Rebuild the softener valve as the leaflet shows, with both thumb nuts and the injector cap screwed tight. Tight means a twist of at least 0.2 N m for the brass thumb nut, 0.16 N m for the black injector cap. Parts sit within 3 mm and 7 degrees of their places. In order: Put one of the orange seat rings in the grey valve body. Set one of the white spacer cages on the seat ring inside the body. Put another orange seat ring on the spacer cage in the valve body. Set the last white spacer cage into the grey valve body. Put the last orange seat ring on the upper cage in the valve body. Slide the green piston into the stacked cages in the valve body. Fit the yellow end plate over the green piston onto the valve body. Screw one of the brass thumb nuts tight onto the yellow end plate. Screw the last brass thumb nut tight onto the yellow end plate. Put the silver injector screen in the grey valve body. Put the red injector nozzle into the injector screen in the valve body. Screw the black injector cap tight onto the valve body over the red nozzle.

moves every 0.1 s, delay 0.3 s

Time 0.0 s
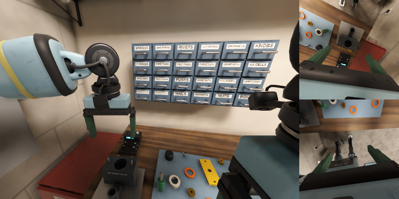C520 R537548265500600500600500500110e612511271 L474553319500600501400500500110e407513282 E500520

hold
B500498498
B500493493
B499487486
B498481479
B497475473
B497471469
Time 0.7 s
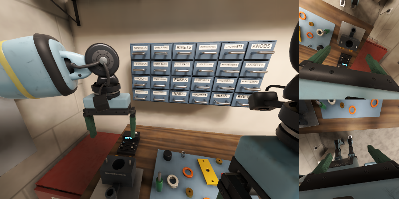C520 R537548265501600500600499500110e611511271 L474553319500600501400500500110e406513281 E500520

B497468466
B497466464
B497466464
B497467465
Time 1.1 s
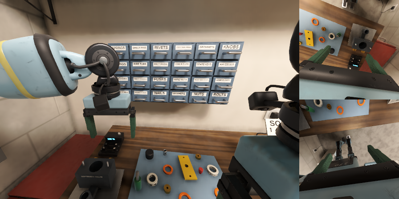C520 R537548265500600500600500500110e609511272 L474553319500600501400500500110e404513281 E500520

B497470467
B497473471
B497478476
B498483481
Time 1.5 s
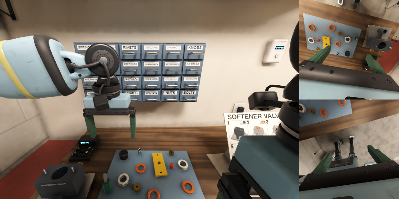C520 R537548265500600500600500500110e609511272 L474553319500600501400500500110e404513281 E500520

B499490488
hold
hold
hold
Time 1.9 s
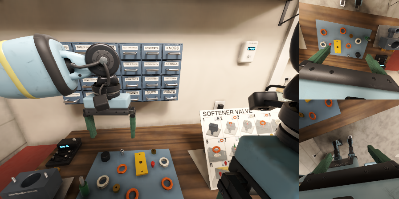C520 R537548265500600501600500500110e610511271 L474553319500600501400500500110e405513282 E500520

hold
hold
E500499
E500490
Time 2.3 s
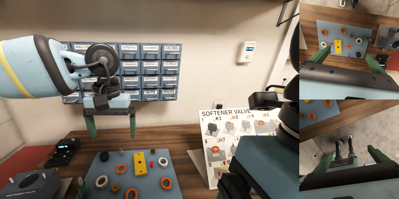C520 R537548265501600500600499500110e612511270 L474553319500600501400500500110e407513282 E500520

E500473
E500449
E500424
E500400
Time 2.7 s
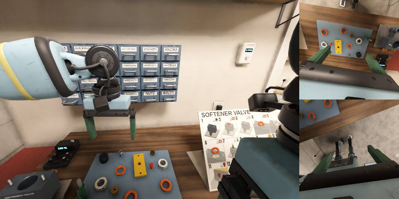C519 R537548265500600500600500500110e612511270 L474554319500600501400500500110e407513282 E500519

E500378
E510369
E564408
E618451
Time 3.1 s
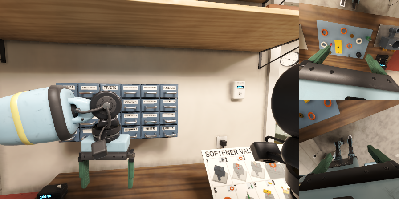C499 R537556265500600500600500500110e612519271 L474562319500600501400500500110e407521282 E500500

E634508
E592576
E546629
E515657
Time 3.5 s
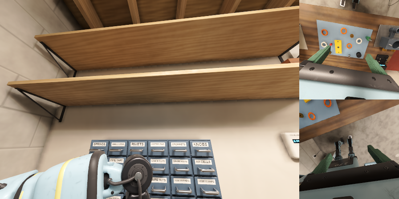C478 R546564256501600500596500471110e619527240 L502570327500600501404500529110e427529311 E517478

E505659
E501648
E500632
E500612
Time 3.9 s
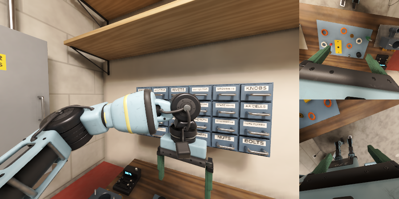C507 R551553242501600500586500450110e618516208 L524558320500600501414500550110e447518322 E530507

E500589
E500564
E500538
hold
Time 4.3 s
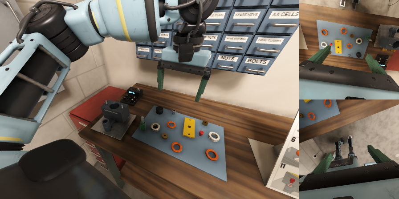C540 R551540244501600500586500449110e618503211 L525546323500600501414500551110e448505325 E531540

hold
hold
hold
hold
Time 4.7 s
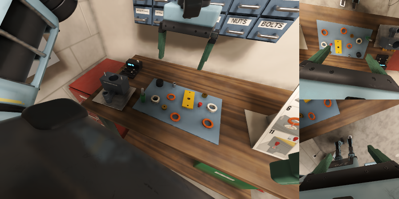C550 R551537247501600500586500449110e618500213 L525543325500600501414500551110e448502327 E531550

hold
L501508498500500500460
L502518496500499500460
L503531493500496500460
L504542490500493500469
L505549488500492500500e504514506
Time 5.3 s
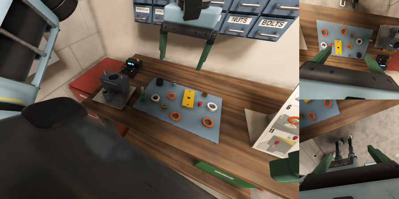C550 R551537247501600500586500449110e618500213 L525545325500600501414500551096e448503328 E531550

L506550488500491500500
L506551488500490500500
L505551488500489500500
L505550488500490500500
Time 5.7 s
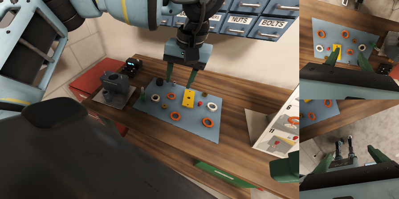C550 R551537247501600500586500449110e618500213 L527564320500600501409500541058e449508330 E531550

L505546489500491500500e513517503
L504535491500493500500e510513502
L502521495500496500500e506507501
L501510497500498500500e503502500
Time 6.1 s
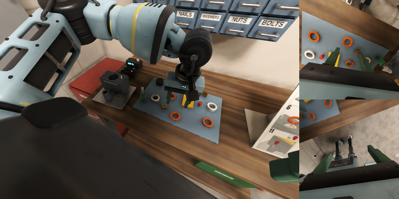C550 R551537247501600500586500449110e618500213 L529586315500600501404499527058e454517333 E531550

Le502502500
L500502500
hold
hold
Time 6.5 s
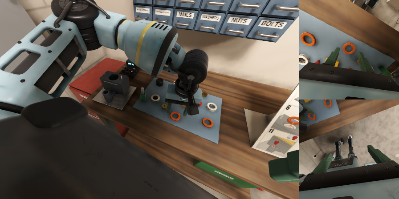C550 R551537247501600500586500449110e618500213 L531594313500600501402499521058e458521333 E531550

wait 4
L499500500
hold
hold
hold
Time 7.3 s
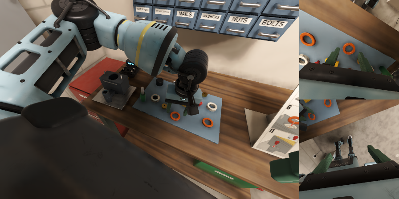C550 R551537247501600500586500449110e618500213 L530594313500600501402500521058e458521333 E531550

L500506500
L500512500
L500515499
L500514500
L500509500
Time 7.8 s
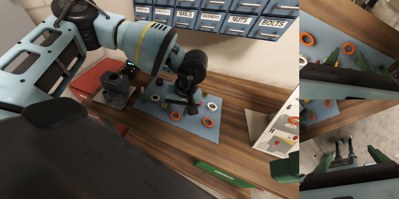C550 R551537247501600500586500449110e618500213 L530595313500600501402500521058e457522333 E531550

hold
hold
L500500500500500500497
hold
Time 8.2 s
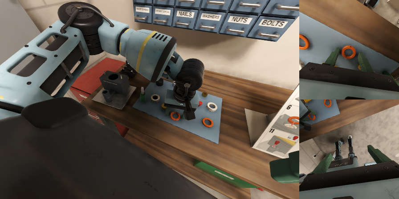C550 R551537247501600500586500449110e618500213 L530601313500600501402499522058e458525334 E531550

L500500500500500500497
L500500500500500500497
L500500500500500500497
L500500500500500500497
L500500500500500500497
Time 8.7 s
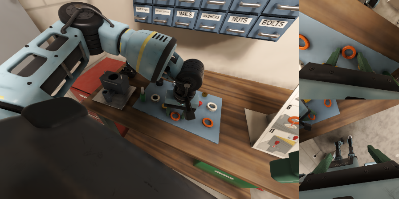C550 R551537247501600500586500449110e618500213 L530601313500600501402499522054e458525334 E531550

L500500500500500500497
L500500500500500500497
L500500500500500500497
L500500500500500500497
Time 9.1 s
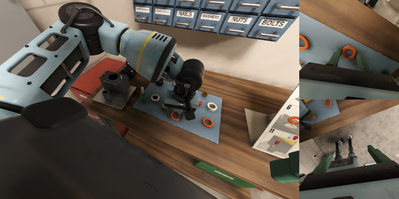C550 R551537247501600500586500449110e618500213 L530601313500600501402499522048e458525334 E531550

L500500500500500500497
hold
L500500500500500500497
L500499500
L500492500
L500483500
L499470501500499500500
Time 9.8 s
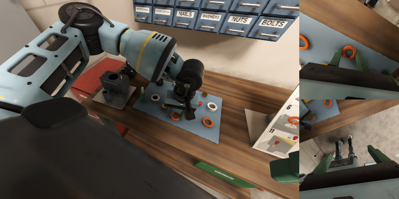C550 R551537247501600500586500449110e618500213 L530601313500600501402499522042e458525334 E531550

L497460502500497500500e490477496
L489456506500496500500e482475496
L479460511500496500500e472481498
L468469517500496500500e462489500
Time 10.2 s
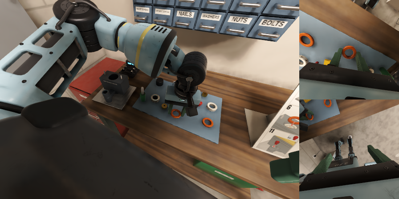C550 R551537247501600500586500449110e618500213 L530593313500600501402499521042e457521333 E531550

L461480522499495500500e456495500
L458487524499495500500
L457490525500496500500
L457491525500496500500
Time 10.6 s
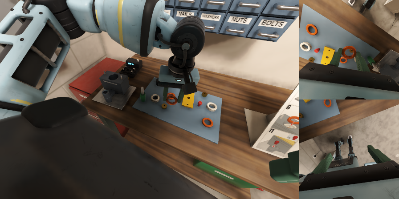C550 R551537247500600500586500449110e618500213 L521576318500600502401500515042e445513332 E531550

L457492524500495501500e456504492
L456492525500495501500e458506490
L457491525500496500500e461509489
L457491525500496500500e463508487
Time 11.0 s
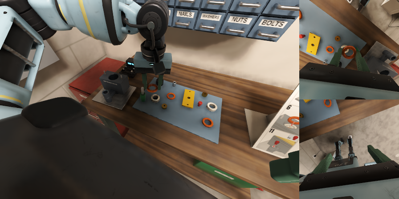C550 R551537247501600500586500449110e618500213 L503571329501600501400501508042e424515331 E531550

L457492525500495500500
L457492525500495501500
L457495524500496501500
L461504522500496500500
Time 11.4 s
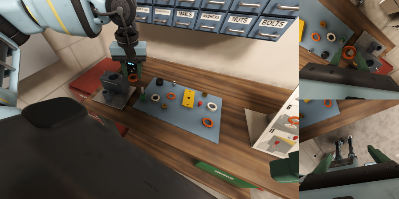C550 R551537247501600500586500449110e618500213 L483567340500600501400500501042e406518326 E531550

L468514519500496500500
L481518512501497501500
L494516504501498501500
L500510500500499500500
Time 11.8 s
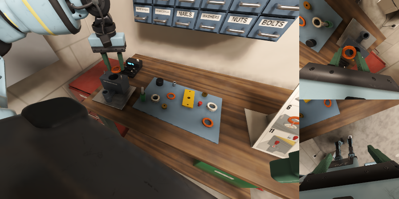C550 R551537247501600500586500449110e618500213 L465566350500600501400500494042e393524320 E531550

Le499499499
hold
hold
hold
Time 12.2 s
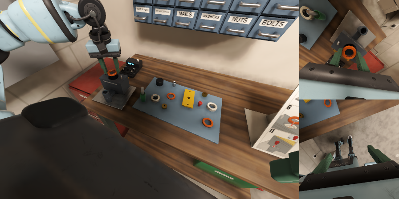C550 R551537247501600500586500449110e618500213 L459572353500600501400500491042e390528319 E531550

L499504501
L498508503
L498510502
L499510501
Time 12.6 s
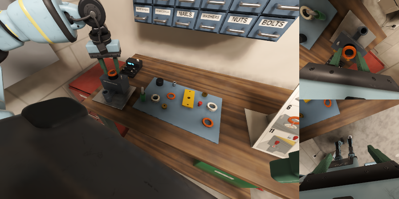C550 R551537247501600500586500449110e618500213 L459572353500600501400500491042e390527319 E531550

L500509500
L501507500
hold
L500501500
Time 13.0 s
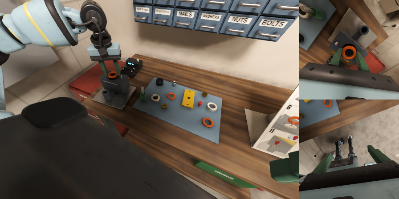C550 R551537247501600500586500449110e618500213 L459576354500600501400500490042e390528318 E531550

hold
hold
L500500500500500500512
hold
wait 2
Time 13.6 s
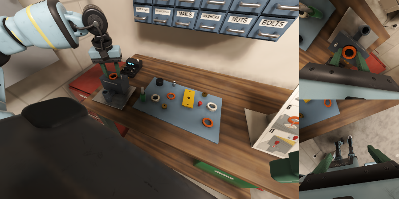C550 R551537247501600500586500449110e618500213 L459578354500600501400500491042e389529319 E531550

hold
hold
L500492500500500500504
L503484499500498500500
L516479495500490500500
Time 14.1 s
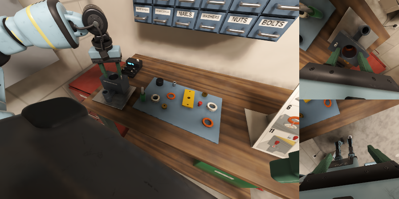C550 R551537247501600500586500449110e618500213 L459578354500600501400500491054e390529319 E531550

L530480490500481501500e523481512
L541487487500475501500e531478515
L547496485500472500500e534480515
L549502484500470500500
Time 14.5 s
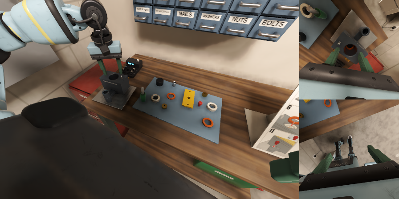C550 R551537247501600500586500449110e618500213 L462573353500600501401500484058e392527320 E531550

L548503484500470500500
L549504484500470500500
L548506484500470500500
L544516486500470500500e541493508
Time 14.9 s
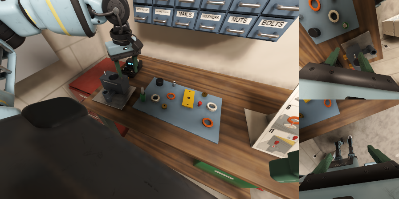C550 R551537247501600500586500449110e618500213 L482570347499600501416500446058e407518326 E531550

L537527488500470500500e538499507
L523538492500471500500e526506506
L511542497500474500500
L503535499500480499500
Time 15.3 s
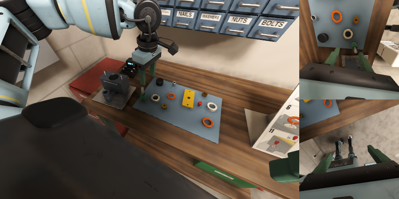C550 R551537247501600500586500449110e618500213 L502574340499600501448500415058e425514331 E531550

L500522500500487499500
L499511500500493500500
hold
hold
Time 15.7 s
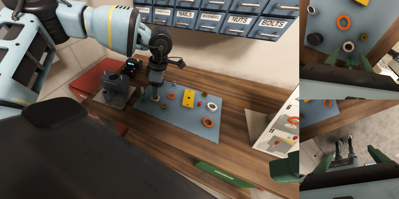C550 R551537247501600500586500449110e618500213 L509590337499600500483500401058e434518334 E531550

hold
hold
L500503501
L501507502
L501513502
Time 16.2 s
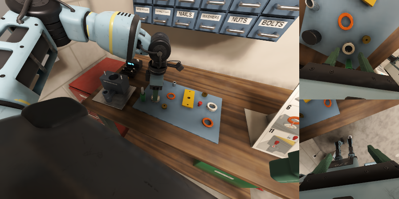C550 R551537247501600500586500449110e618500213 L509593338499600500489500401058e434519334 E531550

L500515501
L500513500
L500509500
L500505500
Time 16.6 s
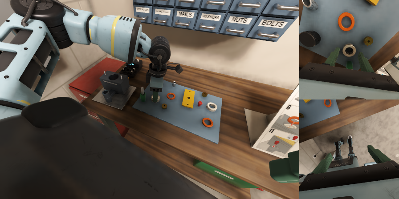C550 R551537247501600500586500449110e618500213 L509597338499600500489500401058e435521335 E531550

hold
hold
L500500500500500500497
hold
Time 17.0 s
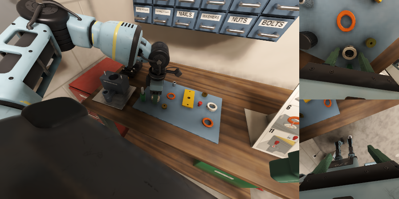C550 R551537247501600500586500449110e618500213 L509600338499600500489500401058e435523335 E531550

L500500500500500500497
hold
L500500500500500500497
hold
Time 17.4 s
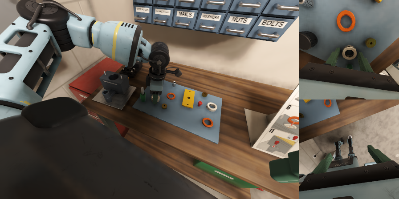C550 R551537247501600500586500449110e618500213 L509600338499600500489500401052e435523335 E531550

L500500500500500500497
hold
L500500500500500500497
hold
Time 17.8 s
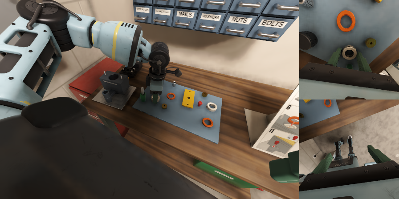C550 R551537247501600500586500449110e618500213 L509600338499600500489500401046e435523335 E531550

L500500500500500500497
hold
L500498500500500500497
L500492500
L500484500
L500472500
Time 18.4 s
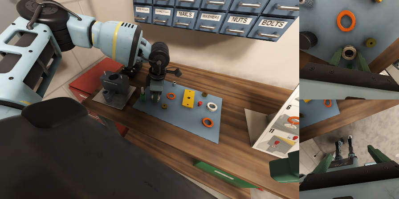C550 R551537247501600500586500449110e618500213 L509600338499600500489500401044e435523335 E531550

L500461500500499500497e495480494
L497455501500498500500e493479493
L491454503500498500500e489480492
L479460507500498500500
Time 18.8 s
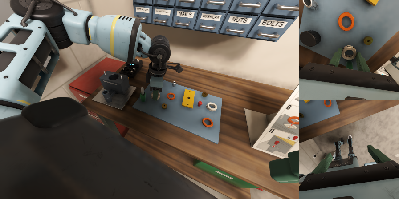C550 R551537247501600500586500449110e618500213 L509593338499600500489500401043e434520334 E531550

L468469510500498500500
L460481512
L456489513500499500500
L453494514500498500500
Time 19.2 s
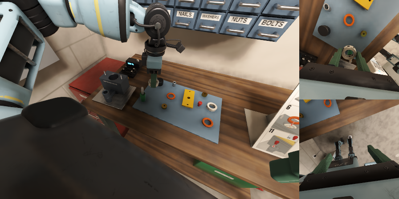C550 R551537247500600500586500449110e618500213 L505574340499600500492500400043e428512331 E531550

L453495515500498500500e461510487
L454497514499498501500e464510486
L455497514500498501500e467512486
L457501514500498500500e470514486
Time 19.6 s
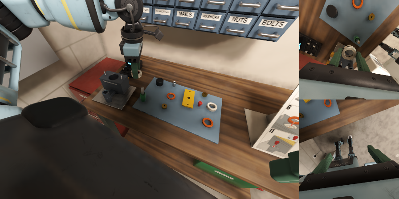C550 R551537247500600500586500449110e618500213 L486567346500600500495500400043e410514327 E531550

L461507512500498500500
L475512508
L490512503
L498508501
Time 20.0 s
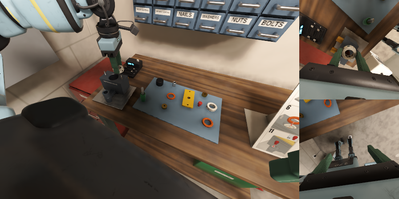C550 R551537247501600500586500449110e618500213 L466567352499600500498500400043e395520320 E531550

L500503500
L500501500
hold
hold
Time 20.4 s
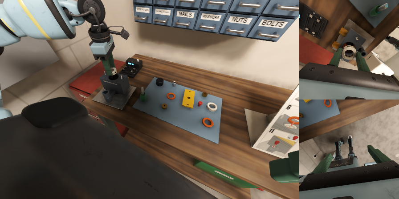C550 R551537247501600500586500449110e618500213 L459571354499600500499500400043e390524318 E531550

hold
L501503500
L501507500
L500511500
L500512500
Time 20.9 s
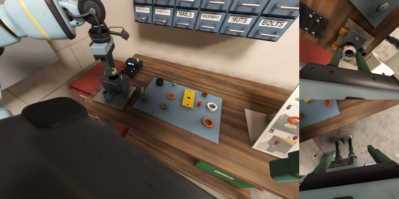C550 R551537247501600500586500449110e618500213 L459571354499600500499500400043e390524318 E531550

L500510500
L500507500
L500505500
L500505500
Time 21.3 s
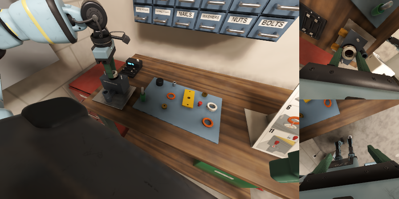C550 R551537247501600500586500449110e618500213 L459575354499600500499500400043e390525318 E531550

hold
hold
hold
L500500500500499500511
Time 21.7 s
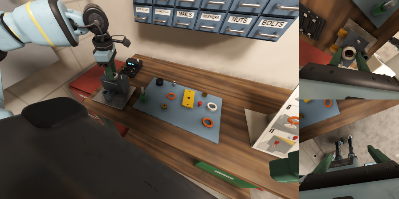C550 R551537247501600500586500449110e618500213 L459578354499600500499500400043e390526318 E531550

hold
L500501500500500500500
hold
hold
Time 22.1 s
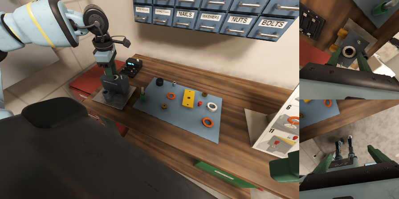C550 R551537247501600500586500449110e618500213 L459578354499600500500500400054e390526318 E531550

hold
L500492500500500500504
L503484500
L518481497e515485507
L534483494499499500500e527479513
L545492493500498500500e534480516
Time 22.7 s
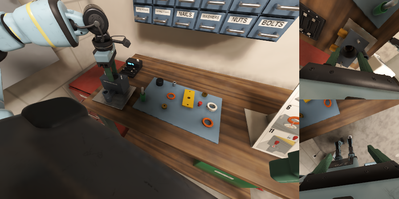C550 R551537247501600500586500449110e618500213 L459577354499600500499500400055e390526318 E531550

L551502492500498500500
L552507491500498500500
L552508492500498500500
L552508492500498500500
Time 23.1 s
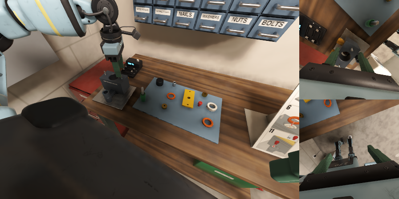C550 R551537247501600500586500449110e618500213 L472571352499600500501500400058e400519323 E531550

L551508492500498500500e548492510
L551507492500498500500e549493507
L551508492501498500500e549498505
L551512492500498499500e549502503
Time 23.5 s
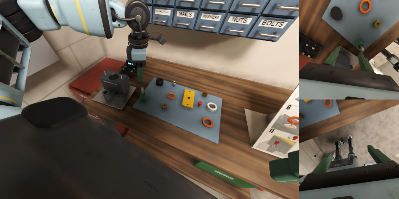C550 R551537247501600500586499449110e618500213 L495574348499600500504500400058e420515330 E531550

L547517493500498499500
L537528494501498500500
L525536496501498500500
L512532499
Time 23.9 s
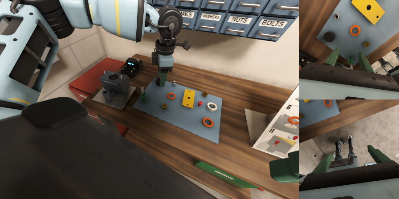C550 R551537247501600500586499449110e618500213 L517578344498600499507499400058e442513333 E531550

L503522500500499499500
L499511500
hold
hold
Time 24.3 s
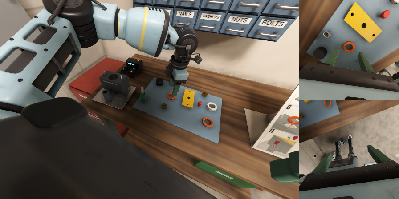C550 R551537247501600500586500449110e618500213 L529591342498600500509500400058e455519333 E531550

hold
hold
L500507500
L500513500
L500516500
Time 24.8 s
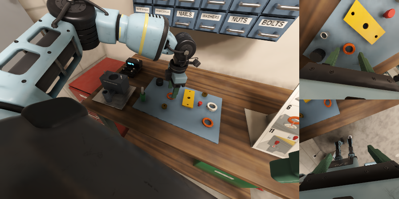C550 R551537247501600500586500449110e618500213 L529594342499600500510500400058e454521334 E531550

L500514500
L500509500
hold
hold
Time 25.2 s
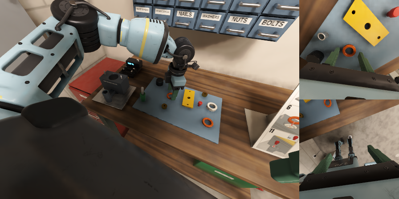C550 R551537247501600500586500449110e618500213 L529599342499600500510500400058e455523334 E531550

hold
L500500500500500500497
hold
L500500500500500500497
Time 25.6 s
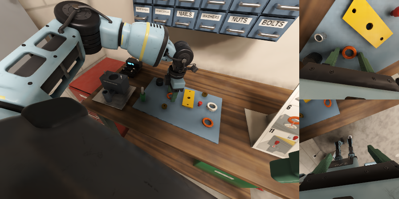C550 R551537247501600500586500449110e618500213 L529601342499600500510500400058e455524334 E531550

hold
L500500500500500500497
hold
L500500500500500500497
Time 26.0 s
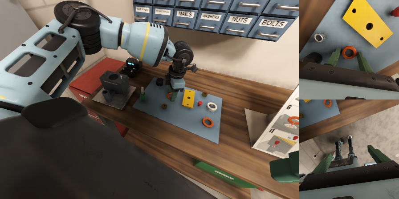C550 R551537247501600500586500449110e618500213 L529601342499600500510500400052e455524334 E531550

hold
L500500500500500500497
hold
L500500500500500500497
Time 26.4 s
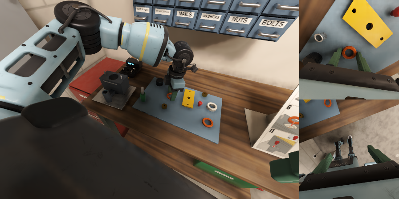C550 R551537247501600500586500449110e618500213 L529601342499600500510500400046e455524334 E531550

hold
L500496500500500500497
L500489500
L498477501500500500497
L494465501e491479496
L486460502500499500500
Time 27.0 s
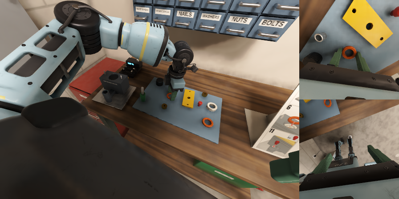C550 R551537247501600500586500449110e618500213 L529600342499600500510500400043e455524334 E531550

L475462504500498500500
L464470505
L457479506499498500500
L453484507
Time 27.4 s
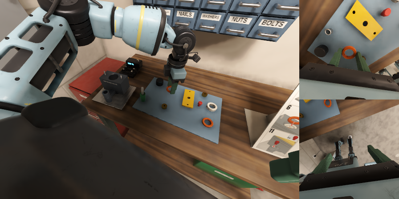C550 R551537247501600500586500449110e618500213 L526587343499600500511500401043e451517333 E531550

L452486508500498500500
L453487508e456498491
L453487507500499501500e458499489
L453486507499498501500e459503488
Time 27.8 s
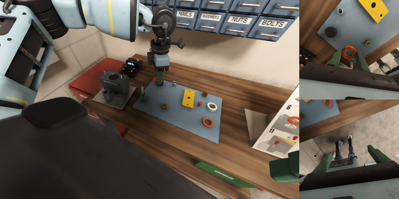C550 R551537247500600500586500449110e618500213 L508576346499600499513500401043e432513332 E531550

L453486508e459507487
L453488508500499500500e461508485
L453488508500498500500
L455495507
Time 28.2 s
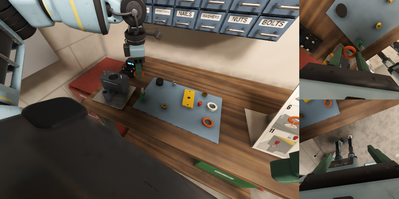C550 R551537247501600500586500449110e618500213 L487570349499600500516500401043e413513327 E531550

L459505507500499501500
L470514505500499501500e478521491
L486517503
L498513501500499500500
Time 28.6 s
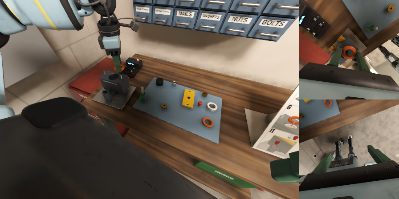C550 R551537246501600500586500449110e618500213 L467565353500600499519499402043e396518321 E531550

L501506500
hold
L500500500
hold
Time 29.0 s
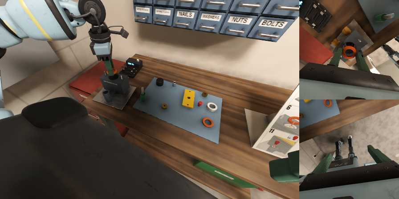C550 R551537247501600500586500449110e618500213 L459572354499600499520499402043e391525318 E531550

hold
L500504500
L500509500
L500512500
L500512500
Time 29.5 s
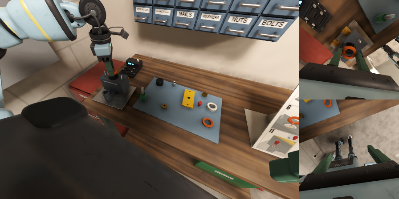C550 R551537247501600500586500449110e618500213 L459572354499600499520499402043e390525318 E531550

L500509500
L500506500
L500504500
hold
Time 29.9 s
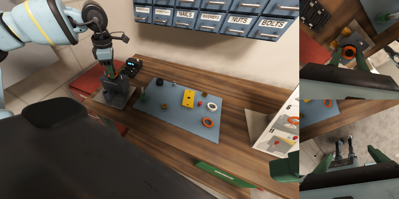C550 R551537247501600500586500449110e618500213 L459577354499600499520500402043e390527319 E531550

hold
L500501500500500500511
hold
hold
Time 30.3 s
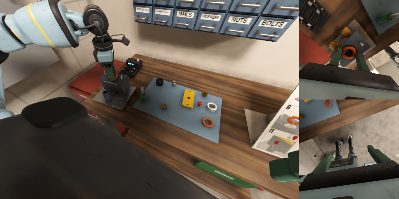C550 R551537247501600500586500449110e618500213 L459578354499600500520500402043e390527319 E531550

hold
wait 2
L500492500500500500504
L504483500
L520480496
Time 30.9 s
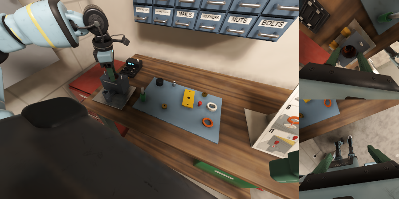C550 R551537247501600500586500449110e618500213 L459578354499600500520500402054e390527319 E531550

L536484491500499501500e527481514
L548493488500498501500e535480517
L552502487e539483517
L553508486499499500500e543487517
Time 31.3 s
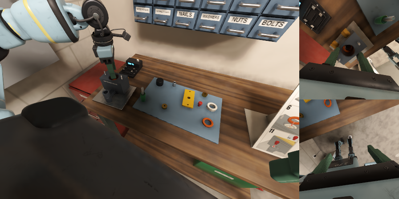C550 R551537247501600500586499449110e619500213 L462573353499600500520500402058e393525320 E531550

L552508487500498500500e545489515
L553508487e547492513
L553508487500499499500e548494510
L553507487500499499500
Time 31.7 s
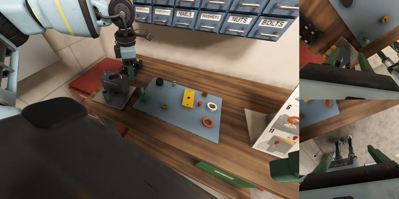C550 R551537247501600500586500449110e618500213 L484572348498600499522500402058e410517328 E531550

L552508487500498500500
L553508487
L553508487
L553508487501499499500e552502495
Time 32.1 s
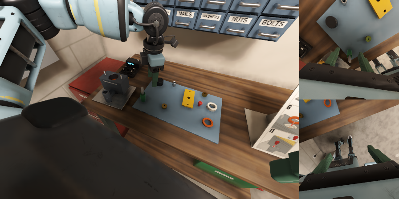C550 R551537247501600500586499449110e618500213 L508576342499600499524500403058e431514332 E531550

L553508487501498499500e552502491
L553508487
L553508488500499500500
L553508488500498500500
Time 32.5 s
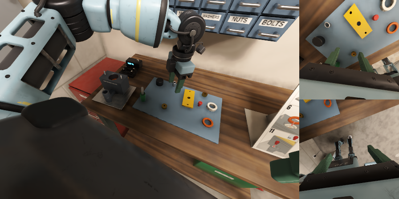C550 R551537247501600500586499449110e618500213 L531579335499600499526500403058e455515332 E531550

L553509488
L550512488501499499500
L546515489501499499500
L530517494
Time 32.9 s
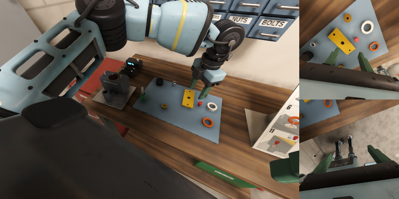C550 R551537247501600500586499449110e618500213 L555583329498600499529499404058e478519325 E531550

L513517498
L503511501
hold
L500500501
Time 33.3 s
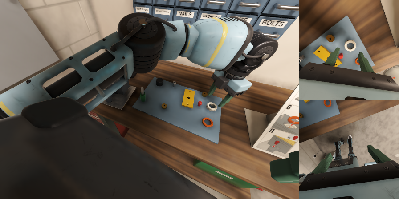C550 R551537247501600500586500449110e618500213 L573589324499600499530499405058e497527314 E531550

hold
hold
hold
L500503500
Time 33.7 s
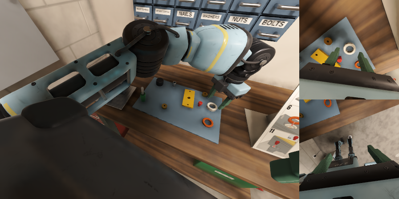C550 R551537247501600500586500449110e618500213 L574592324499600499530500405058e498529314 E531550

L500508499
L500513498
L500516499
L500514500
L500510500
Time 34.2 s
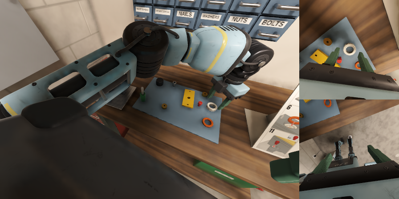C550 R551537247501600500586500449110e618500213 L574594324499600500530500405058e498530314 E531550

L500505500
hold
hold
hold
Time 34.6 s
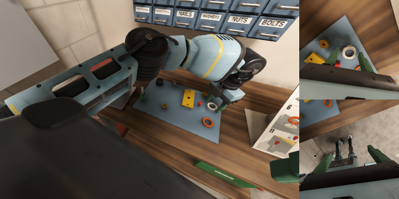C550 R551537247501600500586500449110e618500213 L574599324499600499530500405058e498533314 E531550

L500500500500499500497
hold
L500500500500500500497
hold
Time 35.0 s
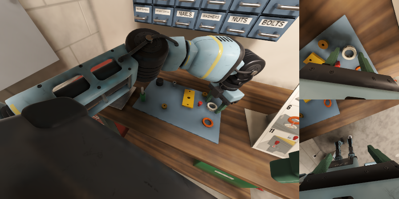C550 R551537247501600500586500449110e618500213 L574600324499600500530500405056e498533314 E531550

L500500500500500500497
hold
L500500500500500500497
hold
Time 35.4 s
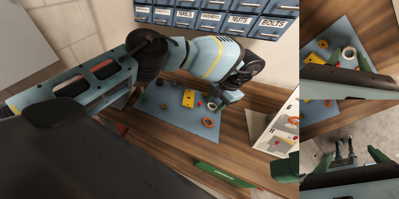C550 R551537247501600500586500449110e618500213 L574600324499600500530500405049e498533314 E531550

L500500500500500500497
hold
L500500500500500500497
hold
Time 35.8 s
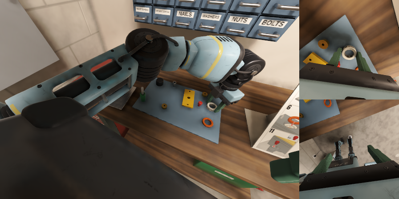C550 R551537247501600500586500449110e618500213 L574600324499600500530500405043e498533314 E531550

L500495500500500500497
L499487500
L491479502
L478473506500500500497
L465473509500499500500e465472522
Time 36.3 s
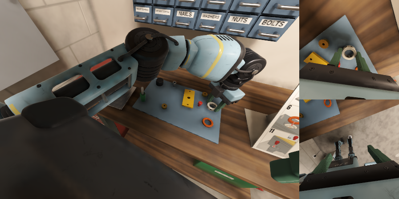C550 R551537247501600500586500449110e618500213 L574598324499600500530500405043e498533314 E531550

L456478511
L451484511499499500500
L449487512499498501500
L449488512
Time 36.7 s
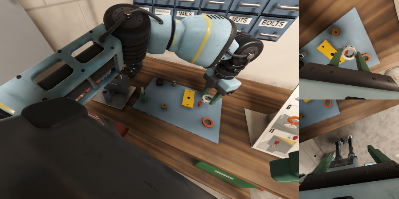C550 R551537247501600500586500449110e618500213 L563588327500600500531500405043e489524320 E531550

L449488513
L449488513499499500500
L450488512499498500500e451490506
L450488512
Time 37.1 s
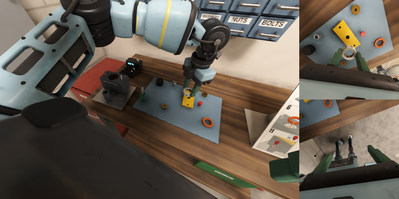C550 R551537247500600500586500449110e618500213 L541582332499600500533500406043e467517329 E531550

L450488512500499501500
L450489513
L450487513500499501500
L450487512499498500500e453500492
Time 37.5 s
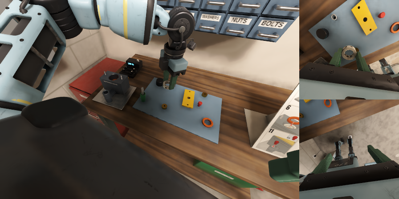C550 R551537247500600500586500449110e618500213 L519577338500600500535500406043e445513333 E531550

L450488512e454500489
L451488512e456504488
L451487513500499501500
L451489513
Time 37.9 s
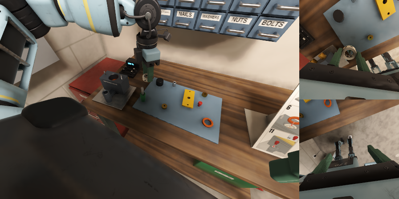C550 R551537247500600500586500449110e618500213 L497571344500600499537499407043e423513330 E531550

L451489513500499500500
L453495512500499500500
L456505511
L468513509500499501500
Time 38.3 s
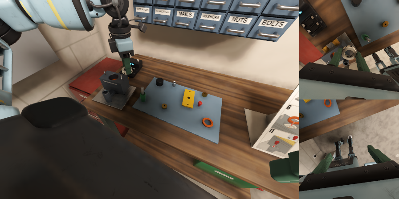C550 R551537247500600500586500449110e618500213 L475565350499600499538500407043e405516325 E531550

L485517504
L497514501500499500500
L501507500
L501502500
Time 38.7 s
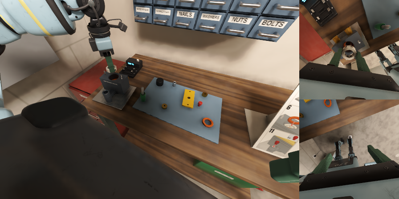C550 R551537247501600500586500449110e619500213 L459568354499600499539500408043e392523319 E531550

L500501500
hold
hold
hold
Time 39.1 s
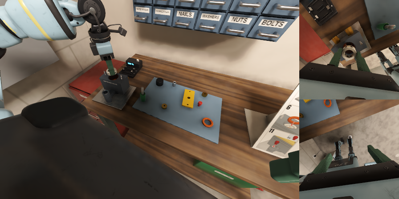C550 R551537247501600500586500449110e618500213 L459571354499600499540499408043e390525318 E531550

L500503500e500496499
L500507501e501498500
L500510501
L500512500
L500510500
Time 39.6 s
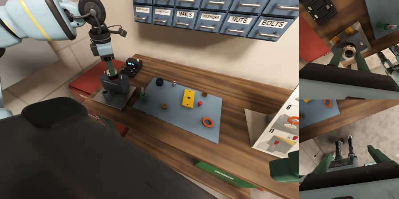C550 R551537247501600500586500449110e618500213 L459572354499600499540500408043e390525318 E531550

L500508500
L500506500
L500505499
hold
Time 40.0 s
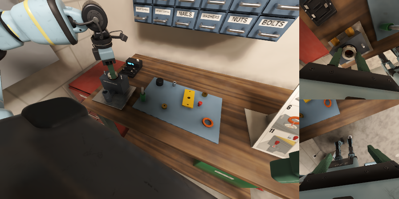C550 R551537247501600500586500449110e618500213 L459577354499600499540500408043e390526318 E531550

L500501500
hold
hold
L500501500500500500511
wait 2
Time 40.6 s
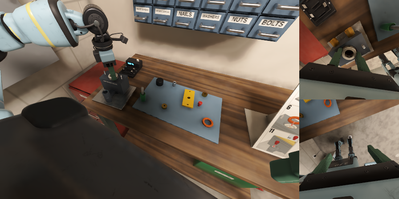C550 R551537247501600500586500449110e618500213 L459578354499600499540500408043e390526318 E531550

hold
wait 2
L499492501500500500504
L502483500
L513475494500499500500
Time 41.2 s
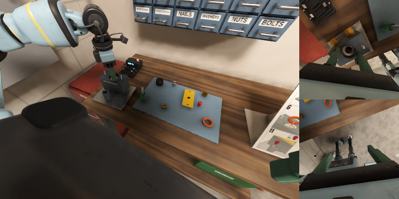C550 R551537247501600500586500449110e618500213 L459578354499600500540500408054e390526318 E531550

L526474488
L538485482500499501500e526480512
L545500478e532480514
L548509477499499500500
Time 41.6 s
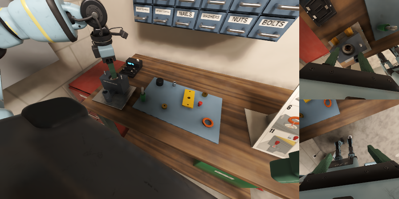C550 R551537247501600500586500449110e618500213 L461572353499600500541500409058e392524319 E531550

L548512477499498500500
L547513478500498500500
L548512478e543491512
L548512477500499499500e547490509
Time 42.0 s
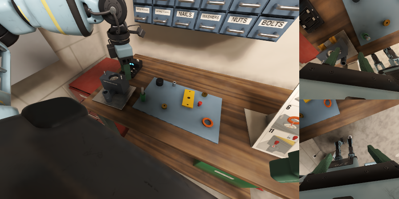C550 R551537247501600500586500449110e618500213 L480570344499600499542500409058e405516325 E531550

L548512478500498500500
L547512478500498500500
L548511478
L548512478500499499500
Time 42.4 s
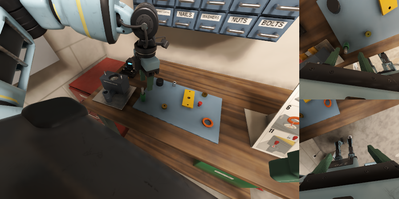C550 R551537247501600500586500449110e618500213 L501575334499600499544500410058e424512330 E531550

L548512478500498499500e551501496
L548512478e551500492
L549511478501499500500e550504490
L548511478501499500500e550509488
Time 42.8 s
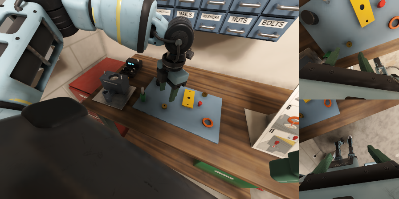C550 R551537247501600500586499449110e618500213 L522581324499600499546500411058e446512332 E531550

L548512478500499500500e549509484
L547513479500498499500
L542514480
L530513486
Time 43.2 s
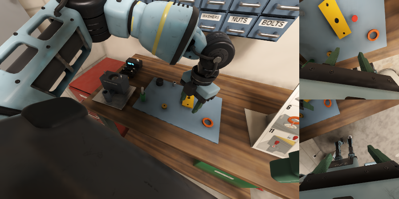C550 R551537247501600500586500449110e618500213 L543586314498600500547500412058e469514328 E531550

L516512493
L507507498
L502503500
hold
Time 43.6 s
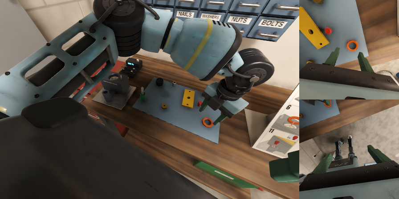C550 R551537247501600500586500449110e618500213 L561592305499600499549500413058e487519320 E531550

hold
hold
L500503500
L501507500
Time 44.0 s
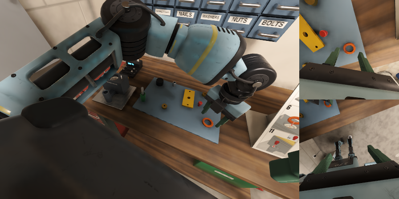C550 R551537247501600500586500449110e618500213 L563594305499600499549500413058e489521319 E531550

L501513500
L501516500500499500500
L500514500
L500509500
L500505500
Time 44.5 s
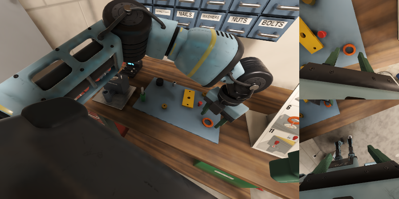C550 R551537247501600500586500449110e618500213 L563597305499600499549500413058e489523319 E531550

hold
hold
hold
L500499500500500500497
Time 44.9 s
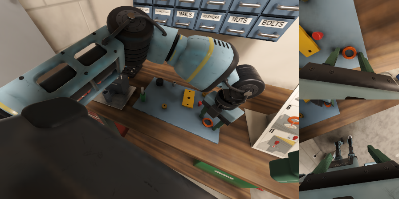C550 R551537247501600500586500449110e618500213 L563601305499600499550500413058e490525320 E531550

hold
L500500499500500500497
L500500500500500500497
L500500500500500500497
L500500500500500500497
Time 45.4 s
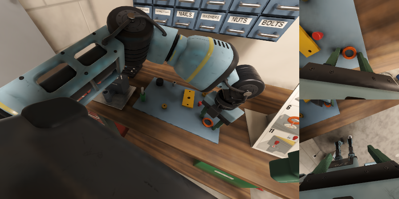C550 R551537247501600500586500449110e618500213 L563601305499600499550500413054e490525320 E531550

L500500500500500500497
L500500500500500500497
L500500500500500500497
L500500500500500500497
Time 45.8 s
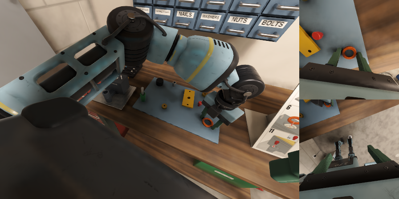C550 R551537247501600500586500449110e618500213 L563601305499600499550500413048e490525320 E531550

L500500500500500500497
L500500500500500500497
hold
L500500500500500500497
L500496500
L500488500
L495477502
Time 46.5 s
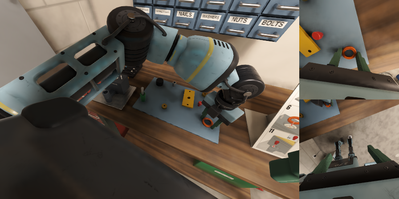C550 R551537247501600500586500449110e618500213 L563601305499600499550500413043e490525320 E531550

L487467506
L476466511500499500500
L464473516
L456482520499499500500
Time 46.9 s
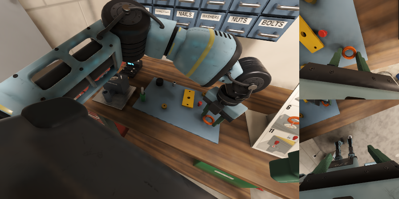C550 R551537247501600500586500449110e618500213 L562594305499600500550500413043e488522320 E531550

L454486522e453488516
L453489522500499501500e453488512
L453489521500498501500
L454489521
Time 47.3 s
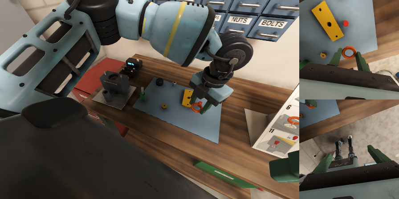C550 R551537247500600500586500449110e618500213 L546583313500600499551499414043e473514326 E531550

L453489521
L454489521500499500500
L454490522e452499499
L454489522500499501500e453500496
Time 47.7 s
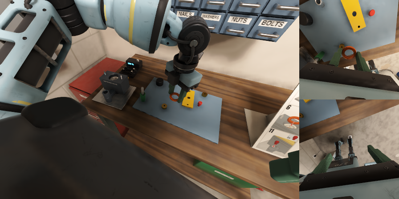C550 R551537247500600500586500449110e618500213 L525578323500600499553500415043e451511331 E531550

L454489521499498501500e454502494
L455489521
L454489522500499500500
L453490521
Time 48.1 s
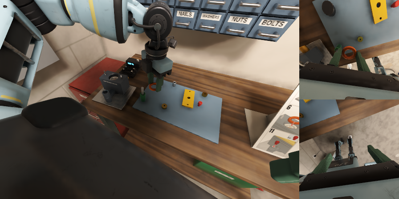C550 R551537247500600500586500449110e618500213 L505573332500600499554500416043e430510331 E531550

L454489521500499500500
L455489522e465509486
L455490522500499501500e468508485
L457497521500499501500
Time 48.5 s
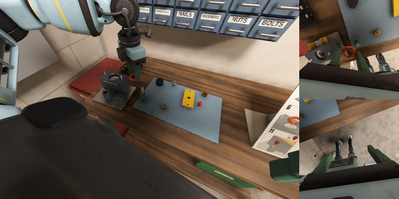C550 R551537247501600500586500449110e618500213 L484568342500600499556499417043e410514327 E531550

L460507519500498500500
L471514514
L486517507
L497514502
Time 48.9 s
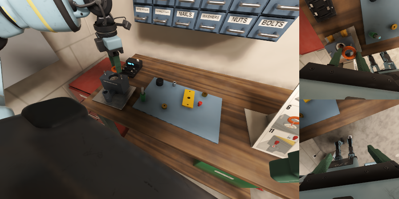C550 R551537247501600500586500449110e618500213 L464566351500600499557499418043e396519321 E531550

L501507500
hold
hold
L500500500
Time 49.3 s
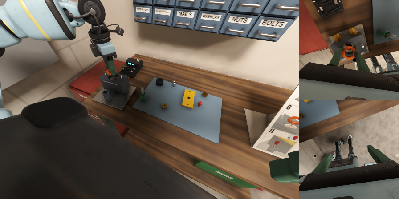C550 R551537247501600500586500449110e618500213 L459572354500600499558499419043e390525318 E531550

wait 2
L500504500
L500509501
L500512501
L500512500
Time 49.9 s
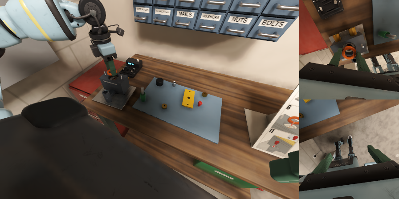C550 R551537247501600500586500449110e618500213 L459572354500600499558499419043e390525318 E531550

L500509500
L500506500
L500503500
hold
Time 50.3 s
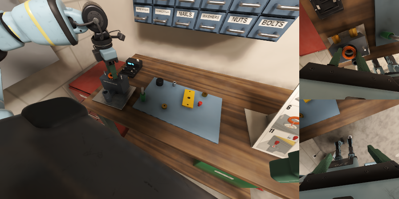C550 R551537247501600500586500449110e618500213 L459577354499600499558499418043e390526318 E531550

L500501500
hold
L500501500500500500511
hold
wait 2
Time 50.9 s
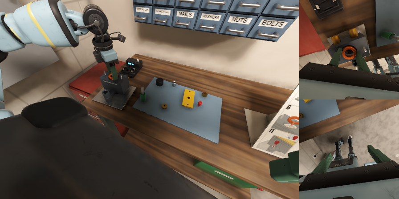C550 R551537247501600500586500449110e618500213 L459578354499600499558500419043e390527319 E531550

hold
hold
L500494501500500500497
L501486500500499500500
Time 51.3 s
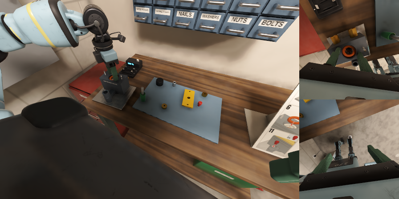C550 R551537247501600500586500449110e618500213 L459578354500600499558500418054e390527319 E531550

L509476495500498500497e507487502
L519472489500496501500e513482505
L531482484500494501497e520481509
L539497480500493500500e526484512
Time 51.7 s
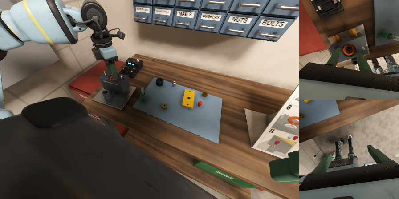C550 R551537247501600500586500449110e618500213 L460574354500600499559500419048e390526318 E531550

L542506478500493500497e529486513
L542510477499493500500e532488513
L541510478499493500497
L537509480500494500500
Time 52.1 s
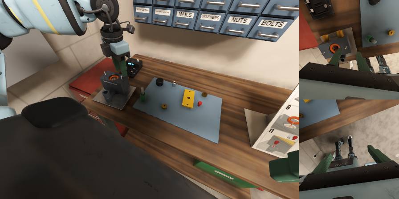C550 R551537247501600500586500449110e618500213 L474569347499600500566500425042e398518322 E531550

L528506485500496500497
L517505491500497500500
L508502496
L503500499
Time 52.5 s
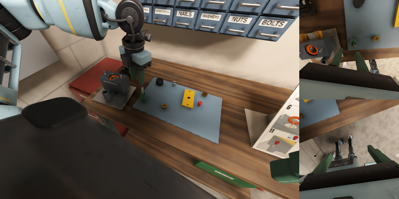C550 R551537247501600500586500449110e618500213 L491572337499600499572500431036e413513327 E531550

hold
L500500500
L500500500500500500497
L500500500500500500497
hold
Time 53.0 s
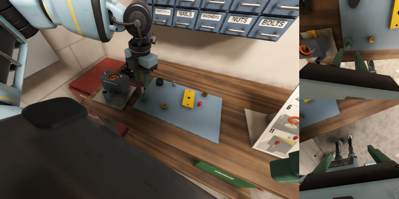C550 R551537247501600500586500449110e618500213 L494573335499600499574500433036e417513329 E531550

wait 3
L500505501
L500511503
L499518503
L499523502
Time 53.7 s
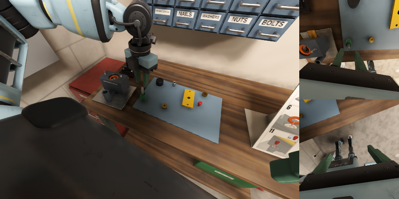C550 R551537247501600500586500449110e618500213 L494573335499600499574500433033e417513329 E531550

L500520501e501504502
L500514500
L500506500
hold
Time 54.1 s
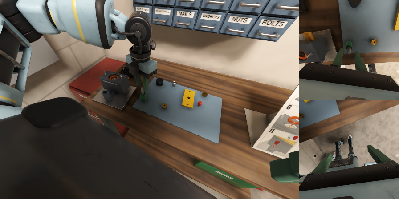C550 R551537247501600500586500449110e618500213 L494581336499600499574500433033e418516330 E531550

hold
L500500500500500500494
hold
L500500500500500500494
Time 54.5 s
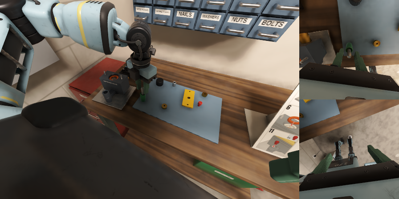C550 R551537247501600500586500449110e618500213 L494585337499600499574500432033e418517330 E531550

hold
L500500500500500500494
hold
L500500500500500500495
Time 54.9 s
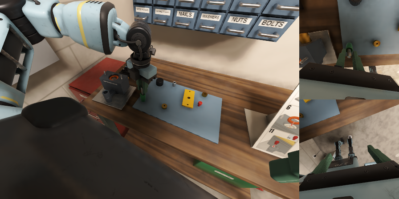C550 R551537247501600500586500449110e618500213 L494585337499600499574500432021e418517330 E531550

hold
L500500500500500500497
hold
L500498500500500500497
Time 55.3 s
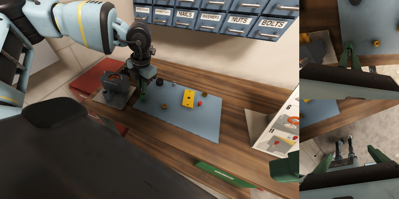C550 R551537247501600500586500449110e618500213 L494585337499600499574500432012e418517330 E531550

L500491500500500500497
L500481500500500499497
L499467501500498499497
L496456502500496500497
L487452506500495500497
L477456511500495500497e481488488
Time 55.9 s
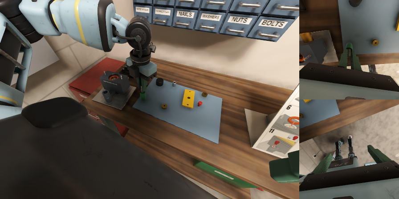C550 R551537247501600500586500449110e618500213 L494581336500600499574500433011e417515330 E531550

L467466516500495500497e475494487
L459474520500495500497
L455481522500495501497
L455484523500495500497
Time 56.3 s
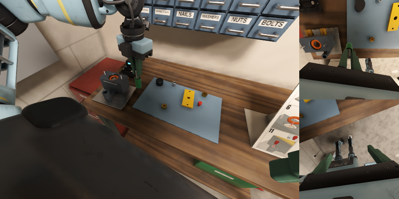C550 R551537247501600500586500449110e618500213 L488561339500600499578499438011e412510326 E531550

L458494522500495500497
L463505519500495501497
L477513512500497501497
L491516504500498500497
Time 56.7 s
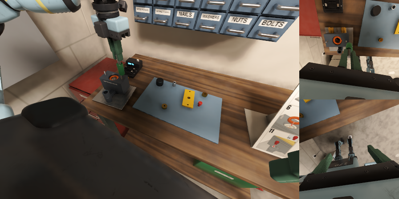C550 R551537247501600500586500449110e618500213 L470552349500600499583499444011e399513320 E531550

L499511500500499500504
hold
L501500500
hold
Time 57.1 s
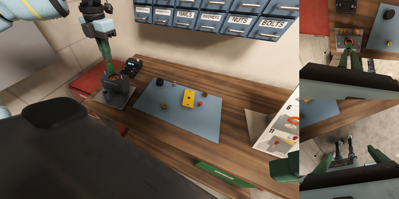C550 R551537247501600500586500449110e618500213 L459556354500600499586499449011e392519318 E531550

hold
L500505501
L500511502
L500518501
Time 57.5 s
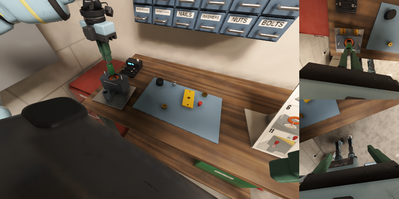C550 R551537247501600500586500449110e618500213 L459557354500600499586499449011e392519318 E531550

L500523500
L500526500
L500525500
L500522499
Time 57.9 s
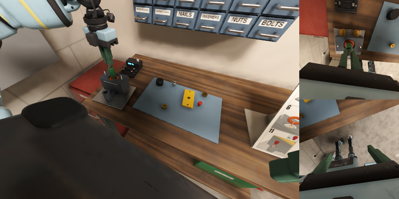C550 R551537247501600500586500449110e618500213 L459563354500600499586500449011e392521318 E531550

L500517499
L500512500
L500508500500499500500
hold
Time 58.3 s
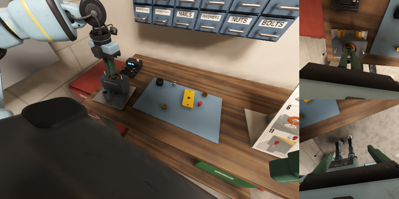C550 R551537247501600500586500449110e618500213 L459574354500600499586500449011e391525318 E531550

L500501500
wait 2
L500502500500500500540
L500502500500500500540
L500502500500500500540
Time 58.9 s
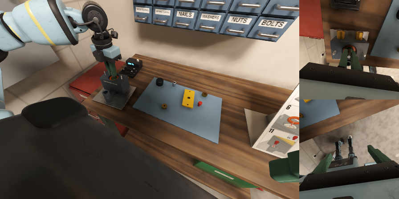C550 R551537247501600500586500449110e618500213 L459576355500600499586500450011e390526319 E531550

L500500500500500500529
hold
hold
L500495500
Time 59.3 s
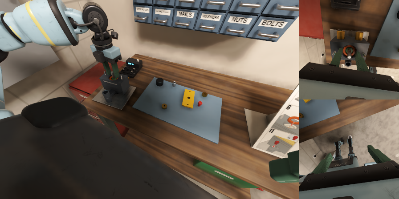C550 R551537247501600500586500449110e618500213 L459577354499600499586500450047e390527319 E531550

L500488500
L506481499
L517474497500499500500
L530479495500498500500
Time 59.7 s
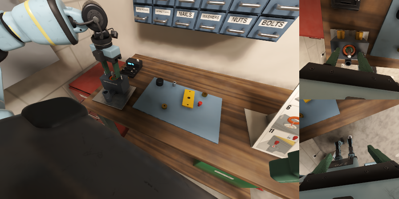C550 R551537247501600500586500449110e618500213 L459575354500600499586500450055e390526319 E531550

L541494493500497500500e530482514
L547507491500497500500
L548511491500497500500
L548513491500496500500
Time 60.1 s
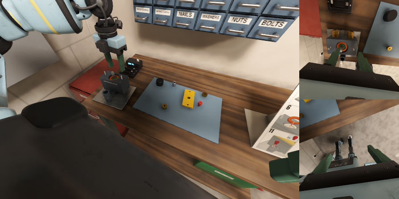C550 R551537247501600500586500449110e618500213 L468567353500600499587499451055e396522321 E531550

L548514491500497500500
L548514492500497500500
L547514492500497500500e544495509
L548514491500497500500
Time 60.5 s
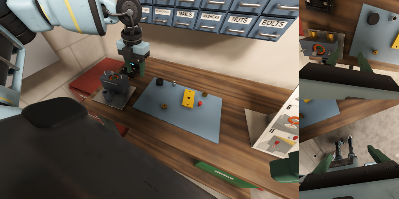C550 R551537247501600500586499449110e618500213 L490572349499600499590500456055e412516328 E531550

L548514491501497500500
L548514491501497499500
L548513492500497499500
L548514492500497500500
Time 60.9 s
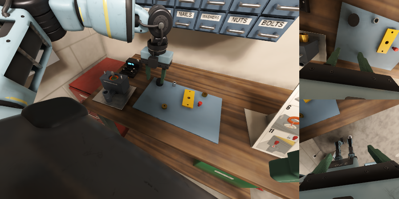C550 R551537247501600500586500449110e618500213 L511578345499600498592500460055e432515333 E531550

L548514491501497500500
L546514492501497499500e546508492
L544515493500497499500e544509490
L535515494500498500500
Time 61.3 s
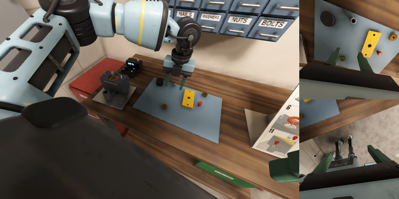C550 R551537247501600500586499449110e618500213 L532585341499600498593500464055e453518333 E531550

L521512496501498500500
L509510498
L503505500
hold
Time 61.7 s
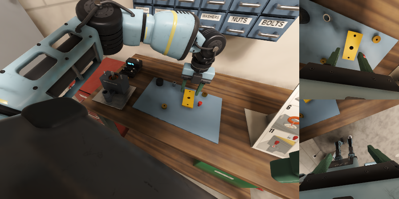C550 R551537247501600500586500449110e618500213 L549591337499600499595500468055e472522329 E531550

hold
hold
hold
L500503501500500500512
L500507501
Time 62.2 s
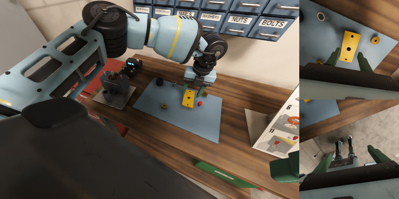C550 R551537247501600500586500449110e618500213 L551593337499600499595500468055e475524328 E531550

L500513500500501500500
L500516500
L499514500500502500500
L499509500
L500504500
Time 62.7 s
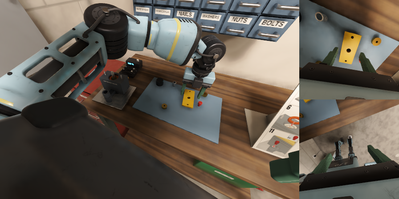C550 R551537247501600500586500449110e618500213 L551596337500600499595500468067e475525328 E531550

hold
hold
hold
L500500500500500500493
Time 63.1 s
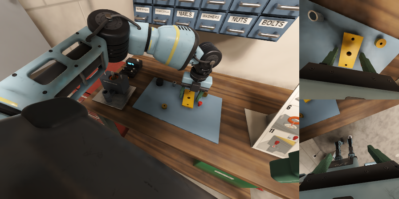C550 R551537247501600500586500449110e618500213 L550600337499600499594500466067e475528329 E531550

hold
L500500500500500500493
hold
L500500500500500500493
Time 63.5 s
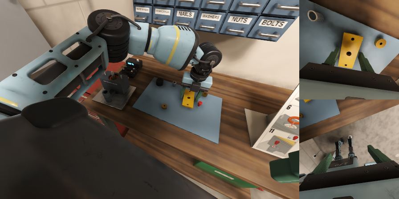C550 R551537247501600500586500449110e618500213 L550600337500600499594500466060e475528329 E531550

hold
L500500500500500500493
hold
L499496500
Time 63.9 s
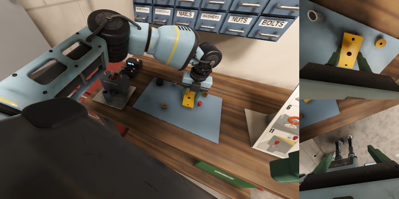C550 R551537247501600500586500449110e618500213 L550600337499600499594500466050e475528329 E531550

L498489501500500500504
L489481502500496500500
L475475504499489500500
L463474506499483500500
L456477507500479500500
L452480508500478500500
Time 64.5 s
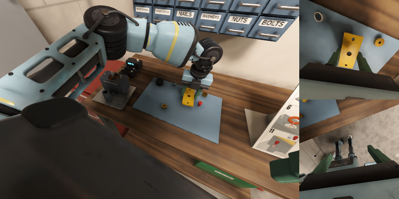C550 R551537247501600500586500449110e618500213 L548596338499600499595500468050e473525329 E531550

L452481508499478501500e452483502
L452481508499477501500
L452481508500477501500
L452481508500477501500
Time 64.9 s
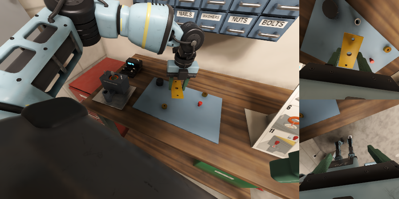C550 R551537247501600500586500449110e618500213 L531586341501600499600499497050e454517333 E531550

L452481509499478500500
L452481509499478500500
L452482508500478501500
L453481508500477501500e458504488
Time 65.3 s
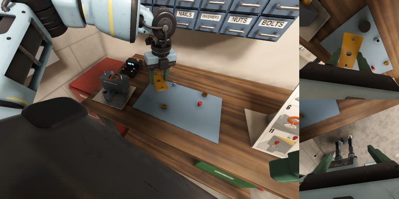C550 R551537247500600500586500449110e618500213 L509577345501600500595499531050e433512332 E531550

L453481508499477501500e459508487
L453482509499478501500e461513487
L452482509500478501500e464516487
L454488509500478501500
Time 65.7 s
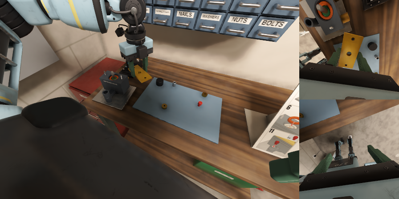C550 R551537247500600500586500449110e618500213 L488569349501600500579499562050e413512327 E531550

L457499508500479501500
L468510506500483501500
L485515503500488500500
L497513501500493500500
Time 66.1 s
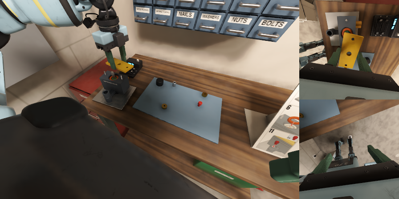C550 R551537247501600500586500449110e618500213 L468562352502600499554500584050e396519321 E531550

L501506500
hold
hold
hold
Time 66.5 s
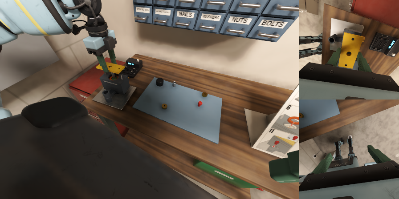C550 R551537247501600500586500449110e618500213 L459567354501600500536500593050e390524318 E531550

hold
L500504501
L499508501
L498513500
L499515500
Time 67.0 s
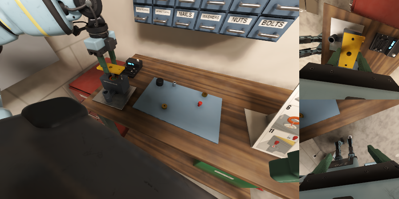C550 R551537247501600500586500449110e618500213 L459567354501600500536500593050e390524318 E531550

L500513500
L500510500
L500509500
L500509500
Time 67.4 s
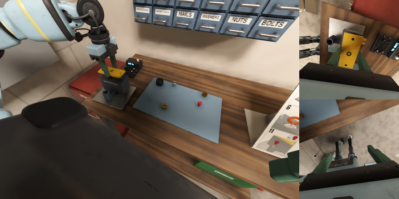C550 R551537247501600500586500449110e618500213 L458573354501600500536500593050e389525318 E531550

L500508500
L500507500
hold
hold
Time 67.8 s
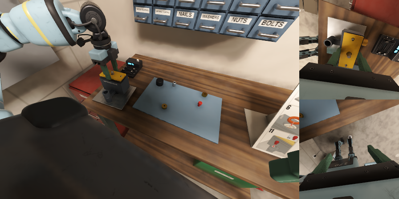C550 R551537247501600500586500449110e618500213 L458577354501600500536500593050e389527318 E531550

L500501500500500500512
hold
hold
hold
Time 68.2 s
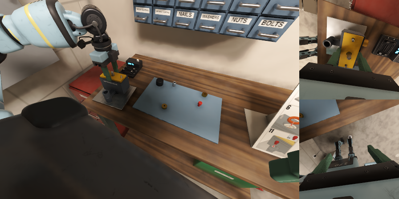C550 R551537247501600500586500449110e618500213 L458578354501600500536500593050e389528318 E531550

L500499500
L500492500
L503483499
L514478494500503500500e510485504
L527479487500506500500
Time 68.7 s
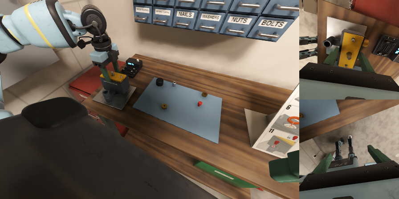C550 R551537247501600500586500449110e618500213 L458578354501600500536500593062e389527318 E531550

L537494482500508501500
L544510479500509501500
L546519478499509500500
L545521478500509499500e536493516
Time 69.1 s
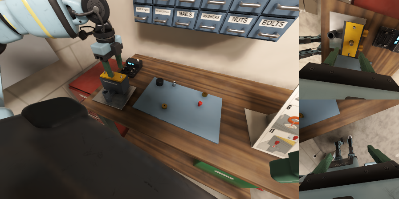C550 R551537247501600500586500449110e618500213 L467569350501600500541499591062e393522319 E531550

L545521478500509499500e539493515
L545521478500509500500e542494514
L545521478500508500500
L545521479500508500500
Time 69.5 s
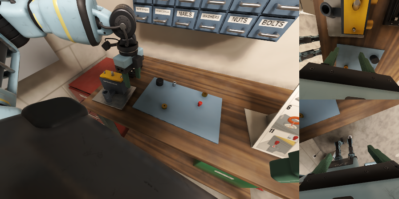C550 R551537247501600500586499449110e618500213 L487578341501600500554500584062e407518327 E531550

L544520480500508499500
L541519481500508499500
L531514485500506499500
L520509490500504499500
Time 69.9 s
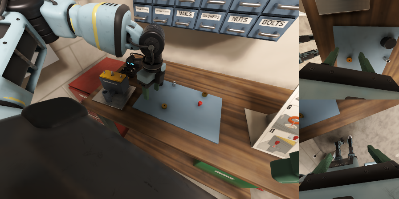C550 R551537246501600500586499449110e618500213 L507587331500600500564500577062e427517332 E531550

L509504496
L503501499500501500500
hold
hold
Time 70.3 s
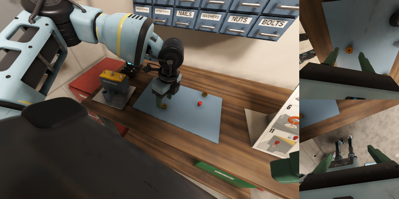C550 R551537246501600500586500449110e618500213 L519592325501600499570500571062e442519334 E531550

hold
L501504500500500500493
L501508500
L501513500e502503501
L501515500500500500493e504504501
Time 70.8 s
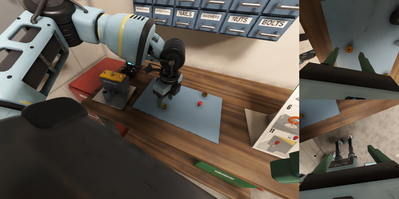C550 R551537246501600500586500449110e618500213 L519592325501600499571500571062e443519334 E531550

L500514500e503505501
L500510500500500500492
L500504500
hold
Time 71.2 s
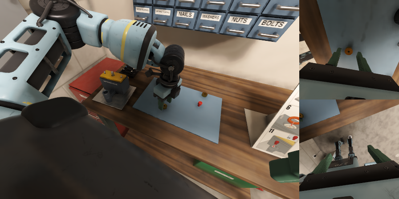C550 R551537247501600500586500449110e618500213 L520598325501600499571500571048e445521335 E531550

hold
L500500500500500500493
hold
L499500500500500500493
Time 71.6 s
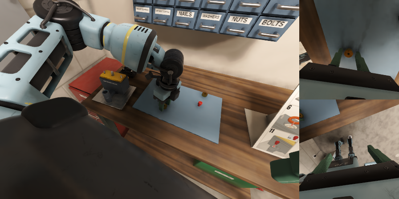C550 R551537247501600500586500449110e618500213 L520600325501600499571500571040e445522335 E531550

hold
L500500500500500500493
hold
L500500500500500500493
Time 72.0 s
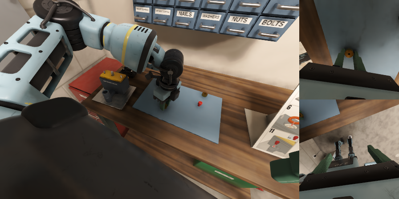C550 R551537247501600500586500449110e618500213 L520600325501600499571500571026e445522335 E531550

hold
L499497501
L497491502
L489483505500497500500
L478477510500493500500
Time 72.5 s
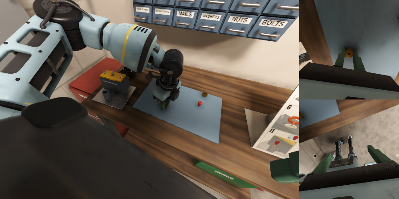C550 R551537247501600500586500449110e618500213 L520600325501600499571500571025e445522335 E531550

L470475515500490500500
L465474517500487500500
L463474518500486500500
L462475519500485500500e460492489
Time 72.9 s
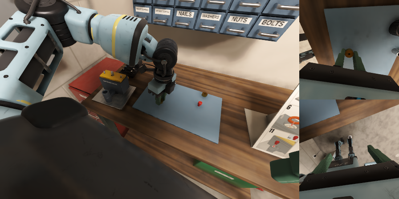C550 R551537247501600500586500449110e618500213 L513592328501600500566499575025e438519334 E531550

L462475518499485501500
L463475518499485501500
L463475519500485500500
L463475519500486500500
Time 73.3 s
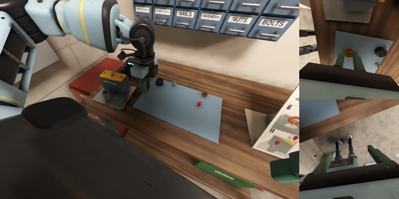C550 R551537247501600500586500449110e618500213 L496581336502600500548499588025e420516331 E531550

L463478519500486501500
L464483519500486501500
L472492514500489501500e481503490
L485504508500493500500
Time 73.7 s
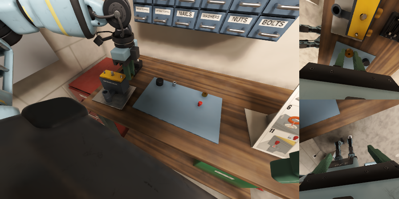C550 R551537246501600500586500449110e618500213 L480570345502600500527500596025e405516325 E531550

L495509503500496500500
L499506501500498501500
hold
L500500500
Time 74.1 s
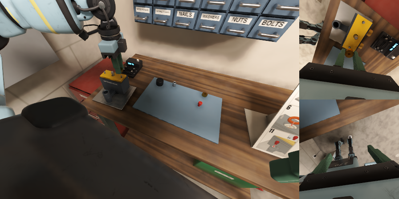C550 R551537247501600500586500449110e618500213 L470568350502600500512500599025e397519321 E531550

hold
hold
L500504499
L500508499
L500509500
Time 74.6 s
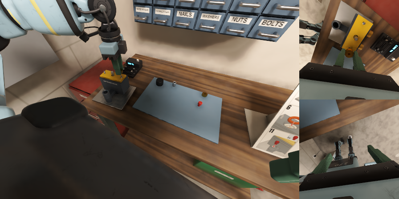C550 R551537247501600500586500449110e618500213 L469569350501600500511500599025e397519321 E531550

L500508500
L500507500
L500507500
hold
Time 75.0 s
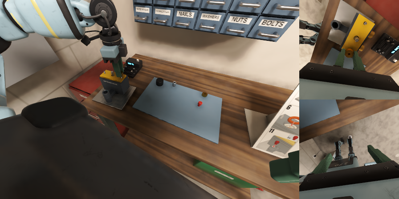C550 R551537247501600500586500449110e618500213 L469572350501600500511500599025e396520321 E531550

hold
hold
L499502500500524499490
L499502500500548499500e499502500
L499501501501556499500
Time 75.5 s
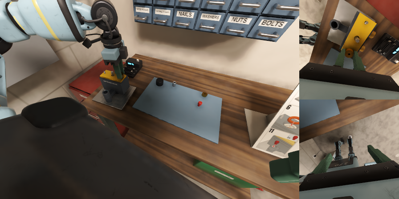C550 R551537247501600500586500449110e618500213 L469574350501600500511500599025e396521322 E531550

L499501501501558499500
L499501501501558499500e501502501
L499501501501557499500
L499501501501557499500
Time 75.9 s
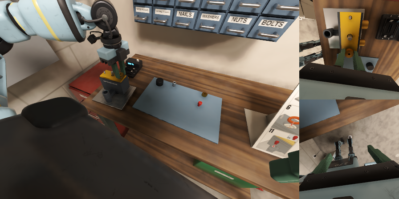C550 R551537247501600500586500449110e618500213 L469574350501600499562500578025e396522322 E531550

L499501501500558499500e501502501
L499501501500558499500
L499501501500558499500
L499501501500558498500e499502500
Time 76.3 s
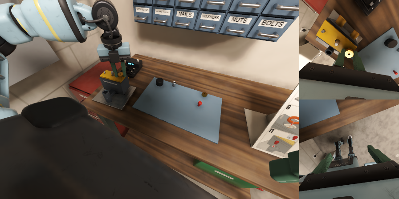C550 R551537247501600500586500449110e618500213 L469574350500600499600500503025e397523323 E531550

L499501501500558498500
L499501501500557499500
L499501501500557499500
L499501501500558499500e498501499
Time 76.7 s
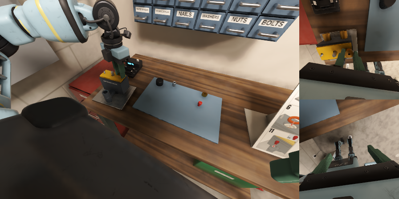C550 R551537247501600500586500449110e618500213 L469574350499600499567500425025e397524323 E531550

L499501501500558499500
L499501501500558499500
L499501501500557499500e500501500
L499500501501557499500
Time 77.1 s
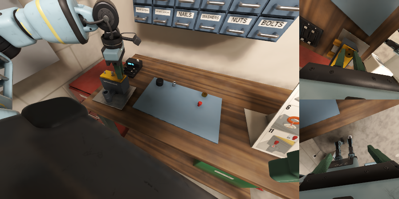C550 R551537247501600500586500449110e618500213 L469574350499600500487500401025e397525323 E531550

L499500501501558499500
L499500501501557499500
L499500501501557500500e500501500
L499500501500557499500
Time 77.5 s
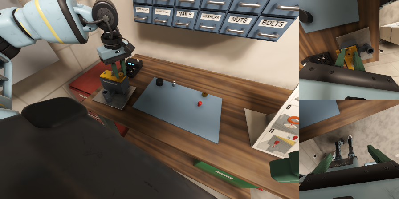C550 R551537247501600500586500449110e618500213 L469574350499600501416500446025e397526323 E531550

L499500501500557499500
L499500501501558499500e498501499
L499500501501554499500
L499500501500533500500
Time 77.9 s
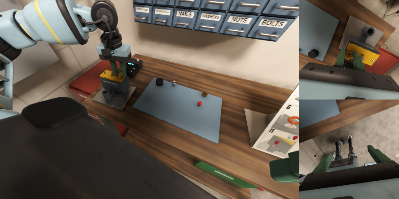C550 R551537247501600500586500449110e618500213 L469574350500600501404500529025e396527323 E531550

L498500501500512500500
hold
hold
L498500501500499501510
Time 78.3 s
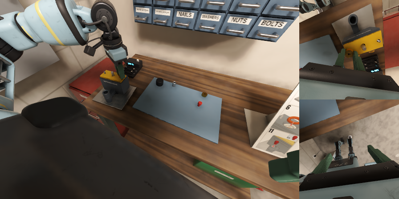C550 R551537247501600500586500449110e618500213 L470574350501600501447500585025e396528323 E531550

L499500501500499501509
hold
L500500500
L500500499500496500500
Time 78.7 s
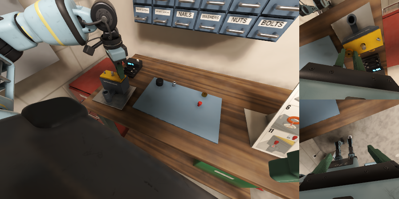C550 R551537247501600500586500449110e618500213 L469574350501600501449500586030e396528323 E531550

L500500499500476500500
L500500500500455500500e500496499
L500500500500446500500
L501500500500444501500
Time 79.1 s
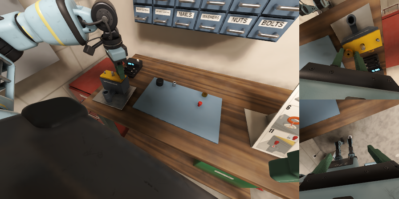C550 R551537247501600500586500449110e618500213 L469575350500600501447500585034e396528323 E531550

L500500500499443501500
L500500500500443500500e500496499
L500500500500444500500
L500500500500443501500
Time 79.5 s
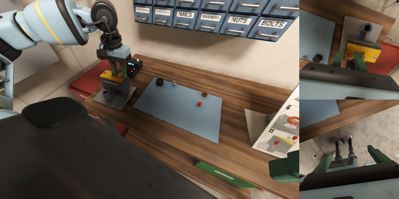C550 R551537247501600500586500449110e618500213 L469575350500600501403499526034e396527323 E531550

L500500500499442501500e501497500
L500500500500441500500
L500500500500441501500
L500500499500441501500e501497500
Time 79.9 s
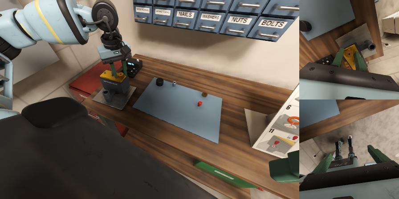C550 R551537247501600500586500449110e618500213 L469574350499600501417500444034e397526323 E531550

L500500499500441501500
L500500500500441500500
L500501500500441500500e501496499
L500500500500441501500
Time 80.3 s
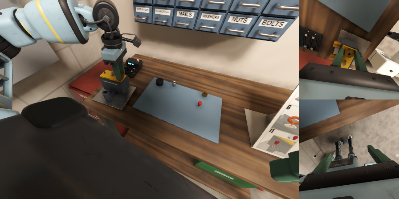C550 R551537247501600500586500449110e618500213 L469574350499600500492500400034e397525323 E531550

L500499500500440501500
L500499500499440500500
L500500500499441500500e499495498
L500501500500443501500
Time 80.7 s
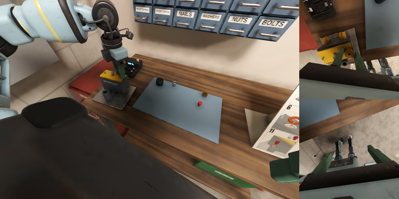C550 R551537247501600500586500449110e618500213 L469574350499600499573500431034e397523323 E531550

L501500500500444501500
L501500500500443501500
L500500500499443501500e501495499
L500500500499443501500
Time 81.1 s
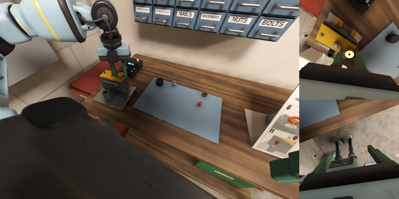C550 R551537247501600500586500449110e618500213 L469574350501600499599500513034e396522322 E531550

L500500500500452501500
L500500500500475500500
L500500500500493500500
hold
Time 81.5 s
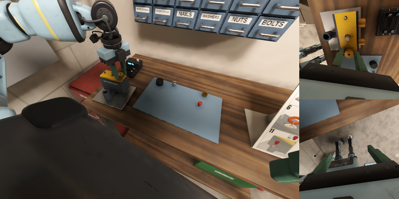C550 R551537247501600500586500449110e618500213 L469574350501600499555500584034e396521322 E531550

hold
L500500500500500500467
hold
hold
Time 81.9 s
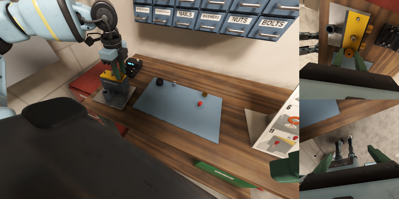C550 R551537247501600500586500449110e618500213 L469574350501600500535500594034e396521322 E531550

hold
L500500500500509500500
L500500500500531500500e499508502
L500501500500549499500
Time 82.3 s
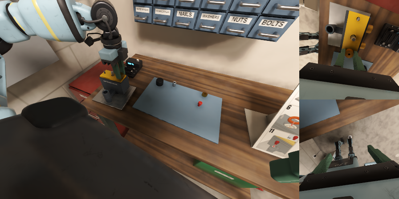C550 R551537247501600500586500449110e618500213 L469574350501600500535500594025e396521322 E531550

L500501500500556499500
L499501500501556499500
L499501500501556499500e500501500
L500500500500557499500
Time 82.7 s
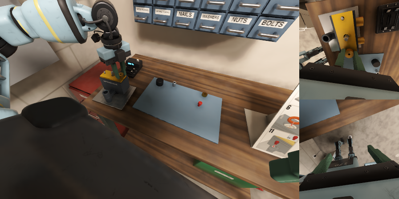C550 R551537247501600500586500449110e618500213 L470574350501600499577500564025e396524322 E531550

L500500500500558499500
L499500500500559499500e500500500
L499500500500558499500
L499500500500557499500e498500499
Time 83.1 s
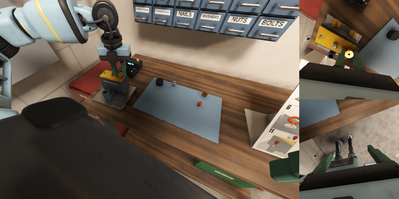C550 R551537247501600500586500449110e618500213 L469574350500600499599500484025e397525323 E531550

L499500500500558498500
L499500500500559498500e498501499
L499500500500559499500
L499500500500559499500
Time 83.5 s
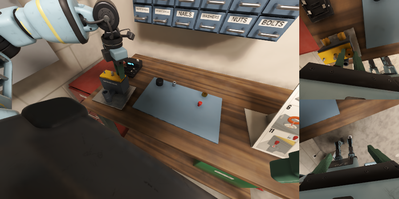C550 R551537247501600500586500449110e618500213 L469574350498600500551500414025e397525323 E531550

L499500500500558499500e501500500
L499500501500557500500
L499500501500556500500
L499500501500557499500
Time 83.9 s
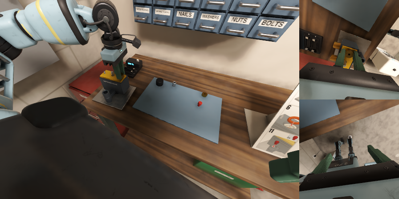C550 R551537247501600500586500449110e618500213 L469575350499600501465500406025e397526323 E531550

L499500501500557499500e498501499
L499500501501556500500
L499500501501556499500
L499500501500557499500e498501499
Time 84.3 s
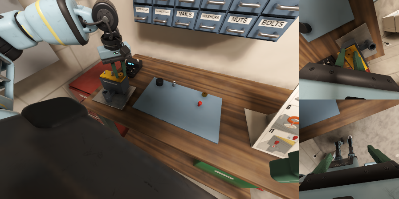C550 R551537247501600500586500449110e618500213 L469575350500600501406500466025e396527323 E531550

L499500501500556499500
L499500501500557499500
L499500501500546499500
L499499501500523499500
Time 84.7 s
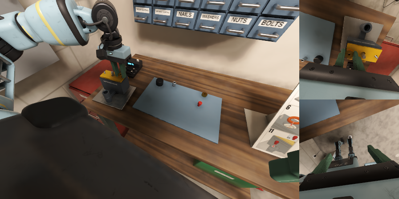C550 R551537247501600500586500449110e618500213 L469575350500600501412500548025e396528323 E531550

L499499501500506500500
hold
hold
L499499501500500500510
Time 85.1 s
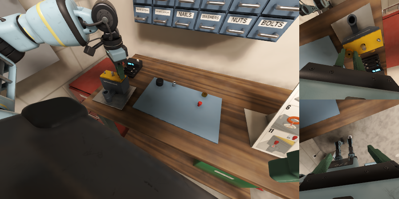C550 R551537247501600500586500449110e618500213 L470575350501600500448500586025e396529324 E531550

L499499501500500500509
hold
hold
L501500499500489500500
L501500499500466500500e500496499
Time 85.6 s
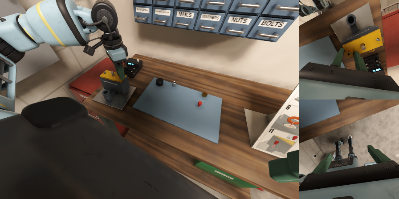C550 R551537247501600500586500449110e618500213 L469575350501600500449500586033e396529323 E531550

L500501500500450500500
L500500500500444501500
L500500500500443501500e501497500
L500500500500443501500
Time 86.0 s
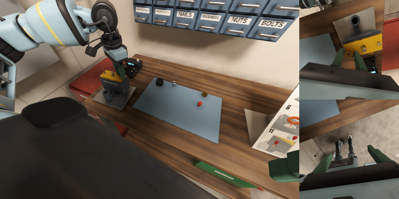C550 R551537247501600500586500449110e618500213 L470575350501600501431500572034e396529323 E531550

L500500500500444500500
L500500500500444500500e500496499
L500500500500444501500
L500500500500443501500
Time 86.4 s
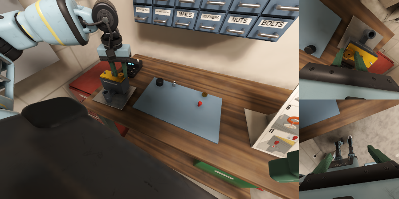C550 R551537247501600500586500449110e618500213 L469575350499600501400499496034e397527323 E531550

L500500500500443500500
L500500500500443500500e500496499
L500500500499442500500
L500500499499440501500
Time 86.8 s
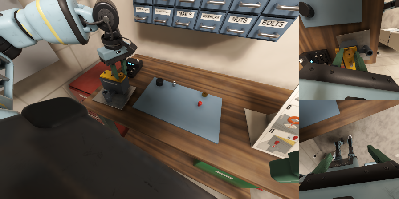C550 R551537247501600500586500449110e618500213 L469574350499600501438500422034e397526323 E531550

L500500499500440501500
L500500500500441501500e500496499
L500500500500441501500
L500500500500441501500
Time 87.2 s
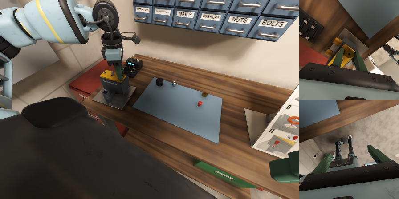C550 R551537247501600500586500449110e618500213 L469575350499600499521499402034e397525323 E531550

L500501500500441501500e500497499
L500500500500441500500
L501499500500443500500
L500500500499444501500e500496499
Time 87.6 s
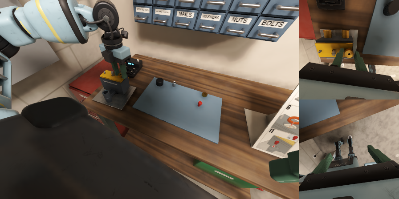C550 R551537247501600500586500449110e618500213 L469575350499600499589500455034e397525323 E531550

L500500500499443501500
L500499500500443501500
L500500500500444501500
L500500500500458501500
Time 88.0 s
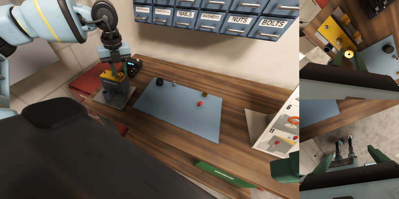C550 R551537247501600500586500449110e618500213 L469575350501600499592500539034e396523322 E531550

L500501500500481500500
hold
L500500500
L500500500500500500467
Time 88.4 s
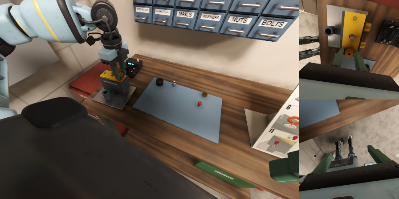C550 R551537247501600500586500449110e618500213 L469574350501600500539500592034e396523322 E531550

hold
hold
hold
L500500500500501500500
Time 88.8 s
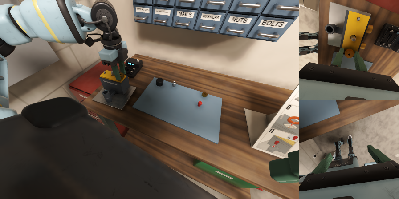C550 R551537247501600500586500449110e618500213 L469575350501600500535499594031e396523322 E531550

L500500500500515500500e501498500
L500500500500538500500
L500501500500552499500e502500501
L500501500500556499500
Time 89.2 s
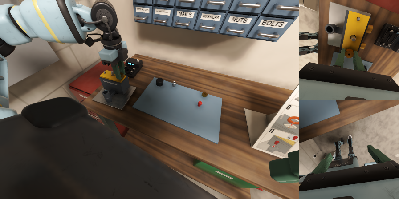C550 R551537247501600500586500449110e618500213 L469575350501600500535499594025e396523322 E531550

L500500500500557499500
L500500500500557499500
L500500500501557499500e499502500
L500500500501558498500
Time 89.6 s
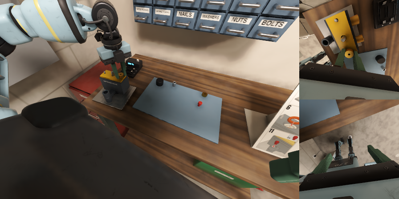C550 R551537247501600500586500449110e618500213 L470575350501600499587500550025e397523322 E531550

L500500500500559498500e500501500
L500500500500559499500
L499500500500559499500
L499500500500560498500e500502500
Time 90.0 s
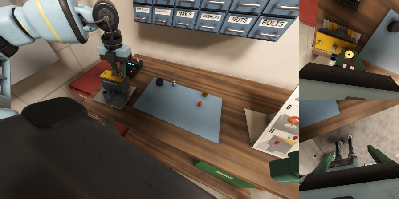C550 R551537247501600500586500449110e618500213 L469575350499600499594500467025e397524323 E531550

L499500500500560499500
L499500500500559499500
L499500500499558499500e500501500
L499500500500558499500
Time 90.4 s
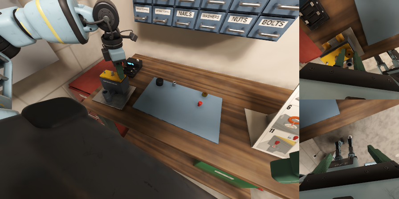C550 R551537246501600500586500449110e618500213 L469574350499600500533500405025e397525323 E531550

L499500500500557500500
L499500500500557500500e500500500
L500500500500557500500
L500500500500556499500
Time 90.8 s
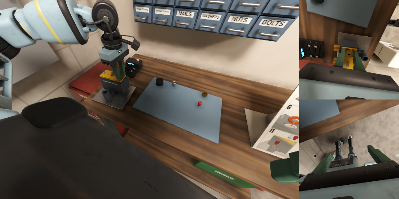C550 R551537246501600500586500449110e618500213 L469574350499600501447500415025e396526323 E531550

L500500500500556499500
L499500500500557499500e499500499
L500500500500557499500
L500500500501557499500
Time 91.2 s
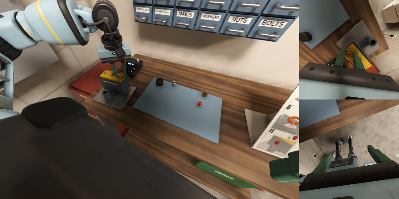C550 R551537247501600500586500449110e618500213 L470575350500600501401500484025e397527323 E531550

L500500500500555499500
L500499500500537499500
L500499500500515499500
hold
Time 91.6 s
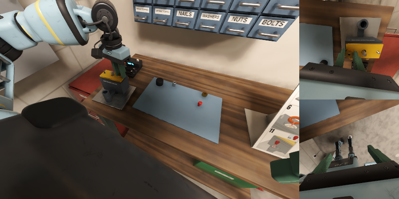C550 R551537246501600500586500449110e618500213 L469575350500600501423499564025e396528323 E531550

hold
hold
hold
hold
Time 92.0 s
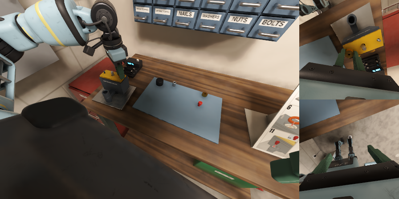C550 R551537246501600500586500449110e618500213 L470575350501600501449500586025e396529323 E531550

hold
hold
L500498500500500500510
L500498500500500500508
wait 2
L500501500499491500500
L500501500499469500500e499497499
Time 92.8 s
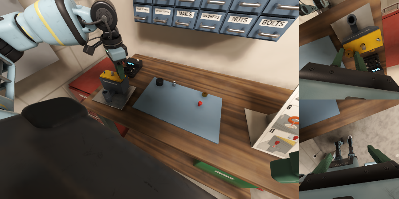C550 R551537247501600500586500449110e618500213 L470574350501600501449499586033e396529323 E531550

L500500500500451500500
L500500500500445501500
L500501500500444501500e501497500
L500500500500444501500
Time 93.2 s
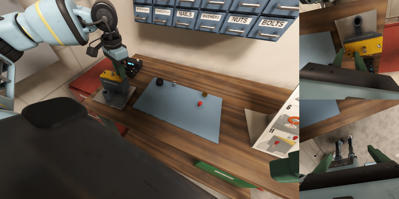C550 R551537247501600500586500449110e618500213 L470575350501600501425500566033e396529323 E531550

L500499500500443500500
L500500500500443500500e500496499
L499500500500443501500
L500500500499443501500
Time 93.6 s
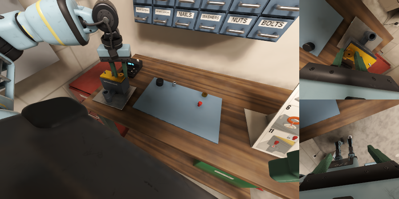C550 R551537247501600500586500449110e618500213 L470575350499600501401500488033e397527323 E531550

L500500500500444500500
L500500500500443500500e500497499
L500500500500442501500
L500500499500441501500
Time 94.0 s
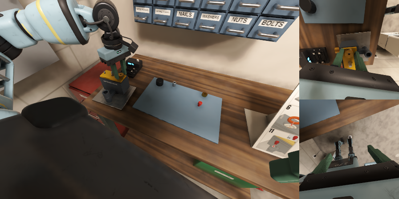C550 R551537247501600500586500449110e618500213 L469575350499600500445499417033e397526323 E531550

L500500499500440501500e499497499
L500500500500440500500
L500500500500441500500
L500501500499441501500e500496499
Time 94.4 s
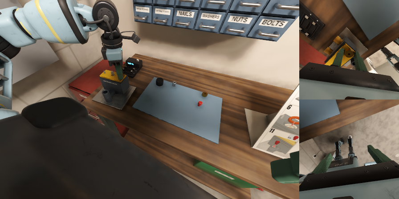C550 R551537246501600500586500449110e618500213 L469574350499600500529500404033e397525323 E531550

L501500500499441501500
L501499500500442501500
L500500500500443501500
L499500500500443501500e498497498
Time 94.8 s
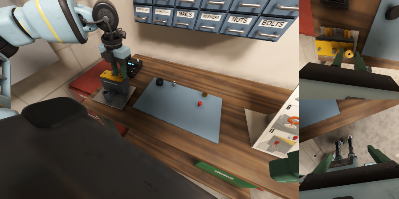C550 R551537247501600500586500449110e618500213 L470575350500600499593500464033e397524323 E531550

L500500500500443501500
L501500500500443501500
L500500500499443500500e498497498
L500500500500456500500
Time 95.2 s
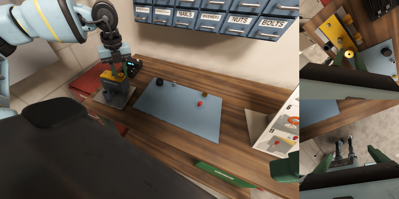C550 R551537247501600500586500449110e618500213 L469574350500600499588500547033e396523322 E531550

L500500500500479500500
hold
hold
hold
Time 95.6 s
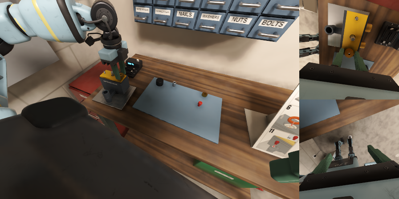C550 R551537247501600500586500449110e618500213 L470574350501600500536499593033e396522322 E531550

hold
hold
hold
L500501500
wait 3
L500500500500500500467
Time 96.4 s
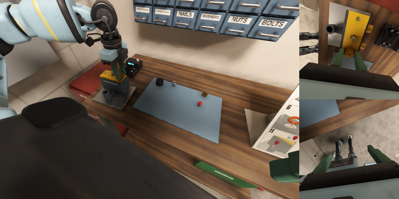C550 R551537247501600500586500449110e618500213 L470575350501600500535500594033e396522322 E531550

hold
hold
hold
L500500500500512500500
L500500500500535500500
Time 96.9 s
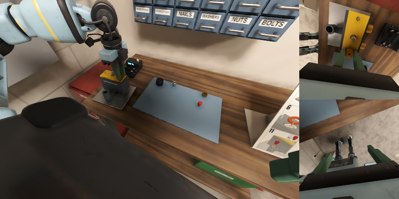C550 R551537247501600500586500449110e618500213 L470575350501600500535500594025e396522322 E531550

L500500500500551500500e501501501
L500500500500556499500
L500500500500557499500
L500500500501557499500e499501500
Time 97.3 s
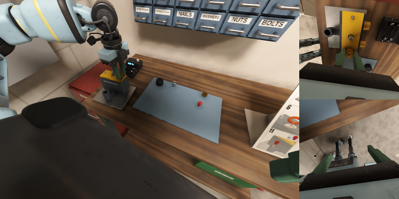C550 R551537247501600500586500449110e618500213 L470575350501600499557500582025e396523322 E531550

L500500500501557498500
L500500500500558498500
L500500500500559499500e499502500
L500500500500560499500
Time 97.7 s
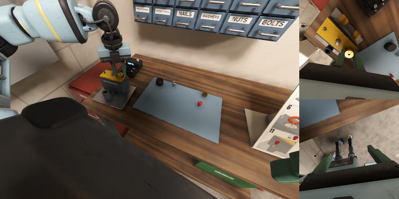C550 R551537247501600500586500449110e618500213 L469575350500600499599501512025e397524323 E531550

L500500500500560498500
L500500500500559498500e499503500
L500500500500559499500
L500500500499559499500e500500500
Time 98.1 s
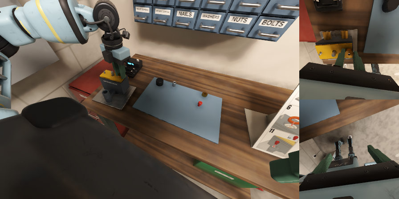C550 R551537247501600500586500449110e618500213 L469575350498600499572501431025e397524323 E531550

L500500500499559499500
L500500500500558499500
L500500500500558499500
L500500500500557499500e499499499
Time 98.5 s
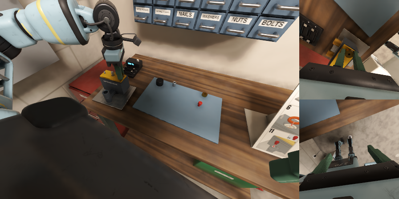C550 R551537247501600500586500449110e618500213 L469575350499600500491500400025e397526323 E531550

L500500500500556499500
L500500500500557499500
L500500500500557499500
L500500500500556499500e498501499
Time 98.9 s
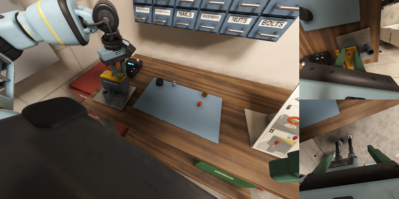C550 R551537247501600500586500449110e618500213 L469575350499600501418500443025e397527323 E531550

L500499500500556499500
L500499500500557499500
L500499500500556498500
L500499500500540499500e499499499
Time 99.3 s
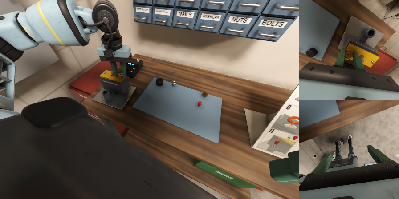C550 R551537247501600500586500449110e618500213 L470575350500600501403499524025e397527323 E531550

L500499500500517499500
hold
hold
hold
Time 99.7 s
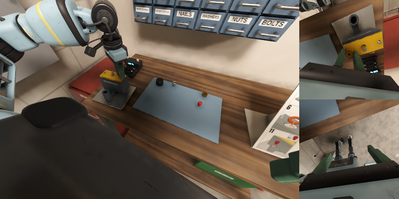C550 R551537247501600500586500449110e618500213 L470575350501600501446500584025e396528323 E531550

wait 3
L499498500500500500510
L499498500500500500508
hold
hold
L500501500500493500500
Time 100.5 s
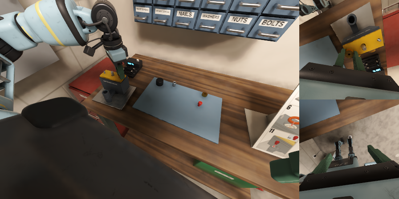C550 R551537247501600500586500449110e618500213 L470575350501600501449500586026e396528323 E531550

L501501500500471500500
L500500500499452501500
L500500500499445501500e500498500
L500500500500444501500
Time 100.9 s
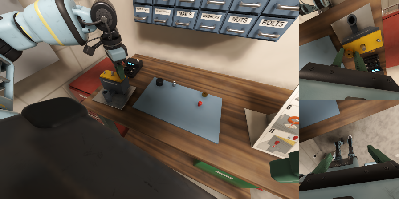C550 R551537247501600500586500449110e618500213 L469574350501600501445500584033e396528323 E531550

L500500500500444501500
L500500500500443500500e500496499
L500500500500443500500
L500500499500443501500
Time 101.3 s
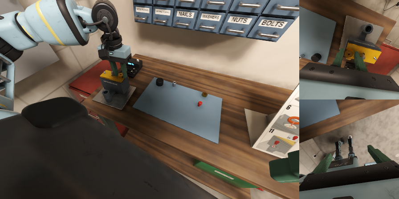C550 R551537247501600500586500449110e618500213 L470575350500600501402500521033e397528323 E531550

L500500499500443501500
L500500500500444500500e500496499
L500500500500443500500
L500500500500441501500
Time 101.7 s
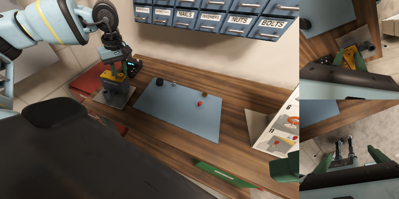C550 R551537247501600500586500449110e618500213 L469575350499600501420500440033e397527323 E531550

L500500500499440501500e501498500
L500500500500441500500
L500500500500441501500
L500500500500440501500e500496499
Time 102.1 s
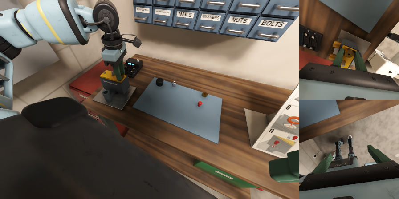C550 R551537247501600500586500449110e618500213 L469575350499600500494500400033e397526323 E531550

L500500500500440501500
L500500500500441501500
L500500500500442500500e500497499
L500500500500443500500
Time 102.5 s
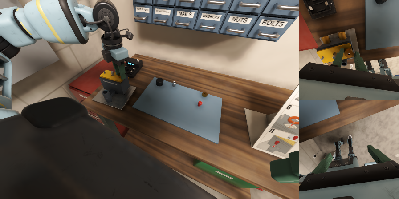C550 R551537247501600500586500449110e618500213 L469575350499600499574500433033e397524323 E531550

L500500499499443501500
L501500499499443501500e500496499
L501500500500456501500
L500500500500479500500
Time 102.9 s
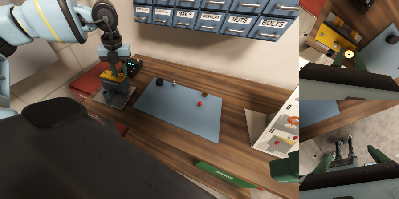C550 R551537247501600500586500449110e618500213 L469575350501600499599500515033e396524322 E531550

hold
hold
hold
hold
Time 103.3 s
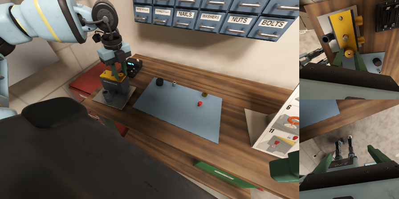C550 R551537247501600500586500449110e618500213 L470575350501600499572500569033e396523322 E531550

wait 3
L500501500500500500467
hold
L500500500
hold
L500500500500512500500
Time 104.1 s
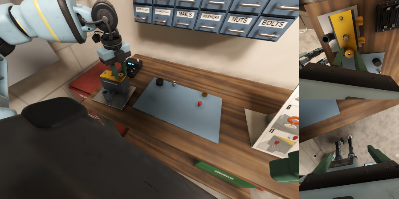C550 R551537247501600500586500449110e618500213 L470575350501600499572500569032e396523322 E531550

L500500500500535500500
L500500500500550499500
L500500500501554499500e500500500
L500500500501555499500
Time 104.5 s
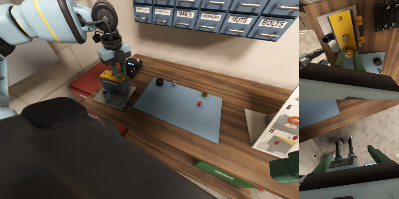C550 R551537247501600500586500449110e618500213 L470575350501600499577500564024e396523322 E531550

L500500500500555499500
L500500500500556499500
L500500500500556498500e498501499
L500500500500555498500
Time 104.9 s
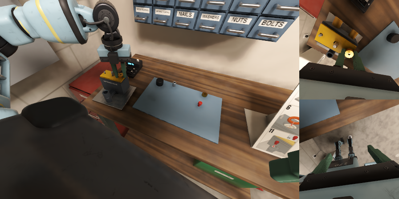C550 R551537247501600500586500449110e618500213 L470575350500600499600500491024e397524323 E531550

L500500500500555498500
L500500500500556499500
L500500500500555499500e501499500
L500500500500555499500
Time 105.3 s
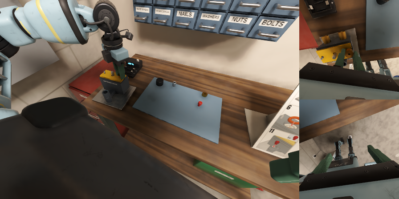C550 R551537247501600500586500449110e618500213 L469575350499600499560500420024e397525323 E531550

L500500500500555499500
L500500500499555499500
L500500500500556499500e500501500
L500500500500556499500
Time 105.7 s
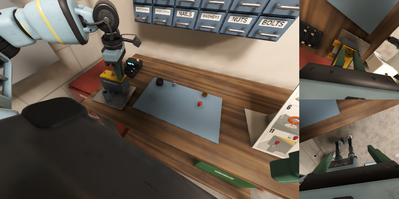C550 R551537247501600500586500449110e618500213 L469575350499600501480500402024e397525323 E531550

L500500500500555499500
L500500499500555499500
L500500499500556500500e501499500
L500500500500544500500
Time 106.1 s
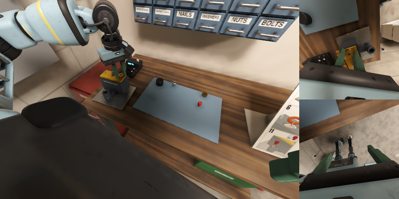C550 R551537247501600500586500449110e618500213 L469575350499600501414500449024e397527323 E531550

L500500500500522500500
hold
hold
L500500500500513500500
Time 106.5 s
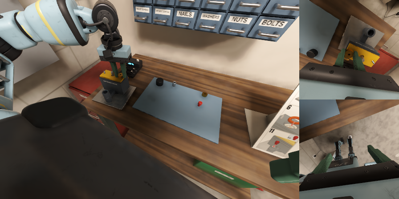C550 R551537247501600500586500449110e618500213 L469575350500600501402500522026e396527323 E531550

L500500500500526499500
L500500500500530499500
L500500500500530500500
L500500500500531500500
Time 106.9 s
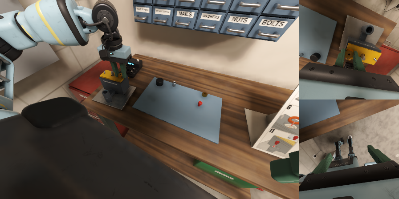C550 R551537247501600500586500449110e618500213 L470575350500600501406500533025e396527323 E531550

L500500500500529499500e500497499
L500500500500518499500
hold
hold
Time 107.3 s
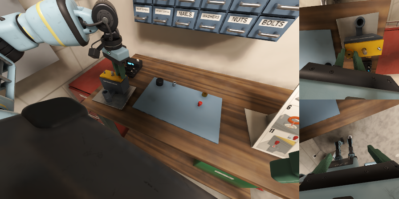C550 R551537247501600500586500449110e618500213 L470575350500600501430500571026e396529323 E531550

L500500500500500500515
hold
hold
hold
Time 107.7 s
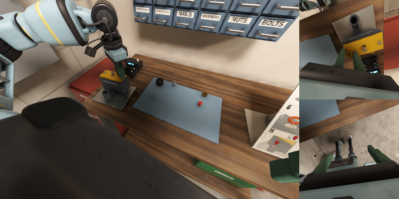C550 R551537247501600500586500449110e618500213 L470575350501600501442500581025e396528323 E531550

L500498500
L500492500
L504485500500498500500
L519483499500488500500
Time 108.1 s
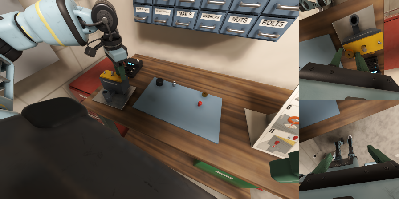C550 R551537247501600500586500449110e618500213 L470575350501600501442500581040e396528323 E531550

L535487498500477501500
L545497498500470501500
L550507497500467501500
L551513496500465500500e545491514
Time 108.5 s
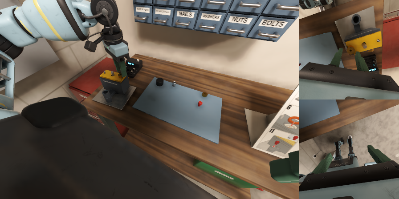C550 R551537247501600500586500449110e619500213 L473570350501600501436500577040e399525325 E531550

L551513497500465500500
L550513497500465500500
L550514497501465500500
L550514497501465500500
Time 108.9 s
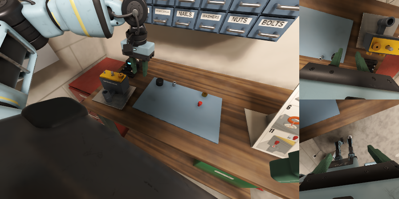C550 R551537247501600500586500449110e618500213 L494572348500600501407499538040e418521332 E531550

L551514497500465500500e552499500
L551513497500465500500
L551513498501465500500
L552513497501465500500
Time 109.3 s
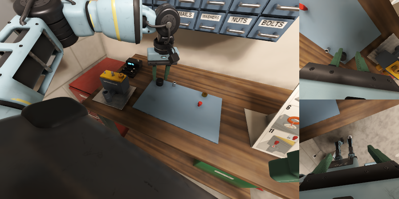C550 R551537247501600500586499449110e618500213 L517578347499600501401499486040e440520335 E531550

L552513497501465499500
L552513498501465499500
L550513498501466500500
L546512498501469500500
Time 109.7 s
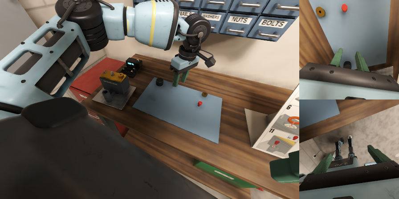C550 R551537247501600500586499449110e618500213 L539583345498600500422499438040e463522332 E531550

L540511499501472500500
L533509500501477499500
L525506500501483499500
L515503501501490500500
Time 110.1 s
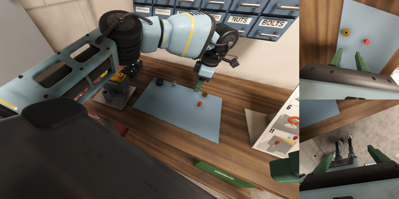C550 R551537247501600500586499449110e618500213 L560589343498600500462499408040e486528323 E531550

L507502501500496500500
hold
hold
hold
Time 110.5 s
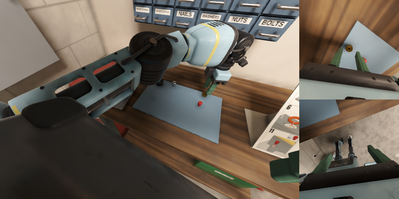C550 R551537247501600500586500449110e618500213 L571592343499600500488500401040e502534311 E531550

hold
L500503499
L499508499
L498514499
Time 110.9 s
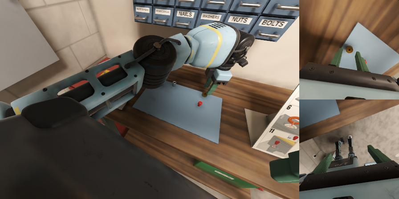C550 R551537247501600500586500449110e618500213 L572592343499600499489499401040e503535310 E531550

L498518500
L499516500
L500510500
L500505500
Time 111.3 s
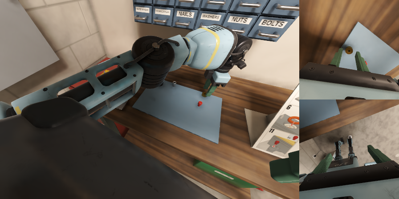C550 R551537247501600500586500449110e618500213 L572596343499600500488500401040e502536311 E531550

hold
hold
hold
L500500499500499500493
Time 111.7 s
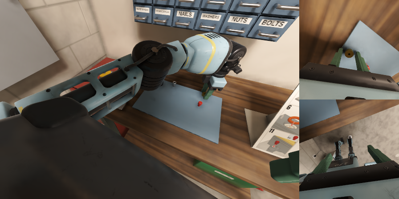C550 R551537247501600500586500449110e618500213 L571600343499600500488499401040e501539312 E531550

hold
L500500500500500500493
hold
L500500500500500500493
hold
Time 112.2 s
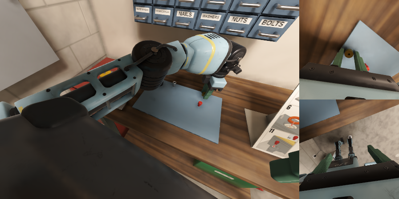C550 R551537247501600500586500449110e618500213 L571601342499600500489500401033e501539312 E531550

hold
hold
L499495500500500500493
L497488500500500500504
L490483502500495500500
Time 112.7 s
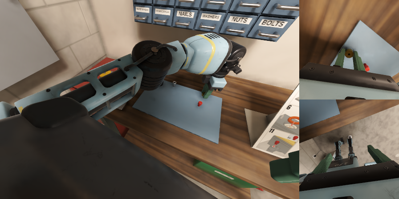C550 R551537247501600500586500449110e618500213 L571601342499600500489500401025e501539312 E531550

L478481503500485500500
L468482503500476500500e461472528
L458484504499469501500
L452486505499463501500
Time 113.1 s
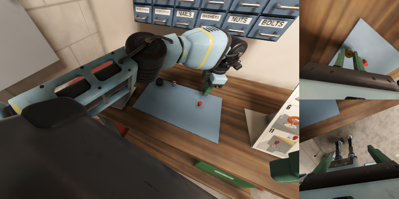C550 R551537247501600500586500449110e618500213 L568595343499600500495500400025e498535315 E531550

L449486506499460500500
L448486505499460500500
L448487505499460501500
L448488506499460501500
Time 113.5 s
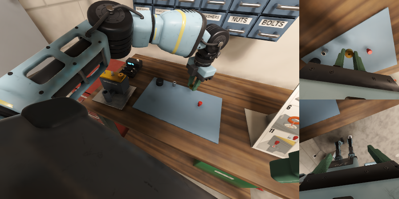C550 R551537247500600500586500449110e618500213 L550588345499600500543500410025e478523326 E531550

L448487506500460501500
L448487506500459501500
L449487507499459501500e453485496
L449487507499460501500
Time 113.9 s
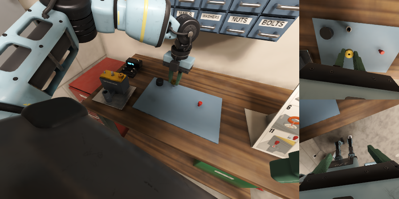C550 R551537247500600500586500449110e618500213 L527583348500600499587499450025e455515332 E531550

L449487506499460501500e450497493
L449488506499460501500e450506493
L449488507500460501500e451512492
L449487507500460501500e452516490
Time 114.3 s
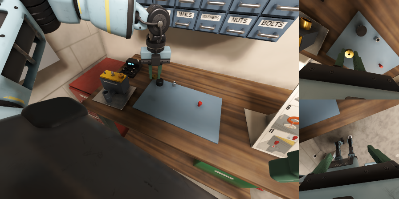C550 R551537247500600500586500449110e618500213 L505577351501600499600499508025e433509331 E531550

L449487507499460501500e455517488
L449487507499460501500e458515485
L449487507500460501500e460517483
L449488507500460501500e465518483
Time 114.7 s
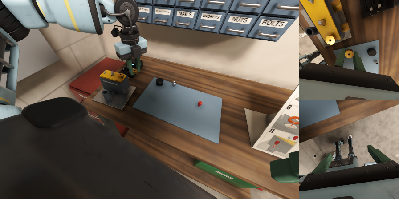C550 R551537247501600500586500449110e618500213 L482571353502600499577499564025e411514327 E531550

L451492507499462501500e469515482
L455496506499464501500
L469504504500472501500
L485511502500482501500
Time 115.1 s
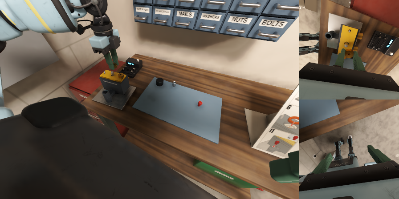C550 R551537247501600500586500449110e618500213 L460566356502600500526499596025e393521320 E531550

L495510501500491501500e496510499
hold
L500501500500499500500
hold
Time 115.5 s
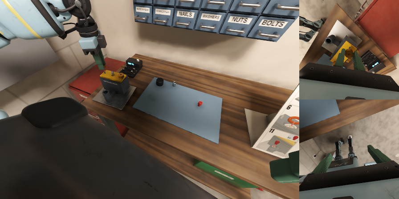C550 R551537247501600500586500449110e618500213 L448568358501600500490500599025e385527314 E531550

hold
L500504501
L499508501
L499510501
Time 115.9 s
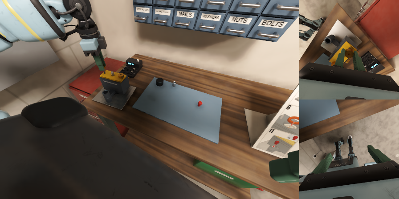C550 R551537247501600500586500449110e618500213 L448569358501600500488500599025e385529314 E531550

L500508500
L501507500
L500508500
hold
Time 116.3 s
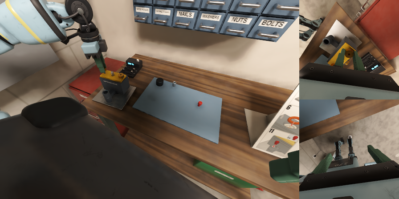C550 R551537247501600500586500449110e618500213 L448572358501600500488500599025e384530314 E531550

hold
L500502501500524500490
L500502500500548500500
L499502500501557499500e501499500
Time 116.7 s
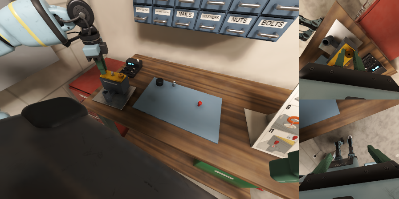C550 R551537247501600500586500449110e618500213 L448574358501600500488500599025e384530314 E531550

L499502500501558499500
L499502500501558499500
L499502500500558499500
L499502500500558499500
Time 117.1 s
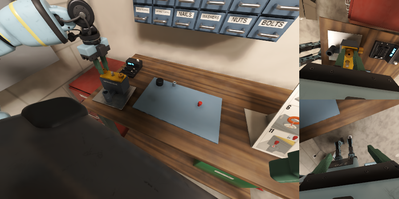C550 R551537247501600500586500449110e618500213 L448574358501600500552500585025e384530314 E531550

L499502500501558499500e501499500
L499501500501558499500
L499501500500558499500
L499501500500558499500
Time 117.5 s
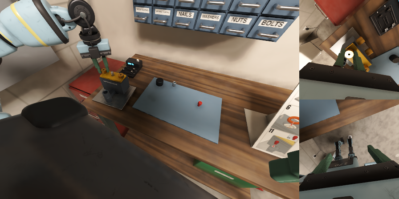C550 R551537247501600500586500449110e618500213 L448574358500600499599500515025e384531315 E531550

L499501501500558499500e501498500
L499501501500557499500
L499501501500557499500
L499501501500557499500
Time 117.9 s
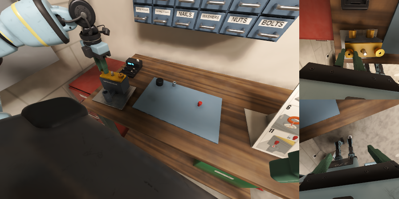C550 R551537247501600500586500449110e618500213 L448574358499600499575500434025e385531315 E531550

L499501501500558499500
L499501501500557499500e499501499
L499501501500557499500
L499501501501557499500
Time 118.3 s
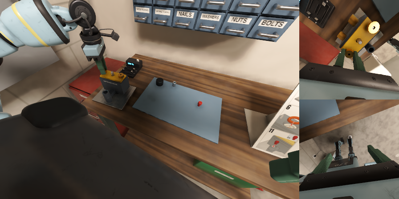C550 R551537247501600500586500449110e618500213 L448574358499600500499500400025e385531315 E531550

L499501501501558499500e499499498
L499501501501557499500
L499501501501557499500
L499501501501557499500
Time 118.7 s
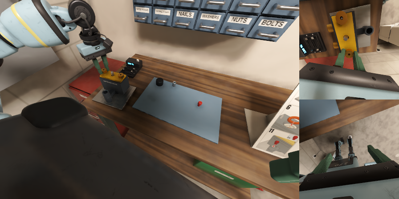C550 R551537247501600500586500449110e618500213 L448574358499600501423500436025e384532315 E531550

L499501501501557500500
L499501501500558500500e499500499
L499501501500554499500
L499501501500533499500
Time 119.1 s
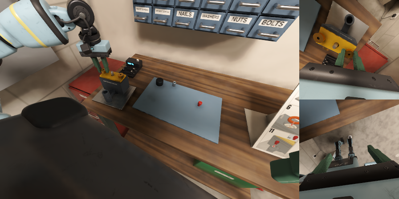C550 R551537247501600500586500449110e618500213 L448574358500600501401500517025e384532314 E531550

L499500501500512500500
hold
hold
L499501501500499500510
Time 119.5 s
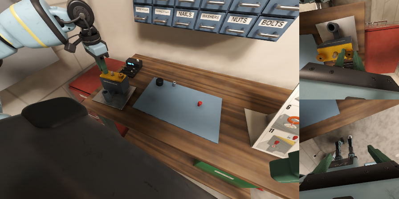C550 R551537247501600500586500449110e618500213 L448574358501600501430500571025e384532314 E531550

L499501501500499500508
hold
hold
L501499499500496500500
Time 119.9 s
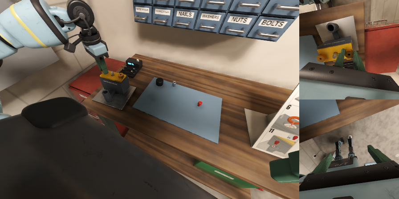C550 R551537247501600500586500449110e618500213 L448575358501600501430500572033e384532314 E531550

L501499499500476500500
L500500500500455501500e500497499
L500500500499446501500
L500500500499444500500
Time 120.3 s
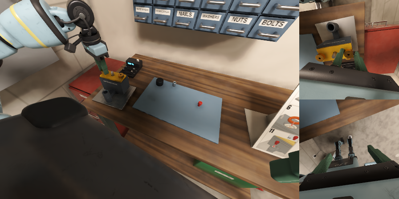C550 R551537247501600500586500449110e618500213 L448574358501600501425500566033e384532314 E531550

L500501500500443500500
L500500500500443501500e501497500
L500499500499444501500
L500499500500444500500
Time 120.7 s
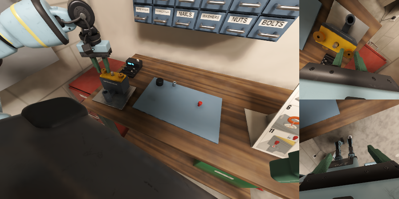C550 R551537247501600500586500449110e618500213 L448575358500600501400500491033e384532314 E531550

L500501500500443501500
L500501500499443501500
L500500500499444500500e500498499
L500500499500444500500
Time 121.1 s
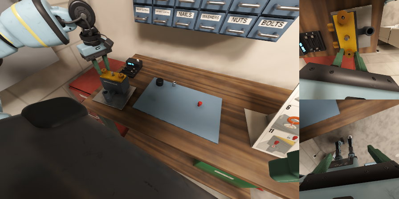C550 R551537247501600500586500449110e618500213 L448575358499600501441500419033e384531315 E531550

L500499500500443501500
L500500500499442501500
L500500500500442501500e500497499
L500500500500442501500
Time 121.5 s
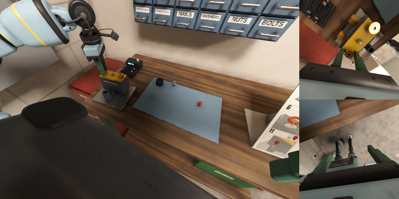C550 R551537247501600500586500449110e618500213 L448575358499600500522500403033e385531315 E531550

L500499500500443500500
L500501500499443500500
L500501500499443501500
L500500500499444501500e500497499
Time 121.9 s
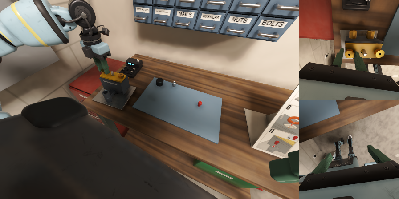C550 R551537247501600500586500449110e618500213 L448575358500600499589500455033e385530315 E531550

L501499500500444501500
L501500500500443501500
L500501500499443501500
L499500500499443501500e500498499
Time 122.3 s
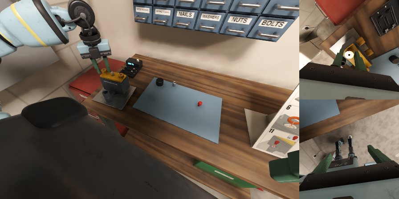C550 R551537247501600500586500449110e618500213 L448575358501600499593500537033e384531314 E531550

L500500500500447501500
L501499500500465500500
L500500500
L500500500500498500500
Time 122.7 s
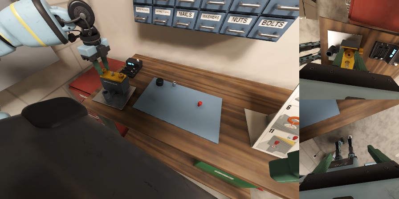C550 R551537247501600500586500449110e618500213 L448575358501600500533500594033e384530314 E531550

L500500500
L500500500500500500467
hold
hold
hold
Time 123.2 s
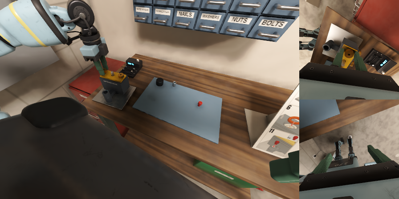C550 R551537247501600500586500449110e618500213 L448575358501600500512500599033e384530314 E531550

L500500500500503500500
L500500500500522500500
L500501500500543499500
L500501500500554499500e500500500
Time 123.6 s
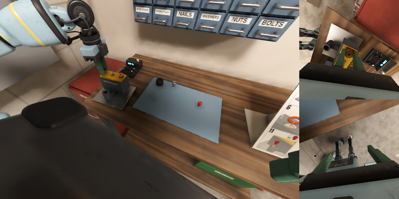C550 R551537247501600500586500449110e618500213 L448575358501600500512500599025e384530314 E531550

L500501500501557499500
L500501500501556499500
L500501500501557499500e500498499
L500501500501557499500
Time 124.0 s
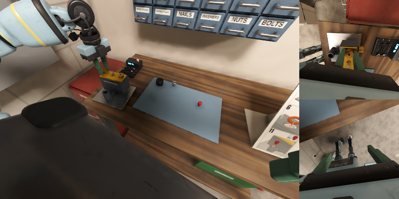C550 R551537247501600500586500449110e618500213 L448575358501600499562500579025e384531314 E531550

L500501500501556499500
L500501500500556499500
L500501500500556498500
L500501500500557498500
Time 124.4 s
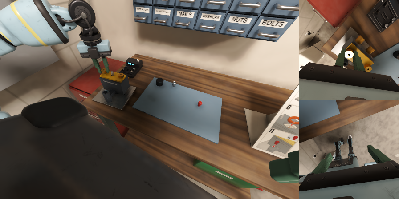C550 R551537247501600500586500449110e618500213 L448575358500600499600500505024e385530315 E531550

L499500500500557499500e500498499
L499500500500557499500
L500500500500556498500
L500500500500557498500
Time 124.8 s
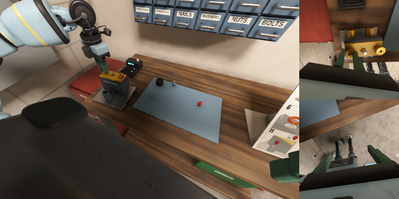C550 R551537247501600500586500449110e618500213 L448575358499600499570500428024e385531315 E531550

L500500500500556499500
L499500500500556499500e499498498
L499500500500557499500
L499500501500557500500
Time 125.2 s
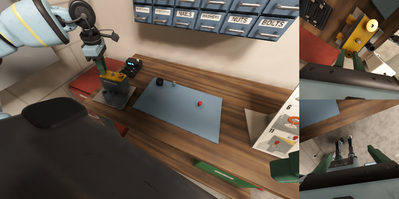C550 R551537247501600500586500449110e618500213 L448575358499600500491500400024e385531315 E531550

L500500501501557500500
L500500501501557499500
L500500501501556499500
L500500500501556499500e498498497
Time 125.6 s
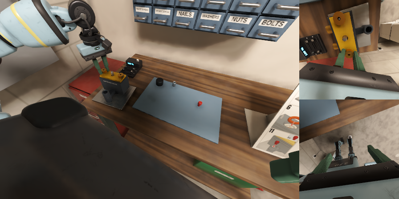C550 R551537247501600500586500449110e618500213 L448575358499600500419499441024e384531315 E531550

L500500500500557499500
L500500500500556499500
L500500500500539499500
L500500500500517499500
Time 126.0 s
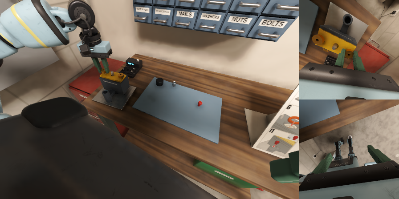C550 R551537247501600500586500449110e618500213 L448575358500600501402499522024e384532314 E531550

hold
hold
L500500500500499499510
L500500500500500499509
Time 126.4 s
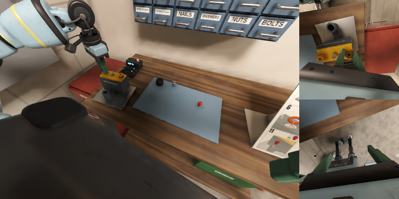C550 R551537247501600500586500449110e618500213 L448575358500600501430499571024e384532314 E531550

hold
hold
L500500500500499500500
L500500500500482500500
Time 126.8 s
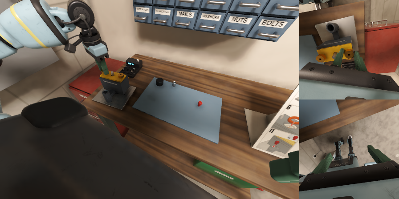C550 R551537247501600500586500449110e618500213 L448575358501600501430500572033e384532314 E531550

L500500500499460501500
L500500500499447501500
L500500500500444501500e500497499
L500500500500443500500
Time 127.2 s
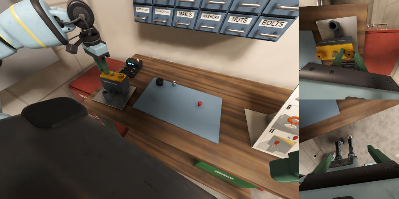C550 R551537247501600500586500449110e618500213 L448575358501600501418500557033e384532314 E531550

L500500500500443500500
L499501500499444501500
L500500500499444501500e501497500
L500500500500443500500
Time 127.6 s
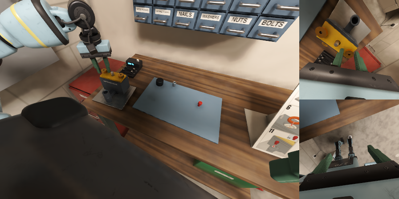C550 R551537247501600500586500449110e618500213 L448575358500600501403500476033e384532314 E531550

L500499500500444500500
L500500500499444501500
L500500500499444501500e501497500
L500500500500443501500
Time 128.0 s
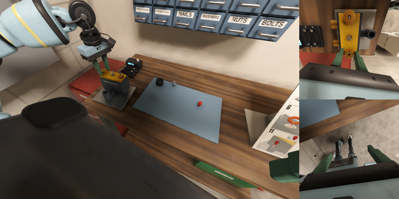C550 R551537247501600500586500449110e618500213 L448575358499600501454500411033e384531315 E531550

L500500500500442501500
L500501499500441500500
L500500500500441500500
L500500500499443501500e500497499
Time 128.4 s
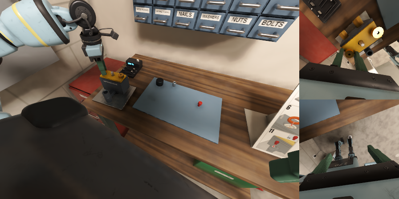C550 R551537247501600500586500449110e618500213 L448575358499600499537500407033e385531315 E531550

L501500500499444501500
L501499500500444501500
L500500500500444501500
L500500500500443501500e500498499
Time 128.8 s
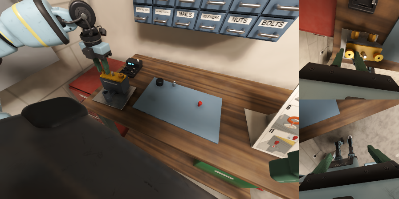C550 R551537247501600500586500449110e618500213 L448575358500600499595500469033e385531315 E531550

L500500500499443501500
L500500500499444500500
L500500500500444500500
L500500500500443501500e500497499
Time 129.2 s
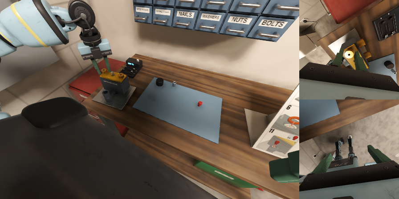C550 R551537247501600500586500449110e618500213 L448575358500600499586500551033e384530314 E531550

L500500500499458501500
L500500500500482500500
L500501500500496500500
L500500500
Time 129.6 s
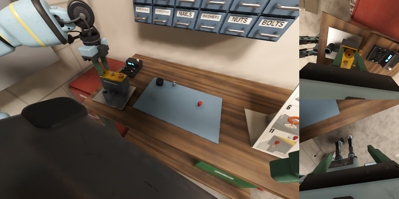C550 R551537247501600500586500449110e618500213 L448575358501600500521500598033e384530314 E531550

L500500500500500500467
hold
hold
hold
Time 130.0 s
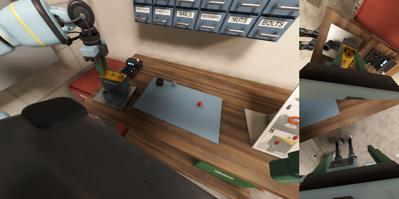C550 R551537247501600500586500449110e618500213 L448575358501600500512500599033e384530314 E531550

hold
L500500500500515500500
L500500500500538500500
L500500500500553499500
L500500500500556499500
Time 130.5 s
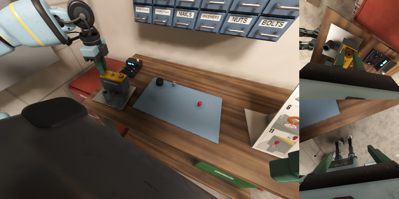C550 R551537247501600500586500449110e618500213 L448575358501600500512500599025e384530314 E531550

L500500500501557499500e501498500
L500500500501557499500
L500500500501556499500
L500500500501556499500
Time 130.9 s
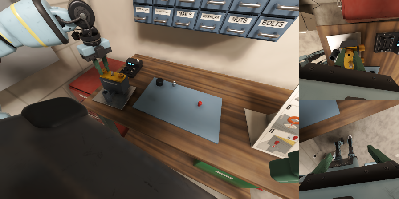C550 R551537247501600500586500449110e618500213 L448575358501600499573500569025e384531314 E531550

L500500500500556498500
L500500500500557498500e500498499
L500500500500557498500
L500500500501557498500
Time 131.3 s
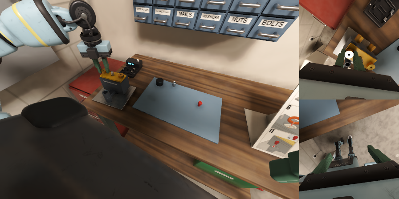C550 R551537247501600500586500449110e618500213 L448575358499600499600501491025e385531315 E531550

L500500500500557499500
L500500500500557499500
L500500500500557499500e500498499
L500500500500556499500
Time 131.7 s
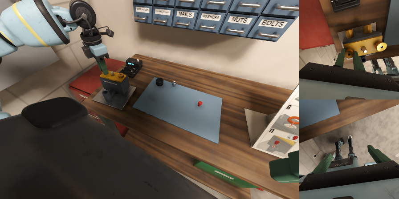C550 R551537247501600500586500449110e618500213 L448575358499600500558500419025e385531315 E531550

L500500500500556499500
L500500500500556499500
L500500500500557499500
L500500500500557499500
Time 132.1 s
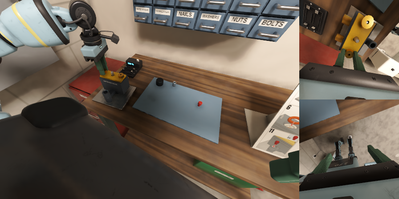C550 R551537247501600500586500449110e618500213 L448575358499600500477500403025e385531315 E531550

L500500500501557499500e500499499
L500500500501557499500
L500500500501557499500
L500500500500556499500
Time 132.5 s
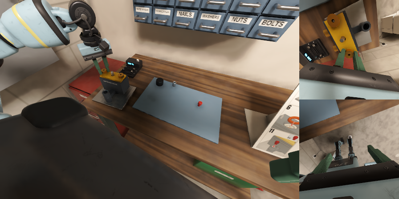C550 R551537247501600500586500449110e618500213 L448575358499600500411499454025e384532315 E531550

L500500500500556499500e500499499
L500500500500546499500
L500500500500524499500
hold
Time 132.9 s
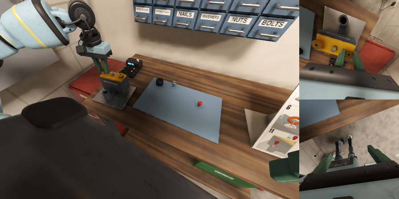C550 R551537247501600500586500449110e618500213 L448575358500600501407499536025e384532315 E531550

hold
L500499500500500499510
L500499500500500499508
hold
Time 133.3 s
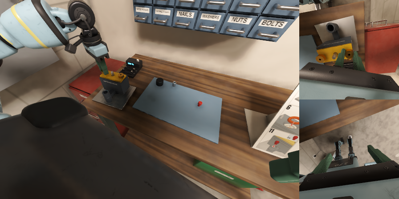C550 R551537247501600500586500449110e618500213 L448575358500600501430499572025e384532314 E531550

L500500500
L500500500500497500500
L500501500500478501500
L500501500499457501500
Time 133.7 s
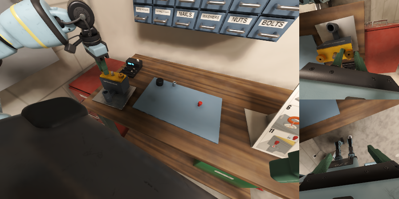C550 R551537247501600500586500449110e618500213 L448575358501600501430500572033e384532314 E531550

L500500500499446500500
L500500500500444500500e500498499
L500500500500443501500
L500500500499443501500
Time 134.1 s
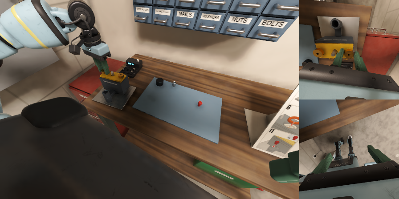C550 R551537247501600500586500449110e618500213 L448575358500600501411500545033e384532314 E531550

L500500500499444501500
L500500500500443500500e500498499
L500500500500443500500
L500500499500444501500
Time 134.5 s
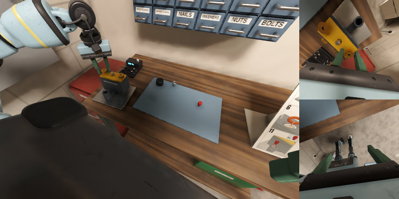C550 R551537247501600500586500449110e618500213 L448575358499600501407500463033e384532315 E531550

L500500499499444501500
L500500500499443500500e500498499
L500500500500442500500
L500500500500442501500
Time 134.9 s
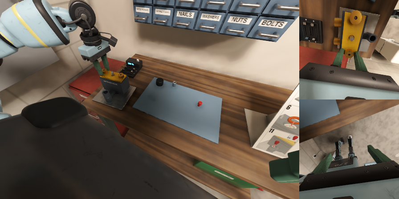C550 R551537247501600500586500449110e618500213 L448575358499600500467500406033e385531315 E531550

L500500500499442501500
L500500500499442501500e500497499
L500500500500443501500
L500500500500444501500
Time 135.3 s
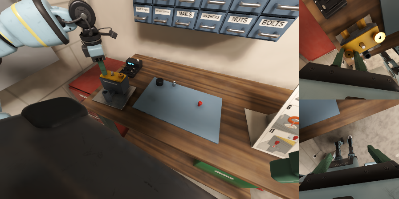C550 R551537247501600500586500449110e618500213 L448575358499600499551500414033e385531315 E531550

L500500500499444501500
L500500500499444501500
L500500500500443501500e500497499
L500500500500443501500
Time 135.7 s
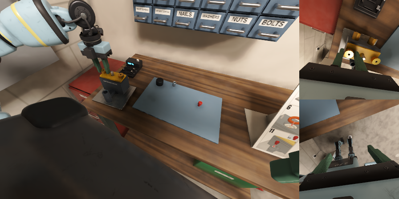C550 R551537247501600500586500449110e618500213 L448575358500600499599500483033e384531315 E531550

L501499500500444500500
L500501500499444500500
L500501500499445501500
L500500500500462501500
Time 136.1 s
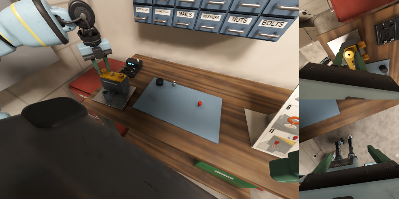C550 R551537247501600500586500449110e618500213 L448575358501600499577500563033e384530314 E531550

L500499500500485500500
L500500500
hold
L500500500500501500467
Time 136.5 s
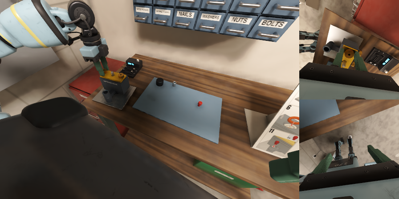C550 R551537247501600500586500449110e618500213 L448575358501600500514500599033e384531314 E531550

L500500500e500497499
Le501496500
hold
L500500500500501500500
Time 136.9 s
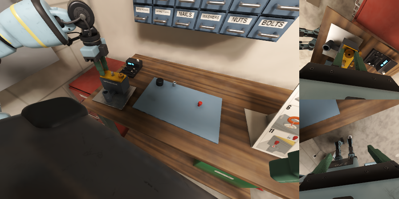C550 R551537247501600500586500449110e618500213 L448575358501600500512500599026e384531314 E531550

L500500500500519500500
L500501500500542500500
L500501500501553499500
L500501500501556499500
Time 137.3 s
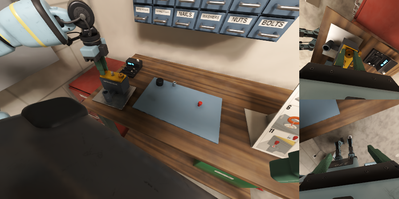C550 R551537247501600500586500449110e618500213 L448575358501600500513500599025e384530314 E531550

L500501500501556499500e500498499
L500501500501557499500
L500500500501556499500
L500500500500556499500
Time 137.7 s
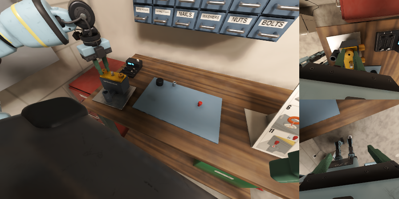C550 R551537247501600500586500449110e618500213 L448575358501600499575500566025e384531314 E531550

L500500500500557498500
L500500500500557498500e499500499
L500500500500557498500
L500500500500557498500
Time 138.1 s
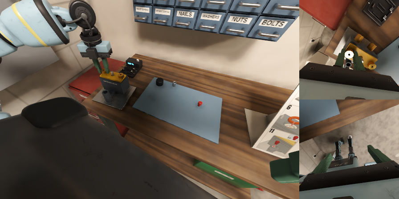C550 R551537247501600500586500449110e618500213 L448575358499600499599501487025e385531315 E531550

L500500500500557498500
L500500500500557499500e500498499
L500500500500556499500
L500500500500556499500
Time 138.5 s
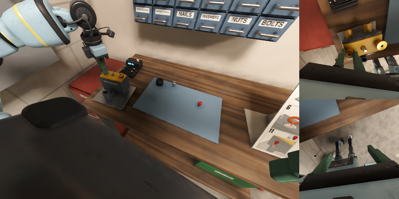C550 R551537247501600500586500449110e618500213 L448575358499600499555500416025e385531315 E531550

L500500500500556499500
L500500500500557499500
L500500500500557499500e499498498
L500500500501557499500
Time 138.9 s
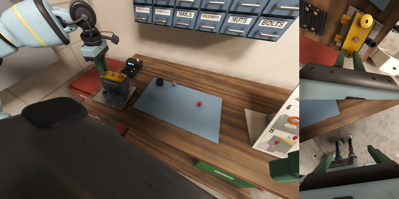C550 R551537247501600500586500449110e618500213 L448575358498600500473500404025e385531315 E531550

L500500500501556499500
L500500500500557499500
L500500500500557499500
L500500500500556499500e500499499
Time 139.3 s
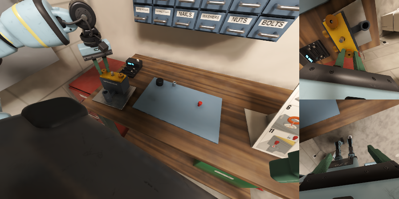C550 R551537247501600500586500449110e618500213 L448575358499600501410499457025e384531315 E531550

L500500500500556499500
L500500500500542499500
L500500500500520499500
hold
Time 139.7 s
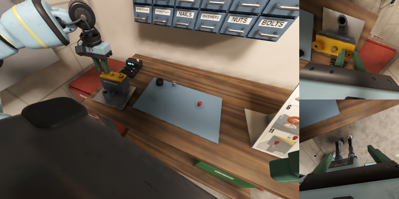C550 R551537247501600500586500449110e618500213 L448575358499600501408499540025e384532314 E531550

hold
L500500500500499499510
L500500500500499499508
hold
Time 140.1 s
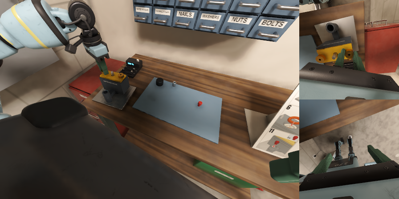C550 R551537247501600500586500449110e618500213 L448575358500600501430499572025e384532314 E531550

hold
L500500500500495500500
L500500500499474500500
L500500500499454501500
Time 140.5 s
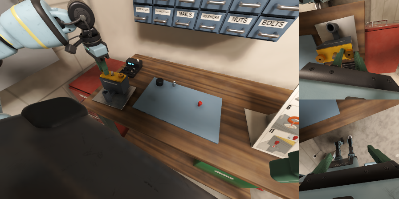C550 R551537247501600500586500449110e618500213 L448575358501600501430500571033e384532314 E531550

L500500500499446501500e501497500
L500500500500444501500
L500500500500443501500
L500500500500443500500
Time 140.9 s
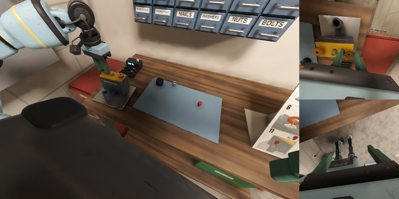C550 R551537247501600500586500449110e618500213 L448575358500600501409500541033e384532314 E531550

L500499500500444500500e500498499
L500500499499444501500
L500500500499444501500
L500501500500444500500
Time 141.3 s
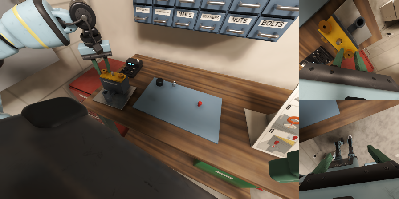C550 R551537247501600500586500449110e618500213 L448575358499600501409500458033e384532315 E531550

L500500500500443500500e500498499
L500500500500443501500
L500500500499443501500
L500500499499442501500
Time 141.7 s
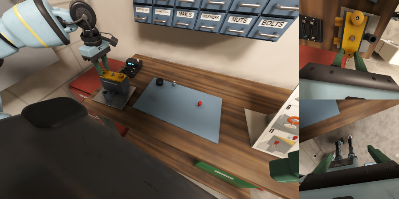C550 R551537247501600500586500449110e618500213 L448576358499600500471500404033e385532315 E531550

L500500500500442501500e499497498
L500500500500442501500
L500499500500443500500
L500500500500444500500
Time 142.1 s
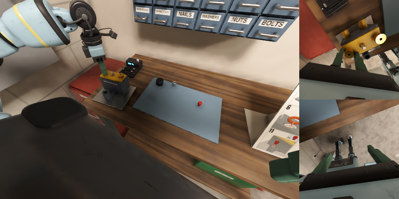C550 R551537247501600500586500449110e618500213 L448575358499600499554500416033e385531315 E531550

L500501500499444501500
L500500500499443501500e500497499
L501500500500443501500
L501499500500444501500
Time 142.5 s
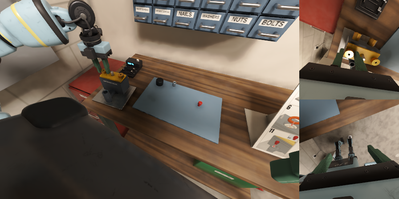C550 R551537247501600500586500449110e618500213 L448575358500600499599499487033e384531314 E531550

L500500500499449500500
L500500500499469500500
hold
L500500500500499500500
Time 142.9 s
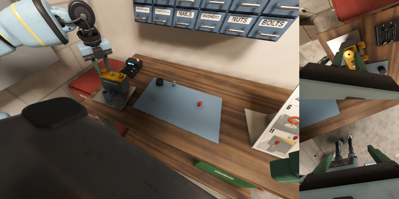C550 R551537247501600500586500449110e618500213 L448575358501600500575500566033e384530314 E531550

hold
L500500500500500500467
hold
hold
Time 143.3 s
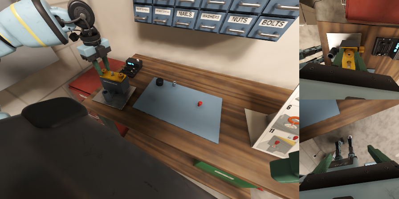C550 R551537247501600500586500449110e618500213 L448575358501600499554500584033e384531314 E531550

hold
L500500500500505500500
L500501500501526500500
L500501500501546500500e501497500
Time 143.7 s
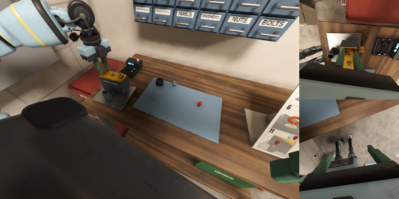C550 R551537247501600500586500449110e618500213 L448575358501600499554500584025e384531314 E531550

L500501500501554499500
L500501500501555499500
L500501500500556499500
L500501500500556499500
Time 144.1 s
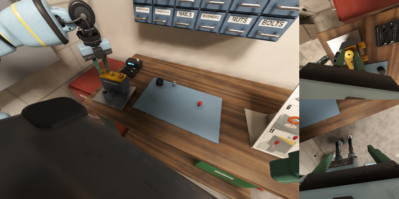C550 R551537247501600500586500449110e618500213 L448575358500600499586500551024e384530314 E531550

L500501500500555498500e500498499
L500501500500555498500
L500501500500555498500
L500501500500556498500
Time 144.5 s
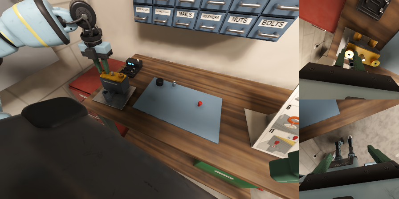C550 R551537247501600500586500449110e618500213 L448575358499600499595501470024e385531315 E531550

L501501500500556498500
L501501500500555499500
L501500500500555499500e500498499
L501500500500556498500
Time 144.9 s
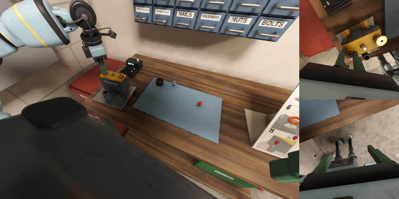C550 R551537247501600500586500449110e618500213 L448575358498600499541500409024e385531315 E531550

L501500500500556498500
L501500500500556499500
L501500500500555499500
L501500500500555499500e498500498
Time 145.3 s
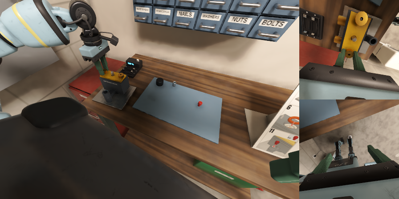C550 R551537247501600500586500449110e618500213 L448575358499600500460500408024e385531315 E531550

L501500500501556499500
L500500500501551499500
L500500500500531499500
hold
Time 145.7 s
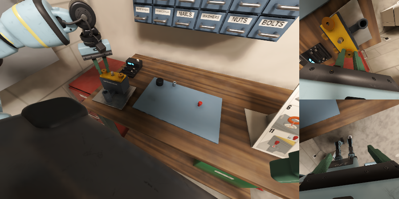C550 R551537247501600500586500449110e618500213 L448575358499600501405499467025e385531315 E531550

hold
L500500500500503500500
L500500500500513500500
L500500500500524500500
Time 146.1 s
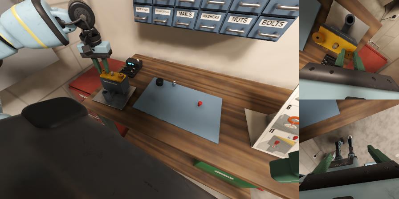C550 R551537247501600500586500449110e618500213 L448575358500600501400500504025e384532314 E531550

L500500500500529500500
L500500500500530499500e499498498
L500500500501531499500
L500500500501528500500
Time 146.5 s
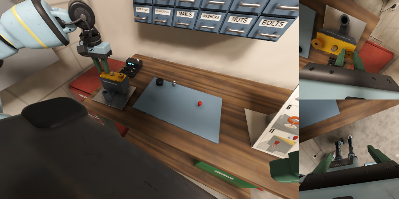C550 R551537247501600500586500449110e618500213 L448575358500600501404500528025e384532314 E531550

L500500500500518500500
L500500500
hold
hold
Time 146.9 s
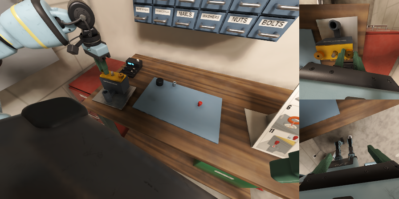C550 R551537247501600500586500449110e618500213 L448575358500600501423499564025e384532314 E531550

L500500500500505500500
L500500500500509500500
L500500500500507500500
hold
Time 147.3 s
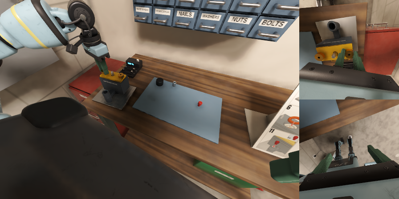C550 R551537247501600500586500449110e618500213 L448575358500600501425500567025e384532314 E531550

hold
L500500500500501500510
L500500500500501500509
hold
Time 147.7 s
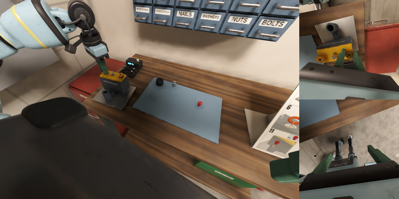C550 R551537247501600500586500449110e618500213 L448575358500600501431499572024e384532314 E531550

hold
L500500500500496500500
L500500500500476500500
L500500500500455500500
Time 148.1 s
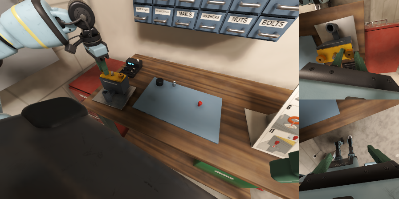C550 R551537247501600500586500449110e618500213 L448575358500600501431499572033e384532314 E531550

L500501500499445500500e500498499
L500500500499445500500
L500499500500463501500
L500500500500485501500
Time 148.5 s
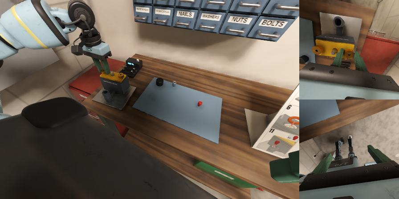C550 R551537247501600500586500449110e618500213 L448575358500600501406500535033e384532314 E531550

L500500500500497500500
hold
L500500500500501500467
hold
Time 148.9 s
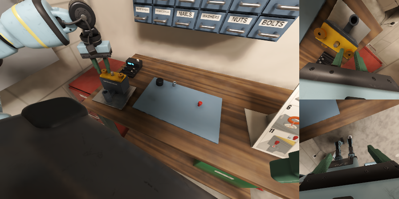C550 R551537247501600500586500449110e618500213 L448575358499600501400499490033e384532315 E531550

L500500500500500500500
hold
hold
L500500500500509500500
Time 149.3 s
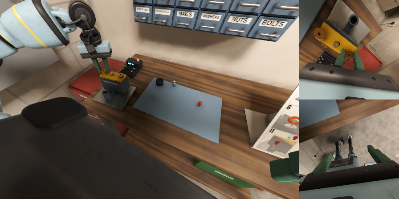C550 R551537247501600500586500449110e618500213 L448575358499600501400500491025e384532315 E531550

L500500500500519499500
L500500500500525499500
L500500500500527500500
L500501500500527500500
L500501500500525500500e499497498
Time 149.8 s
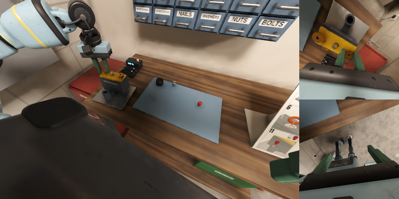C550 R551537247501600500586500449110e618500213 L448575358500600501400500509025e384532314 E531550

L500500500500518499500
hold
L500500500500502500500
hold
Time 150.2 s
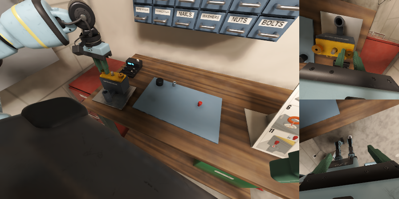C550 R551537247501600500586500449110e618500213 L448575358500600501410500544025e384532314 E531550

L500500500500501500510
L500500500500501500509
hold
hold
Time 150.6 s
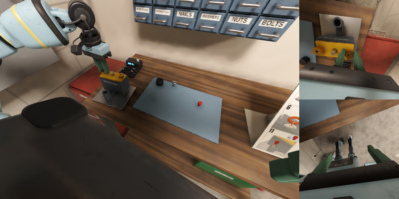C550 R551537247501600500586500449110e618500213 L448575358500600501412500547025e384532314 E531550

hold
L500494500
L501485500
L511477500500498500500
L524474501500496500500
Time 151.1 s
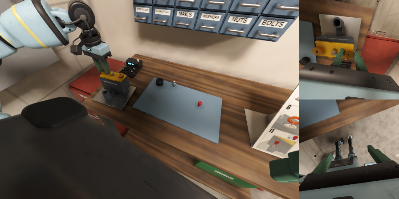C550 R551537247501600500586500449110e618500213 L448575358500600501412500548034e384532314 E531550

L537486502500496501500
L547502503500495501500
L551512503500495500500e535488520
L550514503500495500500
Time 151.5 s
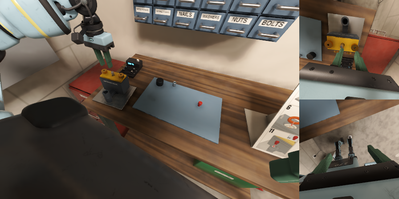C550 R551537247501600500586500449110e618500213 L455566358501600501410500545034e388528317 E531550

L550515503501495500500
L551516503501495499500
L550516503500494499500
L550515503500495500500e546497512
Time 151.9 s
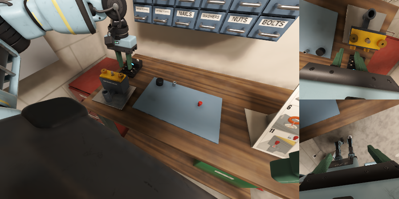C550 R551537246501600500586499449110e618500213 L477570359499600501407499538034e404522326 E531550

L550515503500495500500
L551515503501495500500
L550516503501495500500
L550516503501495499500
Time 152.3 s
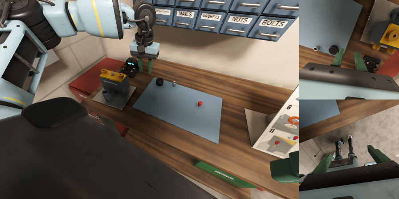C550 R551537247501600500586499449110e618500213 L500577360500600501405499531034e424522333 E531550

L549515503500495499500
L547514503500495500500
L537511503501496500500
L525508502
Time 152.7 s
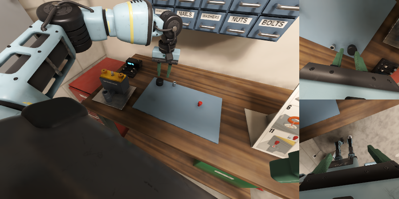C550 R551537247501600500586499449110e618500213 L522585361500600501403500523034e446524335 E531550

L512503502501499499500
L504501501
hold
hold
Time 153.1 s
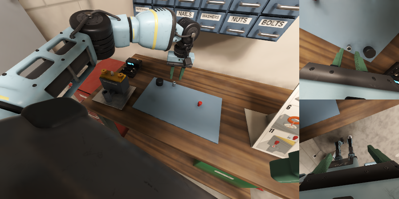C550 R551537247501600500586500449110e618500213 L536589362499600501402499518034e463528333 E531550

hold
L499504500500500500497
L497508500500500500497
L497513500
L498516500e499504501
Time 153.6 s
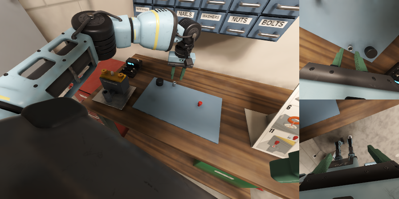C550 R551537247501600500586500449110e618500213 L537589362500600501402500518033e464528333 E531550

L499515500
L500510500
hold
hold
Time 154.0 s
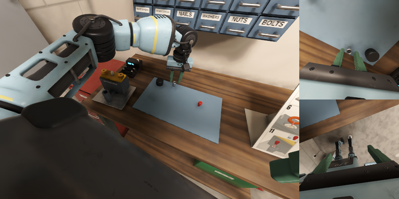C550 R551537247501600500586500449110e618500213 L536595362500600501402500518031e463530334 E531550

hold
L500500500500500500497
hold
L500500500500500500497
hold
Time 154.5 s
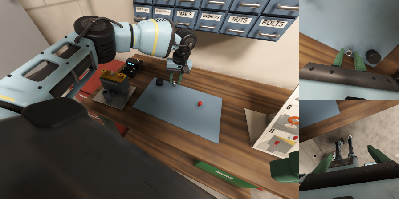C550 R551537247501600500586500449110e618500213 L536597362500600501402500518031e464531334 E531550

L500500500500500500497
hold
L500500500500500500497
hold
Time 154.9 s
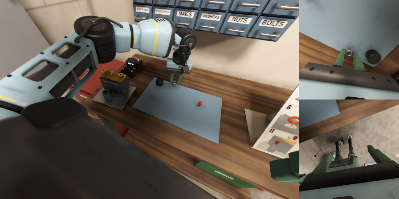C550 R551537247501600500586500449110e618500213 L536597362500600501402500518025e464531334 E531550

L500500500500500500497
hold
L500500500500500500497
hold
L500496500500500500497
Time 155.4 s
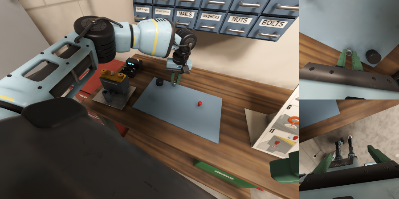C550 R551537247501600500586500449110e618500213 L536597362500600501402500518017e464531334 E531550

L499487499
L492478497500497500500
L479470493500493500500
L466469490500490500500
L457474487499487500500
L452479484499486500500
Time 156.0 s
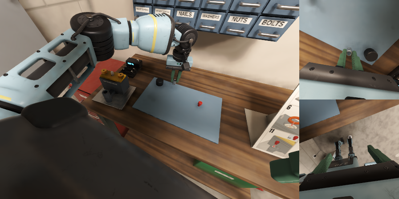C550 R551537247501600500586500449110e618500213 L534592361500600501401500516017e461529334 E531550

L452481484499486501500e450487497
L451482484499487501500e450487493
L451482484499487500500
L450482484499486500500
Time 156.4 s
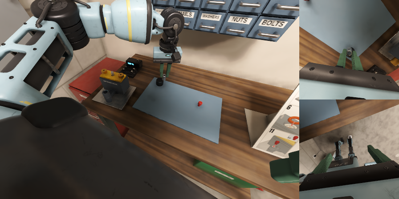C550 R551537247500600500586500449110e618500213 L517580356500600502400500498017e442521335 E531550

L451481484500486501500
L451482484500486501500
L451483484499486501500
L451483484499487501500
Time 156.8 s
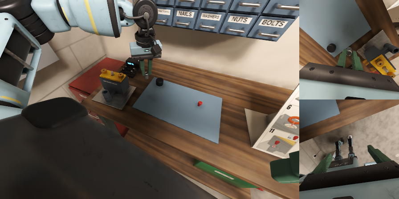C550 R551537246500600500586500449110e618500213 L496572350500600501402501478017e420517331 E531550

L451482484499487500500e459507477
L451487484499486500500e459512475
L452498485499486501500
L461515488499487501500
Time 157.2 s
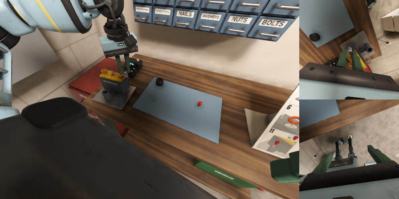C550 R551537247500600500586500449110e618500213 L474564343500600501409500459017e400519323 E531550

L476533493500487501500
L489539496500489501500
L497530498500492500500
L500517500500495500500
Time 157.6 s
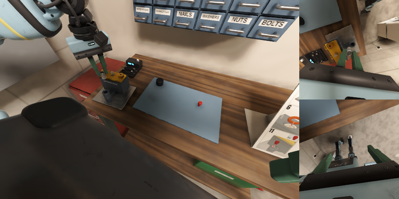C550 R551537247501600500586500449110e618500213 L455563337500600501419500441017e383527313 E531550

L500507500
L500502500
hold
hold
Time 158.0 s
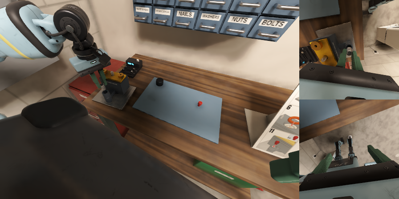C550 R551537247501600500586500449110e618500213 L452576336499600501428500431017e380533310 E531550

hold
L500503501
L499507502
L499510501
L500511500
L500511500
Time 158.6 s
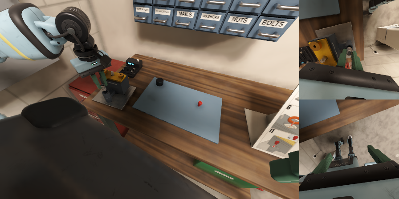C550 R551537247501600500586500449110e618500213 L452577336499600501428500431017e379533310 E531550

L500510500
L500510500
L500508500
L500504500
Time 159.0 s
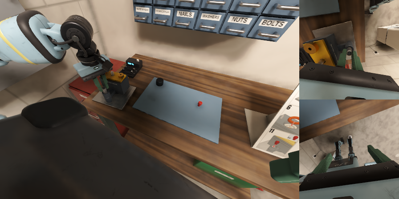C550 R551537247501600500586500449110e618500213 L452582336499600501428500431017e379535310 E531550

hold
hold
L500500500500500500515
hold
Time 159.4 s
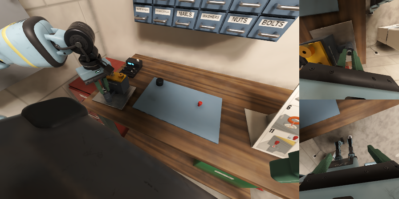C550 R551537247501600500586500449110e618500213 L451585336499600501428500431017e379536309 E531550

hold
hold
L500499500
L500492500
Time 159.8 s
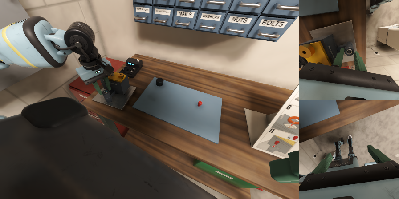C550 R551537247501600500586500449110e618500213 L451585336499600501428500431032e379536309 E531550

L501482500
L507470500500496500500
L515463499500492500500
L529472497499489501500
L543487496499488501500
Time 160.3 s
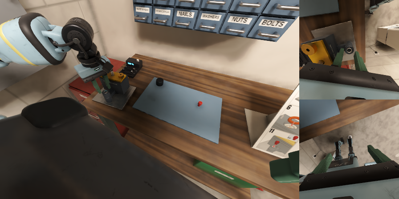C550 R551537247501600500586500449110e618500213 L452581336499600501428500431032e379535310 E531550

L550501496500488500500e541477526
L552509496500487500500e543479524
L551511496500487500500
L551512496500488500500
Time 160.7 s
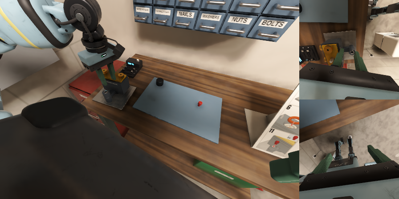C550 R551537247501600500586500449110e618500213 L464570335499600500439499421032e390526318 E531550

L551512497500488500500
L552511497501488500500
L552511496501488499500e551492510
L552512496500488499500
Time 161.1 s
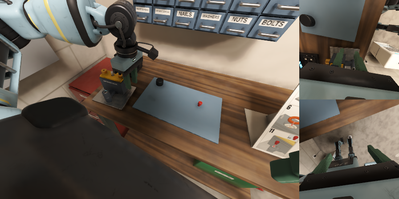C550 R551537247501600500586500449110e618500213 L487574333498600500455499411032e410519328 E531550

L551512497500487499500
L552512497501487500500
L552511497501488500500
L552511496500488499500e552502494
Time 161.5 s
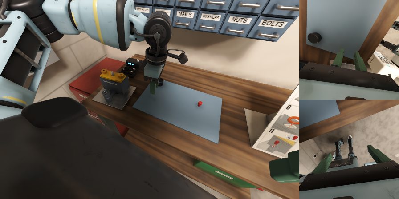C550 R551537247501600500586500449110e618500213 L510579331498600500472499404032e433516333 E531550

L552512497500488499500e552505491
L552511497501488500500
L551511497501488500500
L547510498501489499500
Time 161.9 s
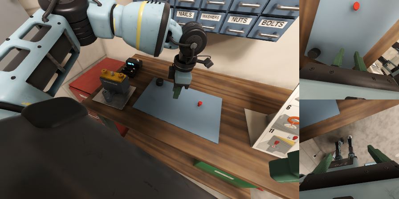C550 R551537247501600500586499449110e618500213 L532584329498600499491499400032e456518333 E531550

L534508499501492499500
L522505499501495499500
L511502501
L504501501500499500500
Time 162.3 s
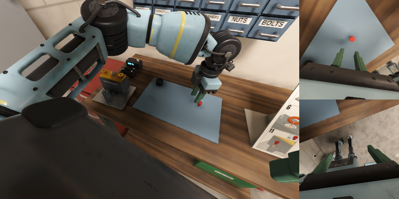C550 R551537247501600500586500449110e618500213 L554589327498600499508499400032e478522326 E531550

hold
hold
hold
L500503501
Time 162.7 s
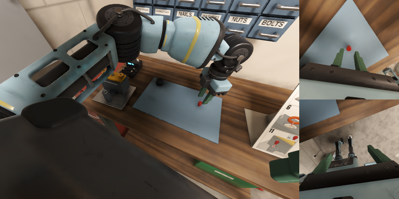C550 R551537247501600500586500449110e618500213 L561590327499600500513500401032e484524323 E531550

L500508501
L500514501
L501516500
L501514500
L500510500
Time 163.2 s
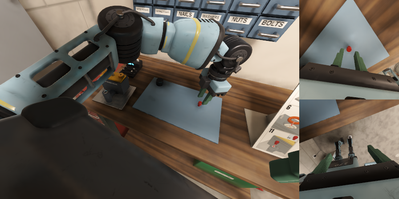C550 R551537247501600500586500449110e618500213 L561592327499600500513500401032e484525324 E531550

hold
hold
L500500501
hold
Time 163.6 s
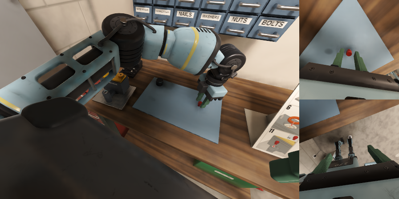C550 R551537247501600500586500449110e618500213 L561598327498600499513500401032e485529324 E531550

L500500500500500500497
hold
L500500500500500500497
L500500500500500500497
L500500500500500500497
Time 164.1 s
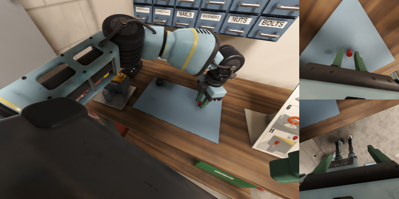C550 R551537247501600500586500449110e618500213 L561598327499600499513500401031e485529324 E531550

L500500500500500500497
L500500500500500500497
L500500500500500500497
L500500500500500500497
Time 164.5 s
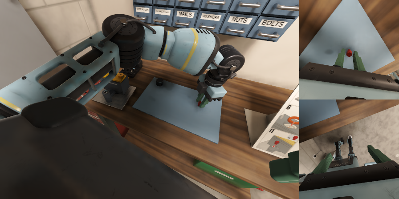C550 R551537247501600500586500449110e618500213 L561598327499600499513500401025e485529324 E531550

L500500500500500500497
L500500500500500500497
L500500500500500500497
hold
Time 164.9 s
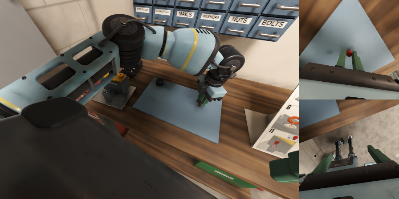C550 R551537247501600500586500449110e618500213 L561598327499600499513500401019e485529324 E531550

L500500500500500500497
L499499500
L496494500500500500497
L490488501
L476485502500496500500
L462485503500492500500
L453486503500489500500e455481516
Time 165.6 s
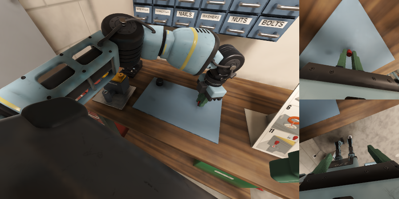C550 R551537247501600500586500449110e618500213 L560597327499600500513500401017e484528324 E531550

L449487503500488500500e450482513
L449487503499488500500e449484510
L449488503499487501500
L450487503500487501500
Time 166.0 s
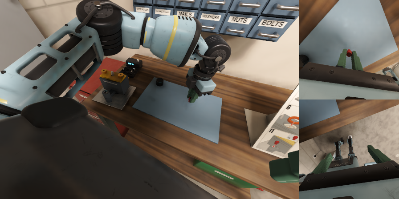C550 R551537247501600500586500449110e618500213 L546591329499600500523500403017e469521330 E531550

L449489503500488501500
L449488503499488500500
L449488504499487500500
L450488504499487501500e450495491
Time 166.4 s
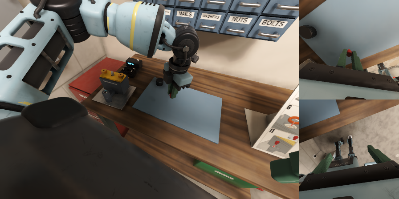C550 R551537247501600500586500449110e618500213 L523585330499600500541500409017e447515333 E531550

L450488503499488501500
L451488503500488501500
L450489503500488501500
L450488504500488500500
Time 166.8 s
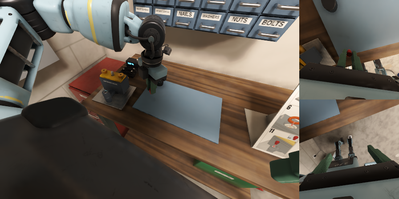C550 R551537247501600500586500449110e618500213 L501580332500600499558500418017e424514331 E531550

L450488504500488500500e454520480
L449488504499488501500
L450491504499488501500
L455500504500488501500
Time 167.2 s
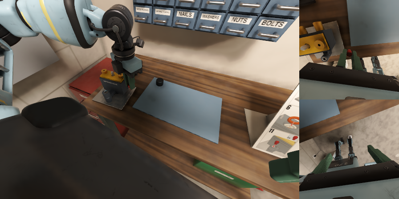C550 R551537247500600500586500449110e618500213 L479575334500600500572500430017e402517324 E531550

L462511503500489501500
L477516502500492501500
L492516501500495501500
L499510501500497500500
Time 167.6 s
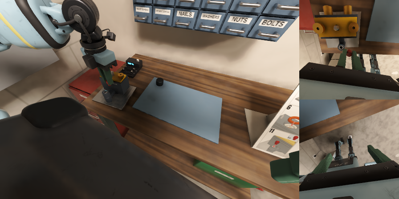C550 R551537247501600500586500449110e618500213 L458571335500600499583499445017e384528313 E531550

L500504500
hold
L500500500
hold
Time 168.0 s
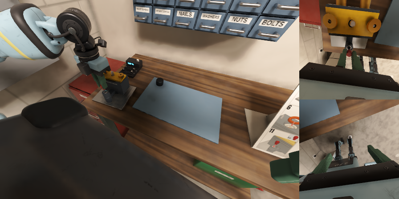C550 R551537247501600500586500449110e618500213 L452577336500600499588500452017e379533310 E531550

hold
L500504501
L500509502
L500511502
L500511501
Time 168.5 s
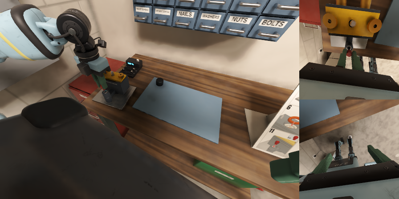C550 R551537247501600500586500449110e618500213 L452578336500600499588500453017e379533310 E531550

L500510500
L500509500
L500506500
hold
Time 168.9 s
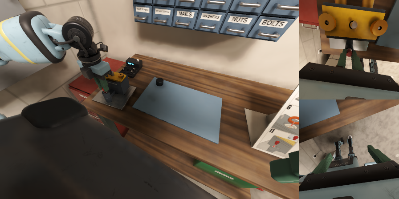C550 R551537247501600500586500449110e618500213 L452582336500600499588500452017e379534310 E531550

hold
hold
L500500500500500500529
hold
hold
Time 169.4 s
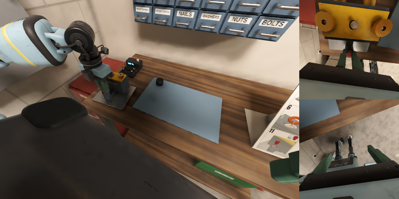C550 R551537247501600500586500449110e618500213 L452584336500600499588500452017e379535310 E531550

hold
L500495500
L500488500
L503476501500497500500
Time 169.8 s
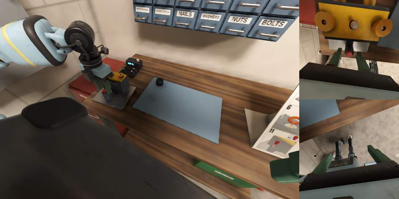C550 R551537247501600500586500449110e618500213 L452585336500600499588500452046e379535310 E531550

L508464504500492501500
L518463509500488501500
L532472515500486500500
L542484520500485500500
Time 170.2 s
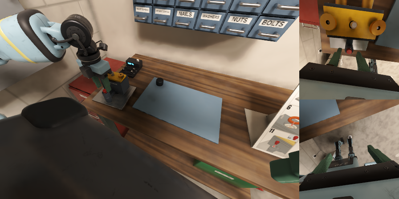C550 R551537247501600500586500449110e618500213 L452579337500600499589499454046e380533310 E531550

L546494522500485501500
L548500522500485500500
L548502522500484500500e546483520
L547502523500484500500
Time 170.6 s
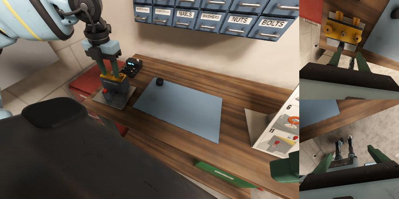C550 R551537247501600500586500449110e618500213 L465567342500600499596500473046e392524319 E531550

L548501523501485500500
L548502523501485500500
L548503523501485500500
L546510522501485499500
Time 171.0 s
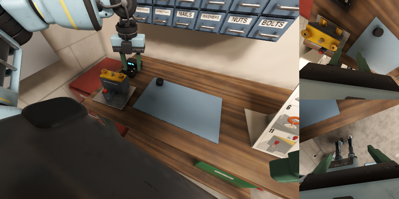C550 R551537247501600500586500449110e618500213 L486567352500600498600500496046e412516328 E531550

L541520520501485499500
L531532516500484500500e535511504
L517542509500485500500
L507540504501488500500
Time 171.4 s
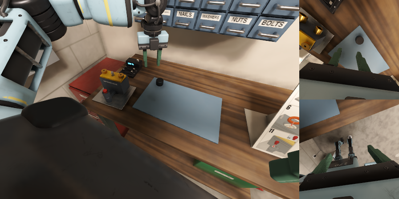C550 R551537247501600500586500449110e618500213 L507569361500600499598500519046e434515333 E531550

L501530502501492500500
L499517501501495500500
L499507500
L499502500
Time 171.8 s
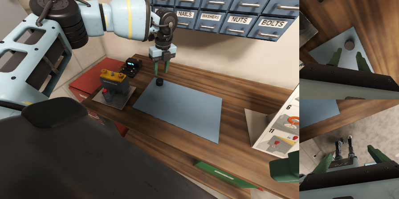C550 R551537247501600500586500449110e618500213 L516585366500600499592500539046e445521335 E531550

hold
hold
hold
L500505501500500500508
L500510501
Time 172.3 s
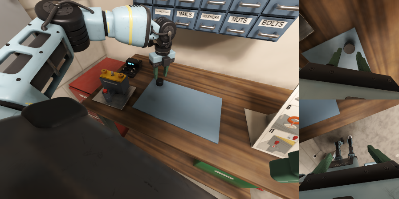C550 R551537247501600500586500449110e618500213 L516589366500600499590500543046e445523335 E531550

L500516501
L500518501
L500517500
L500512500
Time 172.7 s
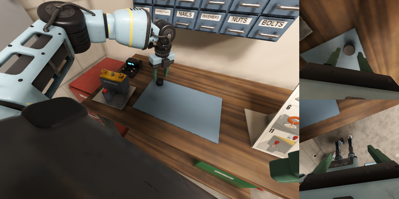C550 R551537247501600500586500449110e618500213 L516592366500600499590500543054e445524336 E531550

L500506500
hold
hold
L500500500500500500493
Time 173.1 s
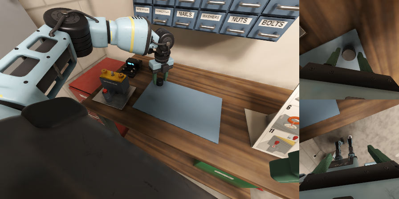C550 R551537247501600500586500449110e618500213 L516598366500600499590500543054e446528336 E531550

hold
L500500500500500500493
L500500500500500500493
L500500500500500500493
L500500500500500500493
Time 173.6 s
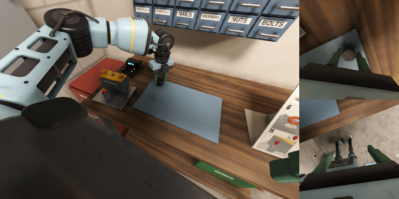C550 R551537247501600500586500449110e618500213 L516599366500600499590500543047e446528336 E531550

L500498500
L500492500500500500493
L500484500500499500504
L500471500500495500500
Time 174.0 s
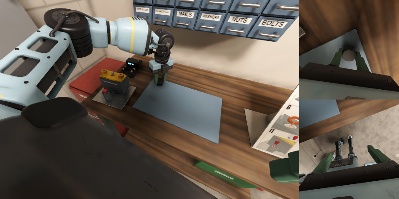C550 R551537247501600500586500449110e618500213 L516599366500600499590500543039e446528336 E531550

L500459499500491500500
L496453498499488500500e495475494
L491453495499487500500
L479460490500486500500
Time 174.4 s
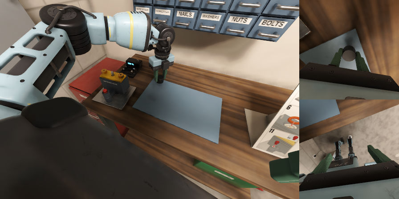C550 R551537247501600500586500449110e618500213 L516591366500600500589500546039e445525336 E531550

L468470484500486500500
L459481481499486500500
L455489479499485501500
L455494478499485501500
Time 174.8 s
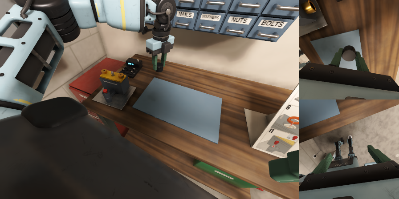C550 R551537247500600500586500449110e618500213 L511572364501600500578499562039e439515333 E531550

L454495477499486501500
L454496477499486501500
L455496478499486500500
L454496478500486500500
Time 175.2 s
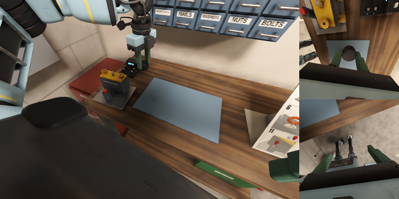C550 R551537247500600500586500449110e618500213 L493566355501600500562499578039e419512329 E531550

L454496478500486501500
L455499478499486501500e459527479
L457506479499486501500e464531479
L466520484499487501500
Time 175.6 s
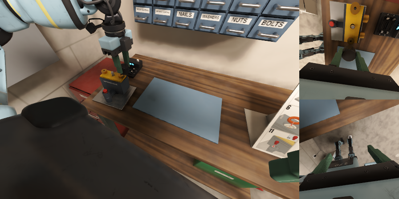C550 R551537247500600500586500449110e618500213 L473564346502600500544499590039e398517321 E531550

L478530490500488500500
L489529495500490500500
L497520498500494500500
L500511500499497501500
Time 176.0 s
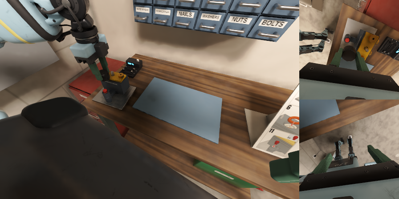C550 R551537247501600500586500449110e618500213 L455566337501600500524499597039e382528312 E531550

hold
L500501500500500500500
hold
hold
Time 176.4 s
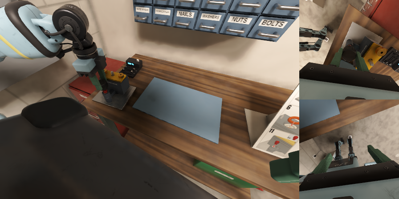C550 R551537247501600500586500449110e618500213 L452576336501600500514500599039e379533309 E531550

hold
L499504500
L498508500
L499511500
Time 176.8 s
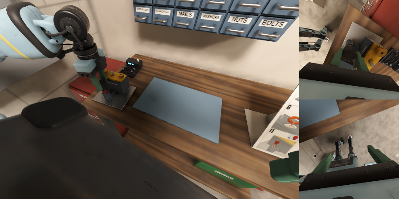C550 R551537247501600500586500449110e618500213 L452576336501600500514500599039e379533310 E531550

L500513501
L500511500
L500508500
L500506500
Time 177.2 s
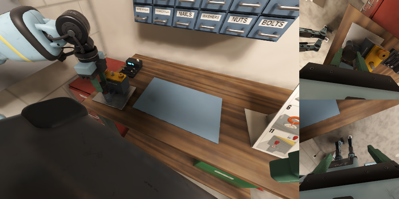C550 R551537247501600500586500449110e618500213 L451579336501600500514500599039e379534309 E531550

L500506500
hold
hold
hold
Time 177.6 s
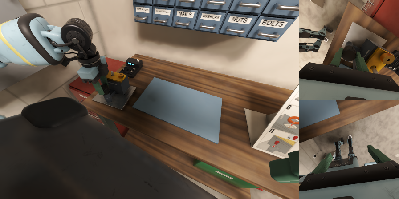C550 R551537247501600500586500449110e618500213 L451583336501600500514500599039e378535309 E531550

L501501500500524499490
L501502500500548499500
L501502500501556499500
L501502500501557499500
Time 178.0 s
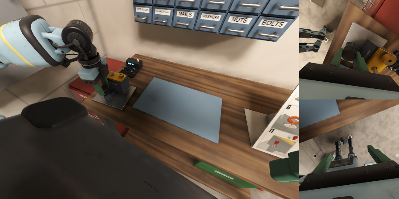C550 R551537247501600500586500449110e618500213 L451584336501600500518500598039e378535309 E531550

L501502500500558499500e500499499
L500502500500558498500
L500502500500558498500
L500501499500558498500
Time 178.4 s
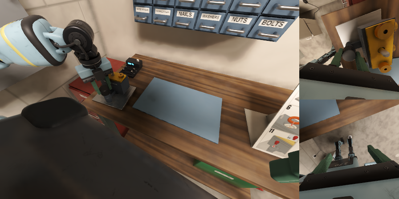C550 R551537247501600500586500449110e618500213 L452584336500600499585501553039e379536309 E531550

L500501499500558498500
Re500500499 L500501499500558498500e499498499
L499501500500558498500
L499501500500558498500
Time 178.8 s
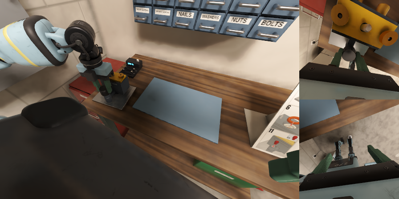C550 R551537247501600500586500449110e618500213 L452584336499600499595501469039e379536310 E531550

L499501500500558498500
L498501500499557499500
L498501500499557499500
L498501501499558499500e499499498
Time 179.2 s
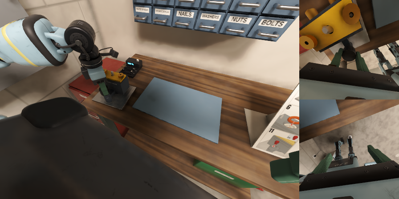C550 R551537247501600500586500449110e618500213 L452584336499600500538501407039e379535310 E531550

L498501501500558499500
L498501501500558500500
L498501502500557500500
L499500502500557499500
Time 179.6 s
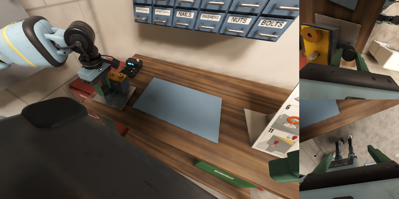C550 R551538247501600500586500449110e618500213 L452585336499600501454500411039e379536310 E531550

L499500502501558499500
L499500502501558499500
Re500501500 L500500502501557499500e498498498
L500500502501557498500
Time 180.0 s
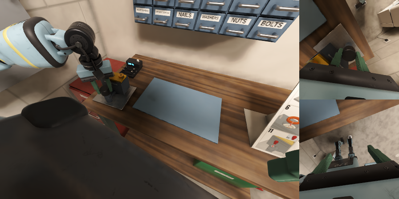C550 R551538247501600500586500449110e618500213 L452585336499600501403500478039e379537310 E531550

L500500502500558498500
L500500502500554498500
L501500502500533498500
L501500501500512499500
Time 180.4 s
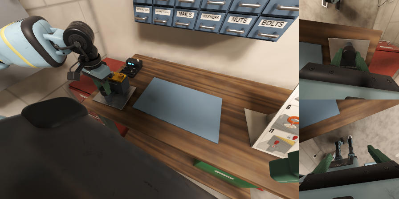C550 R551537247501600500586500449110e618500213 L452584336500600501420499560039e379536310 E531550

hold
hold
L501500501499500499510
L501500501499500499508
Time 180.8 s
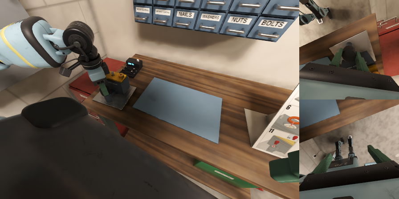C550 R551537247501600500586500449110e618500213 L452584336500600501450499587039e379536309 E531550

L501500501500500499500
hold
L499500500500488500500
L499500500499465500500
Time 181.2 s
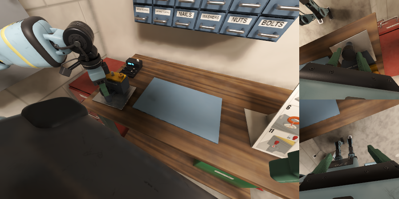C550 R551537247501600500586500449110e618500213 L452584336501600501450500587047e379536309 E531550

L500500500499449501500
Re500500500 L500500499500445501500e501496500
L500500500500445501500
L500499500500444500500
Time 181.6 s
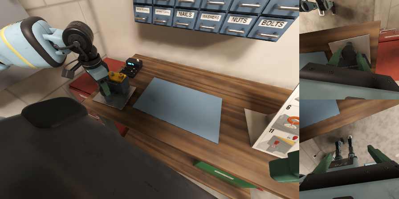C550 R551537247501600500586500449110e618500213 L452584336501600501424500565047e378537309 E531550

L500500500499444501500
L500500500500445501500
L500500500500445501500
L500500499500444500500
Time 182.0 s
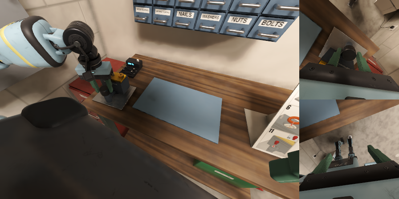C550 R551537247501600500586500449110e618500213 L452584336500600501401500486047e379536309 E531550

L500500500500444500500e501498500
L500500500500445501500
L500500500499445501500
L500501500499444500500
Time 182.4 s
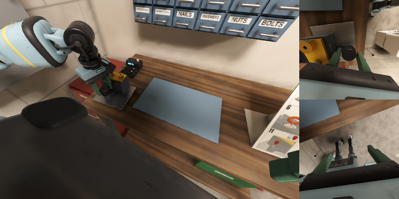C550 R551537247501600500586500449110e618500213 L452584336499600501444500417047e379536310 E531550

L500500500500444500500
L500500499500444501500
Re500501500 L500500500500445501500e500497500
L500500500500445501500
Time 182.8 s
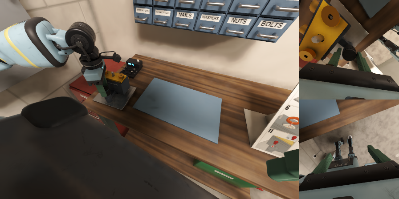C550 R551538247501600500586500449110e618500213 L452585336499600499524499403047e379537310 E531550

L501499500500444501500
L500500499499444501500
L500500500499445501500
L500500500500445501500
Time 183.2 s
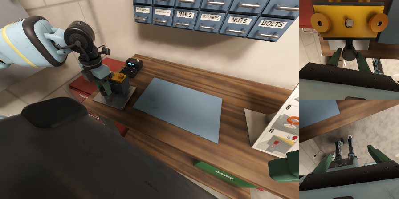C550 R551537247501600500586500449110e618500213 L452585336500600499588500453047e379536310 E531550

L500500501500457501500
L500500500500479500500
hold
L500500500
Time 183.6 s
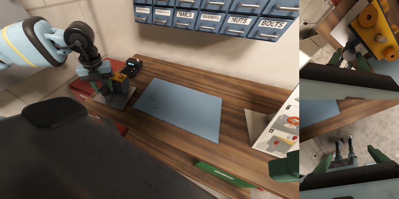C550 R551537247501600500586500449110e618500213 L452585336500600499595500533047e379536310 E531550

L500500500500500500500
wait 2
L500500500500500500460
L500500500500500500460
L500500500500500500461
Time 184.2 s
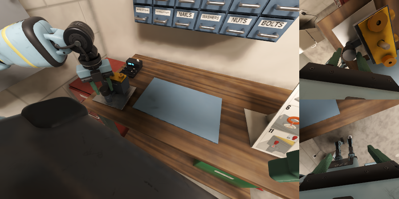C550 R551538247501600500586500449110e618500213 L452585336501600499591500542047e379536309 E531550

hold
L500501500500513500500
L500501500500535500500
L499502500500550499500
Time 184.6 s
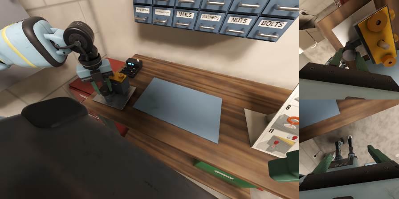C550 R551538247501600500586500449110e618500213 L452585336501600499591500542039e379536309 E531550

L499502500500555499500
L500502500500556499500
L500502500500556499500
L500501500500555498500
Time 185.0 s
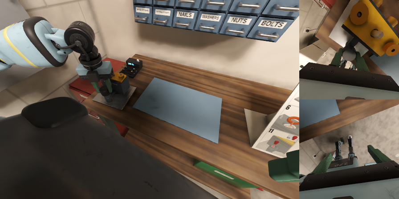C550 R551538247501600500586500449110e618500213 L452585336500600499600500499039e379537310 E531550

L500501500500556498500e498499499
L500501500500556498500
L500501500499556498500
L500501500499555499500
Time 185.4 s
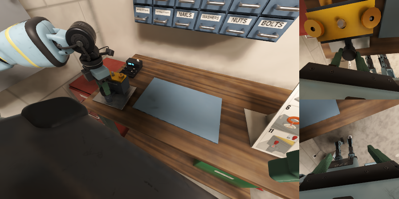C550 R551538247501600500586500449110e618500213 L452585336498600499566501425039e380537311 E531550

L500501500499555499500
L500501500499556499500
Re500501500 L500501500499556499500e499498499
L500501500500556499500
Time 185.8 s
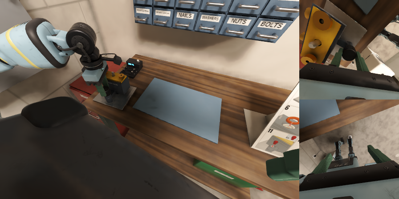C550 R551538247501600500586500449110e619500213 L452586336498600501488500401039e380538311 E531550

L500501500500556499500
L500501500500556499500
L500501500500556499500
L500501500500556499500
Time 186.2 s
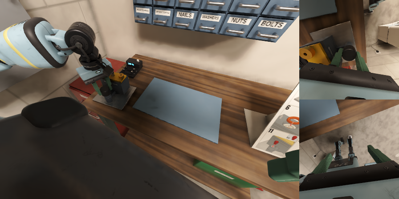C550 R551538247501600500586500449110e618500213 L452585336499600501418500443039e379537310 E531550

L500501500500556499500
L500501500500556499500
Re500500499 L500500500500556498500e498498497
L500500500500542498500
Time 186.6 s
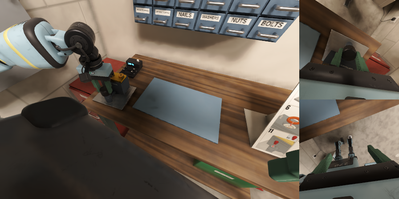C550 R551538247501600500586500449110e618500213 L452585336499600501403499523039e379538310 E531550

L500500500500520499500
L500500500499505499500
hold
hold
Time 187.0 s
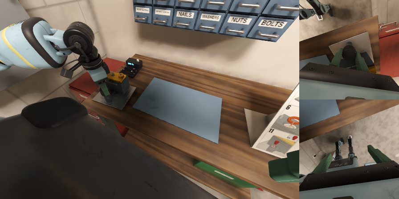C550 R551537247501600500586500449110e618499213 L452585336500600502446499584039e378537309 E531550

L499500500499500499510
L499500500499500499508
L500500500
L501500500500500500500
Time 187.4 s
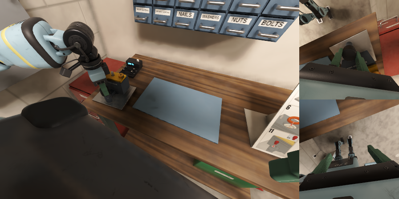C550 R551537247501600500586500449110e618499213 L452585336500600501450499587039e378537309 E531550

L501500500500488500500
L500500500500465501500
L500500500499450501500
L500500500500445500500
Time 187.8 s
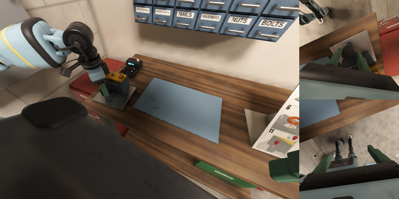C550 R551537247501600500586500449110e618499213 L452585336501600501450500587047e378537309 E531550

L500500500500444500500
L500500500500444501500
L500500500499444501500e501498502
L500500500499444500500
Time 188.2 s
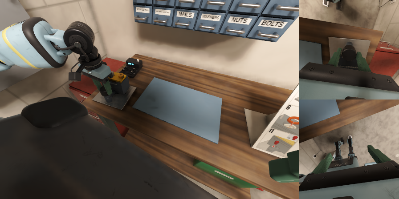C550 R551537247501600500586500449110e618499213 L452585336500600501408500538047e379537309 E531550

L500500500500445500500
L499501499500445501500
Re499500500 L500500500500444501500e501497501
L500500500500444501500
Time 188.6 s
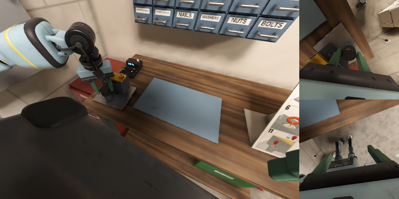C550 R551538247501600500586500449110e618500213 L452585336500600501410500457047e379537310 E531550

L500499500500445501500
L500500499499444500500
L500500500500444500500
L500500500500445501500
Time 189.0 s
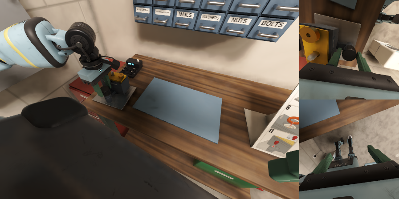C550 R551538247501600500586500449110e618499213 L452585336499600500472500404047e379536310 E531550

L500500500500445501500
L501500500499444501500e500498500
Re500502502 L500500500499444501500
L500501500500445501500e499499500
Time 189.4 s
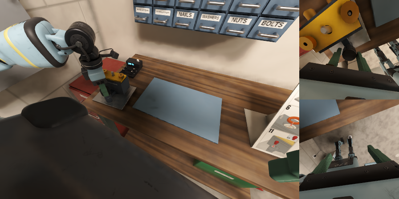C550 R551537247501600500586500449110e618499213 L452585336499600499553500415047e379537310 E531550

L500501499500444501500
L501498500500444500500
L500501500500457500500
L500500500500480500500
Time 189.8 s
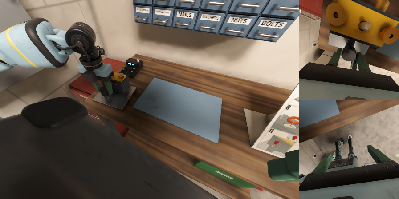C550 R551538247501600500586500449110e618500213 L452586336500600498599500483047e379537310 E531550

hold
hold
L500500500500500501460
L500500500500500501460
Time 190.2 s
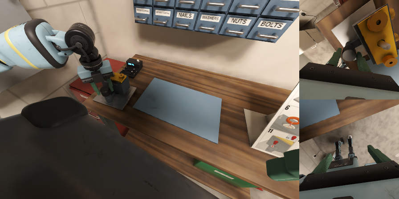C550 R551538247501600500586500449110e619500213 L452586336501600499591499542047e379538310 E531550

L500500500500500500460
L500500500500500500490
L500500500500504500490
L500501500500523499490
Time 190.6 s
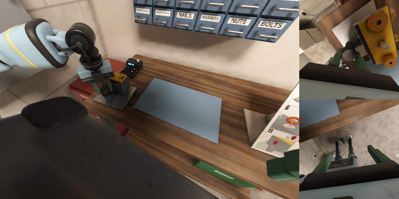C550 R551538247501600500586500449110e618500213 L452586336500600499591500542039e379538310 E531550

L500502500500544499500
L500502500500554499500
L500502500500556499500
L500502500500556498500
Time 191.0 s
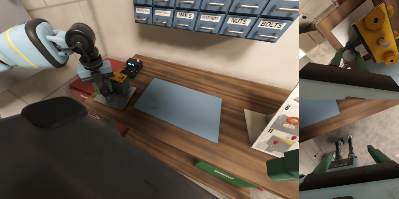C550 R551538247501600500586500449110e618500213 L452586336500600499596500529038e379538310 E531550

L500501500500556498500
L500501500499557498500
L500501500499556498500e499499500
L500501500499556498500
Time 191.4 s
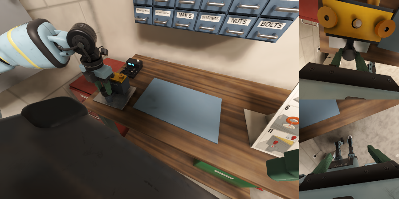C550 R551538247501600500586500449110e618500213 L452586336498600499586501449038e380538311 E531550

L501501500499556498500
L500501500499556498500
L500501500498555499500
L500501500499556499500e499498500
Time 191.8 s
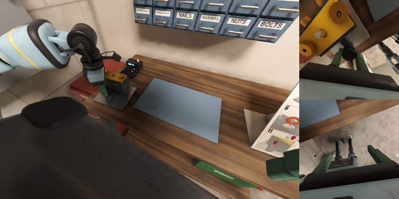C550 R551538247501600500586500449110e619500213 L452586336498600501519501402038e380538311 E531550

L500501500499556499500
L500501500499556500500
L500501500499556500500
L500501500499556499500
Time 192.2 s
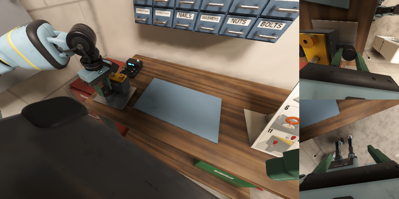C550 R551538247501600500586500449110e619500213 L452586337499600502440501420038e379539310 E531550

L500501500499555499500
L500501500500556499500
L500501500500556499500
L500500500500555499500
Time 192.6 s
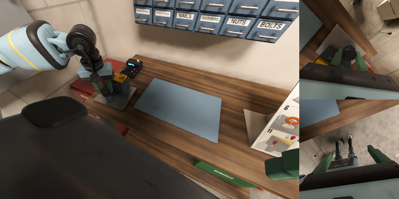C550 R551539247501600500586500449110e619500213 L452587337500600502400500492038e379539310 E531550

Re500501500 L500500500500552499500e499497498
L500500500500533499500
hold
hold
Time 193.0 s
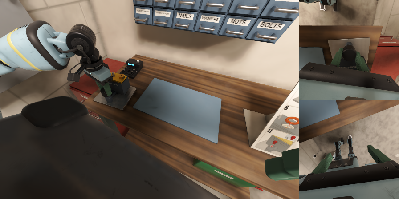C550 R551539247501600500586500449110e619500213 L452587337500600501427499569038e379540310 E531550

L500500500499500499500
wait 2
L500500500499500499510
L500500500499500499509
hold
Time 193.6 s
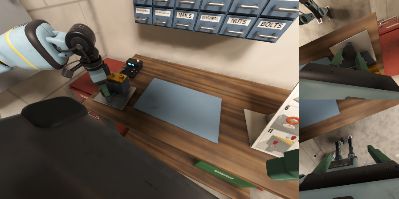C550 R551538247501600500586500449110e618500213 L452586336500600501450499587038e379538310 E531550

hold
L500500500500496500500
L500500500500477500500
L500500499500456500500
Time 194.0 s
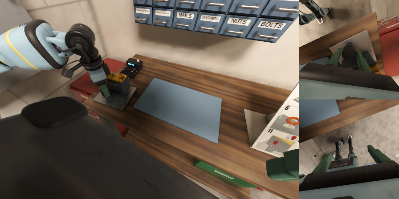C550 R551538247501600500586500449110e619500213 L452586336501600501450500587047e379538310 E531550

L500500499500446501500
L500500500500445501500
L500500500500444501500
L500500500500445500500
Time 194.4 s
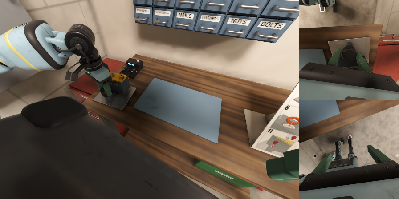C550 R551538247501600500586500449110e619500213 L452586336501600501418500557047e379538310 E531550

L500500500500445500500
L500501500499444500500e500497501
L500500500499444501500
L500500500500444501500
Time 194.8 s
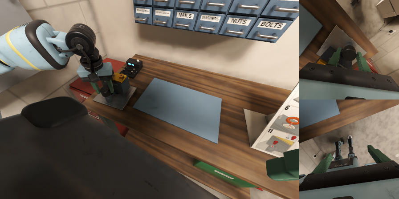C550 R551538247501600500586500449110e619500213 L452586336500600502403500477047e379539310 E531550

L500501500500444501500
L500500500500445500500
L500500500500445500500
L500500499500444501500
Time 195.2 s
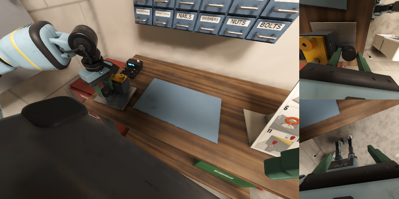C550 R551539247501600500586500449110e619500213 L452587336499600500453500412047e380539311 E531550

L500499499500444501500
Re500501500 L500500500500445501500e499497499
L500500500500445500500
L501499500500444500500
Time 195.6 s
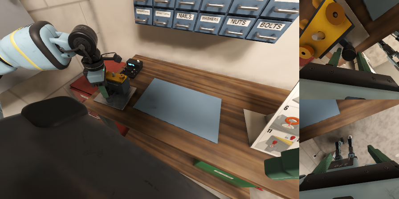C550 R551539247501600500586500449110e619500213 L452587336499600499535500406047e380539311 E531550

L500500500499445501500
L500500500499445501500
L501500500500444501500
L500500500500448501500
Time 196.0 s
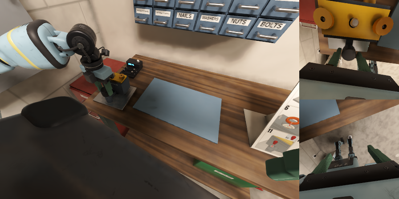C550 R551538247501600500586500449110e619500213 L452586336500600499593499463047e379538310 E531550

L500500500500468500500
L500501500500488500500
hold
L500500500
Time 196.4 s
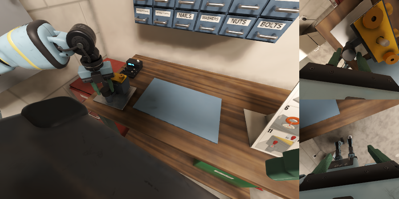C550 R551538247501600500586500449110e619500213 L452586336501600499592500538047e379539310 E531550

L500500500500501500460
L500500500500501500460
L500500500500500500460
L500500500500500500490
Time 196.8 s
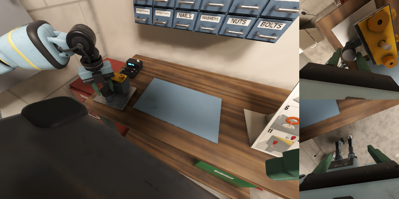C550 R551538247501600500586500449110e619500213 L452587336501600499591500542047e379539310 E531550

L500500500500504500490
L500500500500524500490
L500501500500546499500
L500501500500556499500
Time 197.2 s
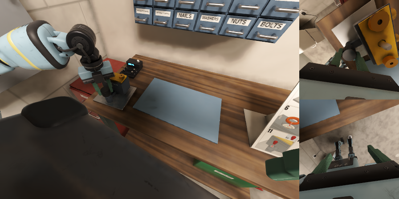C550 R551538247501600500586500449110e619500213 L452587336501600499591500541039e379539310 E531550

L500501500500557499500
L501501500500558499500
L501501500500558498500
L501501500500557498500
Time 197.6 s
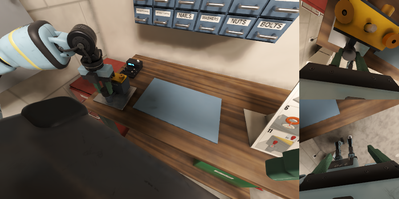C550 R551538247501600500586500449110e619500213 L452587336499600498597500476039e380539311 E531550

L501501500499558498500e499497500
L501501500499558499500
L501501500499558499500
L501500500499558499500
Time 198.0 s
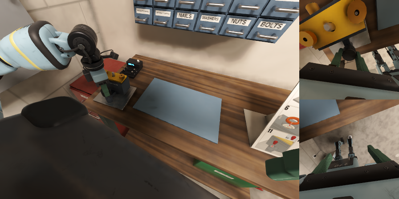C550 R551539247501600500586500449110e619500213 L452587336498600500544501410039e380540311 E531550

L501500500499558499500
L501500500499558499500
L501500499499558499500
L501500499499557499500
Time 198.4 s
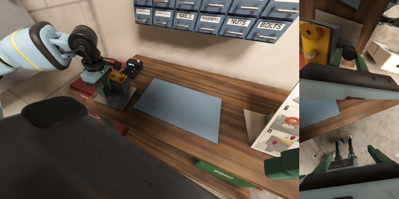C550 R551539247501600500586500449110e619500213 L452587337498600501459500409039e380540311 E531550

L501500499499557499500
L501500499500558499500
L501500499500558499500e498498499
L501500499500558499500
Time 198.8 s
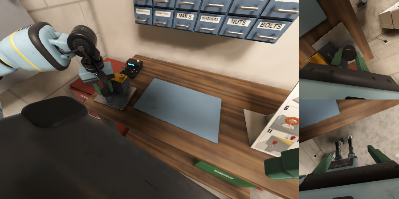C550 R551539247501600500586500449110e619500213 L452587337499600502404500472039e380540310 E531550

L501500499500554499500
L500500499499534499500
L500500500499514500500
L501500500500504500500
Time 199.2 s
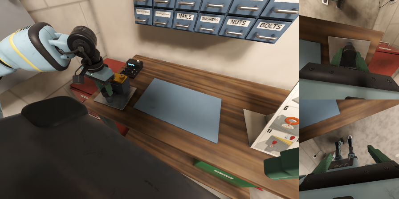C550 R551539247501600500586500449110e619500213 L453588337500600502416499554040e379540310 E531550

hold
L501500500500501500510
L501500500500501500509
hold
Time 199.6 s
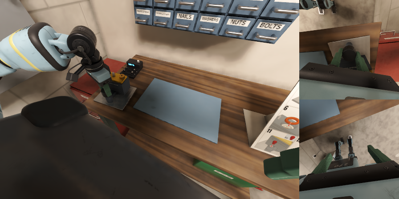C550 R551539247501600500586500449110e619500213 L453588337500600501428500570039e379540310 E531550

hold
L499499500
L499493500
L500485500
L500473497
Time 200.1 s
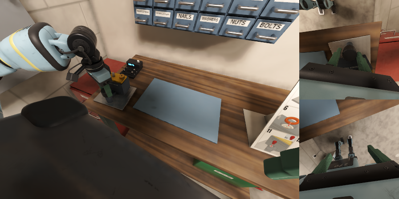C550 R551539247501600500586500449110e619500213 L453588337500600501429500570048e379540310 E531550

L498464493
L496461486
L495465482
L496474485
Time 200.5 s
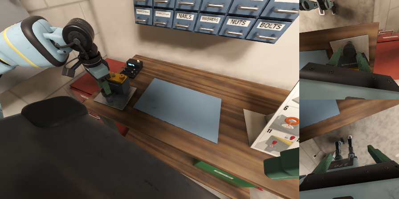C550 R551539247501600500586500449110e619500213 L453581336501600501429500570048e380539311 E531550

L497484489
L499493494
hold
L500500500
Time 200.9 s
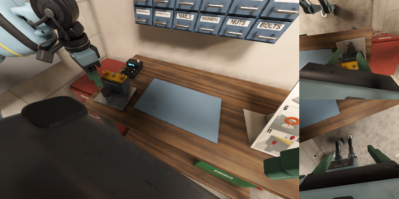C550 R551539247501600500586500449110e619500213 L451566330501600501429500570048e379537310 E531550

hold
hold
hold
hold
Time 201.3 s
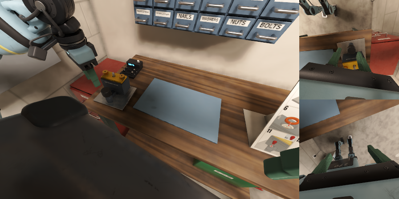C550 R551539247501600500586500449110e619500213 L451564328501600501429500570048e379536310 E531550

hold
hold
hold
hold
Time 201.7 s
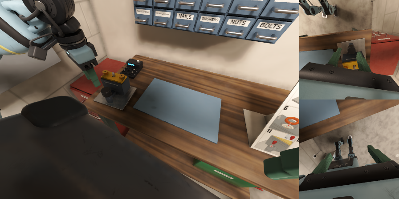C550 R551539247501600500586500449110e619500213 L450564328501600501429500570048e379536310 E531550

hold
hold
hold
hold
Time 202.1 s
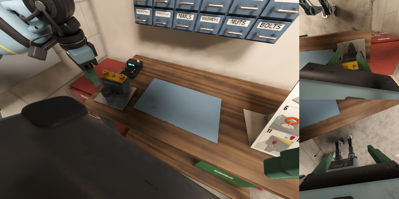C550 R551539247501600500586500449110e619500213 L450564328501600501429500570048e379536310 E531550

done
